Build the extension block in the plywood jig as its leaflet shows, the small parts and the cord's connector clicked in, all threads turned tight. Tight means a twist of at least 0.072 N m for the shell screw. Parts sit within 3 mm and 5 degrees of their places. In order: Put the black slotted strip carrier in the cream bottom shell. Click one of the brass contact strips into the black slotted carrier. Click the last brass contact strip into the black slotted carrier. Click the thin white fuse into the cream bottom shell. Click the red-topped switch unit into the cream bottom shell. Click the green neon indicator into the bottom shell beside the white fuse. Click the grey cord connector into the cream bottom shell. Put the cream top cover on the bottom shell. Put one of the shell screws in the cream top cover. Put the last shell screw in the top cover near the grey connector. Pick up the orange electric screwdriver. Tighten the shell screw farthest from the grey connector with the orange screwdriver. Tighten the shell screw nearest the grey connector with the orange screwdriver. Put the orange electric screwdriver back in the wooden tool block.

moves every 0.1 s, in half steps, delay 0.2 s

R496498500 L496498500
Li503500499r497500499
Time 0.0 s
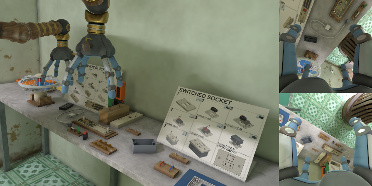C516 R461555440500600500435500576195t500390679i609500679m500609679r391500679e446462339 L394579556500600500564500423196t500610679i610500679m500390679r390500679e352514460

Li513500495r487500495
Li523500489r477500489
Li525500486r475500486
Li523500484r477500484
Li515500488r485500488
Li510500492r490500492
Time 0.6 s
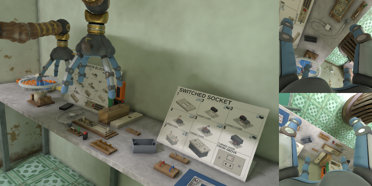C516 R461555440500600500435500576195t500390679i609500679m500609679r391500679e446462339 L394579556500600500564500423196t500610679i633500668m500390679r367500668e352514460

hold
Lt500499500i501500499m500503500r499500499
Lt500491502i495500503m500512503
Lt500462508i480500515m500528506r501500500
Lt500456508i476500516m500528506r503500501
Lt500456505i475500515m500528504r504500502
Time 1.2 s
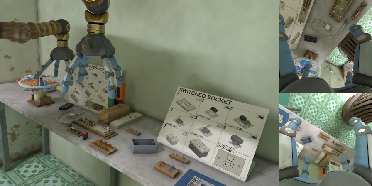C516 R461555440500600500435500576195t500390679i609500679m500609679r391500679e446462339 L394579556500600500564500423194t500608679i644500659m500394679r355500658e352514460

Lt500470499i474500513m500528501
Lt500480497i473500510m500528499
Lt500487495i472500509m500528497
Lt500487493i472500507m500524495
Li472500504m500518495
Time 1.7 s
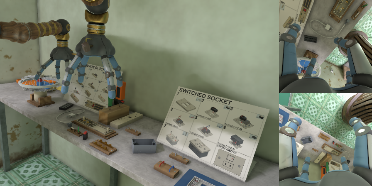C516 R461555440500600500435500576195t500390679i609500679m500609679r391500679e446462339 L394579556500600500564500423094t500550686i608500680m500437685r360500660e352514460

Li472500502
Li472500500
Li472500498
Li472500496
Li473500494
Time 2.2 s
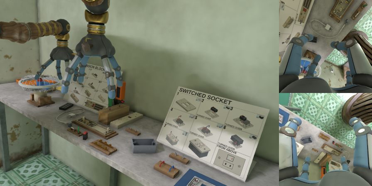C516 R461555440500600500435500576195t500390679i609500679m500609679r391500679e446462339 L394579556500600500564500423056t500538679i566500687m500462679r360500660e352514460

Li474500492
L494498501i475500490
Li476500488
Li477500487
Li478500485
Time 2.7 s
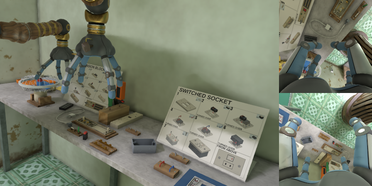C516 R461555440500600500435500576195t500390679i609500679m500609679r391500679e446462339 L394579556500600500564500423056t500537679i526500678m500462679r360500660e352514460

Li480500484
L498500500500502500500i481500482
L498504496498514502500i483500481
L499510494498528504500i484500480
L497516492495540506500i486500479
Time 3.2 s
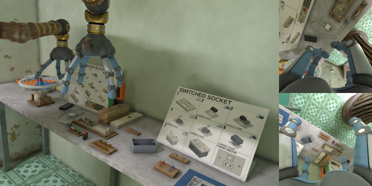C516 R461555440500600500435500576195t500390679i609500679m500609679r391500679e446462339 L394579556500600500564500423056t500537679i494500656m500462679r360500660e352514460

L499518490495548508500i489500480
L499520490495552510500i493500484
L499522488497552510500i497500487
L497522490497552508500i500500490
L495520491499552508500i501500491e485516509
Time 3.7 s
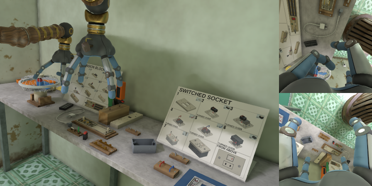C516 R461555440500600500435500576195t500390679i609500679m500609679r391500679e446462339 L394584554492600498530500404056t500537679i474500627m500462679r360500660e348519464

L495522493499552510500i501500493
L495522493501552510500
L490524497503550508500
L490522499503550508500
L488520499503552508500
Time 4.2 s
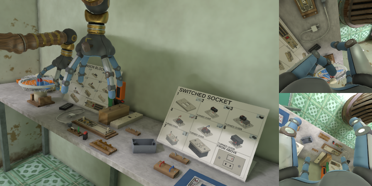C516 R461555440500600500435500576195t500390679i609500679m500609679r391500679e446462339 L393590551482598504479500402056t500537679i474500614m500462679r360500660e342526466

L488520501503552508500
L486520503505552507500e462528500
L486520505507552507500e456530498
L486518505507552507500e450532501
L483518506508550505500e443534507
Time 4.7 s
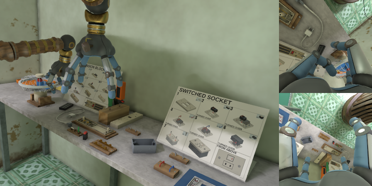C516 R461555440500600500435500576195t500390679i609500679m500609679r391500679e446462339 L390596552480596517434500425056t500537679i474500613m500462679r360500660e331534466

L483520506508552503500e437534508
L483518508510552503500
L483518510510552503500
L483518510510552501500
L483516510510552501500
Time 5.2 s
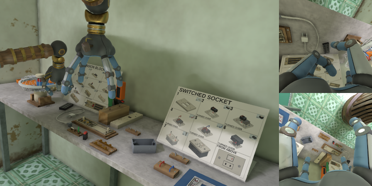C516 R461555440500600500435500576195t500390679i609500679m500609679r391500679e446462339 L387602555488593534406500466056t500537679i474500613m500462679r360500660e313545467

L483516512510550499500
L482520518508550497500
L480522520506544497500
L478524524504524498500
L481528526
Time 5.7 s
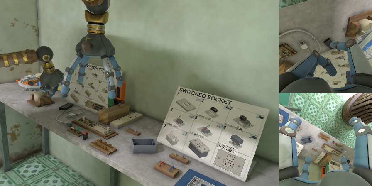C516 R461555440500600500435500576195t500390679i609500679m500609679r391500679e446462339 L384607558507589545401499516056t500537679i474500613m500462679r360500660e287553479

L495532530
L505532531498500498500
L504518520
hold
L496498500
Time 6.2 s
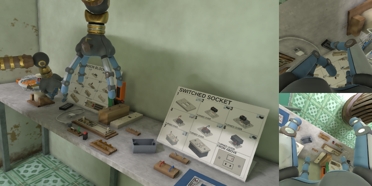C516 R461555440500600500435500576195t500390679i609500679m500609679r391500679e446462339 L382615566512588545404500527056t500537679i474500613m500462679r360500660e283553482

hold
hold
hold
hold
hold
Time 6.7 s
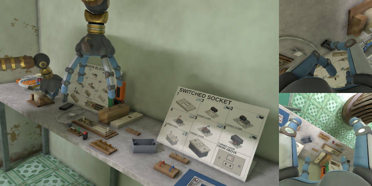C516 R460555440500600500435500576195t500390679i609500679m500609679r391500679e446462339 L382616567513588545404500527056t500537679i474500613m500462679r360500660e283553481

hold
L501510512
L506524525
L509532529
L509532531e556488481
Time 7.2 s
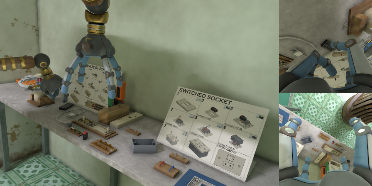C516 R461555440500600500435500576195t500390679i609500679m500609679r391500679e446462339 L383617568513588545404500527056t500537679i474500613m500462679r360500660e285553481

L509532533502500500500
L509534531
L507530531
L508526525
L504518518
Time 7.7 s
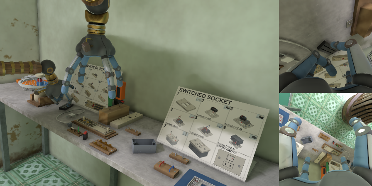C516 R461555440500600500435500576195t500390679i609500679m500609679r391500679e446462339 L386626577512588545404500527056t500537679i474500613m500462679r360500660e298550478

L501510510
L498504504
hold
L496498500
hold
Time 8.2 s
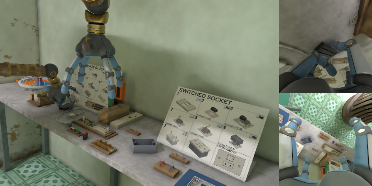C516 R461555440500600500435500576195t500390679i609500679m500609679r391500679e446462339 L388631581512588545404500527056t500537679i474500613m500462679r360500660e304548478

Lt500492500m500508499
hold
Lm500507500
Lm500503500
Lm500502500
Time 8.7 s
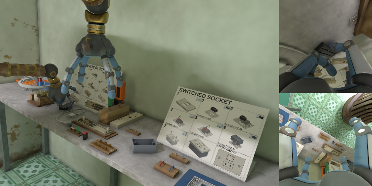C516 R461555440500600500435500576195t500390679i609500679m500609679r391500679e446462339 L387631581512588545404500527043t500531679i474500613m500468679r360500660e304548478

Lt500498500m500503500
Lm500505499
Lt500497499
Lm500506497
Lt500496498
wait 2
L497488494
L493476487
L488466475
L481458462
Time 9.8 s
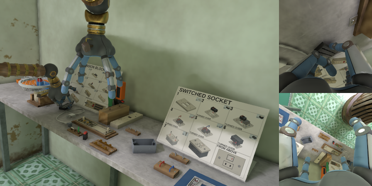C516 R461555440500600500435500576195t500390679i609500679m500609679r391500679e446462339 L387630581512588545404500526040t500530679i474500613m500470679r360500660e303549478

L478448452
L477446446
L479452450
L484458456498498500500
L488464451498488500500
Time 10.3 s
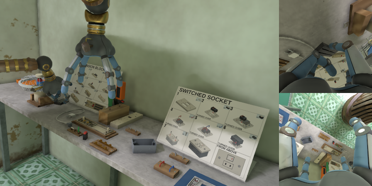C516 R461555440500600500435500576195t500390679i609500679m500609679r391500679e446462339 L383618570513588546404500527040t500530679i474500613m500470679r360500660e287553480

L493468441498476502500
R498498500 L500480438498468502500
L506494438500464500500
L511502441500462500500e557492451
L513506443500462502500e567488444
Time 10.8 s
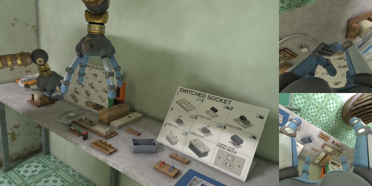C516 R461555440500600500435500576195t500390679i609500679m500609679r391500679e446462339 L381609555505588547401500511040t500530679i474500613m500470679r360500660e281553482

L513506441498462502500e567486446
L511504443500462500500
L511504443500462500500
L511506445500462500500
L513506445500462500500
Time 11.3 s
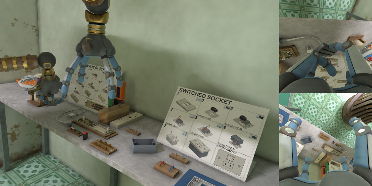C516 R461555440500600500435500576195t500390679i609500679m500609679r391500679e446462339 L384610539488588546403500475040t500530679i474500613m500470679r360500660e294551470

L513504443500462502500
L511504443498464502500
L511504445500464500500e558468463
L511504445500464500500
L511504445498464500500
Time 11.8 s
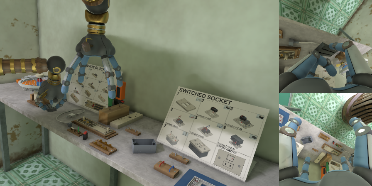C516 R461555440500600500435500576195t500390679i609500679m500609679r391500679e446462339 L388612523472588538419500442040t500530679i474500613m500470679r360500660e309545459

L508504461500472500500
L504502474500482500500
L499500488
L498498496
hold
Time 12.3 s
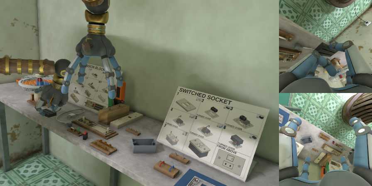C516 R461555440500600500435500576195t500390679i609500679m500609679r391500679e446462339 L391614510462588529438500421040t500530679i474500613m500470679r360500660e320538453

hold
L496486500
L494474497498500498500
L477478484495500493500
L458490472491500489500
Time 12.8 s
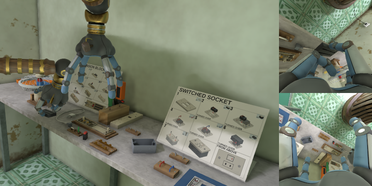C516 R461555440500600500435500576195t500390679i609500679m500609679r391500679e446462339 L391612510462588529439500421040t500530679i474500613m500470679r360500660e320538453

L447494465489500487500e418538513
L445494463489498485500e408542538
L445494463487498485500e406542562
L451496465487500487500e415534569
L457498470489500489500
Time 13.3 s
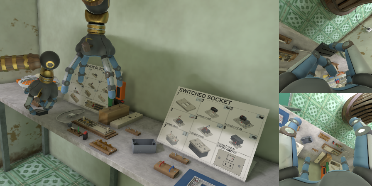C516 R461555440500600500435500576195t500390679i609500679m500609679r391500679e446462339 L381609502473594522439501421040t500530679i474500613m500470679r360500660e300547456

L460498472489500491500
L462496474489500491500
L460496474489498489500e446502605
L455496470487498489500e440496603
L445496465485500487500e434490586
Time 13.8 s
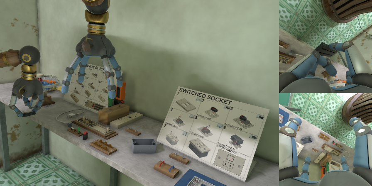C516 R461555440500600500435500576195t500390679i609500679m500609679r391500679e446462339 L371608493484598514438501421040t500530679i474500613m500470679r360500660e278554481

L443496461485500487500e430488566
L447498463485500489500e436488542
L457498468487500489500e444492521
L474498480e465496507
L489500493e490498499
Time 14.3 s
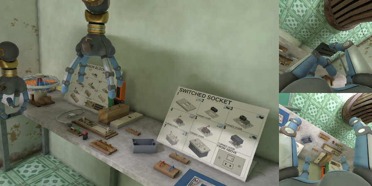C516 R461555440500600500435500576195t500390679i609500679m500609679r391500679e446462339 L359607483497600504439501421040t500530679i474500613m500470679r360500660e260551504

Le500500496
L498500500498500500500
L496500500498500500500
hold
hold
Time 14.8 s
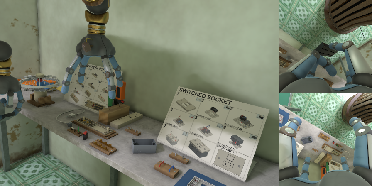C516 R461555440500600500435500576195t500390679i609500679m500609679r391500679e446462339 L356607480500600500439500421040t500530679i474500613m500470679r360500660e255550505

L498498502 B503497500
B510491500
B520484500
B529476500
B536469500
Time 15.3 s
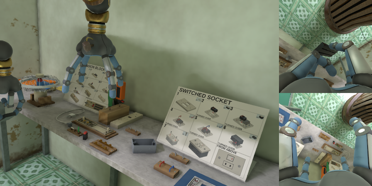C516 R462554440500600500435500576195t500390679i609500679m500609679r391500679e448462339 L357607480500600500439500421040t500530679i474500613m500470679r360500660e257550505

B542464500
B546462500
B548460500
B547460500
L494498499 B545462500
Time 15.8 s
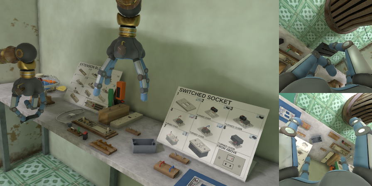C516 R490555440500600500435500576195t500390679i609500679m500609679r391500679e475462340 L385607480500600500439500421040t500530679i474500613m500470679r360500660e284550505

B542465500
B537469500
B530474500
B522481500
B513489500
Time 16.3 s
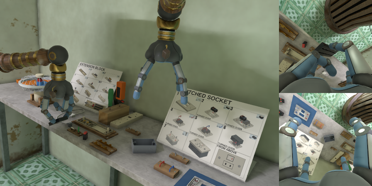C516 R522555440500600500435500576195t500390679i609500679m500609679r391500679e507462339 L417607480500600500439500421040t500530679i474500613m500470679r360500660e316550506

hold
hold
hold
hold
hold
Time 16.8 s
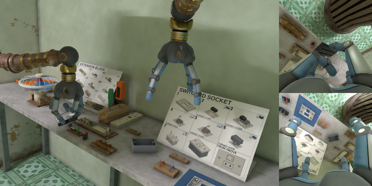C516 R530555440500600500435500576195t500390679i609500679m500609679r391500679e515462339 L425607480500600500439500421040t500530679i474500613m500470679r360500660e324550506

hold
hold
hold
hold
hold
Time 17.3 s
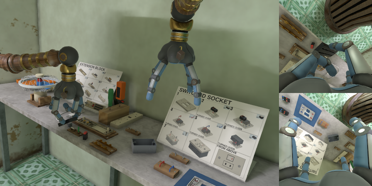C516 R530555440500600500435500576195t500390679i609500679m500609679r391500679e515462339 L425607480500600500439500421040t500530679i474500613m500470679r360500660e324550505

L515502513504500504500
L536504527509500511500e554518439
L551504537513500515500e574520412
L556504543514500517500
L558504546514498517500
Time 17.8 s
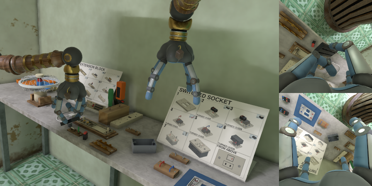C516 R530555440500600500435500576195t500390679i609500679m500609679r391500679e515462339 L428608483496600503439500421040t500530679i474500613m500470679r360500660e329552499

L556506545514498517500
L556506547516500518500
L558506548518500518500
L560506548518500518500e619466425
L560518548518500518500
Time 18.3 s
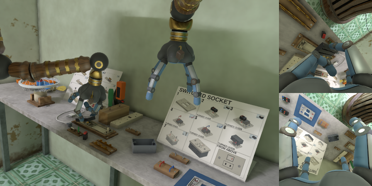C516 R530555440500600500435500576195t500390679i609500679m500609679r391500679e515462339 L444610496479597514440498420040t500530679i474500613m500470679r360500660e356552473

L556536543518500518500
L539540532515502513500
L517536516
L500526504
hold
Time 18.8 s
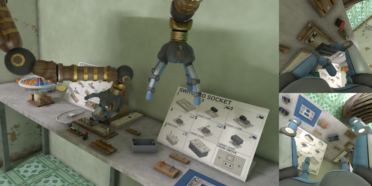C516 R530555440500600500435500576195t500390679i609500679m500609679r391500679e515462340 L459617508462588527440498420040t500530679i474500613m500470679r360500660e385542462

L496500500
hold
hold
hold
hold
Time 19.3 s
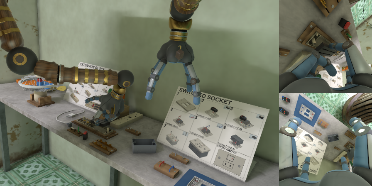C516 R530555440500600500435500576195t500390679i609500679m500609679r391500679e515462339 L459620509462588528439500420040t500530679i474500613m500470679r360500660e385542462

hold
L496500500
L498514500502500502500
L500528500502502502500
L500528500
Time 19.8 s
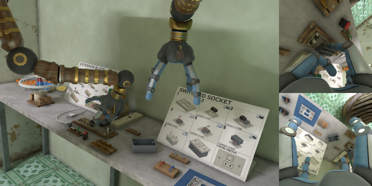C516 R530555440500600500435500576195t500390679i609500679m500609679r391500679e515462339 L459620509463588528439500420040t500530679i474500613m500470679r360500660e385542462

L498520500502500500500
L496512502502500500500
L496508500
L496504502500500500500
L494502501502500502500t500497498m502499501
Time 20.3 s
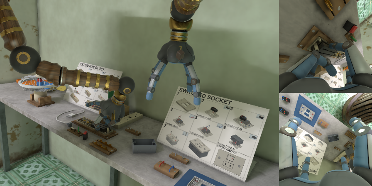C516 R530555440500600500435500576195t500390679i609500679m500609679r391500679e515462339 L459627509461587530439500421040t500530679i474500613m500470679r360500660e388541463

L494502501502500504500t500493495m503499501
Lt500489491m504498501
Lt500488491m505499502
Lt500486490
L498498500500500500500t500486491m505504500
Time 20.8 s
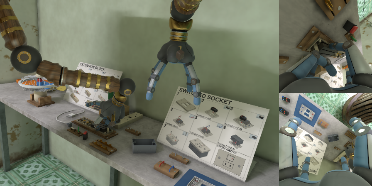C516 R530555440500600500435500576195t500390679i609500679m500609679r391500679e515462339 L459627509460586531439500421039t500528677i474500613m499470679r360500660e389541463

Lt500487492m501509497
Lt500484488m497515493
L500500502t500486489m493519491
Lt500487490
Lt500505496m492506495
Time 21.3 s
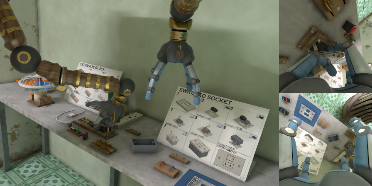C516 R530555440500600500435500576195t500390679i609500679m500609679r391500679e515462340 L459627509460586532439500421038t500521671i474500613m504464682r360500660e389541463

Lt500513498m491501496
Lt500519500m491496497
Lt500519503m496494497
Lt500507506m503496500
Lt500497507m506500501
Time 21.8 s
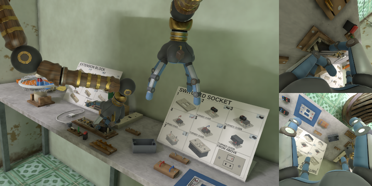C516 R530555440500600500435500576195t500390679i609500679m500609679r391500679e515462340 L459627509460586531439500421048t500533668i474500613m494465677r360500660e389541463

Lt500493506m506501502
Lt500497505
Lm502501501
hold
hold
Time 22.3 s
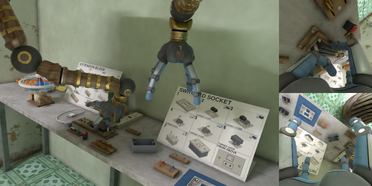C516 R530555440500600500435500576195t500390679i609500679m500609679r391500679e515462339 L459627509460586531439500421055t500537677i474500613m499462678r360500660e389541463

hold
L496474500
L496450500
L498450500
L496460502
L496478502
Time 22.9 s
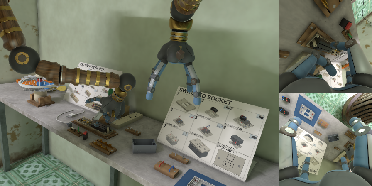C516 R530555440500600500435500576195t500390679i609500679m500609679r391500679e515462339 L459620509460586531439500421056t500538679i474500613m500462679r360500660e387541462

hold
L498498500
hold
hold
hold
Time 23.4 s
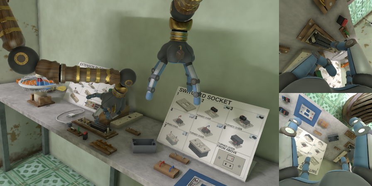C516 R530555440500600500435500576195t500390679i609500679m500609679r391500679e515462339 L459616509460586531439500421056t500538679i474500613m500462679r360500660e387542462

L493496505495500493500i541500557r494500497
L491496509489498485500i619500571
L489496515484496478500i663500540
L486492519480496474500
L488494517478496472500i590499476
L495506514478496472500i583497467
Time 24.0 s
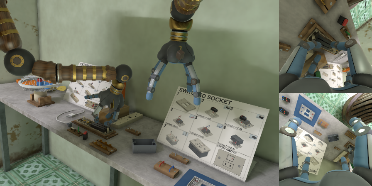C516 R530555440500600500435500576195t500390679i609500679m500609679r391500679e515462339 L458616511468591525440500420056t500538679i552501686m500462679r353500657e381545464

L501506510479496470500i574497461r499500499
L497498514481496470500i536499475r502500501
L491494513484496476500i509500492r501500501
L489494511489498485500i497500502r501500500
L491496507495500491500i496500503r497500497
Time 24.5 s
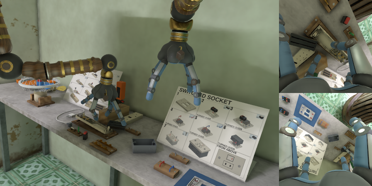C516 R531555440500600500436500576195t500390679i609500679m500609679r391500679e515462339 L457615515493600505443500418056t500538679i649500654m500463679r353500657e365551472

Li497500503r497500498
Lr496500496
Lr497500497
Lr499500499
hold
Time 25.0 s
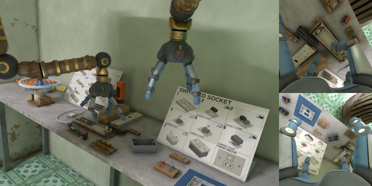C516 R530555440500600500435500576195t500390679i609500679m500609679r391500679e515462339 L456614516501600500444500417056t500538679i647500657m500463679r355500658e360552475

L496498500
hold
hold
hold
L495506493500494500500t500496500m500505500
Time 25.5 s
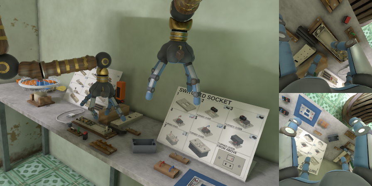C516 R530555440500600500435500576195t500390679i609500679m500609679r391500679e515462339 L456614516500600500444500417056t500538679i646500657m500463679r354500657e360552475

L489514487500488500500
L488520483500486502500t500496500m500505500
L488522483500484502500t500496500m500505500
L489524485500484500500t500496500m500505500
L491526489500484500500t500496500m500505500
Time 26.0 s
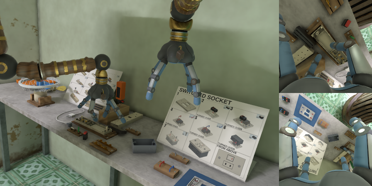C516 R530555440500600500435500576195t500390679i609500679m500609679r391500679e515462339 L455617513499600500450500413048t500534679i646500657m500467679r354500657e358552476

L493526493500486500500t500496500m500506500
L496524498500488500500t500496500m500506500
L498518500t500496500m500506500
L498514500500498500500t500496500m500506499
L498512500t500496500m500506499
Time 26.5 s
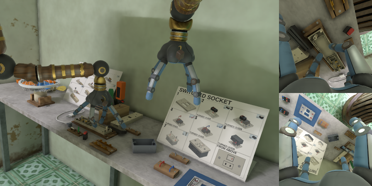C516 R530555440500600500435500576195t500390679i609500679m500609679r391500679e515462339 L453624511498600501463500407034t500528679i646500657m500474679r354500657e355553477

L496512502t500497501m500506500
L496514504t500498501
L497516506t500498501m500505500e507500491
Lt500498502m500506500
Lt500498502m500506500
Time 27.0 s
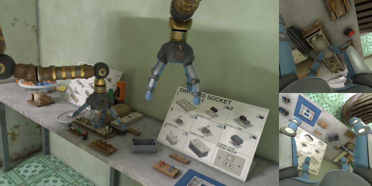C516 R530555440500600500435500576195t500390679i609500679m500609679r391500679e515462340 L454626510498600500464499407019t500520677i646500657m500482679r354500657e356553477

Lt500499502m500506500
Lt500497501m500506499
Lt500496500m500506499
Lt500496501
Lt500496501m500503500
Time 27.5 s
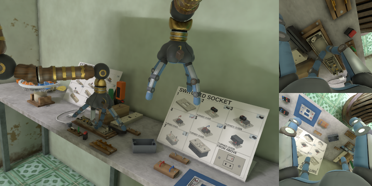C516 R530555440500600500435500576195t500390679i609500679m500609679r391500679e515462340 L454627510498600500464499407006t500515678i646500657m500490679r354500657e357553475

L498496498t500497501
Lt500495500
L498496496t500497498m500505497r501500501
L502498496t500496497i497500503m500507496r505500504
L502500496t500497498i495500504r507500506
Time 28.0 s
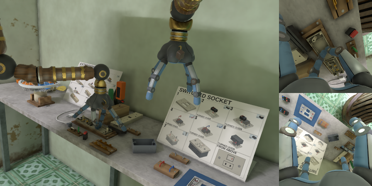C516 R530555440500600500435500576195t500390679i609500679m500609679r391500679e515462339 L454628511498600501464500407000t500510680i646500657m500492680r354500657e356553476

L502500498t500496498i494500505m500506497r508500506
L502500498i495500504r508500506
L500500496i493500505r507500505
L498500498t500497498i493500505m500505497r505500504
Li494500504r504500503
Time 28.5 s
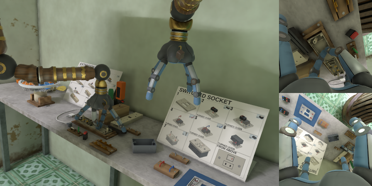C516 R530555440500600500435500576195t500390679i609500679m500609679r391500679e515462339 L455628510498600501464500407000t500509679i641500662m500493679r362500664e357552475

Li496500503
Li497500502
hold
Lt500497498
L500500500m500504497
L504502500
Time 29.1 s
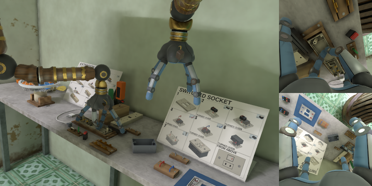C516 R530555440500600500435500576195t500390679i609500679m500609679r391500679e515462339 L455628510498600501464500407000t500509679i632500668m500494679r368500668e357552475

L506504501
L504508502t500498499
L500508502
hold
L498506500t500497499
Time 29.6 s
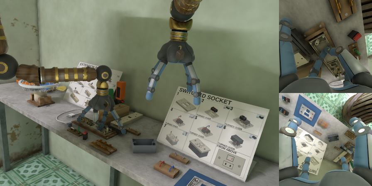C516 R530555440500600500435500576195t500390679i609500679m500609679r391500679e515462339 L457629510498600500464500407000t500509678i632500668m500494678r368500668e360552474

L500506498
L502506496m500505498
L502508496
L503508494t500497499
L500508496
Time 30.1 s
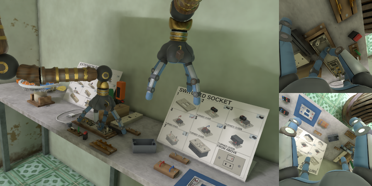C516 R530555440500600500435500576195t500390679i609500679m500609679r391500679e515462340 L457629510498600501464500407000t500509678i632500668m499494678r368500668e361552473

L500508496
hold
hold
hold
L500506496
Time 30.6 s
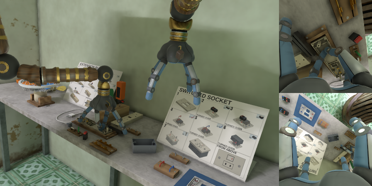C516 R530555440500600500435500576195t500390679i609500679m500609679r391500679e515462340 L459629509498600501464500407000t500508679i632500668m499494679r368500668e362551472

L507502493
L511502491
L511502489
L509502491
L505502494
L503502494
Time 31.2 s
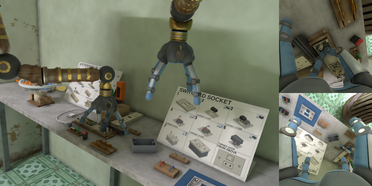C516 R530555440500600500435500576195t500390679i609500679m500609679r391500679e515462339 L461629507498600501464500407000t500509679i632500668m499493679r368500668e364551471

L503504494
hold
hold
hold
hold
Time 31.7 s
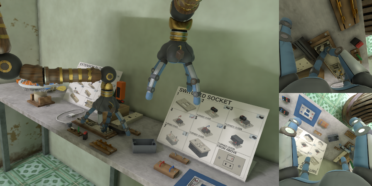C516 R530555440500600500435500576195t500390679i609500679m500609679r391500679e515462339 L463629506498600501464500407000t500509679i632500668m499493679r368500668e366550470

L498502498
L500500498
L502500496
L502500496
hold
hold
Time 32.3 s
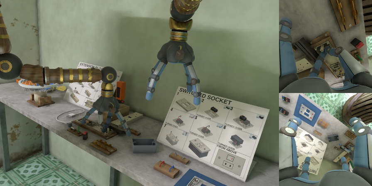C516 R530555440500600500435500576195t500390679i609500679m500609679r391500679e515462339 L463629505498600501464500407000t500509679i632500668m499493679r368500668e366550469

hold
L496496502t500494497m501510495
L492492503t500490494i495500503m501515491r505500503
L491482505t500489494i492500505m500516490r508500505
L494472503i492500505m500516490r508500505
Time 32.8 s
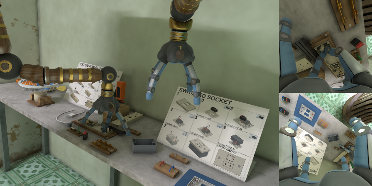C516 R530555440500600500435500576195t500390679i609500679m500609679r391500679e515462339 L463629506498600501464500407000t500509679i631500668m500494679r368500668e366550469

L494466501t500490494i491500505r508500505
L496468502i493500504r507500503
L498480500i494500503r505500502
L498492500i496500502r504500502
Lt500495497i494500503m500508496r509500504
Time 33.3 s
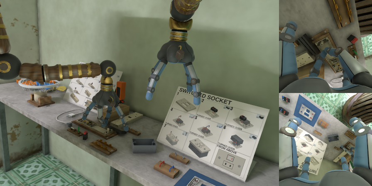C516 R530555440500600500435500576195t500390679i609500679m500609679r391500679e515462339 L462621506499600501464500407000t500508679i620500675m500494679r380500675e365551470

Lt500498498i500500499m500504497r501500500
L498498500t500499498i505500497m500503497r496500498
L510492503494502503500t500506499i512500493m500495499r486500493
L526486506487502509500t500519501i517500490m500480501r480500488
L541484512481504512500t500526501i521500487m500470501r477500485e615456474
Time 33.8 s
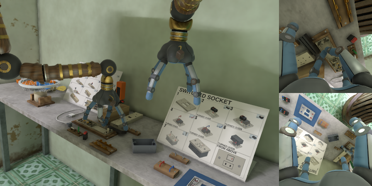C516 R530555440500600500435500576195t500390679i609500679m500609679r391500679e515462339 L463621506498600500464499407000t500510678i619500675m500493678r382500676e365551470

L550484519479506514500t500522500i519500487m500473501r482500487
L556488523478504516500i514500490r489500491
L554492527478504516500t500504500r495500495
L542494522483504510500m500498500
L529494517487502507500
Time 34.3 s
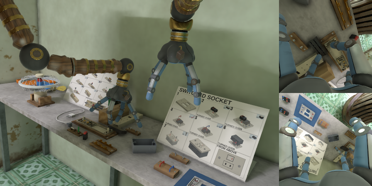C516 R530555440500600500435500576195t500390679i609500679m500609679r391500679e515462339 L476618510484597481462476411053t500537678i644500659m500464679r357500659e394538468

L513496509t500499500
L504496502500500500500
hold
hold
hold
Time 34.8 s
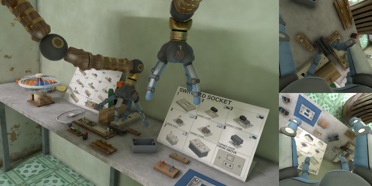C516 R530555440500600500435500576195t500390679i609500679m500609679r391500679e515462339 L481617513479594473462467414054t500536679i646500658m500463679r354500657e410528477

hold
hold
hold
hold
L496514500
L496532500500502498500
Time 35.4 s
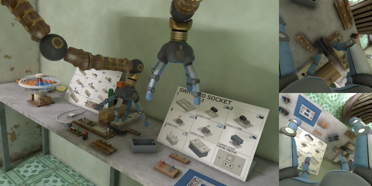C516 R530555440500600500435500576195t500390679i609500679m500609679r391500679e515462339 L482617513479594473461467414054t500536679i646500658m500463679r354500657e409528477

L496538500
L496536498
L496530498
L494522495
L492514495
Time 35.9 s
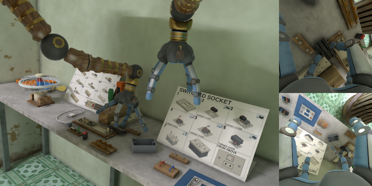C516 R530555440500600500435500576195t500390679i609500679m500609679r391500679e515462339 L481625513479594473461467414054t500536679i646500658m500463679r354500657e410528480

L494508497
L496504498
hold
Lm501500501
hold
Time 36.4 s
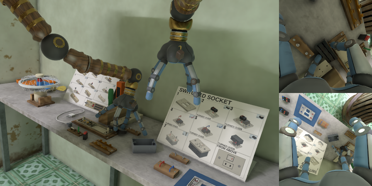C516 R530555440500600500435500576195t500390679i609500679m500609679r391500679e515462339 L481629512479594474461468414053t500536679i646500658m499464678r354500657e410528481

Lt500497500m501501501
Lt500495500m501504501
Lt500495500
Lt500495500m500504500
Lt500498500m500505500
Lt500497498i499500501m500505498r500500501
Lt500493496i496500504m500510495r503500503
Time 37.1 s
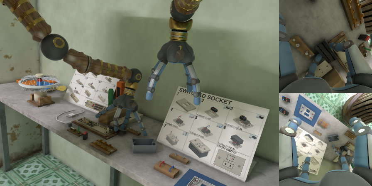C516 R530555440500600500435500576195t500390679i609500679m500609679r391500679e515462339 L481629512479594474460468414043t500531679i646500658m500469679r354500657e410528481

Lt500489495i493500506m500514493r507500506
L496498500i492500507r507500506
Li492500506r508500506
Li492500506r508500506
Li492500506r508500506
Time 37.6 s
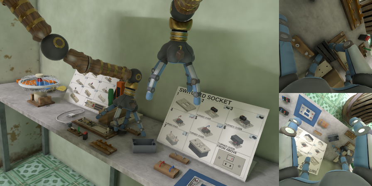C516 R530555440500600500435500576195t500390679i609500679m500609679r391500679e515462339 L481629512479594474460467414040t500530678i639500664m500471678r360500662e409528481

Li492500505r508500505
Li502500498r498500498
Li502500498r498500498
Li502500498r498500498
Li502500498r498500498
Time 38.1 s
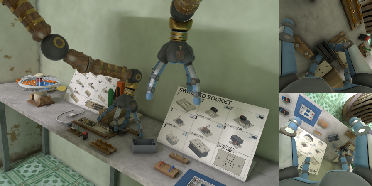C516 R530555440500600500435500576195t500390679i609500679m500609679r391500679e515462339 L481629512479594474460467414040t500530678i631500669m500471678r368500668e409528481

Li502500498r498500498
Li502500498
Li502500498r498500498
hold
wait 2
L496490500
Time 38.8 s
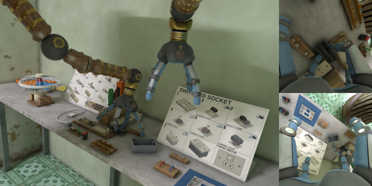C516 R530555440500600500435500576195t500390679i609500679m500609679r391500679e515462339 L481629512479594474460467414040t500530678i635500666m500471678r364500664e409528481

L496480500
L496472498502500498500
L494466495506500497500
L486458495511500491500
L476454494515502487500e444536451
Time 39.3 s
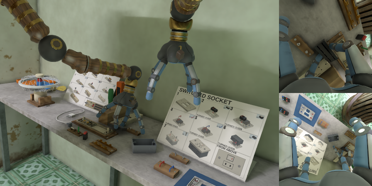C516 R530555440500600500435500576195t500390679i609500679m500609679r391500679e515462339 L481625512480595475460469414040t500530678i635500665m500471678r364500664e408530478

L461466492519502486500e424544455
L446484493519502486500e404550471
L438496494517504486500e393552488
L436502496517504488500
L440508498511502491500
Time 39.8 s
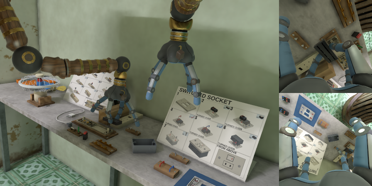C516 R530555440500600500435500576195t500390679i609500679m500609679r391500679e515462339 L472617510493599491456489411040t500530678i635500665m500471678r364500664e388542467

L444514501504500496500
L456514500
L472510499
L486504501
hold
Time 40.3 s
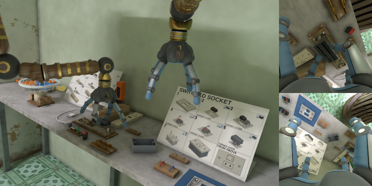C516 R530555440500600500435500576195t500390679i609500679m500609679r391500679e515462339 L458619510499600499455499411040t500530678i635500665m500471678r364500664e363551472

hold
hold
hold
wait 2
L496516498495502491500
L494532497491502485500
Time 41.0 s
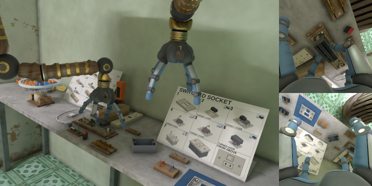C516 R530555440500600500435500576195t500390679i609500679m500609679r391500679e515462339 L457620510498600499455498411040t500530678i635500665m500471678r364500664e361552473

L494530501
L496520502
L498512498
L498508498
L496504500502500502500
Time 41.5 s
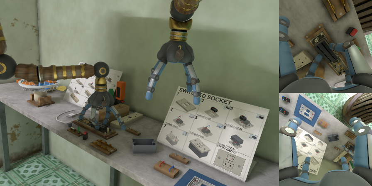C516 R530555440500600500435500576195t500390679i609500679m500609679r391500679e515462339 L457626510504600495454498411040t500530678i635500665m500471678r364500664e356553476

L496500502
L496500502502500502500
L498500502502500502500
L498500500502500502500
hold
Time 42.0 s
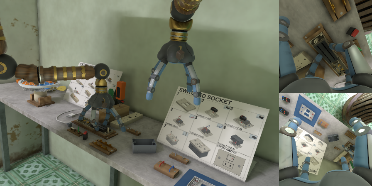C516 R530555440500600500435500576195t500390679i609500679m500609679r391500679e515462339 L457627510503600496454498411040t500530678i635500665m500471678r364500664e357552476

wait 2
Lt500495498i501500499m500507497r498500499
Lt500501500i500499500m500501500r499500500
Li500500501m500499500r501500500
Lt500501500i500500501m500498500r502500501
Lt500501499m500497500
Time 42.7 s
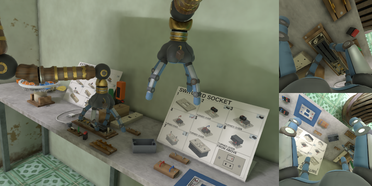C516 R530555440500600500435500576195t500390679i609500679m500609679r391500679e515462339 L457627510502600497454498411041t500531679i635500665m500471678r362500663e358552475

L498498502t500502499i499500500m500496500
Lt500503499m500495500
Lt500502500m500495501
hold
Lm500497501
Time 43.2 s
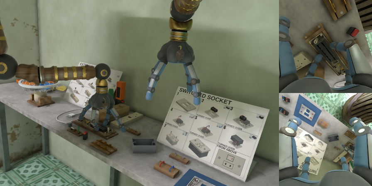C516 R530555440500600500435500576195t500390679i609500679m500609679r391500679e515462339 L457627510502600497454498411047t500534678i634500666m500468677r364500664e358552475

L496492500
L496480500t500499500
L498472500t500499500i504500497m500500501r496500498
L498472500t500500501i507500496r493500496
L498480500t500501500i509500494r493500496
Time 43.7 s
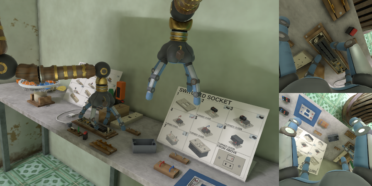C516 R530555440500600500435500576195t500390679i609500679m500609679r391500679e515462339 L457624510502600497454498411051t500535678i635500665m500464678r364500664e358552475

Lt500501500r494500496
Li504500497
hold
hold
L492512503
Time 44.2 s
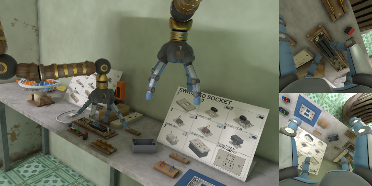C516 R530555440500600500435500576195t500390679i609500679m500609679r391500679e515462339 L457621510502600497454498411051t500536679i645500658m500465679r354500658e358552475

L487526505i501500499
L490526503
L496520502
L498512502i502500498
L500504502r500500499
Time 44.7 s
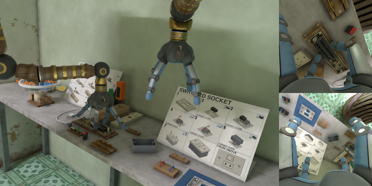C516 R530555440500600500435500576195t500390679i609500679m500609679r391500679e515462339 L456626511502600497454498411051t500536679i644500659m500465679r354500658e357553476

L502500502
L502500504i503500497r499500499
L500498504
L500498504
hold
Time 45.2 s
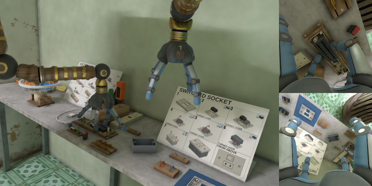C516 R530555440500600500435500576195t500390679i609500679m500609679r391500679e515462339 L457627512502600497454498411051t500536679i644500660m500465679r354500657e358552476

hold
L492498495
L491496493
L492486495
L494476495
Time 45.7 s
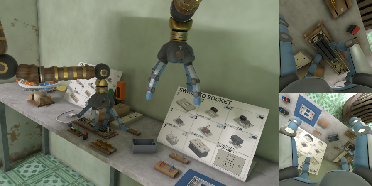C516 R530555440500600500435500576195t500390679i609500679m500609679r391500679e515462339 L456627512502600497454498411052t500536679i644500660m500465679r354500657e358552476

L496472498
L498474500
L498484500
hold
hold
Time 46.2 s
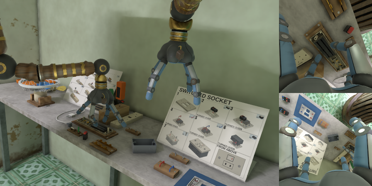C516 R530555440500600500435500576195t500390679i609500679m500609679r391500679e515462339 L456621511502600497454498411052t500536679i644500660m500465679r354500657e356553476

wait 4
L505488484500502500500t500495500i502500498m500506500
L515480463502506502500t500489500m500512500e522494474
L528482436504512504500t500489500m500513500e534490461
L538492415506516505500t500488500m500513499e542488456
L541496407508516505500t500491500m500506499
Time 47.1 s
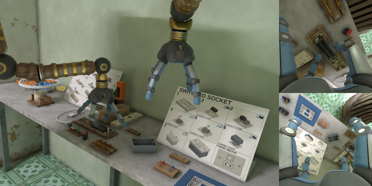C516 R530555440500600500435500576195t500390679i609500679m500609679r391500679e515462339 L458619507501600497452498412043t500531679i643500660m500469679r354500657e358552474

L541496409506514505500t500493496i502500498m500512494r503500503
L530498433504512504500t500499500i504500497m500502500r501500500
L518498455502508502500t500499500m500501500
L506498478t500489496i501500499m500513493r502500502
Lt500500501i502500498m500499501r497500497
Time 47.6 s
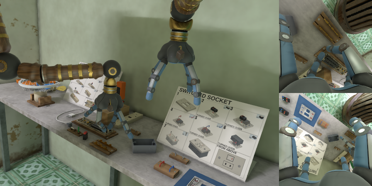C516 R530555440500600500435500576195t500390679i609500679m500609679r391500679e515462339 L468618485496600503440500420014t500518677i642500661m500485676r355500658e368549464

Lt500499500m500501500
Lt500493496i496500503m500511494r499500499
L498498500t500501502i501500499m500497503r496500496
Lt500496498i499500501m500505497r497500497
Lt500489493i495500504m500515490r499500499
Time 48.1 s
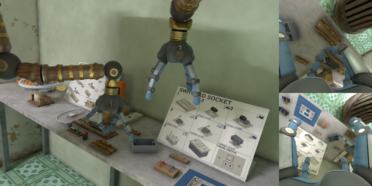C516 R530555440500600500435500576195t500390679i609500679m500609679r391500679e515462340 L470618482496600503439500421007t500514677i645500658m500488676r358500661e369548463

Lt500503502i502500499m500495503r497500497
Lr497500497
Lr497500497
L496500498
L494506479502500500500r497500497
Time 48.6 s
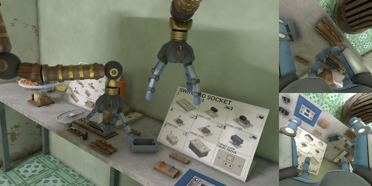C516 R530555440500600500435500576195t500390679i609500679m500609679r391500679e515462339 L470618482496600503439500421004t500513677i644500659m500489676r361500663e369548463

L493514463
L492522461502502502500r495500496
L493528469
L496530482
L497528494500500500500r495500496
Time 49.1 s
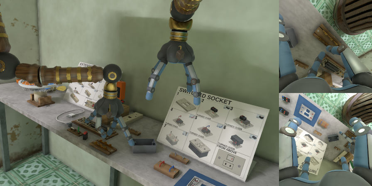C516 R530555440500600500435500576195t500390679i609500679m500609679r391500679e515462339 L469621476495600504439500421012t500516679i646500658m500485679r363500665e368549462

L498522500r495500496
L498514502
L498506502
L496500500
hold
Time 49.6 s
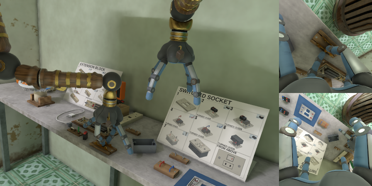C516 R530555440500600500435500576195t500390679i609500679m500609679r391500679e515462340 L469628473494600504439500421012t500516679i646500658m500485679r355500659e368548461

hold
hold
Lt500497500m500502500
Lt500495500m500504500
Lt500495500m500505500
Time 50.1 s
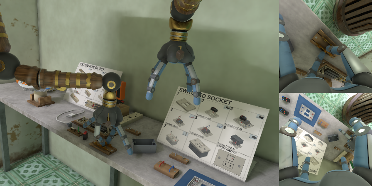C516 R530555440500600500435500576195t500390679i609500679m500609679r391500679e515462340 L468629473494600504439500421012t500516679i646500658m500485679r354500658e368549462

Lt500495500m500505500
Lt500495500m500505500
Lt500497498m500504498
Lt500492494i495500504m500512492r504500504
Lt500488491i493500506m500519487r507500506
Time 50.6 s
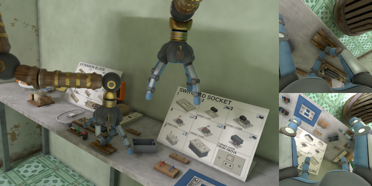C516 R530555440500600500435500576195t500390679i609500679m500609679r391500679e515462340 L468629473494600504439500421002t500510680i646500658m500488680r354500658e368549462

L498498500t500486491i492500506m500520486r507500506
L498486500i492500506r508500506
L498474500i492500506m501519488r508500506
L498462502i492500505r508500506
L495454508i492500505r508500505e505496490
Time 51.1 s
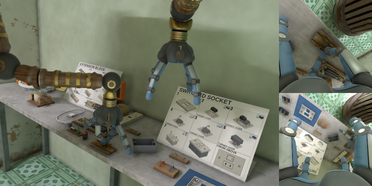C516 R530555440500600500435500576195t500390679i609500679m500609679r391500679e515462340 L468628473494600504439500421000t500509678i637500664m499490678r361500664e368549462

L489452533502500502500i492500505m500519488r508500505
L480460560504500504500i492500505r508500505
L477478580503498506500i492500505r508500505
L474492586503500506500i491500504
L474498590505500507500
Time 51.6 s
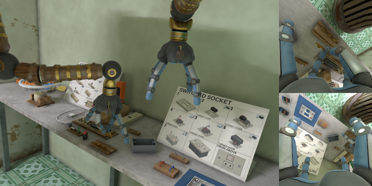C516 R530555440500600500435500576195t500390679i609500679m500609679r391500679e515462340 L467616481493600506438500421000t500509678i626500672m500490678r373500672e367549463

L474500590506500505500i494500502r501500500
L474502588506500505500
L474506582506500505500
L483514557r503500501
L489520527502500502500e513496495
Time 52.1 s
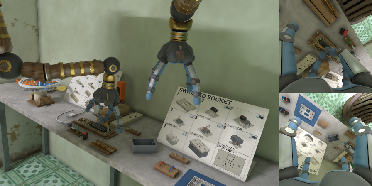C516 R530555440500600500435500576195t500390679i609500679m500609679r391500679e515462339 L460616505488599509439500421000t500509678i616500676m500490678r379500675e368549468

L495514510
Lr504500501
hold
hold
hold
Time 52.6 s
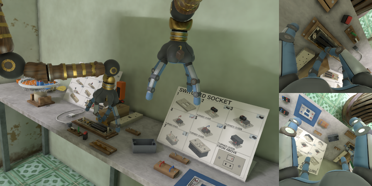C516 R530555440500600500435500576195t500390679i609500679m500609679r391500679e515462339 L458619514486598510439500421000t500509678i616500676m499490678r383500676e369549469

hold
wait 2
L496502500
L494508501
L494510501
L496510500
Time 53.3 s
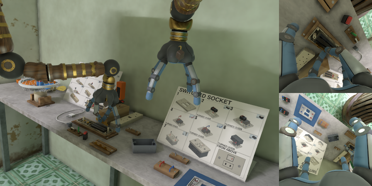C516 R530555440500600500435500576195t500390679i609500679m500609679r391500679e515462339 L458620513486598511439500421000t500509678i616500676m499490678r385500677e369549469

L498508500
L498508502500500498500
L498506500498500496500
L498504500497500494500
L498504500495500493500
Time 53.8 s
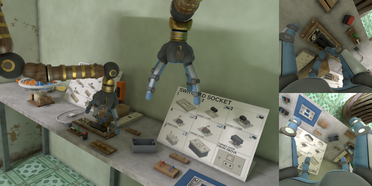C516 R530555440500600500435500576195t500390679i609500679m500609679r391500679e515462339 L457623514486598511439500421000t500509678i616500676m499490678r385500677e369549470

L496504500495500493500
L496504502495500493500
L496506502495500493500
L494508501495500493500
L496510502
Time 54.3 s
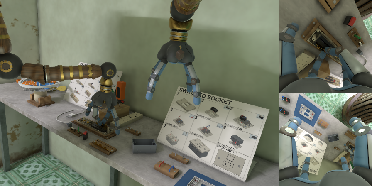C516 R530555440500600500435500576195t500390679i609500679m500609679r391500679e515462339 L457624514492599506439500421000t500509678i616500676m499490678r385500677e365550471

L498510502
L498514502
L498518502
hold
L498500502500500500500
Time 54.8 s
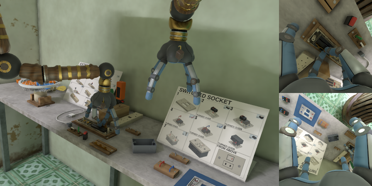C516 R530555440500600500435500576195t500390679i609500679m500609679r391500679e515462339 L457625514495600504439500421000t500509678i616500676m499490678r385500677e364551473

hold
hold
hold
hold
hold
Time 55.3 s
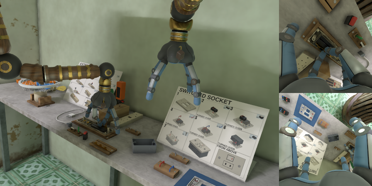C516 R530555440500600500435500576195t500390679i609500679m500609679r391500679e515462340 L457625514495600504439500421000t500509678i616500676m499490678r385500677e364551473

Lt500489494m500516491
L496500500502500500500t500496498m500506497
Lt500501500m500499500
Lt500501500
Lt500502500m500498500
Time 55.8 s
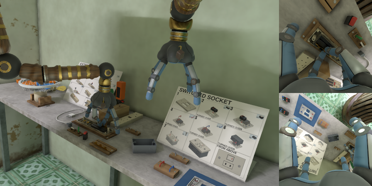C516 R530555440500600500435500576195t500390679i609500679m500609679r391500679e515462339 L457625514495600504439500421000t500509678i616500676m499490678r385500677e363551473

Lt500503500m500498500
Lt500504500i504500498m500497500r496500498
Lm500497500
Lt500503500
L498492500
L498482500t500503501
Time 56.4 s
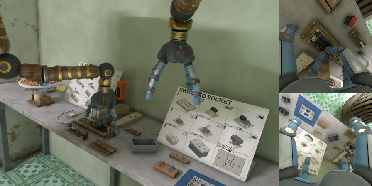C516 R530555440500600500435500576195t500390679i609500679m500609679r391500679e515462339 L457625514495600505439500421006t500513678i618500675m499487678r383500676e363551473

L503480508494500495500t500501501i510500495r490500495
L506484517491500489500i514500493r486500492
L506490517493500491500i520500488r480500488
L503496512
L501500506i512500491r490500493
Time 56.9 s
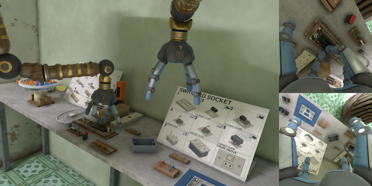C516 R530555440500600500435500576195t500390679i609500679m500609679r391500679e515462339 L458622515499600501439500421011t500515679i627500671m499485678r374500671e363551474

Li508500494r492500494
Lr493500495
hold
Li501500499
L498502500
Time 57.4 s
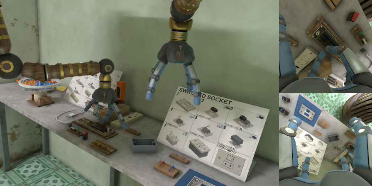C516 R530555440500600500435500576195t500390679i609500679m500609679r391500679e515462339 L459622517500600500439500421011t500515679i645500659m499485678r356500659e364551473

L498508500r499500499
L496510500
L496512500
L496516500r498500498
L498518502t500503502
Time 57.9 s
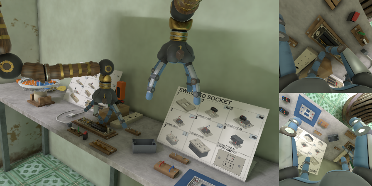C516 R530555440500600500435500576195t500390679i609500679m500609679r391500679e515462339 L459623517500600500439500421009t500514678i646500658m499485678r356500659e364551473

L498522504t500505504
L498524504t500506504
L500500502500500500500t500508505
L500500504t500510506
L498504502502500498500
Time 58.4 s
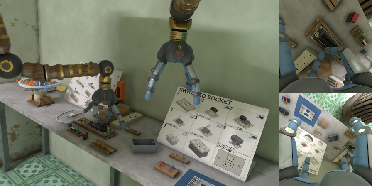C516 R530555440500600500435500576195t500390679i609500679m500609679r391500679e515462340 L459623516499600499438499421005t500510676i646500658m499485678r356500659e365550473

Lt500507504
Lt500507504
hold
hold
L497498492
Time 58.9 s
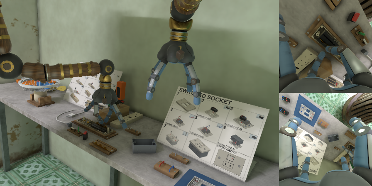C516 R530555440500600500435500576195t500390679i609500679m500609679r391500679e515462339 L460623517500600500438499421009t500514679i646500658m499485678r356500659e365551474

L498484478t500508504
L503480448
L508486416500500498500t500506502m501500501
L507492404t500497498
L509496402t500494497
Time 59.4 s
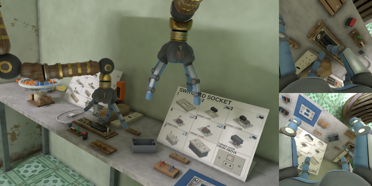C516 R530555440500600500435500576195t500390679i609500679m500609679r391500679e515462339 L460620511500600500438500421016t500520682i646500658m499485678r356500659e363551473

L509498402
L509500404
L507500422t500499499
L505498446
L501498470
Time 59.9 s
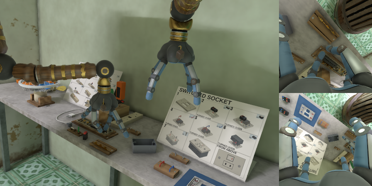C516 R530555440500600500435500576195t500390679i609500679m500609679r391500679e515462339 L463619484500600501439501421011t500516680i646500658m500485679r356500659e359552471

L499498490
hold
hold
L496498502500498500500
hold
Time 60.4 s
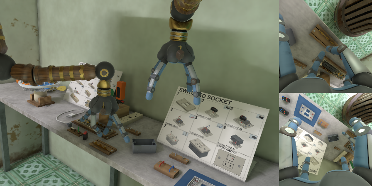C516 R530555440500600500435500576195t500390679i609500679m500609679r391500679e515462340 L464619476500600500439500421011t500515679i646500658m500485679r356500659e360551469

hold
L483506490
L470512481
L468520481
L473526483
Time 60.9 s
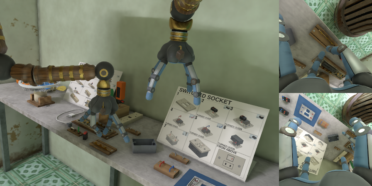C516 R530555440500600500435500576195t500390679i609500679m500609679r391500679e515462339 L463620476500600500439500420011t500515679i646500658m500485679r356500659e358552470

L483530490
L492528497
L496522500
L498514500
hold
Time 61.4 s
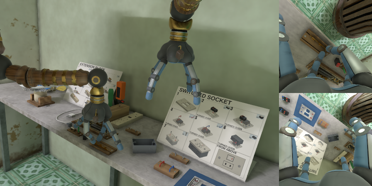C516 R530555440500600500435500576195t500390679i609500679m500609679r391500679e515462340 L458627472500600501439501421011t500515679i646500658m500485679r356500659e353553474

hold
hold
Lt500497500m500503500r498500498
L498500500t500495500m500506500
hold
Lt500495500m500506499
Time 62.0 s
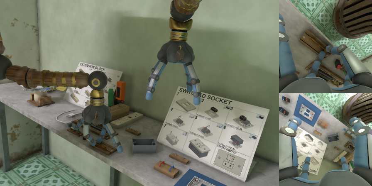C516 R530555440500600500435500576195t500390679i609500679m500609679r391500679e515462340 L458629472500600500439500421010t500515679i646500658m500485679r356500659e353553474

L496498500t500498499m500504498
L496488500t500493495i496500504m500512492r500500499
L498476502t500488492i493500506m500519487r504500503
L498464502t500486491i492500506m500521486r507500506
L495454508i492500506m500519488r507500505
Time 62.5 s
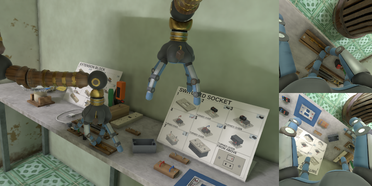C516 R530555440500600500435500576195t500390679i609500679m500609679r391500679e515462340 L458628472500600500439500421001t500511679i645500658m500490679r357500661e353553474

L491456533502500502500i492500506r505500504
L484464563504500504500i492500505r504500503
L481480581503500506500i492500505r506500504
L480494587503500506500i492500505r504500502
L480498589504500504500i492500505r502500501
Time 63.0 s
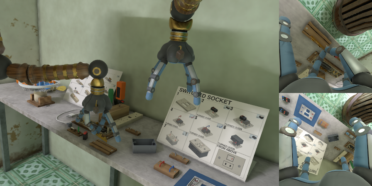C516 R530555440500600500435500576195t500390679i609500679m500609679r391500679e515462340 L456617479499600502439501421000t500510678i633500668m500491678r368500669e352553476

L480498589504500504500i492500505r502500501e511498495
L480498589506500505500i492500504r505500503
L481500581506500505500
L482502565504500504500
L488504539i496500502r503500501
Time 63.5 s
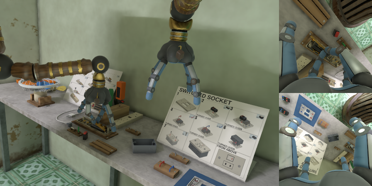C516 R530555440500600500435500576195t500390679i609500679m500609679r391500679e515462339 L451616504494600504439500421000t500510678i621500675m500491678r373500672e354553477

L494502518504500500500
hold
Lr504500502
hold
hold
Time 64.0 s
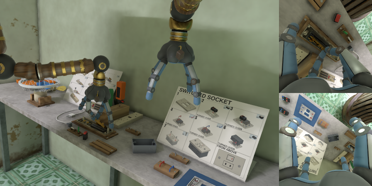C516 R530555440500600500435500576195t500390679i609500679m500609679r391500679e515462339 L449617514492599507439500421000t500510678i616500677m500491678r379500675e355553477

hold
hold
L494508501
L492518501
L494518499
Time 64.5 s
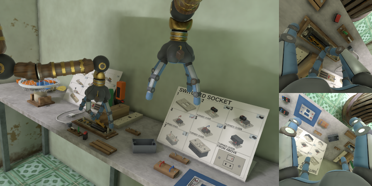C516 R530555440500600500435500576195t500390679i609500679m500609679r391500679e515462339 L449617514492599507439501421000t500510678i615500677m500491678r382500677e355553477

L498514500
L498512500
L496508500498500500500
L498506500
L500506498
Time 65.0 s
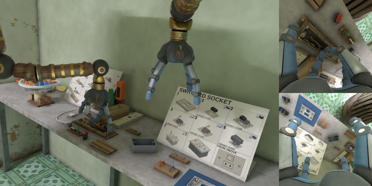C516 R530555440500600500435500576195t500390679i609500679m500609679r391500679e515462339 L448622514492599507439500421000t500510678i615500677m500491678r382500677e354553478

L500504498
L500502498
hold
hold
hold
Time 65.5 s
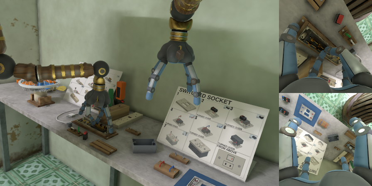C516 R530555440500600500435500576195t500390679i609500679m500609679r391500679e515462339 L449623514492599506439500421000t500510678i615500677m500491678r382500677e355553477

Lt500493496m500509495
Lt500501500m500501500
Lm500499500
Lt500501500m500498500
Lt500501499m500497499
Lt500502500m500497500
Lt500502499m500497500
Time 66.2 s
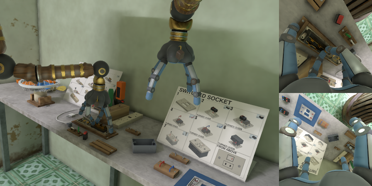C516 R530555440500600500435500576195t500390679i609500679m500609679r391500679e515462339 L449623514492599506439500421003t500513679i615500677m500490678r382500677e355553477

Lm500497501
L496496500t500500499m500497501
L496492500t500499500m500497501
L501490490496500496500i502500499r498500499
L506492474491500487500t500500501i516500491r485500492
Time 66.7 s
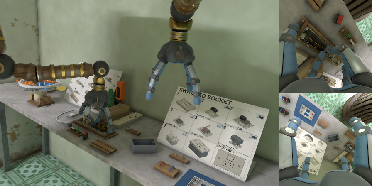C516 R530555440500600500435500576195t500390679i609500679m500609679r391500679e515462339 L449623514492599506439500421008t500514678i615500677m500487678r382500677e355553477

L509494469489500485500t500501501i517500491r483500490
L505496472493500491500i517500490r484500490
L504498482i516500489
Lt500501500i514500489r485500488
Lr487500489
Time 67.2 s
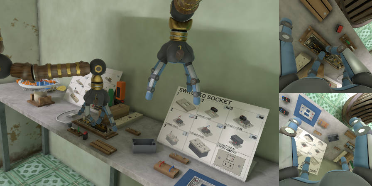C516 R530555440500600500435500576195t500390679i609500679m500609679r391500679e515462339 L451621507500600500439500421010t500514679i633500668m500485679r368500669e350553480

hold
Li503500498r495500496
L496500500r495500496
L496506500
L496510500r499500499
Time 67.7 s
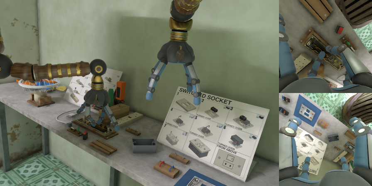C516 R530555440500600500435500576195t500390679i609500679m500609679r391500679e515462339 L452622507500600500439500421011t500515679i646500658m500485679r356500660e350553480

L496510500r499500499
L496512500m500497501
L496514502m500496502
L496516502m500495503
L494520499m500493505
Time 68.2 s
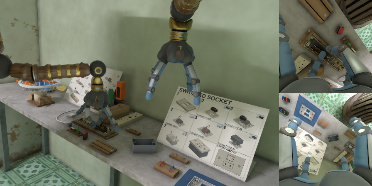C516 R530555440500600500435500576195t500390679i609500679m500609679r391500679e515462339 L452623507500600500439501421007t500515679i646500658m500489676r356500659e350553480

L494524497m500491506
Lm500489507
L496512502m500483510
Lm501481511
Lm501478511
Lt500501500m501475512
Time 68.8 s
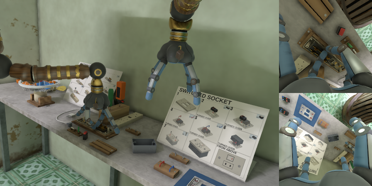C516 R530555440500600500435500576195t500390679i609500679m500609679r391500679e515462340 L452625506501600501439501421000t500515679i646500658m499495673r356500659e350553480

L494496503m501473512
L492478503m501471512
L473468512498500500500m500472511
L446468519498500498500m500475508
L425480525496500496500m498485504e417496573
L418492523m499505498e410490578
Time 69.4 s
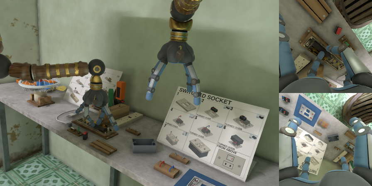C516 R530555440500600500435500576195t500390679i609500679m500609679r391500679e515462340 L449621507501600500439500421019t500516679i646500658m502478682r356500659e347554483

L416498522496500498500m499516494e413484570
L418500521496500498500m500518493e416480559
L434502516496500498500m500513495e434482540
L457506510e460488522
L478504504
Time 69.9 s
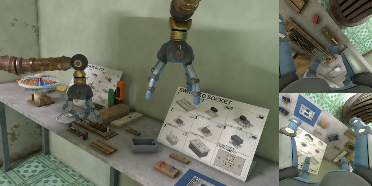C516 R530555440500600500435500576195t500390679i609500679m500609679r391500679e515462339 L428618513504600498439501421020t500516679i646500658m500477681r356500659e322550503

L492502501
hold
L496500502
hold
hold
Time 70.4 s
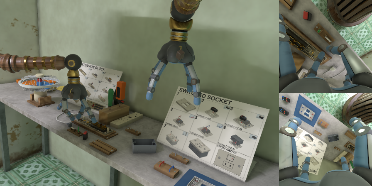C516 R530555440500600500435500576195t500390679i609500679m500609679r391500679e515462339 L423619514504600497439500421013t500516679i646500658m500484679r356500659e316548506

hold
L496506480
L496514459
L494522459
L495528467
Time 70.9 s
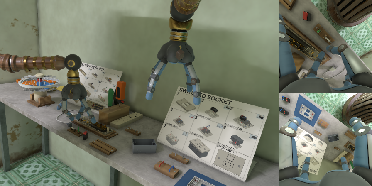C516 R530555440500600500435500576195t500390679i609500679m500609679r391500679e515462339 L423620512504600497439500421013t500516679i646500658m500484679r356500659e315548506

L496532482
L498530496
L498524500e506500503
L498514500
L496506500
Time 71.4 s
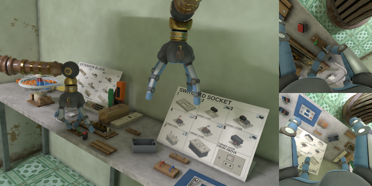C516 R530555440500600500435500576195t500390679i609500679m500609679r391500679e515462339 L422628505504600497439500421013t500516679i646500658m500484679r356500659e315549505

hold
hold
hold
Lt500496500m500505500
hold
Lt500495500m500505500
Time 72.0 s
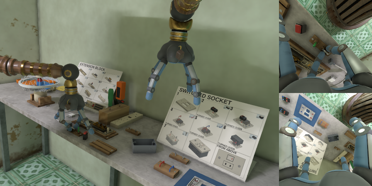C516 R530555440500600500435500576195t500390679i609500679m500609679r391500679e515462339 L422630505504600497439500421013t500516679i646500658m500484679r356500659e315548506

Lt500495500m500506500
Lt500495500m500506500
Lt500497498m500506497r499500499
Lt500490493i496500504m500517489r502500501
Lt500483488i493500506m500526480r505500505
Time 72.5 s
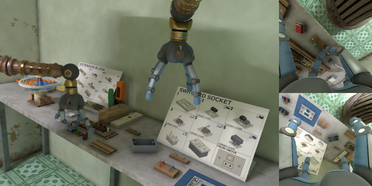C516 R530555440500600500435500576195t500390679i609500679m500609679r391500679e515462339 L422629505504600497439500421003t500511680i646500658m500489680r356500659e315548506

L498494500t500481487i493500506m500528478r508500507
L498482500t500481487i492500506m500529479r508500506
L498470502i492500506m500528480r508500506
L498458504t500481488i492500506r507500505
L510456521498500500500i492500505r506500504
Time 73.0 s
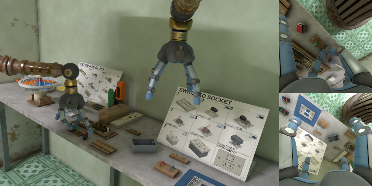C516 R530555440500600500435500576195t500390679i609500679m500609679r391500679e515462339 L422628505504600497439500421000t500510678i639500664m500491678r364500666e315548506

L528464549498500498500i492500505r503500502e531510489
L538478570498500498500i493500504r502500501e548514482
L543492576498500498500i492500504r502500501e559516469
L536500566498498498500e557514467
L524506544500498498500i494500503r504500502
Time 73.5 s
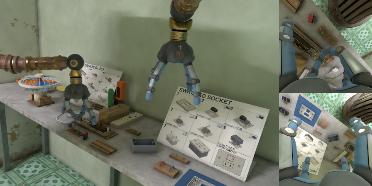C516 R530555440500600500435500576195t500390679i609500679m500609679r391500679e515462339 L428618515505600496439500421000t500509678i627500672m500491678r371500671e320550503

L512506525i494500503r504500502
L501502510502500498500
Li496500502r504500502
hold
Lr504500502
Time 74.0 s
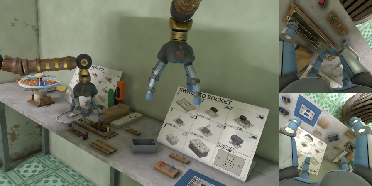C516 R530555440500600500435500576195t500390679i609500679m500609679r391500679e515462339 L434619526506600494439499421000t500509678i618500676m500491678r376500674e330552498

Li504500497r496500497
Li506500496r496500497
hold
Li508500495r496500497
Li509500495r495500496
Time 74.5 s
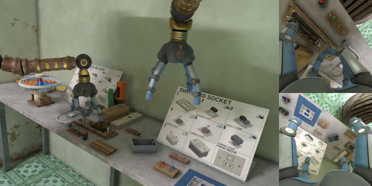C516 R530555440500600500435500576195t500390679i609500679m500609679r391500679e515462339 L434620526507600495439500421000t500509678i618500675m500491678r377500673e329552498

Li509500495r494500496
Li508500494r493500495
Li506500495r493500495
hold
hold
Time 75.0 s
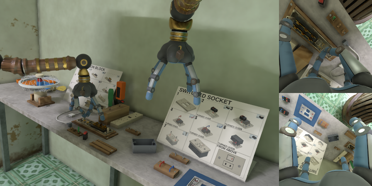C516 R530555440500600500435500576195t500390679i609500679m500609679r391500679e515462339 L434619526507600495439500421000t500509678i630500668m500491678r370500668e329552498

L500514500
L502530500
L500530500
L498524500
L498514500
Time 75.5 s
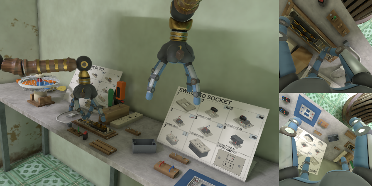C516 R530555440500600500435500576195t500390679i609500679m500609679r391500679e515462339 L434623526507600495439500421000t500509678i634500665m500491678r365500665e330552497

L498508500
L498504500
L498502500
hold
hold
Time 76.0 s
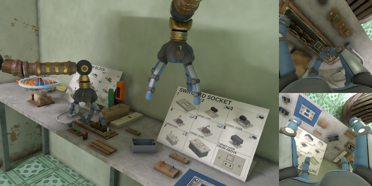C516 R530555440500600500435500576195t500390679i609500679m500609679r391500679e515462339 L435627526507600495439500421000t500509678i634500665m500491678r365500665e330552497

Lt500486491i505500497m500522486r496500497
Lt500495497i502500499m500508496r499500499
Lt500501500i499500500m500499500r501500500
Lt500501500
Lt500502499i498500501m500498499r501500501
Lt500502499m500498499
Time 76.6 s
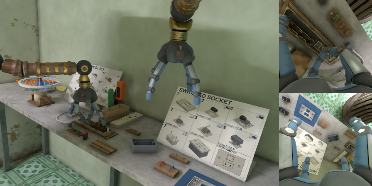C516 R530555440500600500435500576195t500390679i609500679m500609679r391500679e515462339 L435627526507600495439500421003t500511679i635500664m500489679r365500664e330552497

Lt500503500i501500500m500496500r499500500
Lm500497500
Li504500498r496500498
Lr495500497
Lt500501500i504500498
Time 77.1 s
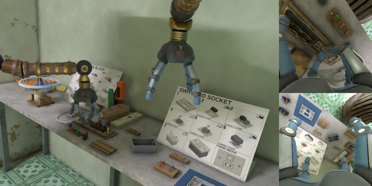C516 R530555440500600500435500576195t500390679i609500679m500609679r391500679e515462339 L435627526507600495439500421010t500514678i635500664m500485678r364500664e330552497

L496492500i503500498m500499500r495500497
L496486500i503500498r496500497
L496486502t500501501i504500498r495500497
L496490502
L496494502i504500497
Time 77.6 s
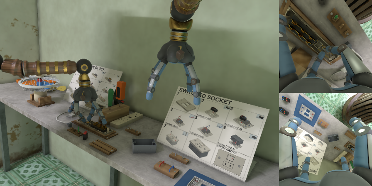C516 R530555440500600500435500576195t500390679i609500679m500609679r391500679e515462339 L434625526507600495439500421012t500515678i641500661m500484678r357500660e330552497

hold
hold
Li503500497
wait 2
Lt500494500i503500497m500504501
hold
Lt500494499m500505500
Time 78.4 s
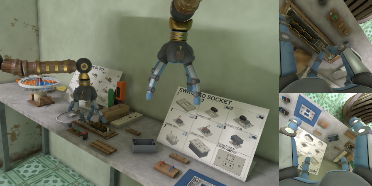C516 R530555440500600500435500576195t500390679i609500679m500609679r391500679e515462339 L434625526507600495439500421013t500516679i643500660m500484678r355500658e330552497

Lt500494499m500507499
L498500500m500506500
L498506500t500498500m500504499
L498510500t500492496i503500498m500512493r502500502
L496510500t500488493i496500503m500517489r508500506
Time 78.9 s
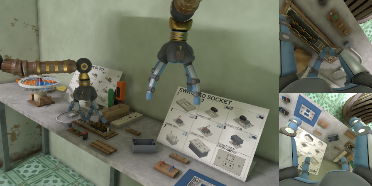C516 R530555440500600500435500576195t500390679i609500679m500609679r391500679e515462339 L434625526507600495439500421000t500508679i642500661m500490680r355500658e330552497

L496512500t500493496m500508495
L496516500t500495497m500504498r508500506
L496518500t500496498i497500502m500505498r503500503
L498522500500500500500m500506497r501500501
L498526500e502500504
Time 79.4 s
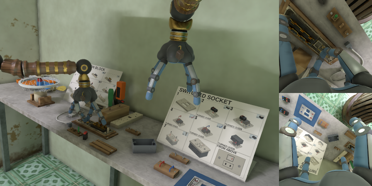C516 R530555440500600500435500576195t500390679i609500679m500609679r391500679e515462339 L434626526507600495439500421000t500506678i639500664m500494677r362500664e330552497

L498500502500500500500e504500498
L498500500i501500499r499500499e505502492
hold
Lr499500499
hold
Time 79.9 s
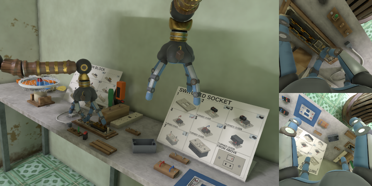C516 R530555440500600500435500576195t500390679i609500679m500609679r391500679e515462340 L434626526507600495439500421000t500507679i637500665m500494677r363500665e330552497

hold
Lr499500500
L496506500
L496512500
L496516500
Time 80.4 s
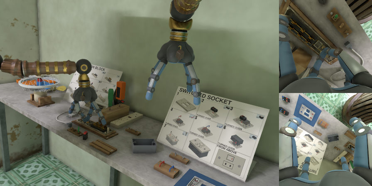C516 R530555440500600500435500576195t500390679i609500679m500609679r391500679e515462339 L434626526507600495439500421000t500506679i638500664m500495677r362500664e330552497

L496520500
L496524500r499500499
L496528500
L496532500
L496536500r501500500
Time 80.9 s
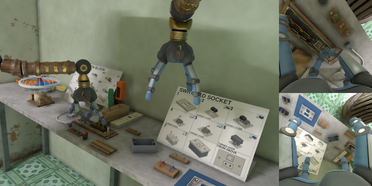C516 R530555440500600500435500576195t500390679i609500679m500609679r391500679e515462340 L434626526508600495439501421000t500506679i638500664m500495677r362500664e330552497

L498500502500500500500
hold
L498506500
hold
L496504500500500500500
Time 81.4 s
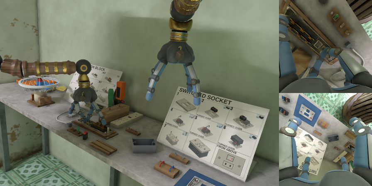C516 R530555440500600500435500576195t500390679i609500679m500609679r391500679e515462340 L435627526508600495439501421000t500508679i638500664m500495677r362500664e330552497

hold
R498500500
R487508507500498500500t500506500i494500500m500494500r506500500 L494490501
R468518517500494500500t500512500i489500500m500489500r511500500 L492466501500500502500
R447530529500490500500i489500500m500489500r511500500 L477442508t500494497
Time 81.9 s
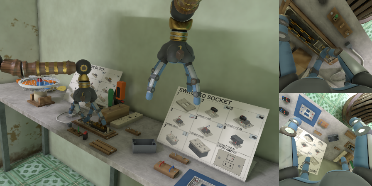C516 R530555440500600500435500576195t500390679i609500679m500609679r391500679e515462339 L434627526508600495439501421000t500506679i638500664m500495677r362500664e330552497

R432540538500488500500t500509500i489500500m500489500r511500500 L456426518502500502500t500493496m500507496r500500501e468492523
R422546541500486498500t500506500i489500500m500489500r511500500 L439424527t500492495i499500501m500509495r501500501e455488532
R420548543500484498500t500505500i489500500m500489500r511500500 L431426530502500502500t500491495i498500502m500511494r502500502e451486528
R422548543500484500500t500505500i489500500m500489500r511500500 L427430531t500490494m499512493r503500502e452486524
R424548543500484500500t500507500i489500500m500489500r511500500 L427430531500500504500t500489493i497500502m499513492r503500502e456486520
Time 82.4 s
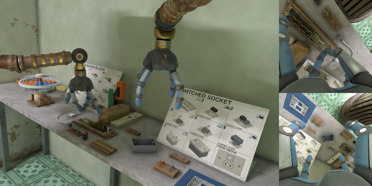C516 R516565448500600500428500570169t500405679i594500679m500594679r406500679e517469347 L426611529506600496439501421000t500508680i638500664m501494678r362500664e322550502

R426548541500484500500t500508500i489500500m500489500r511500500 L427430531t500491495i492500505m499509495r508500505e458486518
R424550541500484500500t500508500i489500500m500489500r511500500 L427430529502500504500t500496497i492500505m500502498r508500505e460486516
R422550543502486500500t500508500i489500500m500489500r511500500 L427430529t500497498r507500504e463486513
R422548543502486500500t500509500i489500500m500489500r511500500 L427430531502500504500i498500501r502500501e462482519
R424548541500484500500t500509500i488500500m500488500r512500500 L427430531i501500499r499500499e449466548
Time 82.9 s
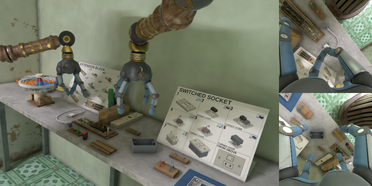C516 R495579460500600499418500558142t500415679i577500679m500577679r423500679e518481363 L407591538505600498440501420000t500508679i631500669m500493678r369500669e307546508

R424548541500484500500t500509500i488500500m500488500r512500500 L427430529502500504500i502500499r497500498e433446576
R424548541502486500500t500509500i488500500m500488500r512500500 L427430531t500497498i503500499m499502499e425430590
R426546541502486500500t500511500i487500500m500487500r512500500 L429432532r498500499e423416589
R426546539500484500500t500512500i487500500m500487500r513500500 L441440525500502502500e435416578
R426548539500484498500t500512500i487500500m500487500r513500500 L456456516i500500499e454428560
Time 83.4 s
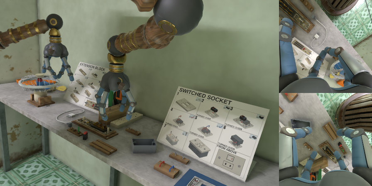C516 R474593472500600500411500546112t500429679i560500679m500560679r439500679e515493381 L387572546502600500440501420000t500509679i631500669m501493678r370500669e289534522

R426548539502486500500t500513500i487500500m500487500r513500500 L475474510500500502500i502500499e472454538
R426548539502486500500t500513500i487500500m500487500r513500500 L490488501i501500499e492482517
R428548540502484500500t500513499i487500499m500487499r513500499 Lt500497498i500501500
R426548539502484500500t500513499i487500499m500487499r513500499 Li501500499
R435540534502488500500t500513500i494500500m500494500r508500500 Li500501500
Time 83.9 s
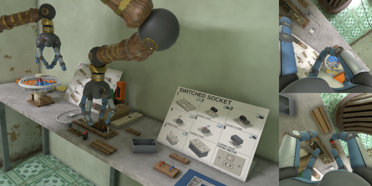C516 R454606484500600499405500532074t500448679i542500679m500542679r458500679e508504401 L377562551501600500439500421000t500509679i633500668m500493678r369500668e277518535

R454528524502492500500t500512500i495500500m500495500r505500500 Li499500500
R475516512502494500500t500511500i496500500m500496500r504500500
R490506501t500504498i492500497m500492497r508500497
Rt500516491i471500485m500471485r529500485
Rt500503500i499500500m500499500r501500500
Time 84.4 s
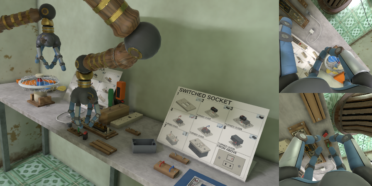C516 R439616492500600499402500522043t500467679i530500679m500530679r470500679e499512415 L377562551501600500439500421000t500509679i631500669m500493678r369500668e277518535

Rt500510497i488500494m500488494r512500494
Rt500519489i477500483m500476483r523500483
Rt500497503i510500505m500510505r490500505
Rm500516508
Rr482502509
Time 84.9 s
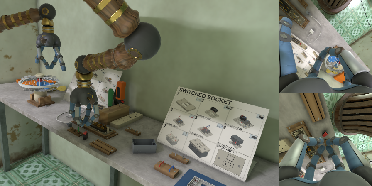C516 R439616492500600500402500521009t500482673i511500670m500511671r489500670e499512414 L377562551501600500439500421000t500509679i631500669m500493678r369500668e277518535

Lt500498498
hold
Ri501500500
hold
Lm500501499
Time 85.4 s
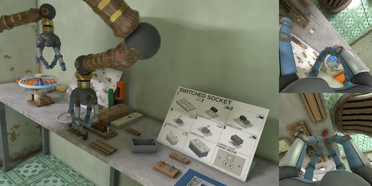C516 R439616492500600500402500521034t500473679i527500679m500527678r473500679e499512414 L377562551501600500439500421000t500510678i631500669m500493678r369500668e277518535

hold
R500498496 L503498494
Lt500497499
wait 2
R507504487500496500500
R514510477500494500500
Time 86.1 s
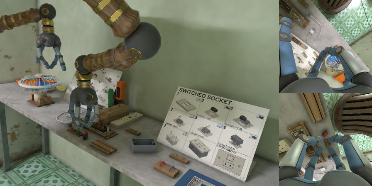C516 R439616492500600500402500521034t500473679i527500679m500527678r473500679e499512414 L378562551501600500439500421000t500509679i631500669m500492677r369500669e278518535

R516516477500492500500
R512522483500492500500 Lm500502499
R507534489
R503542494 Lt500497498
R498534498
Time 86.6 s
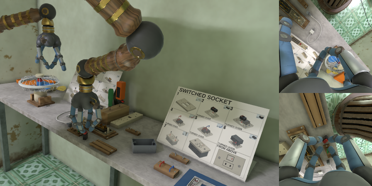C516 R442621488500600500401500516034t500473679i527500679m500527678r473500679e500511411 L378562550501600500439500421000t500509679i631500669m500492677r369500669e278518535

R500518498
R500506498
hold
hold
hold
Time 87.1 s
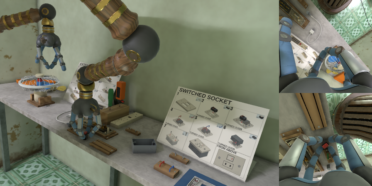C516 R442628488500600500401500516034t500473679i527500679m500527678r473500679e498514412 L378562551501600500439500421000t500509678i631500669m500492677r369500669e278518535

Rt500505500i495500500m500496500r505500500
hold
Rt500505500i495500500m500496500
Rt500505500i494500500m500496500r505500500
Rt500505500i495500500m500496500r505500500
Rt500505500i494500500m500496500r505500500
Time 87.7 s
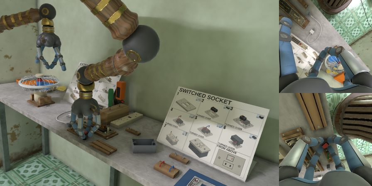C516 R442627488500600500401500516026t500478679i523500679m500523679r477500679e498514412 L378562551501600500439500421000t500509678i631500669m500492677r369500669e278518535

Rt500506499i499500499m500495500r501500499
Rt500505500m500495500r500500499
Rt500501500m500495500
Rm500497500
Rt500509495i485500493m500487493r514500493
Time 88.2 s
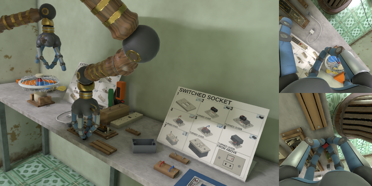C516 R442627488500600500401500516013t500485679i521500679m500518679r479500679e498514411 L378562551501600500439500421000t500509678i631500669m500492677r369500669e278518535

Rt500519488i473500484m500475483r527500484
Rt500526483i465500476m500467475r535500476
hold
R500492498t500524484
R500482496t500523484r533499477
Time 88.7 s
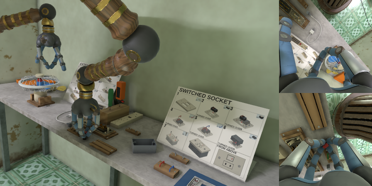C516 R442627488500600500401500516009t500486678i518500678m500515678r481500678e498514412 L378562551501600500439500421000t500509678i631500669m500492677r369500669e278518535

R500468498
R500452502502502500500
R500448520500512500500
R499456552500526500500e491500531
R499472576500536500500e475510548
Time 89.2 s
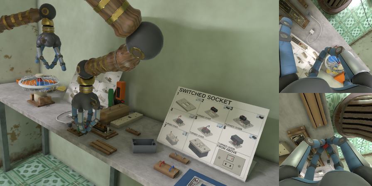C516 R442619489500600500402500517009t500486678i518500678m500515678r481500678e500511411 L378562551501600500439500421000t500509678i631500669m500492677r369500669e278518535

R500488588500538500500
R500498592500536500500
R501500593502536500500
R501502578502532500500
R499508550502522498500
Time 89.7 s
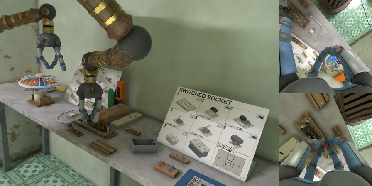C516 R442614512500600499413500549009t500486678i518500678m500515678r481500678e493514423 L378562551500600500439500421000t500509678i631500669m500492677r369500669e278518535

R500508524504512498500
R501504506
hold
hold
R500498498
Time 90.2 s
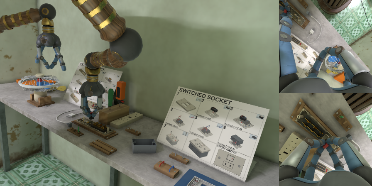C516 R442616522500600500421500561009t500486678i518500678m500515678r481500678e486517432 L378562551501600500439500421000t500509678i631500669m500492677r369500669e278518535

hold
Lt500498499
hold
hold
R500514498
R500528498
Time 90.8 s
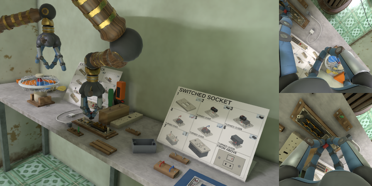C516 R442616522500600500421500561009t500486678i518500678m500515678r481500678e486517431 L378562551501600500439500421000t500509679i631500669m500492677r369500669e278518535

R500530498
R500522498
R500510498i467499478m500467476r533498478
hold
hold
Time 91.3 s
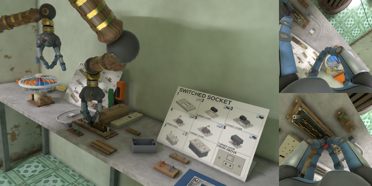C516 R443622522500600500421500561009t500486678i518500678m500515678r481500678e484519432 L378562551501600500439500421000t500509679i631500669m500492677r369500669e278518535

R500500496 Lt500497498
R500504498e499496510
R500508498
R500508498 Lt500497499
R500510496
R500512498500500500500
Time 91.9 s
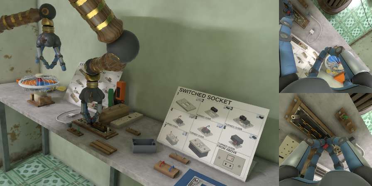C516 R443624522500600500421500561009t500486678i518500678m500515678r481500678e484518432 L378562551501600500439500421000t500509678i631500669m500492677r369500669e278518535

R500514498
R500510498
R500514498
hold
Ri466500476m500468476r533500477
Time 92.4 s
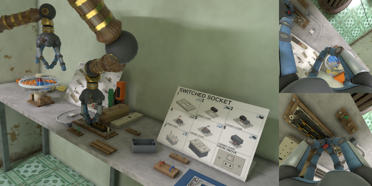C516 R443625522500600500421500561009t500486678i518500678m500515678r481500678e483519433 L378562550501600500439500421000t500509679i631500669m500492677r369500669e278518535

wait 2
R500512496t500529479i459500468m500461468r540500469
Rt500530478i457500466m500459466r542500467
Rm500459465r542499466
R498516498
R498522498
R500526496 Lt500498498
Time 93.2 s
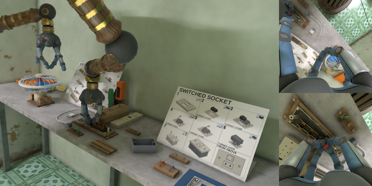C516 R443626522500600500421500561008t500487678i518500678m500515677r482500677e483519433 L378562550501600500439500421000t500509679i631500669m500492677r369500669e278518535

R500528496500500500500
hold
hold
R500514498t500523484i466500476m500467476r533500477
R498500498t500508496i487500494m500488494r512500494 Lt500497499
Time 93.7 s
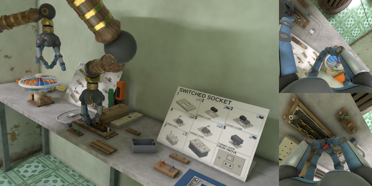C516 R443626522500600500421500561008t500487677i518500677m500515677r482501677e482519433 L377562550501600500439500421000t500509678i631500669m500492677r369500669e278518535

R498500498t500499500i500500501m500501500r500500501
R500498498t500499500i501500500r499500500
R500488496t500499499i501500499m500501499r499500499
R498476496t500498499i501500499m500501499r498500499
R498470498t500497499i503500499m500503499r497500499
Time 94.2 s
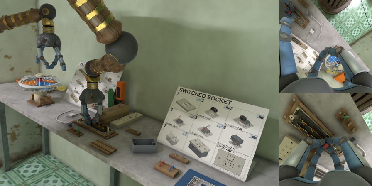C516 R443625522500600500421500561013t500484678i521500679m501517678r480500678e483519433 L378562551501600500439500421000t500509679i631500669m500492677r369500669e278519535

R500474498t500497499i503500499m500504499r497500499
R500486498t500495500i502500500m500504500r497500500
Rt500496501m500504501r499500501
Rt500497502i500500501
Rm499502502
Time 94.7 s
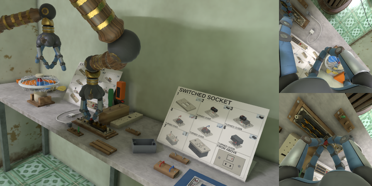C516 R443620522500600500421500561022t500479677i523500678m501521677r476500677e485518432 L378562551501600500439500421000t500509679i631500669m500492677r369500669e278518535

R498498496500498500500t500501501i499500501m499500501r500500501
R493492487500490500500t500504500i496500501m500497501r503500501e510490505
R484486478500478500500m500495500r504500501
R473484465500464500500i496500500m500496500r505500500
R464488454500454500500t500507497i489500495m500490495r510500495
R462490450500450500500t500501500i499500499m500499500r502500499
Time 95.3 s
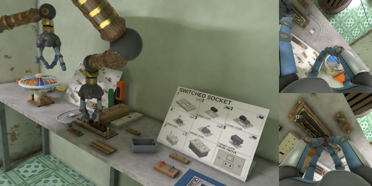C516 R441618520500600500416500554021t500480679i521500680m500521679r478500679e487516432 L378562551501600500439500421000t500509679i631500669m500492677r369500669e278519535

R460492452500448500500t500499500
R462492452498448500500i504500502
R462494452498450502500t500498501e515476511
R471494463500462502500
R482496476500476500500
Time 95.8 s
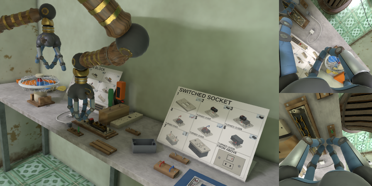C516 R431616508501600501400501509016t500482678i518500678m500518679r482500678e492512430 L378562550501600500439500421000t500509679i631500669m500492677r369500669e278519535

R491498487498488500500
R497498494
hold
hold
hold
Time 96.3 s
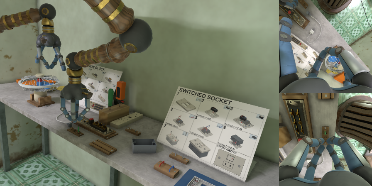C516 R426615502501600500401500488017t500481679i519500679m500518679r481500678e494509432 L378562551501600500439500421000t500509679i631500669m500492677r369500669e278518535

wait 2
R513504489
R526510480
R528516478
R522522482
R511532489
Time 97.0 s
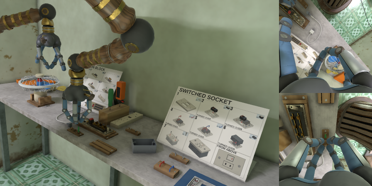C516 R430617500500600500401500488017t500481679i519500679m500518679r481500678e495509429 L378562551501600500439500421000t500509679i631500669m500492677r369500669e278518535

R503538494
R498530498502498500500
R500518498
hold
hold
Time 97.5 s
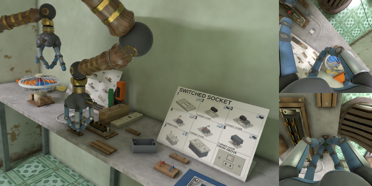C516 R432625498500600500401500487017t500481679i519500679m500518679r481500678e494512427 L378562551501600500439500421000t500509679i631500669m500492677r369500669e278518535

hold
hold
Rt500503500i497500500m500497500r501500501
Rt500506500i495500500m500495500r504500501
Ri495500500
Rt500506500i495500500m500495500r506500500
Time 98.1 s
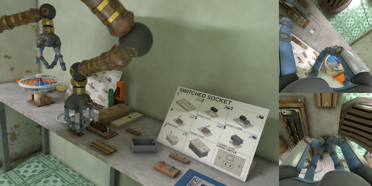C516 R432626498500600501401500487015t500482679i518500679m500517679r481500679e494512426 L378562551501600500439500421000t500509679i631500669m500492677r369500669e278518535

Rt500506500i494500500m500495500r506500500
Rt500506500i494500500m500495500r506500500
Rt500501499i493500499m500499499r507500499
Rt500505497i494500497m500494497r506499497
Rt500510494i487500492m500485491r514499491
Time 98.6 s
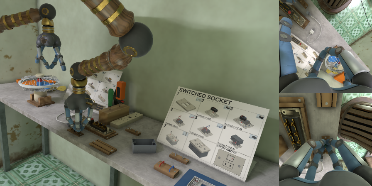C516 R432625498500600501401500487004t500489681i512500681m500513680r487501681e494512426 L378562551501600500439500421000t500509679i631500669m500492677r369500669e278518535

Rt500516491i480500486m500478486r521500485
R498498498i481500487r521500486
R498488498t500512494i485500491m499482490r517500490
R500474498i486500491
R502462500t500511493
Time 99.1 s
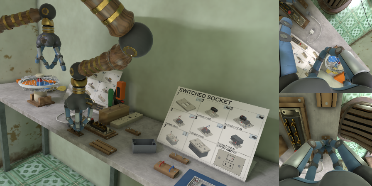C516 R431625498500600500401500487001t500491679i510500679m500511679r489500679e494512426 L378562551501600500439500421000t500509679i631500669m500492677r369500669e278518535

R501456506m499482489
R507458535
R514468564
R517482580e483482559
R516494586i486501492e476484564
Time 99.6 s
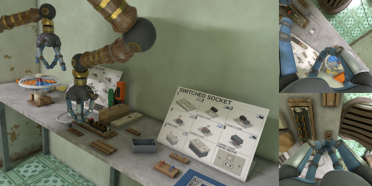C516 R433615504500600501401500487001t500491679i510500679m500511679r489500679e496508428 L378562550501600500439500421000t500509679i631500669m500492677r369500669e278518535

R518498588
R517498582t500513493i484501491m499480488r519501488
R513502559t500515491i482501488m499478486r521501486
R509504535t500516490i480501486m499476484r523501484
R505504514
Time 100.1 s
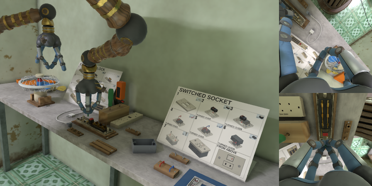C516 R437614528500600500401500487001t500491679i510500679m500511679r489500679e489504444 L378562551501600500439500421000t500509679i631500669m500492677r369500669e278519535

Rt500513492i483501490m498479487r520500487
Rt500511494i487501493m498483490r517500490
hold
Ri486501492m498482489r517501490
hold
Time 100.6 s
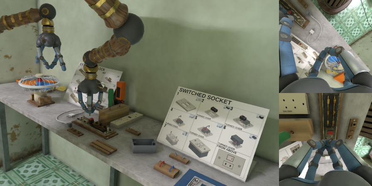C516 R438615531500600500401500487001t500491679i510500679m500511679r489500679e487504447 L378562550501600500439500421000t500509679i631500669m500492677r369500669e278519535

hold
R494502501
R487506505
R481510508
R481514510
R483512508 Lm500501499
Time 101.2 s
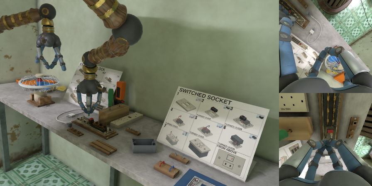C516 R436616532500600500401500487001t500491679i510500679m500511679r489500679e486505448 L378562551501600500439500421000t500509679i631500669m500492677r369500669e278519535

R489506505
R496500502
hold
R500498496500498500500
hold
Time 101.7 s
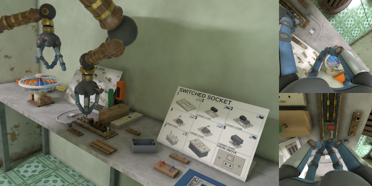C516 R433618535500600500401500487001t500491679i510500679m500511679r489500679e482506451 L378562551501600500439500421000t500509678i631500669m500492677r369500669e278519535

Ri487501492 Lm500502499
R498500498
hold
hold
hold
R507500493
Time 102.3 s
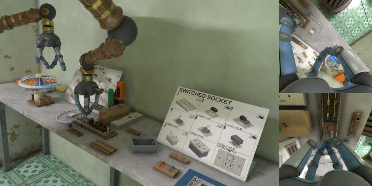C516 R433619534500600500401500486001t500491679i510500679m500511679r489500679e481506451 L378562551501600500439500421000t500509678i631500669m500492677r369500669e278519535

R515502487
R518506484
R518510484e509500489 Lm500503499
R511512487i488501493m498481488e503500494
R505510494e496502500
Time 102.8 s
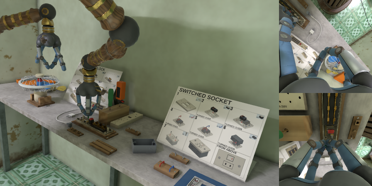C516 R436620532500600500401500486001t500491679i510500679m500511679r489500679e483507449 L378562551501600500439500421000t500509678i631500669m500492677r369500669e278519535

R500506496e496502502
hold
Rt500513492i486501492m498479487r520501488
Rt500515491i484501490m498477485r522501486
Rt500516490i482501489m498475483r524501484
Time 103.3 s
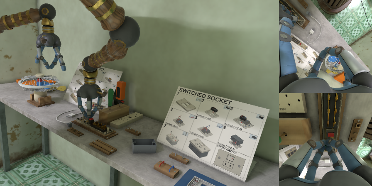C516 R437622531500600500401500486001t500491679i510500679m500511679r489500679e484507448 L378562551501600500439500421000t500509679i631500669m501492678r369500669e278519535

R500504496
R500508496
R498512496m497475483
R500498498
hold
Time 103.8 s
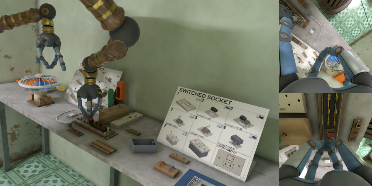C516 R438622531500600500401500486000t500491679i510500679m500511679r489500679e484507448 L378562550501600500439500421000t500509679i631500669m501492678r369500669e278519535

R500500498
hold
hold
hold
Rt500512493i489501493m497481488r518502489
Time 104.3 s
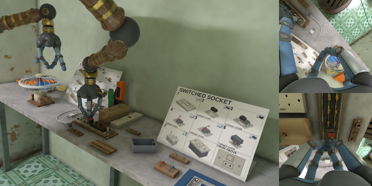C516 R438622531500600500401500486001t500491679i510500679m500511679r489500679e483507448 L378562551501600500439500421000t500509679i631500669m501492678r369500669e278519535

R498498496r517502489
R498496496t500511493
Ri489501494
R498500498
R498504498
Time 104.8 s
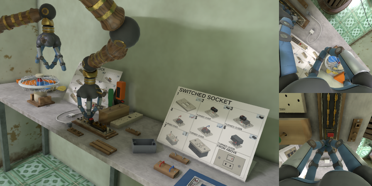C516 R437622531500600500401500486001t500491679i510500679m500511679r489501679e484507448 L378562551501600500439500421000t500509679i631500669m501492678r369500669e278519535

R498506498
R500508498
R500508496
R500504496
Rt500512493i488501493m497479486r518501489
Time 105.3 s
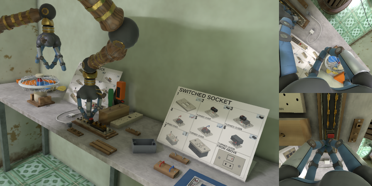C516 R437624531500600500401500486001t500491679i510500679m500511679r489501679e483508448 L378562551501600500439500421000t500509679i631500669m501492678r369500669e278519535

Rt500514492i485501491m497477485r520501487 Lm500502499
Rt500515491i483501490m497475483r522501486
R500502498t500519488i477501485m497470478r528502481
R500506498t500529479i464501472m498458464r540501467
R500510496t500532476i460501467m498454458r544501461
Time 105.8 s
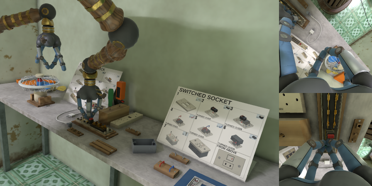C516 R437624531500600500401500486001t500491679i510500679m500511679r489500679e483508448 L378562551501600500439500421000t500509679i631500669m501492678r369500669e278519535

R500514496
R500516496t500532476m498454458r544501461
R500520496t500532475i457500461m500456461r544499461
R500524496
R500526496
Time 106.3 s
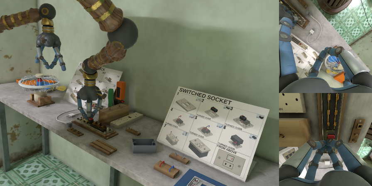C516 R438624531500600500401500486000t500492678i509500678m500511678r490501678e482508448 L378562550501600500439500421000t500509679i631500669m501492678r369500669e278519535

hold
hold
R500512496
R500502496
R500500496
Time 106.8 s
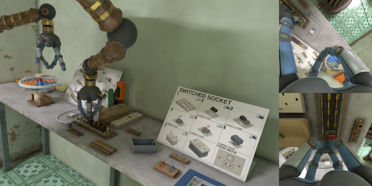C516 R438624531500600500401500486000t500492678i509500678m500511678r490499678e482509448 L378562550501600500439500421000t500509679i631500669m501492678r369500669e278519535

R503500494
R505502494
R505502492
R505504492
R502508496
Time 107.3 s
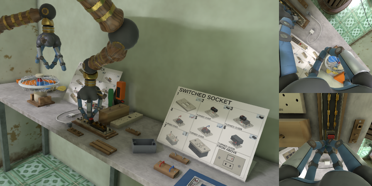C516 R438624531500600500401500486000t500492678i509500678m500511678r490499678e483509448 L378562551501600500439500421000t500509679i631500669m501492678r369500669e278519535

hold
hold
R500508496
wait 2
R500504496
R502500496
R504500496
hold
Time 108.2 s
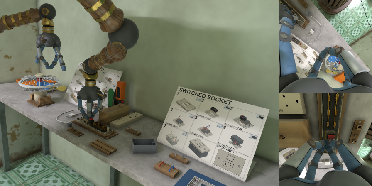C516 R438624531500600500401500486000t500492678i509500678m500511678r490499678e483509447 L378562551501600500439500421000t500509679i631500669m501492678r369500669e278519535

R502498498t500527480i463500469m500461469r538501469
Rt500523484i468500476m500466475r533501475
R500502496
R500504496
R500502498t500525483i466500473m500464472r535500473
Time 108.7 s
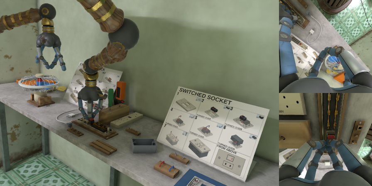C516 R439625531500600500401500486000t500492678i509500678m500511679r490499678e483509447 L378562551501600500439500421000t500509679i631500669m501492678r369500669e278519535

R498500498t500528480i462499469m500460468r539500468
Rt500527480i463500469r538500469
Rt500524484i468500475m500466475r533501475
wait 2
Rt500512493i483500489m500481489r518500489
Rt500500499i499500500m500499500r501500500
Rt500499500i501500500m500501500r499500500
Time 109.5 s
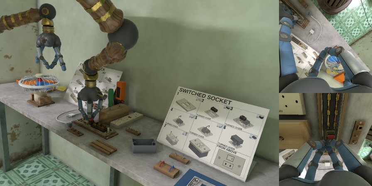C516 R439625531500600500401500486001t500491679i510500678m500511679r489499679e482509447 L378562551501600500439500421000t500509679i631500669m501492678r369500669e278519535

Rt500499499i501500499m500501499r499500499
Rt500499499i501500499m500502499r499500499
Rt500498499i503500499m500502499r498500499
Rt500494500i506500501m500505500r495500500
Ri508500501
Ri509500501m500502500r497500500
Rt500499500i509499502
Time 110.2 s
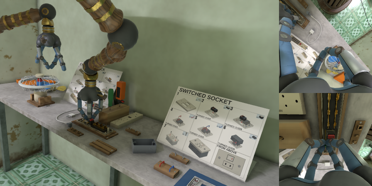C516 R438625531500600500401500486010t500485678i512501677m500516678r485499678e482509447 L378562551501600500439500421000t500509679i631500669m501492678r369500669e278519535

R500500496i510499503m499501501r501501500
R498498496i510498504
R498492496i510498505e506492503
R500482496
R500468496
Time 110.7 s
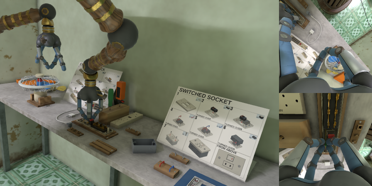C516 R438625531500600500401500486014t500483679i517501677m500517679r483500679e482509448 L378562551501600500439500421000t500509679i631500669m501492678r369500669e278519535

R500456496i503499502
R500462498i496500499
R498480498i494501498 Lt500498499
hold
hold
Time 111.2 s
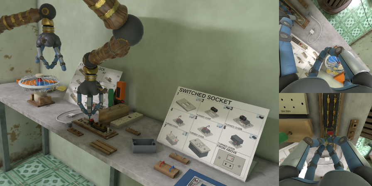C516 R438616531500600500401500486014t500483679i522499681m500517679r484500679e486505447 L378562550501600500439500421000t500509679i631500669m501492678r369500669e278519535

Ri498500499
R509498489t500494500i505500500m500506500r494500500 L507508493t500500499i502500499m500500499r498500499e503494510
R524494474t500489500i511500500m500511500r488500500 L517524486t500507500i507500495m500492501r493500495e506484525
R542488456502506502500t500484500i516500500m500516500r483500500 L530542477500498500500t500515500i513500491m500484501r488500491e516492526
R556486439504516502500t500482500i519500500m500519500r481500500 L541558470t500516501i512500491m500482502r488500490e529514511
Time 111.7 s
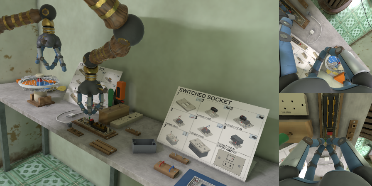C516 R440616529500600500401500486019t500480679i519500679m500519679r482500678e487505446 L379564550500600500439500420000t500509679i632500668m500492677r368500668e278518536

R566486434504526504500t500484500i517500500m500517500r483500500 L547568466500498500500t500511500i509500493m500487501r491500493e538530498
R572486438501530506500 L549570464t500504500m500494501e541534492
R578488457502532504500 L547570466502496498500e541534490
R586494482504532504500 L545572466m500501500e541534488
R590496500504532504500 L545572466500498498500t500499500e545534486
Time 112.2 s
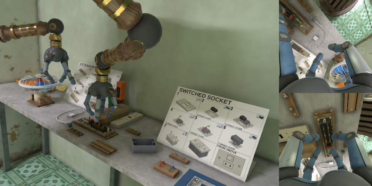C516 R457612514497600504400497507064t500458679i542500679m500541679r459500678e500505426 L391582542500600500441500419031t500526679i645500658m500475679r354500657e286522538

R591498510504532504500 L547570468500498500500e548534484
R589500520506532503500 L547570468500496500500e549542468
R586502530506532503500 L547570466t500499500e548542460
R576504545506532503500 L547568464500498498500e547536468
R565506562506532501500 L547570466502498498500e549530474
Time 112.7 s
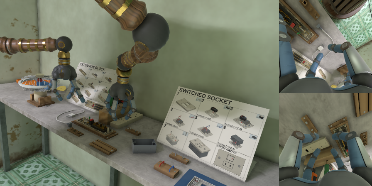C516 R482612517495599509408492537065t500457679i543500679m500542679r458500678e504505415 L404602534499600500444499417030t500525679i646500658m500475679r354500658e299532533

R556508571506528501500 L539562473502498498500e542526478
R551510575506524499500 L526542480500498498500e530518485
R544508564506516499500 L513522489
R530504547504508498500 L504508496
R516500526
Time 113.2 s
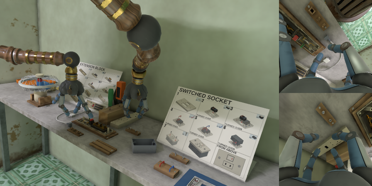C516 R499615535496599515421488560066t500457679i543500679m500542679r458500678e499506426 L415618527499600500445499416029t500524679i646500658m500476679r354500658e310540526

R505498509
hold
hold
hold
hold
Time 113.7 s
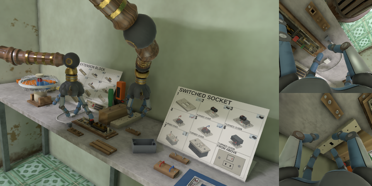C516 R503615541497599516422487561066t500457679i543500679m500542679r458500678e496505433 L415619527500600500445500416029t500524679i646500658m500476679r354500658e310540525

hold
R498498498 L500504476500502500500
L502512456500504500500
L502522454502504500500e510512475
L502528462502504500500e509518463
L502530476500504500500e509514471
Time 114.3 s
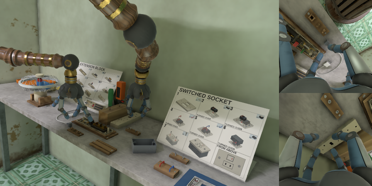C516 R503615541497599516422488561066t500457679i543500679m500542679r458500678e496505433 L415621521500600500444500417029t500524679i646500658m500476679r354500658e311541524

L501530492
L498524500
L498514498
hold
L500500498
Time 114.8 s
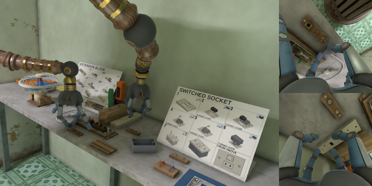C516 R503616541497599516422487561066t500457679i543500679m500542679r458500678e496505433 L415629517500600500442500419029t500524679i646500658m500476679r354500658e312544518

hold
hold
Lt500498500m500502500
L498498498t500495500m500505500
hold
Lt500495500m500505500
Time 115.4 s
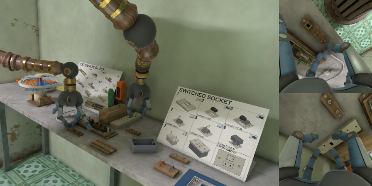C516 R503616541497599516422488561066t500457679i543500679m500542679r458500678e496505433 L416629517500600500442500419027t500523679i646500658m500476679r354500658e312544518

Lt500495500m500505500
Lt500495500m500505500
Lt500497500m500505500
Lt500494496i499500500m500510494r501500501
Lt500482488i496500503m500527481r505500505
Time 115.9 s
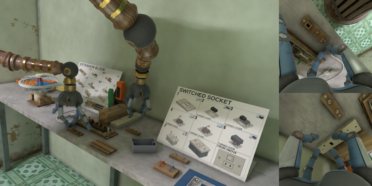C516 R503615541497599516422488561066t500457679i543500679m500542679r458500678e496505433 L415629517500600500442500419015t500516679i646500658m500482680r354500658e312544518

Lt500471478i493500506m499541466r507500506
Lt500469477i493500506m499542464r508500506
Li494500505r510500507
Li494500504r507500505
Lr503500502
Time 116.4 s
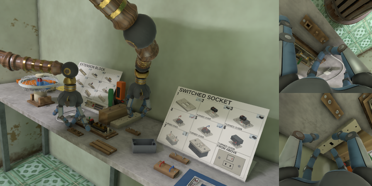C516 R503616541497599516422488561066t500457679i543500679m500542679r458500678e496505433 L415629517500600500442500419011t500515678i636500666m500484678r364500666e312544518

Li497500502
Li506500495r493500495
Lr493500495
Li506500494
Li506500494r493500495
Li506500494r493500495
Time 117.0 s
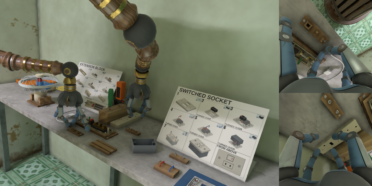C516 R503615541497599516422488561066t500457679i543500679m500542679r458500678e496505433 L415629517500600500442500419011t500515678i634500667m500484678r371500671e312544518

Li504500496r493500495
Lr493500495
hold
hold
hold
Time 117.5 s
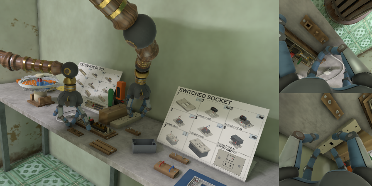C516 R503615541497599516422488561066t500457679i543500679m500542679r458500678e496505433 L415629517500600500442500419011t500515678i640500661m500484678r365500667e312544518

L500488498
L498474498
L498464498
L502456502e503498506
L508452519e513500507
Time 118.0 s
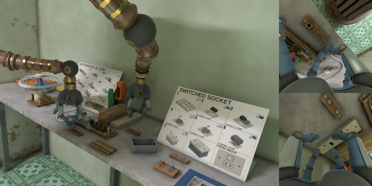C516 R503616541497599516422488561066t500457679i543500679m500542679r458500678e496505433 L415627517500600500442500419011t500515678i640500660m500484678r362500664e312544518

L518452540500502500500e524506502
L529470557500504500500e534510499
L534488567e545512494
L534498571502502500500e553520469
L532500569502504500500e559528443
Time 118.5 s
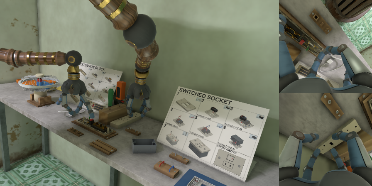C516 R503616541497599516422488561066t500457679i543500679m500542679r458500678e496505433 L419616526500600500441500419011t500515678i640500660m500484678r362500664e315544520

L523504550e556526439
L513506529e541520450
L505504513e523512470
hold
hold
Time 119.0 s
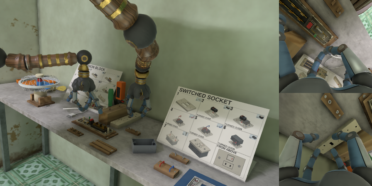C516 R503616541497599516422487561066t500457679i543500679m500542679r458500678e496505433 L427616542500600499439499421011t500515678i640500660m500484678r362500664e328550508

hold
hold
hold
hold
hold
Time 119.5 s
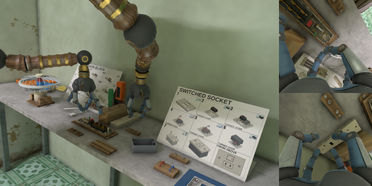C516 R503616541497599516422488561066t500457679i543500679m500542679r458500678e496505433 L427617542500600500439500421011t500515678i640500660m500484678r362500664e329550507

L498502482
L495510465500502500500
L496518459
L495524463500504500500
L496524476
L499522490
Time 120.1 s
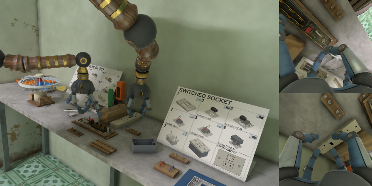C516 R503615541497599516422487561066t500457679i543500679m500542679r458500678e496505433 L427619536500600500438500421011t500515678i640500660m500484678r362500664e326550507

L500512498
L498502498
hold
L498498498
hold
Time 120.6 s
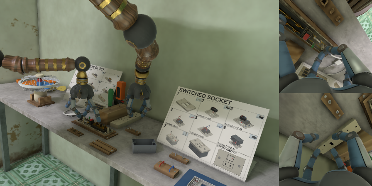C516 R503616541497599516422487561066t500457679i543500679m500542679r458500678e496505433 L426624534500600500437500422011t500515678i640500660m500484678r362500664e325550507

L500504498
L500508498500500498500
L498508498
L498508500
L498508500
L498508498
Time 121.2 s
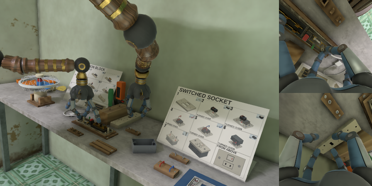C516 R503616541497599516422487561066t500457679i543500679m500542679r458500678e496505433 L426625533501600500437500422011t500515678i640500660m500484678r362500664e325550507

L498506498
hold
hold
Lt500480487m500530479r496500496
Lt500495497m500508496r499500499
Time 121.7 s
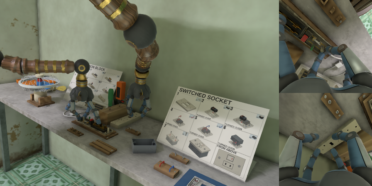C516 R503615541497599516422487561066t500457679i543500679m500542679r458500678e496505433 L426627534501600500437500422011t500514677i640500660m500484678r362500664e325550506

L498498498t500501500m500499500r501500500
Lt500502500m500499500r502500502
Lt500502500m500499500r501500501
Lm500499499r501500501
Lt500502500r501500501
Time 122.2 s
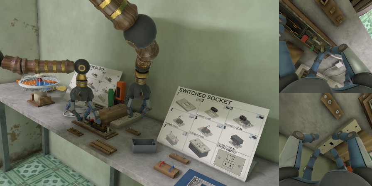C516 R503616541497599516422487561066t500457679i543500679m500542679r458500678e496505433 L426627534501600500437500422015t500516678i640500660m500482679r361500664e325550506

hold
hold
Lm500501500
Lt500502501
Le506498503
L498496498
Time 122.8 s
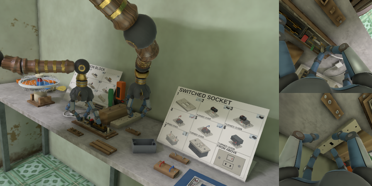C516 R503616541497599516422487561066t500457679i543500679m500542679r458500678e496505433 L426627534501600500437500422017t500517677i640500660m500481678r362500665e325550506

L498492498t500502501
L498490500
L500486500t500499500
L498484498
L496482500t500500501i502500499m500499500r497500497
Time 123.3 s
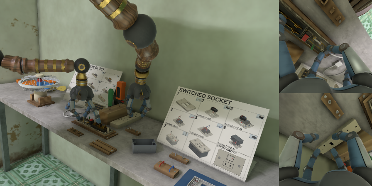C516 R503616541497599516422487561066t500457679i543500679m500542679r458500678e496505433 L426626534501600500437500422018t500519678i640500660m500481678r362500665e325549507

L494484501t500502501i501500500m500499501r494500495
L496490502i500500501m500498501r495500496
L498496502i500500501r492500493
L498498500t500501500i501500500
Li503500498r497500497
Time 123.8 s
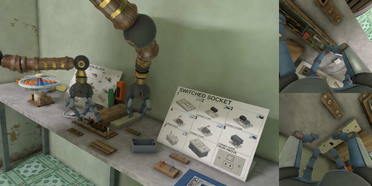C516 R503615541497599516422487561066t500457679i543500679m500542679r458500678e496505433 L426622534501600500437500422020t500520679i642500660m500480679r358500661e324549507

Li504500497
hold
L498498498500504500500t500496500m500504500
L498498498500514500500t500495500m500505500
L498500498500522500500t500495500m500505500e502496518
L500500498500526500500t500495500m500506500
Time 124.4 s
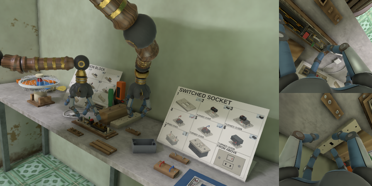C516 R503615541497599516422487561066t500457679i543500679m500542679r458500678e496505433 L426622534501600500436500423021t500520679i646500657m500480679r354500658e324549508

L500498498502526500500t500495500m500506500
L498498498502526500500t500495500m500506500e506502497
L498500498500526500500t500495500m500506499e509506485
L498500498500526500500t500495500m500506499
L498500498500522500500t500498499m500503498
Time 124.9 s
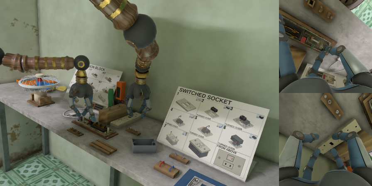C516 R503616541497599516422488561066t500457679i543500679m500542679r458500678e496505433 L426622534500600500420500440004t500512679i646500657m500488679r354500658e323548511

L500504498500512500500t500490494i496500504m500515491r503500503
L498510500t500482488i493500506m500527482r508500506
L498512498t500488493i493500506m500518490e509506487
L498514498t500494497i492500506m500510495r508500506e510508477
L498520498t500483489i492500506m500525483r508500506e512508475
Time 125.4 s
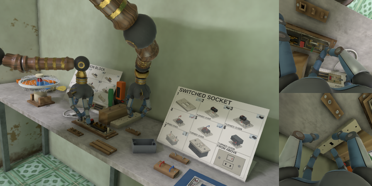C516 R503616541497599516422488561066t500457679i543500679m500542679r458500678e496505433 L426624534500600500411500454000t500507678i644500660m500493678r357500660e323548512

L498526498t500473481i492500506m500537469r508500505e512508479
L498532498t500472479i492500505m500539466r508500505e509506485
L498536498i492500505r508500505
Li492500505r508500505
Li492500505r508500505
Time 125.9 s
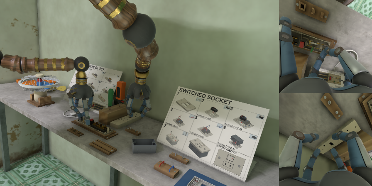C516 R502615540497599516422487561066t500457679i543500679m500542679r458500678e496505434 L426624534500600500412501453000t500507678i632500669m500494678r370500669e325549507

Li492500504r509500504
L498530498r507500503
L498514498i496500502r506500502
L498494498i496500502
L498470498
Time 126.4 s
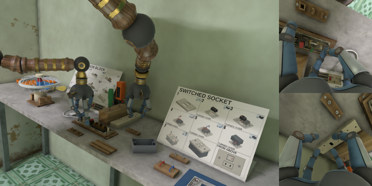C516 R503616540497599516422487561066t500457679i543500679m500542679r458500678e496505434 L426624534500600500412500453000t500506677i620500675m500494677r382500676e325550507

L496456498r500500501
L496470496
Li499500500
L498498498
hold
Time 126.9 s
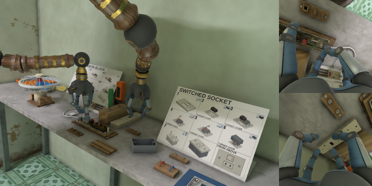C516 R503615541497599516422488561066t500457679i543500679m500542679r458500678e496505433 L426618534500600500412500453000t500507678i616500677m499494677r384500677e324550507

hold
Lt500476483i495500502m501534472r504500501
L498500500t500482488i491500504m500527480r508500503
Lt500489492m500518487r509500504
Lt500495496i491500503m500509494r509500503
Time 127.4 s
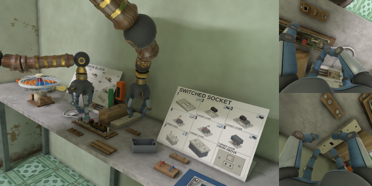C516 R503615541497599516422487561066t500457679i543500679m500542679r458500678e496505433 L426618534500600500412500453000t500507678i615500677m500494677r385500678e325550507

Lt500501499i496500501m500500499r505500502
Lt500501499i509500496r492500496
Li517500493m500500499r483500493
R498508502 Li520500491r480500491
R499522510 Li515500492r484500492
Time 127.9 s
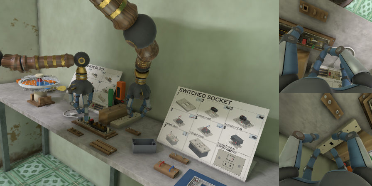C516 R503615541497599516422487561066t500457679i543500679m500542679r458500678e496505433 L426618535500600500412500453000t500510678i606500681m500493678r394500681e325550507

R497532514 Lt500504501i519500489m500494502r481500489
R499538514500498498500 Lt500501501i523500484m500498502r478500484
R499536508 Li518500487m500499502
R498528502 Lm500502501
R498520498 Lt500498501m500503500
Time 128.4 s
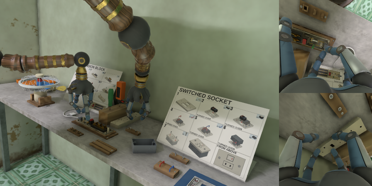C516 R503623544497599515421488561066t500457679i543500679m500542679r458500678e490507440 L426618535500600500412500453003t500512678i636500666m500489678r363500665e325550507

R498516496 Lt500497500
R500510496 Lt500497500m500502499
L500500498t500493495i499500501m500513492r496500496
Rm500501502 Lt500483488i493500505m500529480r499500499e506500505
Lt500475481i492500506m500538468r503500503
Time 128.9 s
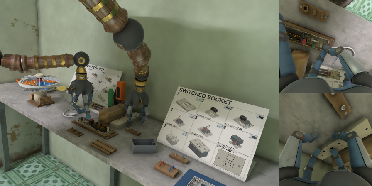C516 R502627544496599517421487560065t500457679i543500679m500542677r458500678e487509442 L425618534500600500412500453000t500509679i645500658m500491680r359500662e325549507

Lt500482487i492500506m500529478r510500507
Rm500502502 Lt500488492i492500506m501520486r511500508
R499506494m500502503e495494516 Lt500495496i492500505m501511493r508500506
R499502494 Lt500502500i492500505m501501499r508500505
R501502492 Li492500505m500500499r501500500
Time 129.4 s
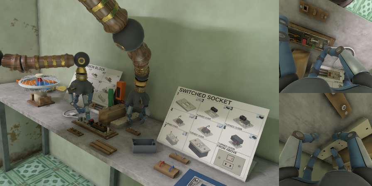C516 R502627545496598517421486560065t500457679i543500679m500542678r458500678e487509442 L425618535500600500412500453000t500508677i636500665m499494678r368500669e325549508

R503504486m500502502 Lr495500496
R506504476m501502502 Lt500500499r488500492
R511504467m501500501 Lt500499499i502500500m500503498r487500491
R511498465m501499499 Lt500488492i504500498m500519487r488500492
R513500463 Lt500477484i501500500m500532473r494500495
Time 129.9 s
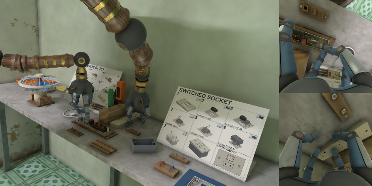C516 R503628542497599517421487560068t500457679i543500679m499545680r458500678e489509439 L426618535500600500412500453000t500511678i626500671m500493678r375500673e324549508

R511500469m502498498 Lt500478484i494500503r501500500
R508498477 Lt500485489i492500505m500523482r508500505
R503494486m501498499 Lt500492494i491500505m501514490r508500505
R501486492 Lt500498498i491500504m501505496r506500503
R500474496 Lt500504501i491500504m500496501r499500499
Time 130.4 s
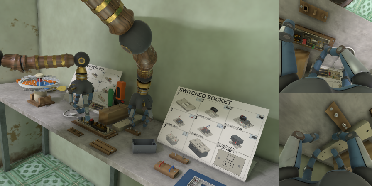C516 R507628534497599516421488560066t500457679i543500679m500543679r458500678e493510431 L426618535500600500412500453000t500509676i625500673m499496676r374500673e324549508

R498462498m499500500e518482498 Li498500500r490500494
R500470498 Li506500497m500497501r484500490
R500486498 Lt500493496i512500494m500510494r482500489
Lt500481489m500526482
Lt500473482i503500498m500537470r493500495
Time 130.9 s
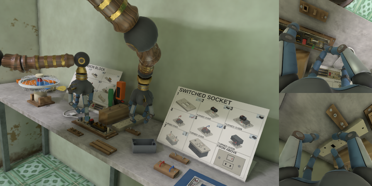C516 R507621534497599516421488560065t500457679i543500679m500542678r458500678e497507428 L426618535500600500412500453001t500513677i617500676m500492677r377500675e324549508

Lt500479486i493500504m500530476r502500501
Lt500486490i491500504m500522483r508500505
Lt500492494i491500504m501513490r509500505
R496498498 Lt500498498i491500504m501505497r506500503
Lt500504501i491500504m500496502r499500499
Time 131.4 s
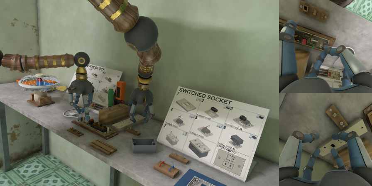C516 R507621534497599516421488560065t500457679i543500679m500542678r458500678e497507428 L426618535500600500412500453000t500509676i620500675m499496675r374500673e324549508

Li500499500m500496502r488500493
Li509500496r483500490
Lt500493496i516500492m500509494r482500488
Lt500481489m500526481
Lt500473482i504500498m500537469r496500497
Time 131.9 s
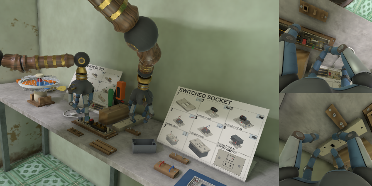C516 R507621534497599516421488560065t500457679i543500679m500542678r458500678e497507428 L426618535500600500412500453001t500513677i614500678m500492677r376500674e324549508

Lt500479486i492500504m500530476r501500501
Lt500485490i491500504m500523483r505500503
Lt500492494i491500504m500514490r507500504
Lt500498498i491500504m500506496r508500505
Lt500504502i491500504m500496502r506500503
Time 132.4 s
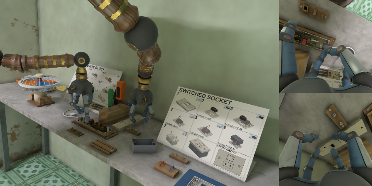C516 R507621534497599516421488560065t500457679i543500679m500542678r458500678e497507428 L426618535500600500412500453000t500508675i619500675m499495675r372500672e324549508

Lt500504501i499500500r498500499
Li509500496r491500494
Lt500498499i516500493m500503499
Lt500485492i515500493m500520487r490500493
Lt500475484i507500497m500534473r497500498
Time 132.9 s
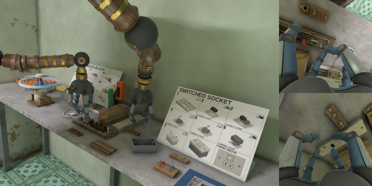C516 R507621534497599516421488560065t500457679i543500679m500542678r458500678e497507428 L426618535500600500412500453001t500513676i613500678m499492677r376500674e324549508

Lt500477484i496500502m500533473r505500503
Lt500484489i491500505m501525481r508500505
Lt500490493m501516488r508500505
Lt500497497i491500504m501507495r509500505
Lt500503501i491500504m500498501r509500504
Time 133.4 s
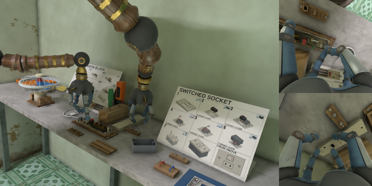C516 R507621534497599516421488560065t500457679i543500679m500542678r458500678e497507428 L426618535500600500412500453000t500508675i622500674m499496675r373500672e324549508

Lt500504502i498500501m500496502r503500501
Lt500503501i506500497r497500498
Lt500501500i513500493m500499500r492500495
Lt500488492i513500493m500518488r491500495
Lt500477485i507500496m500532475r495500497
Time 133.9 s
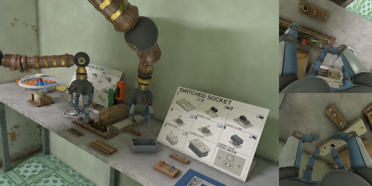C516 R507621534497599516421488560065t500457679i543500679m500542678r458500678e497507428 L426618535500600500412500453001t500513677i615500678m500492677r381500676e324549508

Lt500475483i498500501m500534471r503500501
Lt500483489i491500504m500525481r509500504
Lt500490493i491500504m501517488r509500504
Lt500496497i491500504m501508494r509500504
Lt500502500i491500504m500499500r509500504
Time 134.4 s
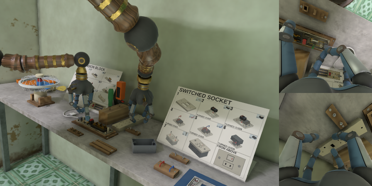C516 R507621534497599516421488560065t500457679i543500679m500542678r458500678e497507428 L426618535500600500412500453000t500509675i622500674m499496674r378500674e324549508

Lt500504501i494500503m500495502r506500503
Li505500498r495500498
Lt500501501i513500494m500499501r487500494
Lt500488494i515500493m500517489r485500493
Lt500477485i509500496m500532475r491500496
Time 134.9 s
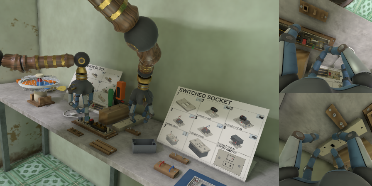C516 R507621534497599516421488560065t500457679i543500679m500542678r458500678e497507428 L426618535500600500412500453001t500513676i612500678m500492676r388500678e324549508

Lt500476483i498500501m500534472r501500501
Lt500483489i491500504m500525481r509500504
Lt500490493i491500505m500516488
Lt500496497i491500504m501508495r509500504
Lt500502500i491500504m500499500r509500504
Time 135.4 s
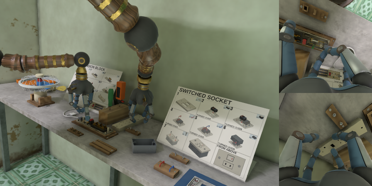C516 R507621534497599516421488560065t500457679i543500679m500542678r458500678e497507428 L426618535500600500412500453000t500509675i622500674m499496674r377500674e324549508

Lt500505502i496500502m500495503r506500503
Li505500497m500495502r495500498
Lt500501501i513500494m500498501r487500494
Lt500487493i514500493m500517489r485500492
Lt500476485i508500496m500532475r492500496
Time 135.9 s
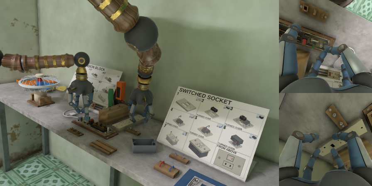C516 R507621534497599516421488560065t500457679i543500679m500542678r458500678e497507428 L426618535500600500412500453002t500514676i613500678m500492676r388500678e324549508

Lt500475482i499500500m500534471r501500500
Lt500483488i491500504m500525480r509500504
Lt500489492i491500504m501517487
Lt500496496i491500504m501509494r509500504
Lt500502500i491500504m501500500r509500504
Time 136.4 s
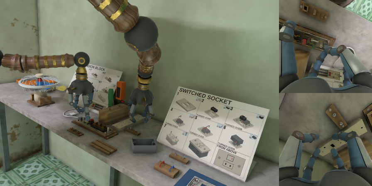C516 R507621534497599516421488560065t500457679i543500679m500542678r458500678e497507428 L426618535500600500412500453000t500509675i622500674m499496674r378500674e324549508

Lt500505502m500495503r506500503
Li505500498r496500499
Li512500494m500496502r488500495
Lt500489494i516500492m500514491r484500493
Lt500478486i510500495m500530477r490500495
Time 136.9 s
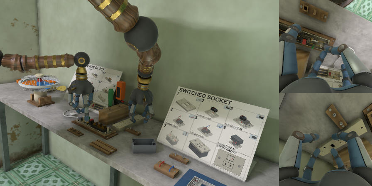C516 R507621534497599516421488560065t500457679i543500679m500542678r458500678e497507428 L426618535500600500412500453002t500514676i612500679m500492676r388500678e324549508

Lt500473482i501500500m500536470r499500499
Lt500481488i491500504m500527479r507500504
Lt500488492i491500504m500518487r509500504
Lt500494496i491500504m500510493r509500504
Lt500501500i491500504m500501499r509500504
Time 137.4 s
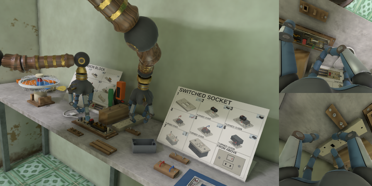C516 R507621534497599516421488560065t500457679i543500679m500542678r458500678e497507428 L426618535500600500412500453000t500509675i623500673m500496674r376500673e324549508

Lt500504501i493500503m500496502r507500503
Lt500504501i503500499m500496502r497500499
Li512500495r489500495
Lt500490495i516500493m500514492r485500492
Lt500478487i510500495m500530478r490500495
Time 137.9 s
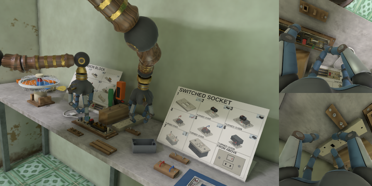C516 R507621534497599516421488560065t500457679i543500679m500542678r458500678e497507428 L426618535500600500412500453000t500513676i612500678m500493676r388500679e324549508

Lt500473482i501500499m500536470r499500499
Lt500481488i492500504m500527479r509500504
Lt500488492i491500504m500519486r509500504
Lt500494496i491500504m500511493r509500504
Lt500501500i491500504m500502499r509500504
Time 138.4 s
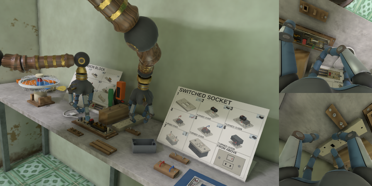C516 R507621534497599516421488560065t500457679i543500679m500542678r458500678e497507428 L426618535500600500412500453000t500508675i623500673m499496675r377500673e324549508

Lt500504502i492500504m500496502
Lt500504501i503500499r497500499
Li511500495r488500495
Lt500490494i516500492m500514491r484500492
Lt500478486i511500494m500530477r490500495
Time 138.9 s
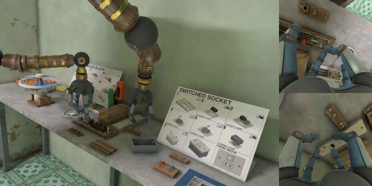C516 R507621534497599516421488560065t500457679i543500679m500542678r458500678e497507428 L426618535500600500412500453000t500512677i612500679m499493676r388500679e324549508

Lt500474482i501500499m500535470r499500499
Lt500482488i491500504m501526479r509500504
Lt500488492i491500504m501518486r509500504
Lt500495496i491500504m501510493r509500504
Lt500501500i491500504m500501499r509500504
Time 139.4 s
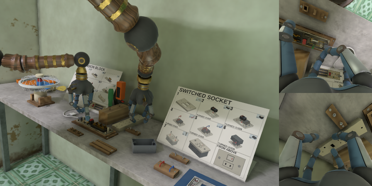C516 R507621534497599516421488560065t500457679i543500679m500542678r458500678e497507428 L426618535500600500412500453000t500509675i623500673m499496675r377500673e324549508

Lt500505502i493500503m500496502
Li503500499m500495502r497500499
Li512500495m500497502r488500495
Lt500491495i516500493m500512492r484500492
Lt500479487i511500495m500529479r489500495
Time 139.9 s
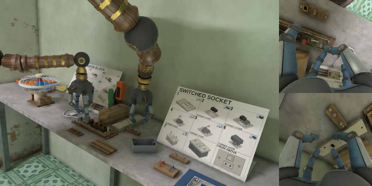C516 R507621534497599516421488560065t500457679i543500679m500542678r458500678e497507428 L426618535500600500412500453001t500513676i612500678m499492676r388500678e324549508

Lt500473482i501500499m500537470r499500499
Lt500479486i494500503m500530476r509500504
Lt500485491i491500505m501522484r509500505
Lt500492494i491500504m501513490r509500504
Lt500498498i491500504m501505497r509500504
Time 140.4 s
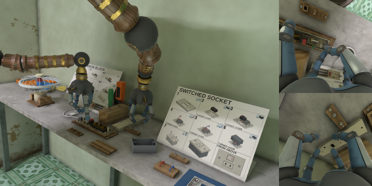C516 R507621534497599516421488560065t500457679i543500679m500542678r458500678e497507428 L426618535500600500412500453000t500509675i623500673m499496675r377500673e324549508

Lt500504501i491500504m500495502r509500504
Lt500504501i499500500r500499500
Li509500496r490500496
Lt500497499i515500492m500504498r484500492
Lt500484492i514500493m500522486r486500493
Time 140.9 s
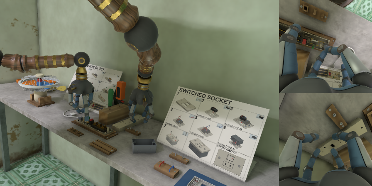C516 R507621534497599516421488560065t500457679i543500679m500542678r458500678e497507428 L426618535500600500412500453000t500512676i611500679m500493676r389500679e324549508

Lt500474483i506500497m500535472r494500497
Lt500478485i494500503m500531475r506500503
Lt500485489m500523482
Lt500491494i491500504m501515490r509500504
Lt500497498i491500504m501506496r509500504
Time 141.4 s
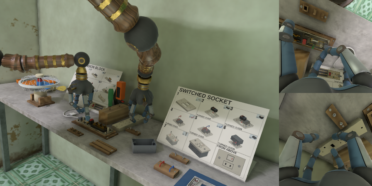C516 R507621534497599516421488560065t500457679i543500679m500542678r458500678e497507428 L426618535500600500412500453000t500509675i625500672m499496675r375500672e324549508

Lt500504501i491500504m500497501r509500504
Lt500504501i497500501m500496502r503500501
Li508500497r493500497
Lt500495497i515500493m500507496r485500493
Lt500482490i514500493m500524483
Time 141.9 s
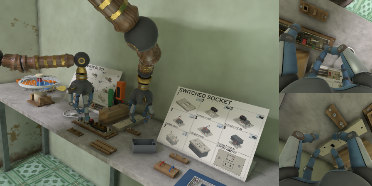C516 R507621534497599516421488560065t500457679i543500679m500542678r458500678e497507428 L426618535500600500412500453000t500512676i612500679m500493676r388500679e324549508

Lt500473482i505500497m500536470r495500497
Lt500478486i494500503m500530476r506500503
Lt500485490i491500504m500522483r509500504
Lt500492494i491500504m500514490r509500504
Lt500498498i491500504m500506496r509500504
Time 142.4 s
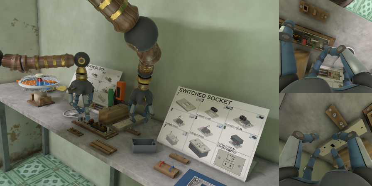C516 R507621534497599516421488560065t500457679i543500679m500542678r458500678e497507428 L426618535500600500412500453000t500508675i624500673m499495675r376500673e324549508

Lt500505502i491500504m500496502r509500504
Li499500501r501500501
Lt500503501i509500496r491500496
Lt500494497i515500493m500508496r484500492
Lt500482489i513500493m500524483
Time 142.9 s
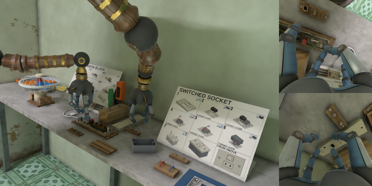C516 R507621534497599516421488560065t500457679i543500679m500542678r458500678e497507428 L426618535500600500412500453000t500512677i611500679m499493676r389500679e324549508

Lt500473482i505500498m501537470r495500497
Lt500478485i493500504m501530475r508500504
Lt500485490i491500504m501522483r509500504
Lt500492494i491500504m500514490r509500504
Lt500498498i491500504m500505496r509500504
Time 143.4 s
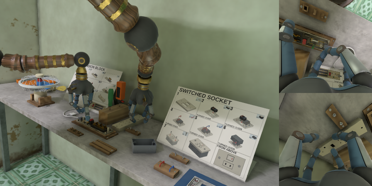C516 R507621534497599516421488560065t500457679i543500679m500542678r458500678e497507428 L426618535500600500412500453000t500508675i625500673m499496675r376500673e324549508

Lt500504502i491500504m500496502r509500504
Lt500504501i499500500r501500501
Li509500496r491500496
Lt500496498i516500492m501506497r484500493
Lt500483490i514500493m501523484r486500493
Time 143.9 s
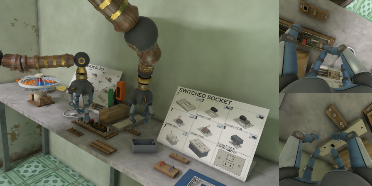C516 R507621534497599516421488560065t500457679i543500679m500542678r458500678e497507428 L426618535500600500412500453000t500512677i611500679m499493676r389500679e324549508

R501494494500502500500t500503500i496500500m500497500r503500500 L501498492500504500500t500482490m500525482
R502482480498508500500t500509500i491500500m500491500r508500500 L508496475500512500500t500500497i510500494m500504494r491500494
R504470460496516500500t500511500i488500500m500489500r511500500 L518492455500520500500t500525503i514500491m500474503r485500490
R508466436496524500500t500512500i488500500m500489500r511500500 L526490436500528502500t500535503i515500489m500457504r484500489e531510471
R509470421496528502500t500512500i488500500m500488500r511500500 L533488425500534502500t500534504i513500490r487500490e543516450
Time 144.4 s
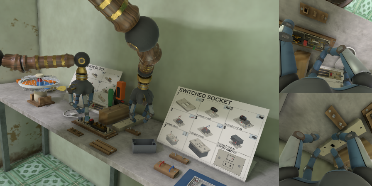C516 R507620532498599515423489563060t500460679i540500679m500540679r460500678e498507426 L426618532500600500410500457000t500509675i628500671m500495675r372500671e325549508

R508478412494528501500t500512500i488500500m500488500r511500500 L542488419498538502500t500518502m500475503r493500494e552518437
R508486410492528501500t500510500i489500500m500488500r512500500 L545488422498538502500t500506501m500492501e558514433
R508492410492528501500t500505500i494500500m500495500r505500500 L547492426500536502500t500500501r496500497e563510427
R508492412494530501500t500503500i496500500m500495500r505500500 L551494430500536502500t500499500
R506490412494530501500t500505498i492500497m500493497r507500497 L554494435500538502500t500498500m500501500r498500498
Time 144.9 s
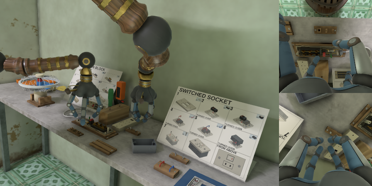C516 R510613511501599511441492580024t500479679i523500679m500523679r476500679e505507405 L437615513498600499401498488072t500546679i646500658m500454679r356500660e335553496

R506490410492528503500t500501500i498500500m500499500r501500500e502502432 L560494437500538502500
R506492410492528503500m500499500r501500500 L569496452500536502500m500501500
R508492412492530503500m500502501 L573498471500536502500m500501500
R508492412494530503500 L576500501502536500500t500499500
R505490420494526503500i501500500 L573502531502536500500m500501500
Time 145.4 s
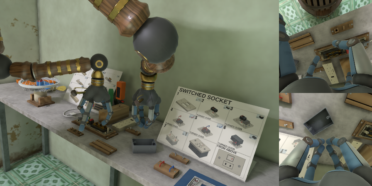C516 R512610486502600505466496594015t500482678i517500679m500517678r482500678e505509383 L453614496496600499403496525070t500544679i646500658m500455679r354500657e355553474

R501492442494520503500 L565502552502538500500m500501500
R501496464496512502500 L560502566502534500500
R499498486 L559504574502526498500e588462508
L561504574502518498500e589458516
L563504574e590454528
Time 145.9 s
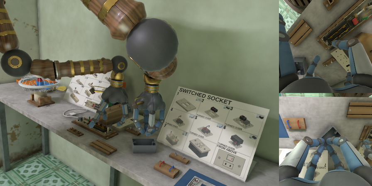C516 R514609467500600501487499599017t500482679i518500679m500518679r481500679e502511367 L473615504493600500418494557068t500544679i646500658m500456679r354500657e381544465

L565504578e591450541
Re505494507 L565504578e588442552
L559502574
R496498500 L543500556
L525500536
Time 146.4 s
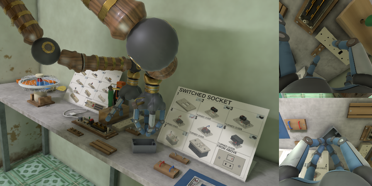C516 R515609467500600500487500599017t500482679i518500679m500518679r481500679e502510367 L492616524493600501423494564068t500544679i646500658m500456679r354500657e406530474

L506500517
hold
hold
L496500500
L498500500
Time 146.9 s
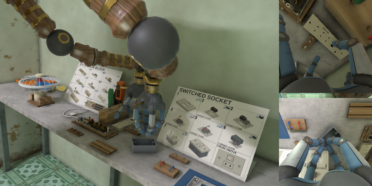C516 R514609467500600500487500599017t500482679i518500679m500518679r481500679e502510367 L499617533493600502423494563068t500544679i646500658m500456679r354500657e414524482

hold
hold
hold
hold
hold
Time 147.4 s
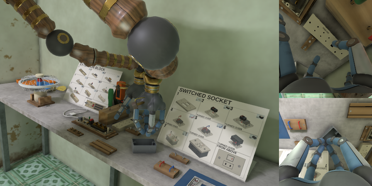C516 R514609467500600500487500599017t500482679i518500679m500518679r481500679e502510367 L500617533494600502423494563068t500544679i646500658m500456679r354500657e414524482

hold
L496498500
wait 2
L481508510
L468518521
R496498502 L468528521
L474534516
L485538507
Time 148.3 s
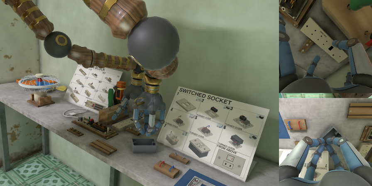C516 R514609467500600500487500599017t500482679i518500679m500518679r481500679e502510367 L496620536494600502423494563068t500544679i646500658m500456679r354500657e412526482

L494538501
L498526500
L498514500
hold
hold
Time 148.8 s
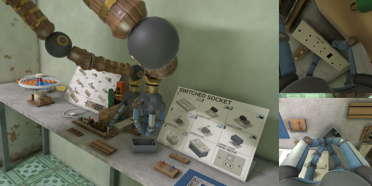C516 R514609467500600500487500599017t500482679i518500679m500518679r481500679e502510367 L494629537493600502423494563067t500543679i646500658m500456679r354500657e411526486

L494500499
hold
Lt500498500m500503500
L498498500497500494500t500494498i498500501m500508497r502500502
L500496498495500491500t500486495i495500504m500519493r507500506
L500496498497500494500t500500501i501500499m500501500r501500500
Lt500504502m500496502r499500499
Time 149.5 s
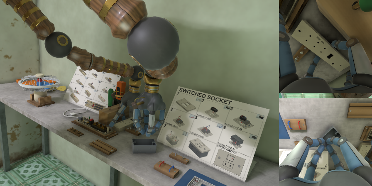C516 R514609467500600500487500599017t500482679i518500679m500518679r481500679e502510367 L494630537495600501423495564062t500541679i645500658m500459679r354500657e411526486

Lm500495503
Lt500503500
Lt500497500m500502500
Lt500494500m500506500
Lm500507499
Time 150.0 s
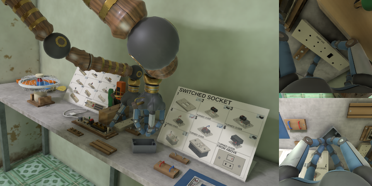C516 R514609467500600500487500599017t500482679i518500679m500518679r481500679e502510367 L494629537497600500423498564063t500541679i646500657m500459680r354500658e410527485

Lt500494500m500506500
Lt500495498i499500501m500507497
Lt500487494i494500505m500519491r505500505
Lt500479489i493500506m500531484r507500506
Lt500478488i492500506m500533482r508500506
L496496500t500477489i492500506m500533483r508500506
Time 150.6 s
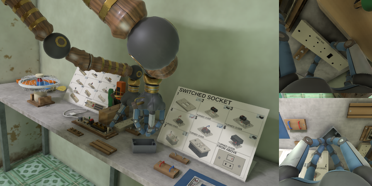C516 R514609467500600500487500599017t500482679i518500679m500518679r481500679e502510367 L494629537497600500423498564053t500536679i643500660m500464679r356500659e410527485

L496486498t500478489i492500506r508500506
L496474498498500498500i492500505r508500505
L498460496i492500505r508500505e505496486
L497450490i492500505r508500505e504498478
L483446464i492500505r508500505
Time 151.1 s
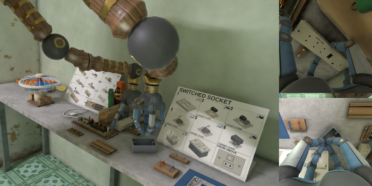C516 R514609467500600500487500599017t500482679i518500679m500518679r481500679e502510367 L494626537498600499423499564051t500535678i631500669m500464679r369500669e409528484

L466454439i491500505r509500505
L453468421i492500504r508500504
L443484416500496502500
L439496416500486502500i494500503r507500504
L439500416498476502500e431532464
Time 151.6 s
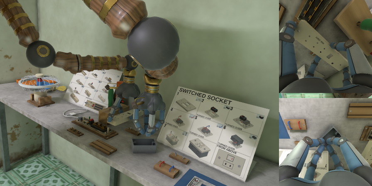C516 R514609467500600500487500599017t500482679i518500679m500518679r481500679e502510367 L487614522499600500423499563051t500535678i622500674m500464679r375500672e399536472

L441502420498466502500e435526468
L443502426498458502500e436524480
L444502433498454502500e437522490
L445500441498452502500t500479490i493500503r506500503e440520496
L448500453498450502500e445516505
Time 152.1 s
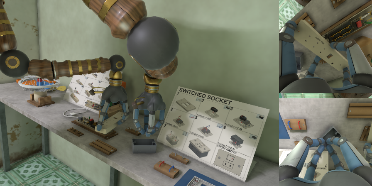C516 R514609467500600500487500599017t500482679i518500679m500518679r481500679e502510367 L472614501499600500407499537051t500535678i622500674m500464679r375500673e377546463

L449500463498450502500
L452500475498450502500e448516537
L453500486498450500500e449516554
L454502498498450500500e450512558
L455504506496450500500e457508554
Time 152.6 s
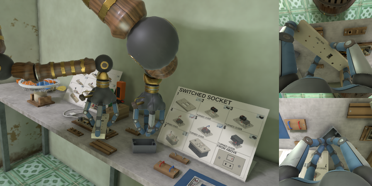C516 R514609467500600500487500599017t500482679i518500679m500518679r481500679e502510367 L459614490499600499400499491051t500535678i622500674m500464679r375500672e359551469

L457504514496450502500
L460504520498450502500
L463504527498450500500
L467504529498452500500
L471502527500458500500
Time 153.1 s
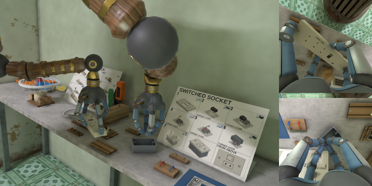C516 R514609467500600500487500599017t500482679i518500679m500518679r481500679e502510367 L448615493500600498416499445051t500535678i622500674m500464679r375500672e345554484

L476502522500468500500
L482500516498478500500
L489500511498486500500
hold
hold
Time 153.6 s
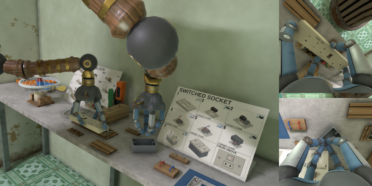C516 R514609467500600500487500599017t500482679i518500679m500518679r481500679e502510367 L442616499501600497438499421051t500535678i622500674m500464679r375500672e338553492

hold
Li510500494m500534482r490500494
Li512500493r489500493
Li512500492r488500492
Li510500493
L496498502502498500500i508500494r495500495
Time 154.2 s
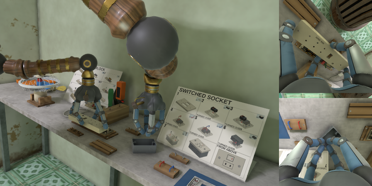C516 R514609467500600500487500599017t500482679i518500679m500518679r481500679e502510367 L442616500501600497439498421051t500535678i628500671m500464679r368500669e337553492

Li507500495r497500497
L498500500500500500500i504500497
hold
hold
hold
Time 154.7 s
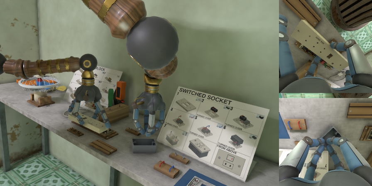C516 R514609467500600500487500599017t500482679i518500679m500518679r481500679e502510367 L442616500501600498440499420051t500535678i640500662m500464679r361500663e338553492

L501498514
L505498531
L506498539
L508498545500500500500
L510498547
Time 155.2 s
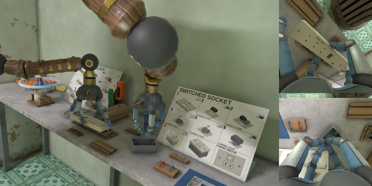C516 R514609467500600500487500599017t500482679i518500679m500518679r481500679e502510367 L443616504501600498439498420051t500535678i640500662m500464679r361500662e339553490

L510500547
L508508543
L507516535
L502520518502500500500
L497520506
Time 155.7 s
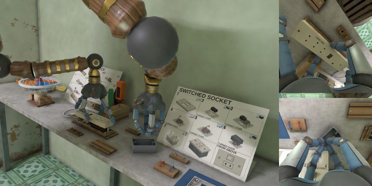C516 R514609467500600500487500599017t500482679i518500679m500518679r481500679e502510367 L446617516500600497439498421051t500535678i640500662m500464679r361500662e347554483

L498512500
L496502500500500500500
hold
hold
hold
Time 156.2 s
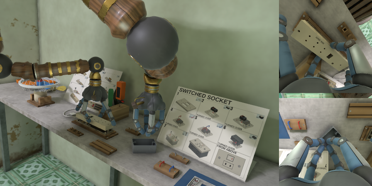C516 R514609467500600500487500599017t500482679i518500679m500518679r481500679e502510367 L447621518500600497439498421051t500535678i640500662m500464679r361500662e349553482

L498498500
L498500500
L498504500
L498508500
L498510500
L496510500500502498500
L496508500
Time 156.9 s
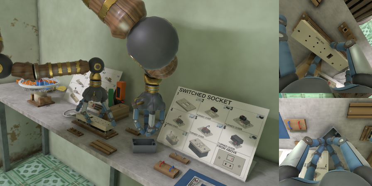C516 R514609467500600500487500599017t500482679i518500679m500518679r481500679e502510367 L447622518500600497439498421051t500535678i640500662m500464679r361500662e350553481

L496508500
L498510500
L498510500
L498508500
hold
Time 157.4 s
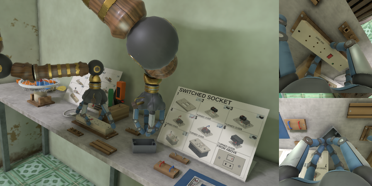C516 R514609467500600500487500599017t500482679i518500679m500518679r481500679e502510367 L447625518500600497439498421051t500535678i640500662m500464679r361500662e349553482

hold
L498502500t500488495m500520492
L498500500t500499500m500502500
L498498500t500501500m500499500
Lt500501500m500499500
Lt500501499m500498499
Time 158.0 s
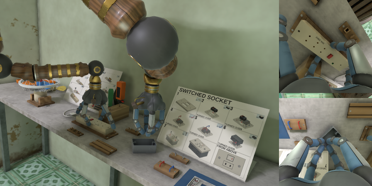C516 R514609467500600500487500599017t500482679i518500679m500518679r481500679e502510367 L447625518500600497439498421054t500536679i640500662m499463679r361500662e349553482

L496500500t500502499m500497499
Lt500503499m500496499
Lm500496500
Lt500501500m500496500
Lm500496501
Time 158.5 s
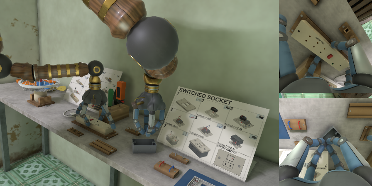C516 R514609467500600500487500599017t500482679i518500679m500518679r481500679e502510367 L447625518501600498438499421059t500539678i640500662m499461678r361500662e348553482

hold
hold
hold
hold
L498494500
R498498504 L498488500498498502500
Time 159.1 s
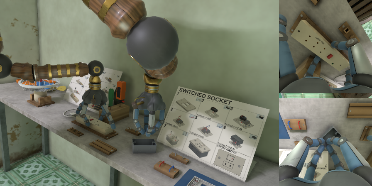C516 R514609467500600500487500599017t500482679i518500679m500518679r481500679e502510367 L447625518501600498439498421062t500540678i640500662m499458679r361500662e349553482

R494502522 L498478500m500500501
R490506541 L496470500t500501501i503500498m500501500r497500498
R486510565 L488464499i504500497r495500497
R484514583 L474462498500502500500i504500497r495500496
R484514587e501506593 L447470503500504500500i503500498m501501500
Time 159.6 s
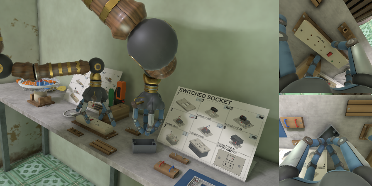C516 R514610472500600500487500599017t500482679i518500679m500518679r481500679e502511372 L447621518500600497439497421063t500540678i641500661m499457679r360500662e350553481

R482514585e500502590 L421482511500508500500r498500498
R482514585 L408488514500510500500
R482514587 L404490513500510500500
R486514587 L404490513500510500500
R486514583 L404490513498510500500
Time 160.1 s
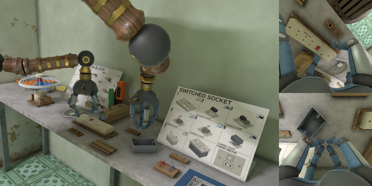C516 R510614495500600500487500599017t500482679i518500679m500518679r481500679e502513396 L432614519500600498435499424063t500541679i646500658m500458679r355500658e330552498

R488512565 L406492513498510502500
R492508543e489492555 L406492513500510502500
R496504520 L405490511500510500500
L405490511500510500500e411452530
R500498496500500500500 L407492511500510502500e415450526
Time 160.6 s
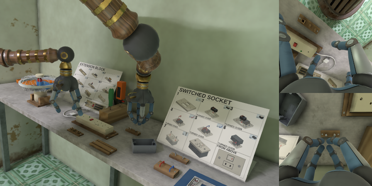C516 R506618515500600499487501599017t500482679i518500679m500518679r481500679e498512417 L406611523500600499428499431063t500541679i646500658m500459679r354500658e302543511

L411492512500510502500e420450517
L429492509500508500500e439458510
L453494506500504500500
L478496502
hold
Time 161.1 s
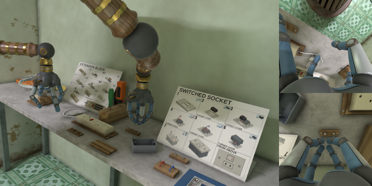C516 R506618516500600499487501599017t500482679i518500679m500518679r481500679e497512418 L382609527500600500422500438063t500541679i646500658m500459679r354500658e278529517

hold
hold
L498500498
hold
hold
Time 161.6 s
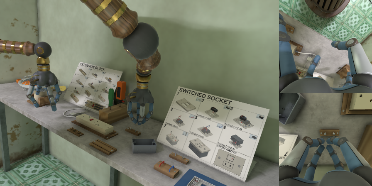C516 R506618516500600499487500599017t500482679i518500679m500518679r481500679e497512418 L379609527500600500422500438063t500541679i646500658m500459679r354500658e276527517

R500498496
hold
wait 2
R491506485
R484514472
R482522472502502500500
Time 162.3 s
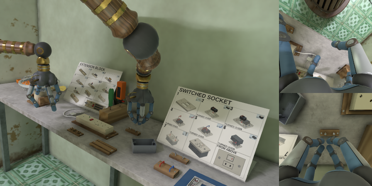C516 R506618516500600499487501599017t500482679i518500679m500518679r481500679e498512418 L379609527500600500422500438063t500541679i646500658m500459679r354500658e276527517

R486526479
R493530487
R499530494
R498524498
R498516498
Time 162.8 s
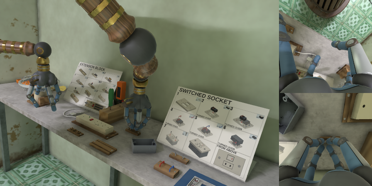C516 R503625510500600500488500599017t500482679i518500679m500518679r481500679e495516413 L379609527500600500422500438063t500541679i646500658m500459679r354500658e276527517

R500506498
hold
hold
hold
Rt500504500i495500500m500495500r505500500
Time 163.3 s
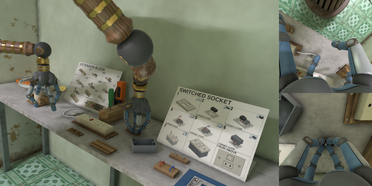C516 R503628510500600500488500599016t500482679i518500679m500518679r481500679e494517414 L379609527500600500422500438063t500541679i646500658m500459679r354500658e276527517

hold
Rt500505500i495500500
Rt500505500i495500500m500495500r505500500
Rt500504500i495500500m500495500r505500500
Rt500499500i499500500m501500500r503500500
Rt500503498i495500497m500495497r504500497
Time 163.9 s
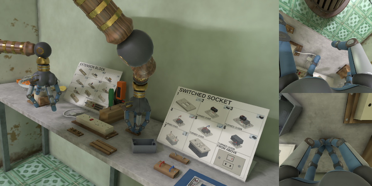C516 R503628510500600500488500599007t500487679i513500679m500514679r486500679e494517414 L379609527500600500422500438063t500541679i646500658m500459679r354500658e276527517

Rt500506496i491500494m500491494r509500494
Rt500508495i489500493m500489493r510500493
Rt500507496m500490494
Rr509500495
hold
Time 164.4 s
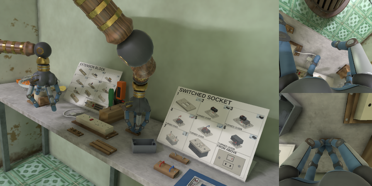C516 R503628510500600500488500599004t500488678i512500678m500512678r488500678e494517414 L379609527500600500422500438063t500541679i646500658m500459679r354500658e276527517

Rr509499495
hold
hold
R500492496
R500478496e512488497
R500460498
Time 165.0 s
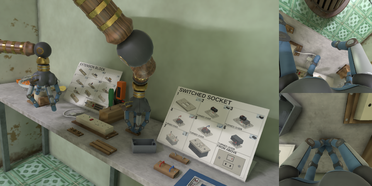C516 R503628510500600500488500599004t500488678i511500678m500512678r488500678e494517414 L379609527500600500422500438063t500541679i646500658m500459679r354500658e276527517

R494450495
R465452491
R435458486
R413476484i491500495m499491495
R407492483500498500500e489516491
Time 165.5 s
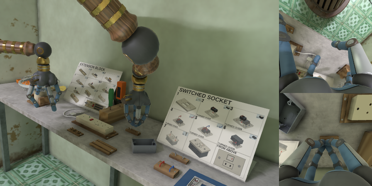C516 R500619510500600501488499599004t500488678i511500678m500512678r488500678e497515410 L379609527500600500422500438063t500541679i646500658m500459679r354500658e276527517

R405500483e486516495
R411498484
R429498485
R453500490500498502500
R478500494
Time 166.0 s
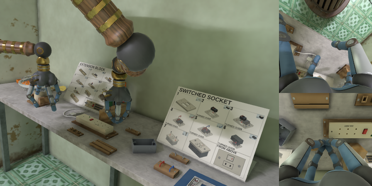C516 R476615506501600501487499599004t500488678i511500678m500512678r488500678e494520406 L379609527500600500422500438063t500541679i646500658m500459679r354500658e276527517

hold
R500498498
hold
hold
hold
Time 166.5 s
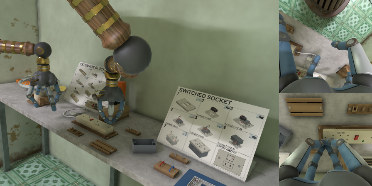C516 R469615505500600501487499599004t500488678i511500678m500512678r488500678e492522405 L379609527500600500422500438063t500541679i646500658m500459679r354500658e276527517

hold
R495502491
R489508485
R489510485500502500500
R495510489
R498510496
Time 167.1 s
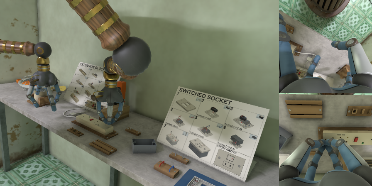C516 R468617503500600501486499599004t500488678i511500678m500512678r488500678e492522404 L379609527500600500422500438063t500541679i646500658m500459679r354500658e276527517

R498508498
R498506498
R500504498
R500502498
hold
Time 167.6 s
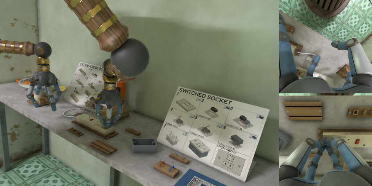C516 R467619502500600500487500599004t500488678i511500678m500512678r488500678e491523404 L379609527500600500422500438063t500541679i646500658m500459679r354500658e276527517

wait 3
R500500496
R500502496
R498504498
hold
R500500498
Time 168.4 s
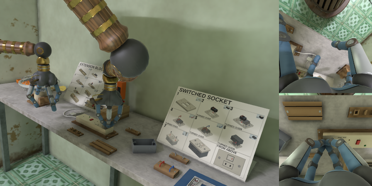C516 R467620502500600500487500599004t500488678i511500678m500512678r488500678e491524403 L379609527500600500422500438063t500541679i646500658m500459679r354500658e276527517

hold
Ri491501495m498491495r509499495
hold
hold
Rt500503498i495500498m500496498r505500498
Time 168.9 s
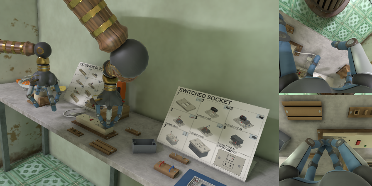C516 R467620502500600500487500599004t500488678i511500678m499512678r488500678e490524404 L379609527500600500422500438063t500541679i646500658m500459679r354500658e276527517

Rt500501500i500499500m501500500r500501500
Rt500499500i501499500m501501500r499500500
Rt500498500i502500500m500501500r498500500
Rt500498499i502500499m500502499r498500499
Rt500498499i502500499r498500499
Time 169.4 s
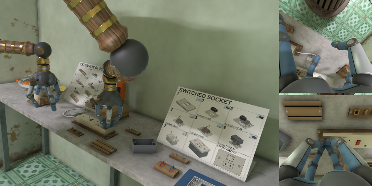C516 R467620502500600500487500599007t500487679i513500679m500513679r486500679e490524404 L379609527500600500422500438063t500541679i646500658m500459679r354500658e276527517

Rt500498500m500502500
Ri502500501m500502501r499500501
Ri502500501m500502501r499500501
Rt500499501r499500501
R500490498
R500478498i501500500m500501500r499500500
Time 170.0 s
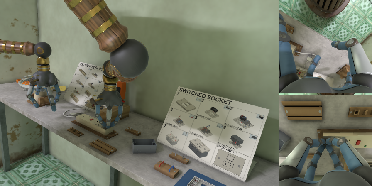C516 R467620502500600500487500599012t500484678i516500679m500516679r484500679e490524404 L379609527500600500422500438063t500541679i646500658m500459679r354500658e276527517

R504472502
R511474513e512484519
R514482517
R513490513
R505496507
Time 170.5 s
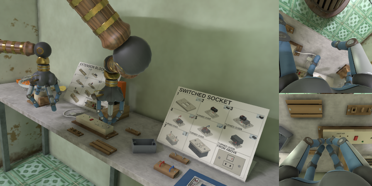C516 R469615505500600501487499599014t500483679i517500679m500517679r483500679e492522405 L379609527500600500422500438063t500541679i646500658m500459679r354500658e276527517

hold
hold
hold
R521502508t500499500i501500500m500501500r499500500
R546506520
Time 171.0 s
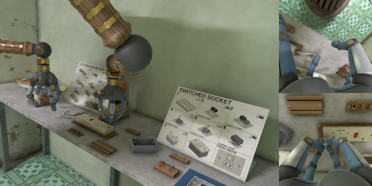C516 R470614506500600500487500599014t500483679i517500679m500517679r483500679e493521407 L379609527500600500422500438063t500541679i646500658m500459679r354500658e276527517

R569508533498500500500
R583510540t500499500
R588510542e510474549
R585508540e507472551
R566506530e502480540
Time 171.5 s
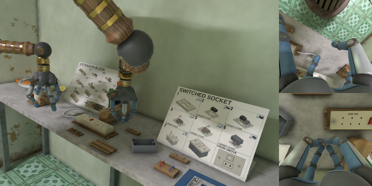C516 R487617514499600499487501599016t500482679i518500679m500518679r482500679e494517414 L379609528500600500422500438063t500541679i646500658m500459679r354500658e276527517

R543504518e499488528
R520502506
hold
hold
hold
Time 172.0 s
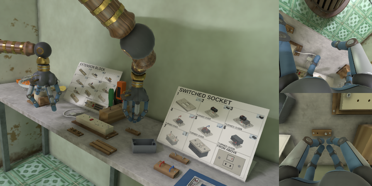C516 R500618521499600499487501599016t500482679i518500679m500518679r482500679e495513423 L379609527500600500422500438063t500541679i646500658m500459679r354500658e276527517

hold
hold
hold
R489506487
R480514476
R480520476
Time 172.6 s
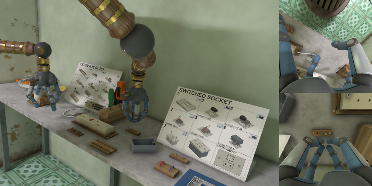C516 R500619521500600500487500599016t500482679i518500679m500518679r482500679e495513423 L379609528500600500422500438063t500541679i646500658m500459679r354500658e276527517

R486526481502498498500
R491530489
R497532494500500500500
R498524498
R500514498
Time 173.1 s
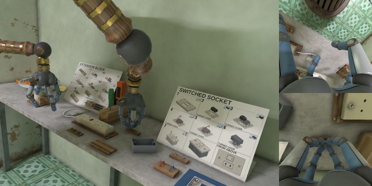C516 R496626516500600500486500599016t500482679i518500679m500518679r482500679e493517419 L379609527500600500422500438063t500541679i646500658m500459679r354500658e276527517

hold
R500504496
hold
hold
Rt500504500i496500500m500496500r504500500
hold
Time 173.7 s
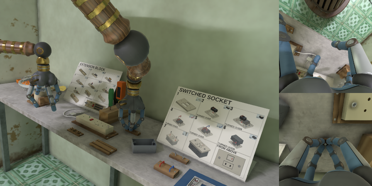C516 R496628516500600500487500599016t500482679i518500678m500518679r482500679e491518420 L379609527500600500422500438063t500541679i646500658m500459679r354500658e276527517

Rt500505500i496500500m500496500r505500500
Rt500505500i495500500m500495500r505500500
Rt500504500r504500500
Rt500499500i495500500m501500500r505500500
Rt500503498i496500497m500496497r504500497
Rt500506496i492500494m500491494r508500494
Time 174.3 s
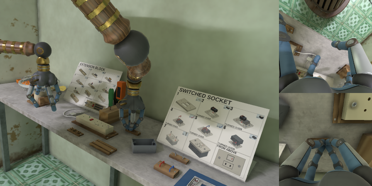C516 R496628516500600500487500599006t500488679i513500679m500513679r487500679e491518420 L379609527500600500422500438063t500541679i646500658m500459679r354500658e276527517

Rt500508496i490500493m500489494r510500493
hold
hold
hold
R500492498
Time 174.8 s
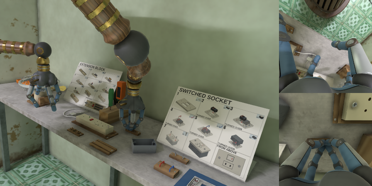C516 R496628516500600500487500599004t500489678i512500678m500512678r488500678e491518420 L379609527500600500422500438063t500541679i646500658m500459679r354500658e276527517

R498478498e510488499
R498460498e517484494
R494448495e519486488
R469442487r509501495
R442440481
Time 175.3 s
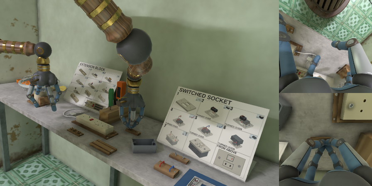C516 R496624516501600500487500599004t500489678i512500678m500512678r488500678e493516419 L379609528500600500422500438063t500541679i646500658m500459679r354500658e276527517

R422450475
R412462474e496510482
R406472479498502500500e490512495
R403480487e483514508
R403488503e476516524
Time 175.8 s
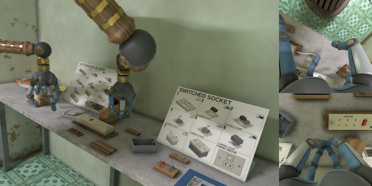C516 R480610512501600501487499599004t500489678i512500678m500512678r488500678e496517410 L379609527500600500422500438063t500541679i646500658m500459679r354500658e276527517

R404494515e470516537
R402500521e468516545
R405500525e463514549
R412506534e459512556
R420514545502502502500e456508564
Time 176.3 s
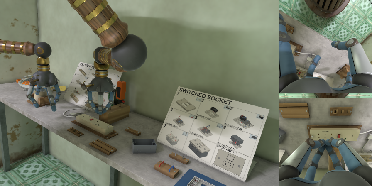C516 R453607513501600500488500599004t500489678i512500678m500512678r488500678e489521417 L379609527500600500422500438063t500541679i646500658m500459679r354500658e276527517

R438526561e453502574
R455532570502500500500e453496578
R473528558
R485518537
R495506516
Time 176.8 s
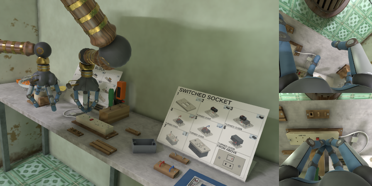C516 R433613528501600499488501599004t500489678i512500678m500512678r488500678e476523436 L379609527500600500422500438063t500541679i646500658m500459679r354500658e276527517

R500500502
hold
hold
hold
hold
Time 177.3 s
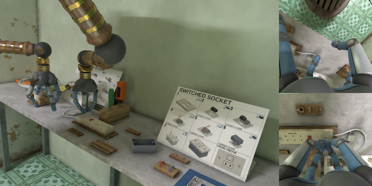C516 R431615534501600500488500599004t500489678i512500678m500512678r488500678e473522441 L379609527500600500422500438063t500541679i646500658m500459679r354500658e276528517

hold
hold
hold
Rt500507496i492501496m499490495
R499500494
R493504487500502500500
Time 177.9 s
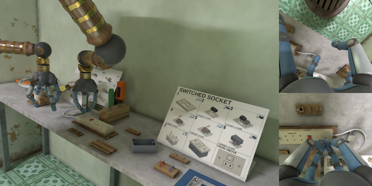C516 R431615534501600500488500599004t500489678i512500678m500512678r488500678e473522441 L379609527500600500422500438063t500541679i646500658m500459679r354500658e276527517

R491508485
R493510489
R497510492i491499495m501490494r508500496
R498508496
R498506498
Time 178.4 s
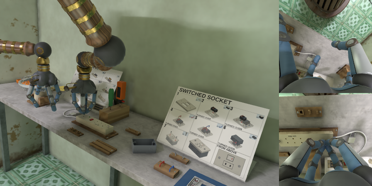C516 R430617532501600500489500599004t500489678i512501678m499512679r488500678e472524439 L379609527500600500422500438063t500541679i646500658m500459679r354500658e276527517

R498506498
hold
hold
hold
Ri492499495r509502495
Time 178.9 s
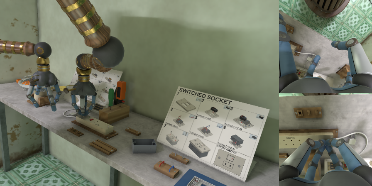C516 R430619532501600500489500599004t500489678i512500678m500512678r488500678e471524439 L379609527500600500422500438063t500541679i646500658m500459679r354500658e276527517

hold
hold
R500500496
R500502496
R500504498
R500504498
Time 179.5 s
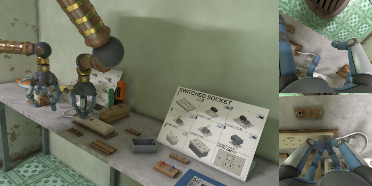C516 R430620531501600500489500599004t500489678i512500678m500512678r488500678e471524439 L379609527500600500422500438063t500541679i646500658m500459679r354500658e276527517

hold
hold
hold
hold
hold
Rt500503498i496500498m500495497r504500498
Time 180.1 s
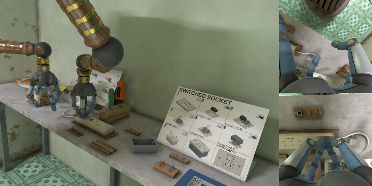C516 R430620531501600500489500599004t500489678i512500678m500512678r488500678e471525439 L379609527500600500422500438063t500541679i646500658m500459679r354500658e276527517

Rt500501500i499500500m500499500r501500500
Rt500499500i501500500m500501500r499500500
Rt500498500i502500500m500502500r498500500
Rt500498499i502500499m500502499r498500499
Rt500497499i503500499m500502499r497500499
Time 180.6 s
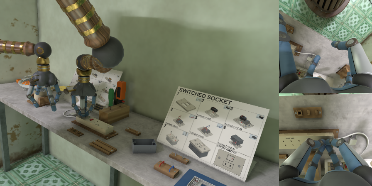C516 R430620531501600500489500599007t500487679i513500679m500514679r487500679e471525439 L379609527500600500422500438063t500541679i646500658m500459679r354500658e276527517

Rt500498500m500502500
Rt500498501i502500501r498500501
R500490498t500498501
R500478498i501500501r499500501
R504470502
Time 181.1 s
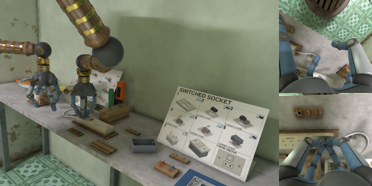C516 R430620531501600500489500599012t500484679i516500678m500516678r484500678e471525439 L379609527500600500422500438063t500541679i646500658m500459679r354500658e276527517

R511472513m500501500e511482515
R514482517
R511492513
R507496507
hold
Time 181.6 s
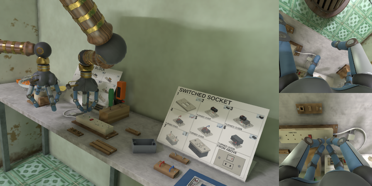C516 R432614535501600500489500599014t500483679i517500678m500517678r483500679e473522441 L379609527500600500422500438063t500541679i646500658m500459679r354500658e276527517

hold
hold
hold
R500478498500498500500t500497500i503500500m500503500r497500500
R502452500500496500500t500491500i509500500m500509500r491500500
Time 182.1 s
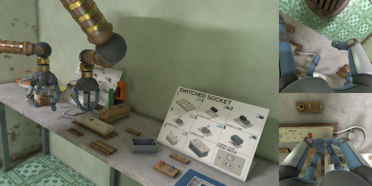C516 R433614535501600500489500599014t500483679i517500679m500517678r483500679e473521442 L379609527500600500422500438063t500541679i646500658m500459679r354500658e276527517

R506426501500486500500t500486500i514500500m500514500r486500500
R510412503500476500500t500484500i517500501m500516501r483500500e535462513
R515406507500472500500r488500500e538452520
R521408512500470500500e536450523
R530412521498470502500e532448525
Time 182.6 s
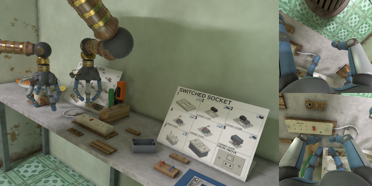C516 R434597536501600501476500597044t500467679i531500679m500531678r469500679e479516442 L379609527500600500422500438063t500541679i646500658m500459679r354500658e276527517

R538418528498472502500e527446529
R547426532500472500500e525444528
R557438537500470500500
R566456544500470500500
R572474549500472500500
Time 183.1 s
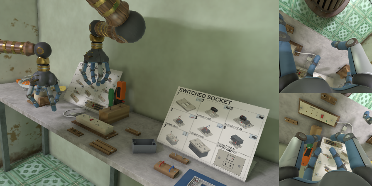C516 R445575544500600500450500586051t500464679i536500679m500535679r465500679e488502448 L379609528500600500422500438063t500541679i646500658m500459679r354500658e276527517

R576490551500472500500
R578500549500472500500e495462534
R578504549502472500500e491464535
R576504547502472498500e483470537
R557502535502482498500e481478532
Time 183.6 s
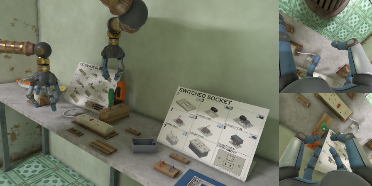C516 R465571559499600499428500569051t500464679i536500679m500535679r465500679e489491457 L379609528500600500422500438063t500541679i646500658m500459679r354500658e276527517

R536502521
R517500508
hold
R500498496
hold
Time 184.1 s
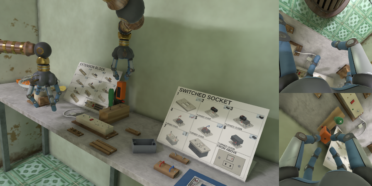C516 R477572566500600500421500561051t500464679i536500679m500535679r465500679e486485463 L379609528500600500422500438063t500541679i646500658m500459679r354500658e276527517

hold
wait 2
R501502486500496500500
R502510476500494500500
R504534480
R501556490
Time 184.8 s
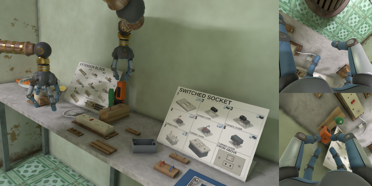C516 R477572566500600500420500560051t500464679i536500679m500535679r465500679e487486462 L379609528500600500422500438063t500541679i646500658m500459679r354500658e276527517

R498566496
R498564498
R500542498
R498520496
R500504496
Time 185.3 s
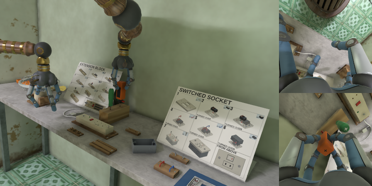C516 R478587563500600499419500559051t500464679i536500679m500535679r465500679e483492462 L379609528500600500422500438063t500541679i646500658m500459679r354500658e276527517

hold
hold
hold
Rt500503500i496500500m500496500r502500500
Rt500505500i494500500m500494500r504500500
Rt500505500r504500500
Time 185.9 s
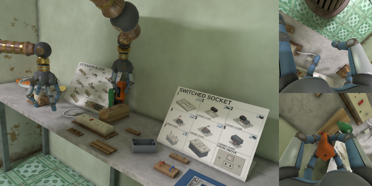C516 R477590563500600500419500559051t500464679i536500679m500535679r465500679e481494462 L379609527500600500422500438063t500541679i646500658m500459679r354500658e276527517

Rt500505500i494500499m500494499r505500500
Rt500505500i494500499m500494499r505500500
Rt500505500i494500500m500499500r505500500
Rt500501500i499500500m500498500r501500500
Rt500511494i484500491m500483491r515500492
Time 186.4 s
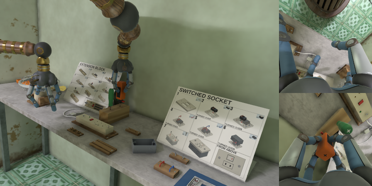C516 R477590563500600500419500559039t500470679i529500679m500529679r470500679e482494462 L379609527500600500422500438063t500541679i646500658m500459679r354500658e276527517

Rt500522487i469500480m500467480r530499481
Rt500529481i459500471m500458470r540500472
Rt500528483i460500473m501459472r539500474
hold
hold
hold
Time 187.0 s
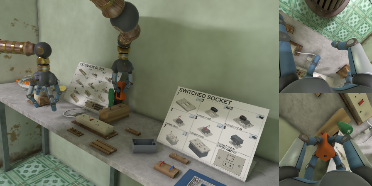C516 R477590563500600500419500559035t500473678i527500678m499528678r472501678e481494462 L379609528500600500422500438063t500541679i646500658m500459679r354500658e276527517

hold
R500494496
hold
R500494496
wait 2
R500474496e508484503
R500452496e518476502
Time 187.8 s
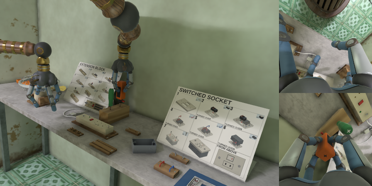C516 R478590563500600500419500559035t500473678i527500678m500528678r472501678e482494462 L379609527500600500422500438063t500541679i646500658m500459679r354500658e276527517

R500432498e520472500
R498424496e518474502
R500428496e516472501
R501446494e512478501
R516468483e517488488
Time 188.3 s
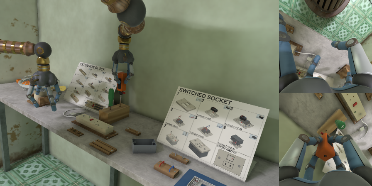C516 R478575563500600500419500559035t500473678i527500678m500528678r472501678e487488460 L379609527500600500422500438063t500541679i646500658m500459679r354500658e276527517

R529482465e527500472
R524492432e542514442
R509496404e550524420
R494498391e548526410
R484498390
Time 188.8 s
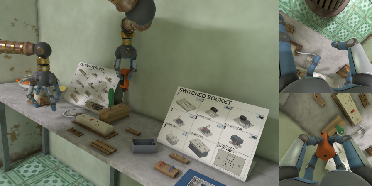C516 R482569553500600500419500559035t500473678i527500678m500528678r472501678e496487452 L379609528500600500422500438063t500541679i646500658m500459679r354500658e276527517

R476498393
R469498397
R463498396e519522421
R459500398e515520425
R457506400e509524428
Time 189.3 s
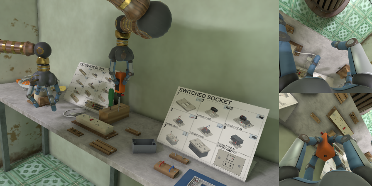C516 R477569524501600501419500559035t500473678i527500678m500528678r472501678e506496426 L379609527500600500422500438063t500541679i646500658m500459679r354500658e275527517

R460514408e502526434
R473526439e496522457
R486532473e494516483
R497520492e496506500
hold
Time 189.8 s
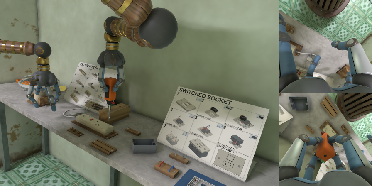C516 R468574502500600501419500559035t500473678i527500678m500528678r472501677e508502406 L379609527500600500422500438063t500541679i646500658m500459679r354500658e276527517

R498498500
hold
hold
hold
hold
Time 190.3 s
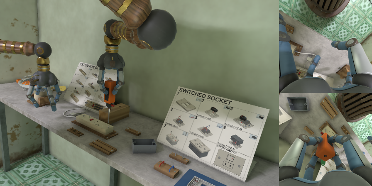C516 R468576502500600500419500559035t500473678i527500678m500528678r472501677e508503406 L379609527500600500422500438063t500541679i646500658m500459679r354500658e276527517

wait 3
R498500498
hold
hold
R500496496
hold
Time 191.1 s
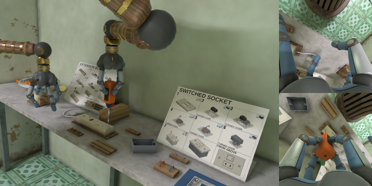C516 R467576502500600500419500559035t500473678i527500678m500528678r472501677e507503406 L379609527500600500422500438063t500541679i646500658m500459679r354500658e276527517

hold
R498504496502500500500
R498510496
R498510496502500498500
R498506496
hold
R500498498
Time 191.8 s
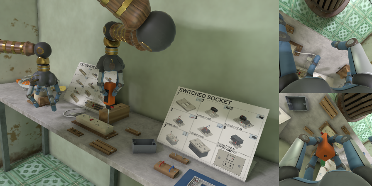C516 R467578502500600501419500559035t500473678i527500678m500528678r472501677e507504405 L379609527500600500422500438063t500541679i646500658m500459679r354500658e276527517

hold
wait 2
R500504498
R500512498r538500476
R498516498
R498518496500502500500
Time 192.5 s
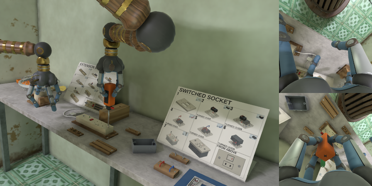C516 R467580502501600501419500559035t500473678i527500678m500528678r472501677e507505405 L379609527500600500422500438063t500541679i646500658m500459679r354500658e276527517

R498520496
R500518496r538499475
R500514498
hold
R500512496
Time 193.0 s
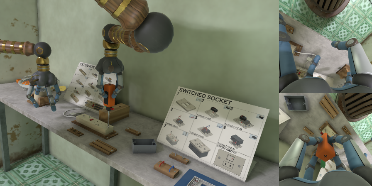C516 R467581502501600501420500560034t500473678i527501678m500528678r472501677e506505405 L379609527500600500422500438063t500541679i646500658m500459679r354500658e276527517

hold
R498510496500502500500
hold
hold
hold
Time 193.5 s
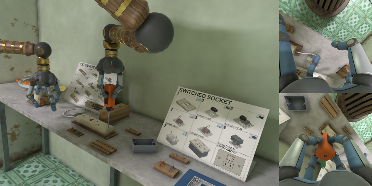C516 R467581502501600501420500560035t500473678i527500678m500528678r472501677e506506405 L379609527500600500422500438063t500541679i646500658m500459679r354500658e276527517

R498510496500502500500
hold
R500510496
R500512496
hold
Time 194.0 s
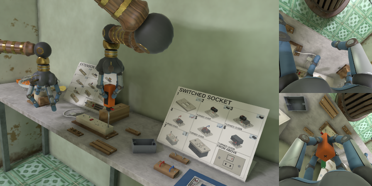C516 R467581502501600501421500561035t500473678i527500678m500528678r472501677e506506405 L379609527500600500422500438063t500541679i646500658m500459679r354500658e276527517

R498510496500502502500
hold
hold
R498510496
hold
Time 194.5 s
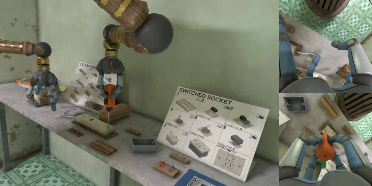C516 R467581502500600501421500561035t500473678i527500678m500528678r472501677e506506405 L379609527500600500422500438063t500541679i646500658m500459679r354500658e276527517

R498510498500502500500
hold
R498510496
hold
R498510496
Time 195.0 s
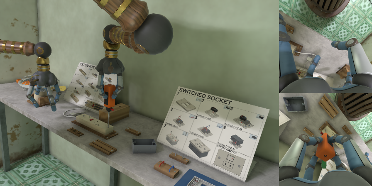C516 R467581502501600501422500562035t500473678i527500678m500528678r472501677e506506405 L379609527500600500422500438063t500541679i646500658m500459679r354500658e276527517

hold
R498512496500502500500m498459473
Ri459504473m494459473r535495477
R500510496i458506473m489459473r533492478
R500510496i457509472m486459473r531489479
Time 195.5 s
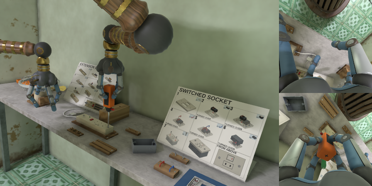C516 R467581502501600501421500562034t500474677i529496678m507528678r476505676e506506405 L379609527500600500422500438063t500541679i646500658m500459679r354500658e276527517

R500510496502506500500
R500498498500500500500t501526484i457511472m484459473r531487479
hold
R500498498t501526484i457512471m484459472r532486478
Rt501526484m484459472
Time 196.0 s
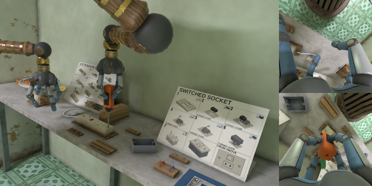C516 R467581502500600500420500560034t500474677i530495678m508528678r477506676e506506406 L379609527500600500422500438063t500541679i646500658m500459679r354500658e276527517

Rt501526484i457513471m483459472r532485478
Rt502526484i457513472m483460473r531485479
R500498496502504500500t502521488i464515478m482467479r524484484
R500498498502500500500t502517491i469516483m481472484r519483489
R500498498500494500500t502514493i473515486m481476487r515483491
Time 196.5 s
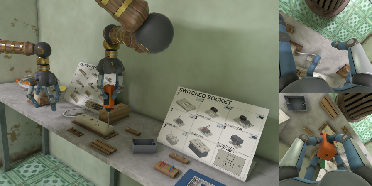C516 R467581502500600500419500559034t500474677i530496678m507528678r476505676e506506406 L379609527500600500422500438063t500541679i646500658m500459679r354500658e276527517

R500498498500490500500t502512494i477513488m484479489r513485493
R500498498500490500500t502511495i479512490m486481491r512487494
R500500496500490500500t502511495i481510491m488483491r512489494
R500500496500494500500t502510495i483509491m490484492
Rt502510495i484508492r512491494
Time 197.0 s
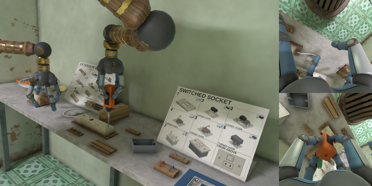C516 R467581503500600500413500549036t500472678i528499678m502528679r473501678e507504406 L379609527500600500422500438063t500541679i646500658m500459679r354500658e276527517

Rt502509495m492485492
R500500498500504500500t502509496i485508493m493485493r512492494
Rt501509496i486507493m493486493
R500498498500494500500t501509496r512493495
R500498496500482500500t501509496
R498496496500478500500t501509496
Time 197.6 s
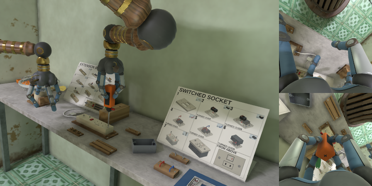C516 R467581502500600500411500545036t500472678i528500678m500528679r472500678e508503407 L379609527500600500422500438063t500541679i646500658m500459679r354500658e276527517

R498494498500478500500t501509496m496487494
R500494498500478500500t501510496i488503494m498487494r513497494
R500492498500482500500t501510496i489501495m501487494r514499494
R498488498500490500500t501509496i490499495r514500494
R498486496500496500500
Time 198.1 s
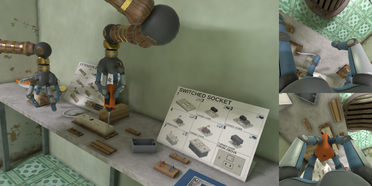C516 R467581502500600500403500525037t500472678i526504677m494528679r470496679e510499408 L379609527500600500422500438063t500541679i646500658m500459679r354500658e276527517

R500488496t501509495i490498495m503487494r514501493
hold
Rt501509495i490497495m503487494r515502493
hold
hold
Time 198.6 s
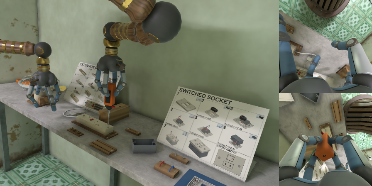C516 R468579502501600500402500520037t500472678i526503678m496528679r470498679e511498408 L379609527500600500422500438063t500541679i646500658m500459679r354500658e276527517

R498490498t501512495i485498493m501483492r518501492
R496482500t501521489i472498484m501470483r530501483
R483482508502504500500t501529483i462497475m501460474r540501474
R468486521502510500500i462497474m501460473r540502473e491502531
R449492535500516500500e481510552
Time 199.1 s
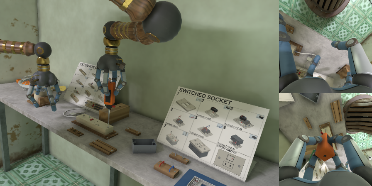C516 R467577503500600500402500520036t500472678i527502678m498528679r471499678e511497408 L379609527500600500422500438063t500541679i646500658m500459679r354500658e276527517

R435496546500520500500e470516567
R429496552500522500500m502461474
R429496552502522500500
R429498550502520500500
R431496548502520500500
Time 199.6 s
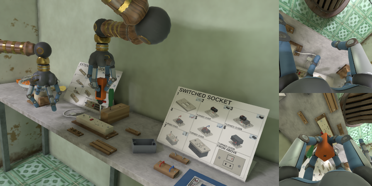C516 R453576513500600500407500535035t500473678i526501677m498527678r472499678e504501423 L379609528500600500422500438063t500541679i646500658m500459679r354500658e276527517

R429496548502522500500i462496475r539502474
R433498548502522500500e454506562
R449500535502516500500e465502549
R468500521502510500500
R485498507
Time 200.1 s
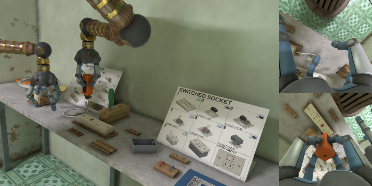C516 R434576528500600500416500554035t500473678i526501678m498527678r472499678e491505441 L379609527500600500422500438063t500541679i646500658m500459679r354500658e276527517

hold
hold
Ri462495475m502461474r539503474
hold
hold
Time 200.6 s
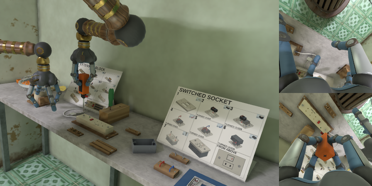C516 R429576531500600501418500558035t500473678i526501678m498527678r472499678e488506445 L379609527500600500422500438063t500541679i646500658m500459679r354500658e276528517

hold
hold
R500502498
R502508498
R502510498
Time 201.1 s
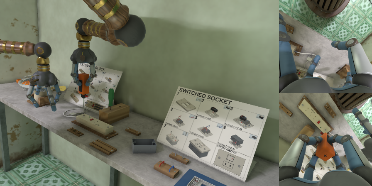C516 R429576531500600501418500558035t500472678i527500678m500527678r472500678e488506445 L379609528500600500422500438063t500541679i646500658m500459679r354500658e276528517

R500506498
R498502498
hold
hold
hold
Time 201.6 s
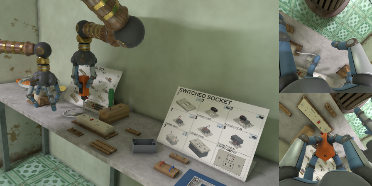C516 R430579532500600501418500558035t500472678i527500678m500527678r472500678e488507444 L379609527500600500422500438063t500541679i646500658m500459679r354500658e276528517

R500500496
R500508496
R500516498
R500518498500502500500
R498520496
Ri461500474m500460473r538499475
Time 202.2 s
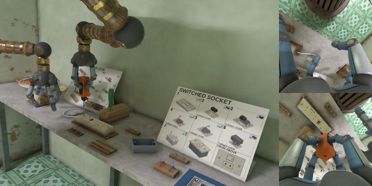C516 R430580532500600501418500558035t500473678i527500678m500527678r472500678e487507444 L379609527500600500422500438063t500541679i646500658m500459679r354500658e276527517

R500516496
R500514496
R500512496
R501512494500502500500
hold
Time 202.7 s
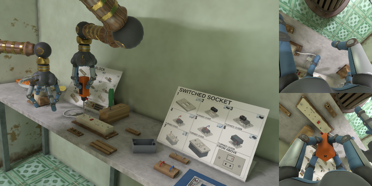C516 R430580532500600501419500558035t500473678i527501678m499527678r472500677e487507444 L379609527500600500422500438063t500541679i646500658m500459679r354500658e276528517

R498510496
hold
hold
hold
R501510494500502500500
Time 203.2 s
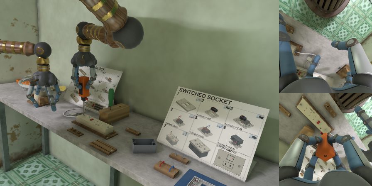C516 R430580532500600501419500559035t500473678i527501678m499527678r472500677e487507444 L379609527500600500422500438063t500541679i646500658m500459679r354500658e276528517

hold
R498510496
R498510496
hold
R500510496500502500500
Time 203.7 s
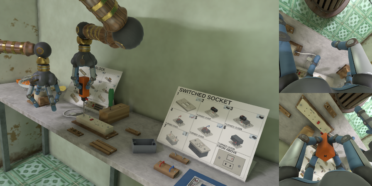C516 R430581532500600501420500560035t500473678i527501678m499527678r472500677e487508444 L379609527500600500422500438063t500541679i646500658m500459679r354500658e276528517

hold
hold
R498510496
hold
R498510496500502498500
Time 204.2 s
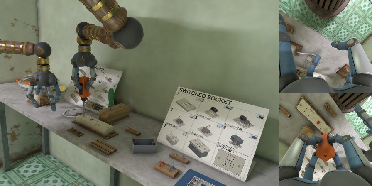C516 R430581532500600501420500560035t500473678i527501678m499527678r472500677e487508444 L379609527500600500422500438063t500541679i646500658m500459679r354500658e276528517

hold
R501510494502502500500
hold
hold
hold
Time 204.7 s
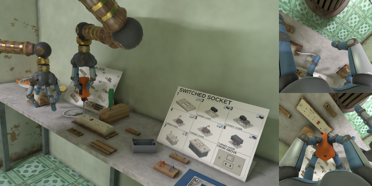C516 R430581532500600501421500561035t500473678i527501678m499527678r472500677e486508444 L379609527500600500422500438063t500541679i646500658m500459679r354500658e276528517

R498510498
R498510498500502500500
hold
R500510496
hold
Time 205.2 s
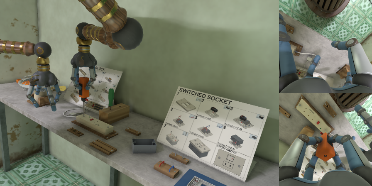C516 R429581532500600501421500561035t500473678i527501678m500527678r472500677e486508444 L379609527500600500422500438063t500541679i646500658m500459679r354500658e276528517

hold
R501510494500504500500i460503474m495460473r536496476
hold
Ri458507473m489460473r533492478
Rm487460473r533490478
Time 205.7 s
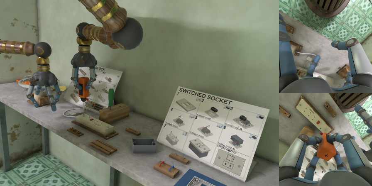C516 R430581532500600501421500561034t500473678i529497678m507527678r476505677e486508444 L379609527500600500422500438063t500541679i646500658m500459679r354500658e276528517

R500496498500500500500i458509473
hold
R500498498t501527484i457510472m487460473r533489478
hold
Rt501527483m486460472r533488477
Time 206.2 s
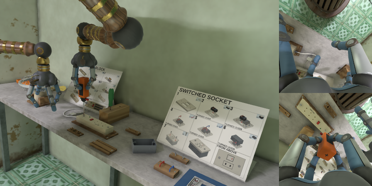C516 R430581532500600500419500559034t500473678i530497678m506527678r476504677e486508444 L379609528500600500422500438063t500541679i646500658m500459679r354500658e276528517

Rt501524486i462511476m485465477r528487481
R500498496502502500500t501519490i468512482m484471483r522486487
R500498498502496500500t501516492i473513485m484475486r517486490
R500498498500492500500t502513494i476513488m484479489r515486492
R500498498500492500500t502512494i479512489m486481490r514487493
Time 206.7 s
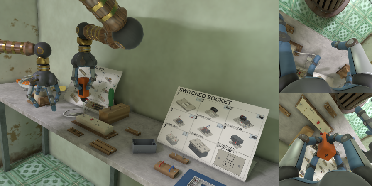C516 R429581532500600500418500558035t500473678i529498678m505527678r475503677e487508444 L379609527500600500422500438063t500541679i646500658m500459679r354500658e276528517

R500498498502492500500t502511495i481510491m488482491r513489494
R500498498502492500500t502511495i482509491m490484491r513490493
Rt502510495i483508492m491485492r512491494
Rt502510495i485507492
R500500498500504500500t502510496i485507493m493485493r513493494
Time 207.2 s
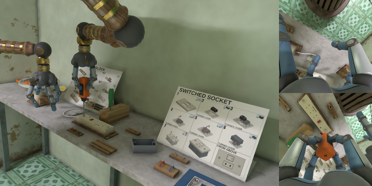C516 R429581532500600501412499547036t500472678i528501678m500528679r472500678e488506445 L379609527500600500422500438063t500541679i646500658m500459679r354500658e276528517

Rt501510496m493486493
R500498496500500500500t501509496i486507493r512493494
R500498496500490500500t501509495
R500496498500480500500t501509495
R500494498500478500500t501509496i487505494m495486493
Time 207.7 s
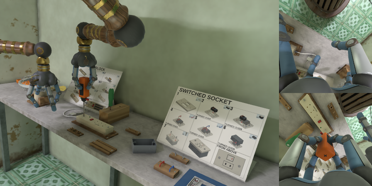C516 R430581532500600501410500544036t500472679i528501678m499528679r471499678e488506445 L379609527500600500422500438063t500541679i646500658m500459679r354500658e276528517

R498494496500480502500t501509496m498487494r513496494
R498492496500482502500t501509496i489502495m500487494r514498494
R498488498500488500500t501509496i490500495m502487494r514500494
R498486498500494500500
R500486496t501509496i490498496m503487494r514501494
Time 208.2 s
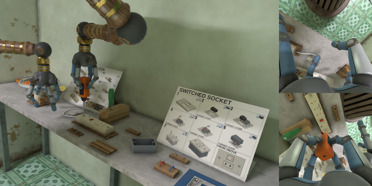C516 R430580532499600500403499526036t500471678i525504677m494528679r469496679e489504446 L379609527500600500422500438063t500541679i646500658m500459679r354500658e276528517

hold
Rt501509496r515501493
hold
hold
R500480500t501512494i485498492m502483491r519501491e505486509
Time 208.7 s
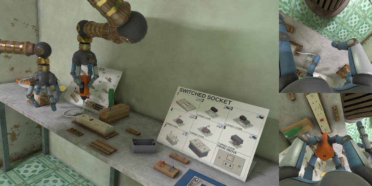C516 R430579532499600500403499524037t500471679i526503678m496528679r470498679e490502446 L379609527500600500422500438063t500541679i646500658m500459679r354500658e276528517

R506462505t501521489i473498484m502471483r531501483
R524446522500506498500t501529482i462498474m502460473r541502473
R542438542500512498500i462498474
R551436553500514500500
R557442559502516500500i463497474m502460473e503458528
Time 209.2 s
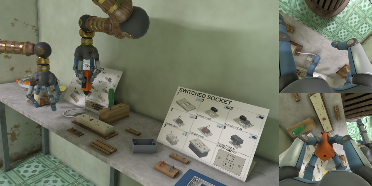C516 R433570536500600500404500527035t500472678i526502678m497527678r471498678e491499448 L379609527500600500422500438063t500541679i646500658m500459679r354500658e276528517

R559454562502516500500e499460532
R558464566502514500500e491464537
R558480570502514498500e482468541
R560492572502516498500t500528483i463496475m503460473r540502473e474472544
R569506561502516498500e477480534
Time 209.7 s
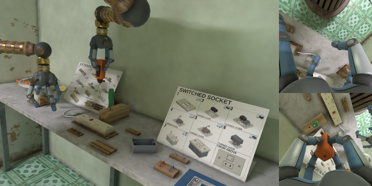C516 R449558554500600500409500541035t500473678i526503677m497527678r471499678e491488456 L379609527500600500422500438063t500541679i646500658m500459679r354500658e276528517

R577518541502514498500e484490523
R581532514502514498500e498502502
R581540489502514498500e509512485
R564534482502510498500i463495475m503460473r540503473e510514483
R541520486502506498500e505508490
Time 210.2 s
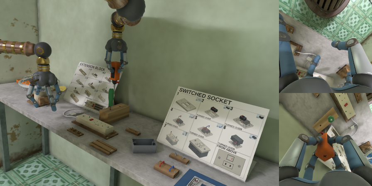C516 R469564566500600500415500553035t500473678i526502677m497527678r471499678e487484463 L379609528500600500422500438063t500541679i646500658m500459679r354500658e276528517

R517508494
hold
hold
hold
hold
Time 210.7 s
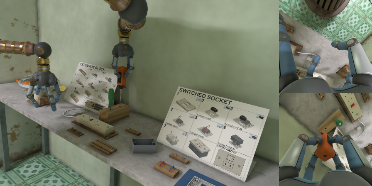C516 R477568564501600501418500557035t500473678i526502677m498527678r472499678e489486460 L379609527500600500422500438063t500541679i646500658m500459679r354500658e276527517

hold
hold
Ri463494475m504460474r540504473
hold
hold
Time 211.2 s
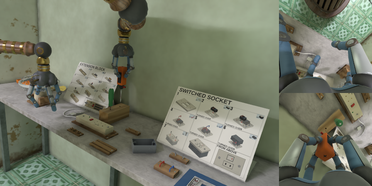C516 R477568564501600501418500557035t500473678i526502677m498527678r472499678e489486460 L379609527500600500422500438063t500541679i646500658m500459679r354500658e276527517

R501506492
R501516488502500502500i461497474m499460473r538501474
R501518490
R501514494
hold
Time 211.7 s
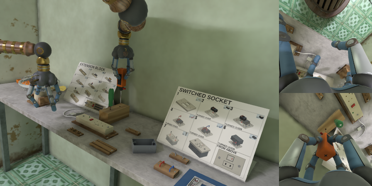C516 R477571563500600501418499557035t500473678i528500678m502527678r473501677e489488459 L379609528500600500422500438063t500541679i646500658m500459679r354500658e276527517

R498500498
hold
Ri460498473r538500474
hold
hold
R500494496
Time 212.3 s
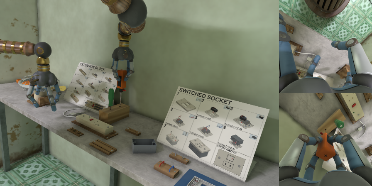C516 R477573563500600501418499557035t500473678i528500678m501527678r473501677e488489459 L379609528500600500422500438063t500541679i646500658m500459679r354500658e276527517

Rm498461473r538500474
R498494496
hold
hold
hold
R500500496
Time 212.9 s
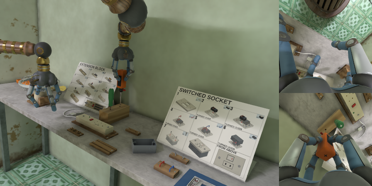C516 R477573563500600501418499557035t500473678i527500678m501527678r473501677e489489459 L379609527500600500422500438063t500541679i646500658m500459679r354500658e276527517

R500504496i460499473m498461474r538499474
R498506496
R498506496
R500506496
R500504496
hold
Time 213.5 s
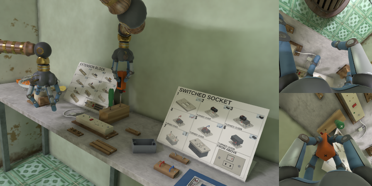C516 R477575563500600501418499557035t500473678i527501678m500527678r473500677e488490459 L379609527500600500422500438063t500541679i646500658m500459679r354500658e276527517

hold
R500496498500500500500
hold
hold
R500516496
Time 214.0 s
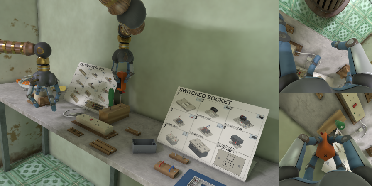C516 R477576563500600501418499557035t500473678i527501678m500527678r473500677e487490459 L379609527500600500422500438063t500541679i646500658m500459679r354500658e276527517

R500538496t501528483i460499473m497461474r538498474
R498548498
R498546498e479512512
R500534496e485508511
R500520496e489506507
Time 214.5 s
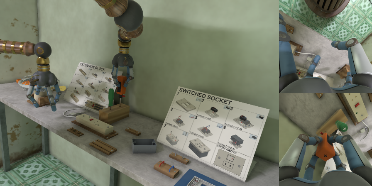C516 R477583563499600501418499557035t500473678i527501678m500527678r473500677e485493460 L379609527500600500422500438063t500541679i646500658m500459679r354500658e276527517

R498508496502500500500e493504507
hold
R500496496
hold
R498498496500500500500t501521488i469499481m499469482r530499482
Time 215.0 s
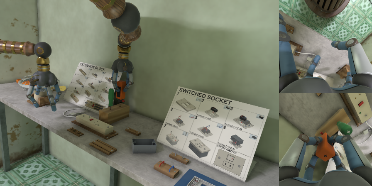C516 R477590563499600501418499557035t500473678i527501678m500527678r473500677e483495460 L379609527500600500422500438063t500541679i646500658m500459679r354500658e276527517

Rt500508497i489500495m499489495r511500495
Rt500499500i501500500m500501500r499500500
Rt500499500m500501500
Rt500498500i502500500m500501500r499500500
Rt500498499i501500499m500501499r499500499
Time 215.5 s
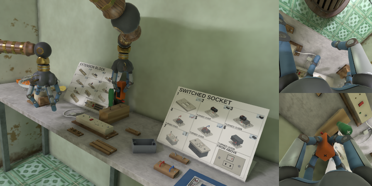C516 R477590563499600501418499557037t500471679i528501678m499528679r471500678e483495460 L379609528500600500422500438063t500541679i646500658m500459679r354500658e276527517

R500496498t500497499i503500499m500503499r497500499
hold
Rt500499500i502500500r498500500
Rt500499501i502499501m500503501r499500501
Rt500499501i502499501r499500501
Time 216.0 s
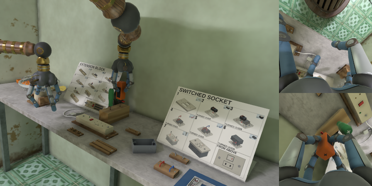C516 R477590563499600501418499557044t500467678i532501678m499532678r468500677e483495461 L379609527500600500422500438063t500541679i646500658m500459679r354500658e276527517

Rr499500501
Rt500499500m501501500
Rr499500500
hold
R500496496
R500492496
R500476496
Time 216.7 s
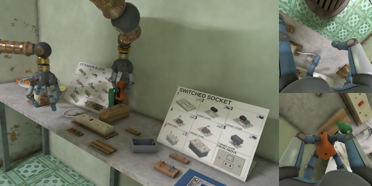C516 R477590563499600501418499557049t500466679i534500678m500534679r466500678e483495461 L379609527500600500422500438063t500541679i646500658m500459679r354500658e276527517

R498456496
R500432498i501500500
R500418498
R500420498e520464504
R498434496
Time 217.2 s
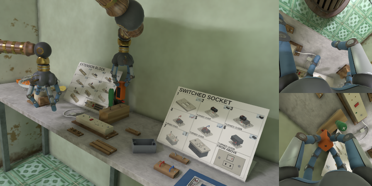C516 R477578563499600501418499557049t500466679i534500678m500535679r466500678e486492459 L379609527500600500422500438063t500541679i646500658m500459679r354500658e276527517

R500462498
R498488498
hold
hold
R500498496
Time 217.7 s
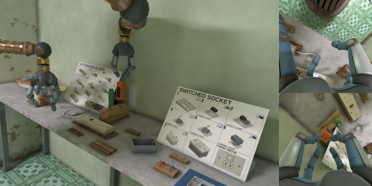C516 R477567563499600501418499557049t500466679i535500678m500535679r466500678e490486459 L379609527500600500422500438063t500541679i646500658m500459679r354500658e276527517

hold
hold
hold
hold
hold
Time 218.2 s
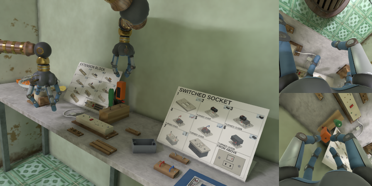C516 R477567563499600501418499557049t500466679i535500678m500535679r466500678e490486459 L379609527500600500422500438063t500541679i646500658m500459679r354500658e276527517

hold
hold
hold
hold
hold
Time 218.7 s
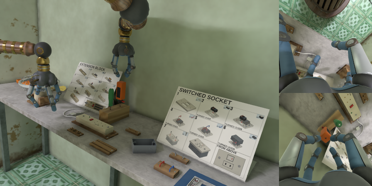C516 R477567563499600501418499557049t500466679i535500678m500535679r466500678e490486459 L379609527500600500422500438063t500541679i646500658m500459679r354500658e276527517

done
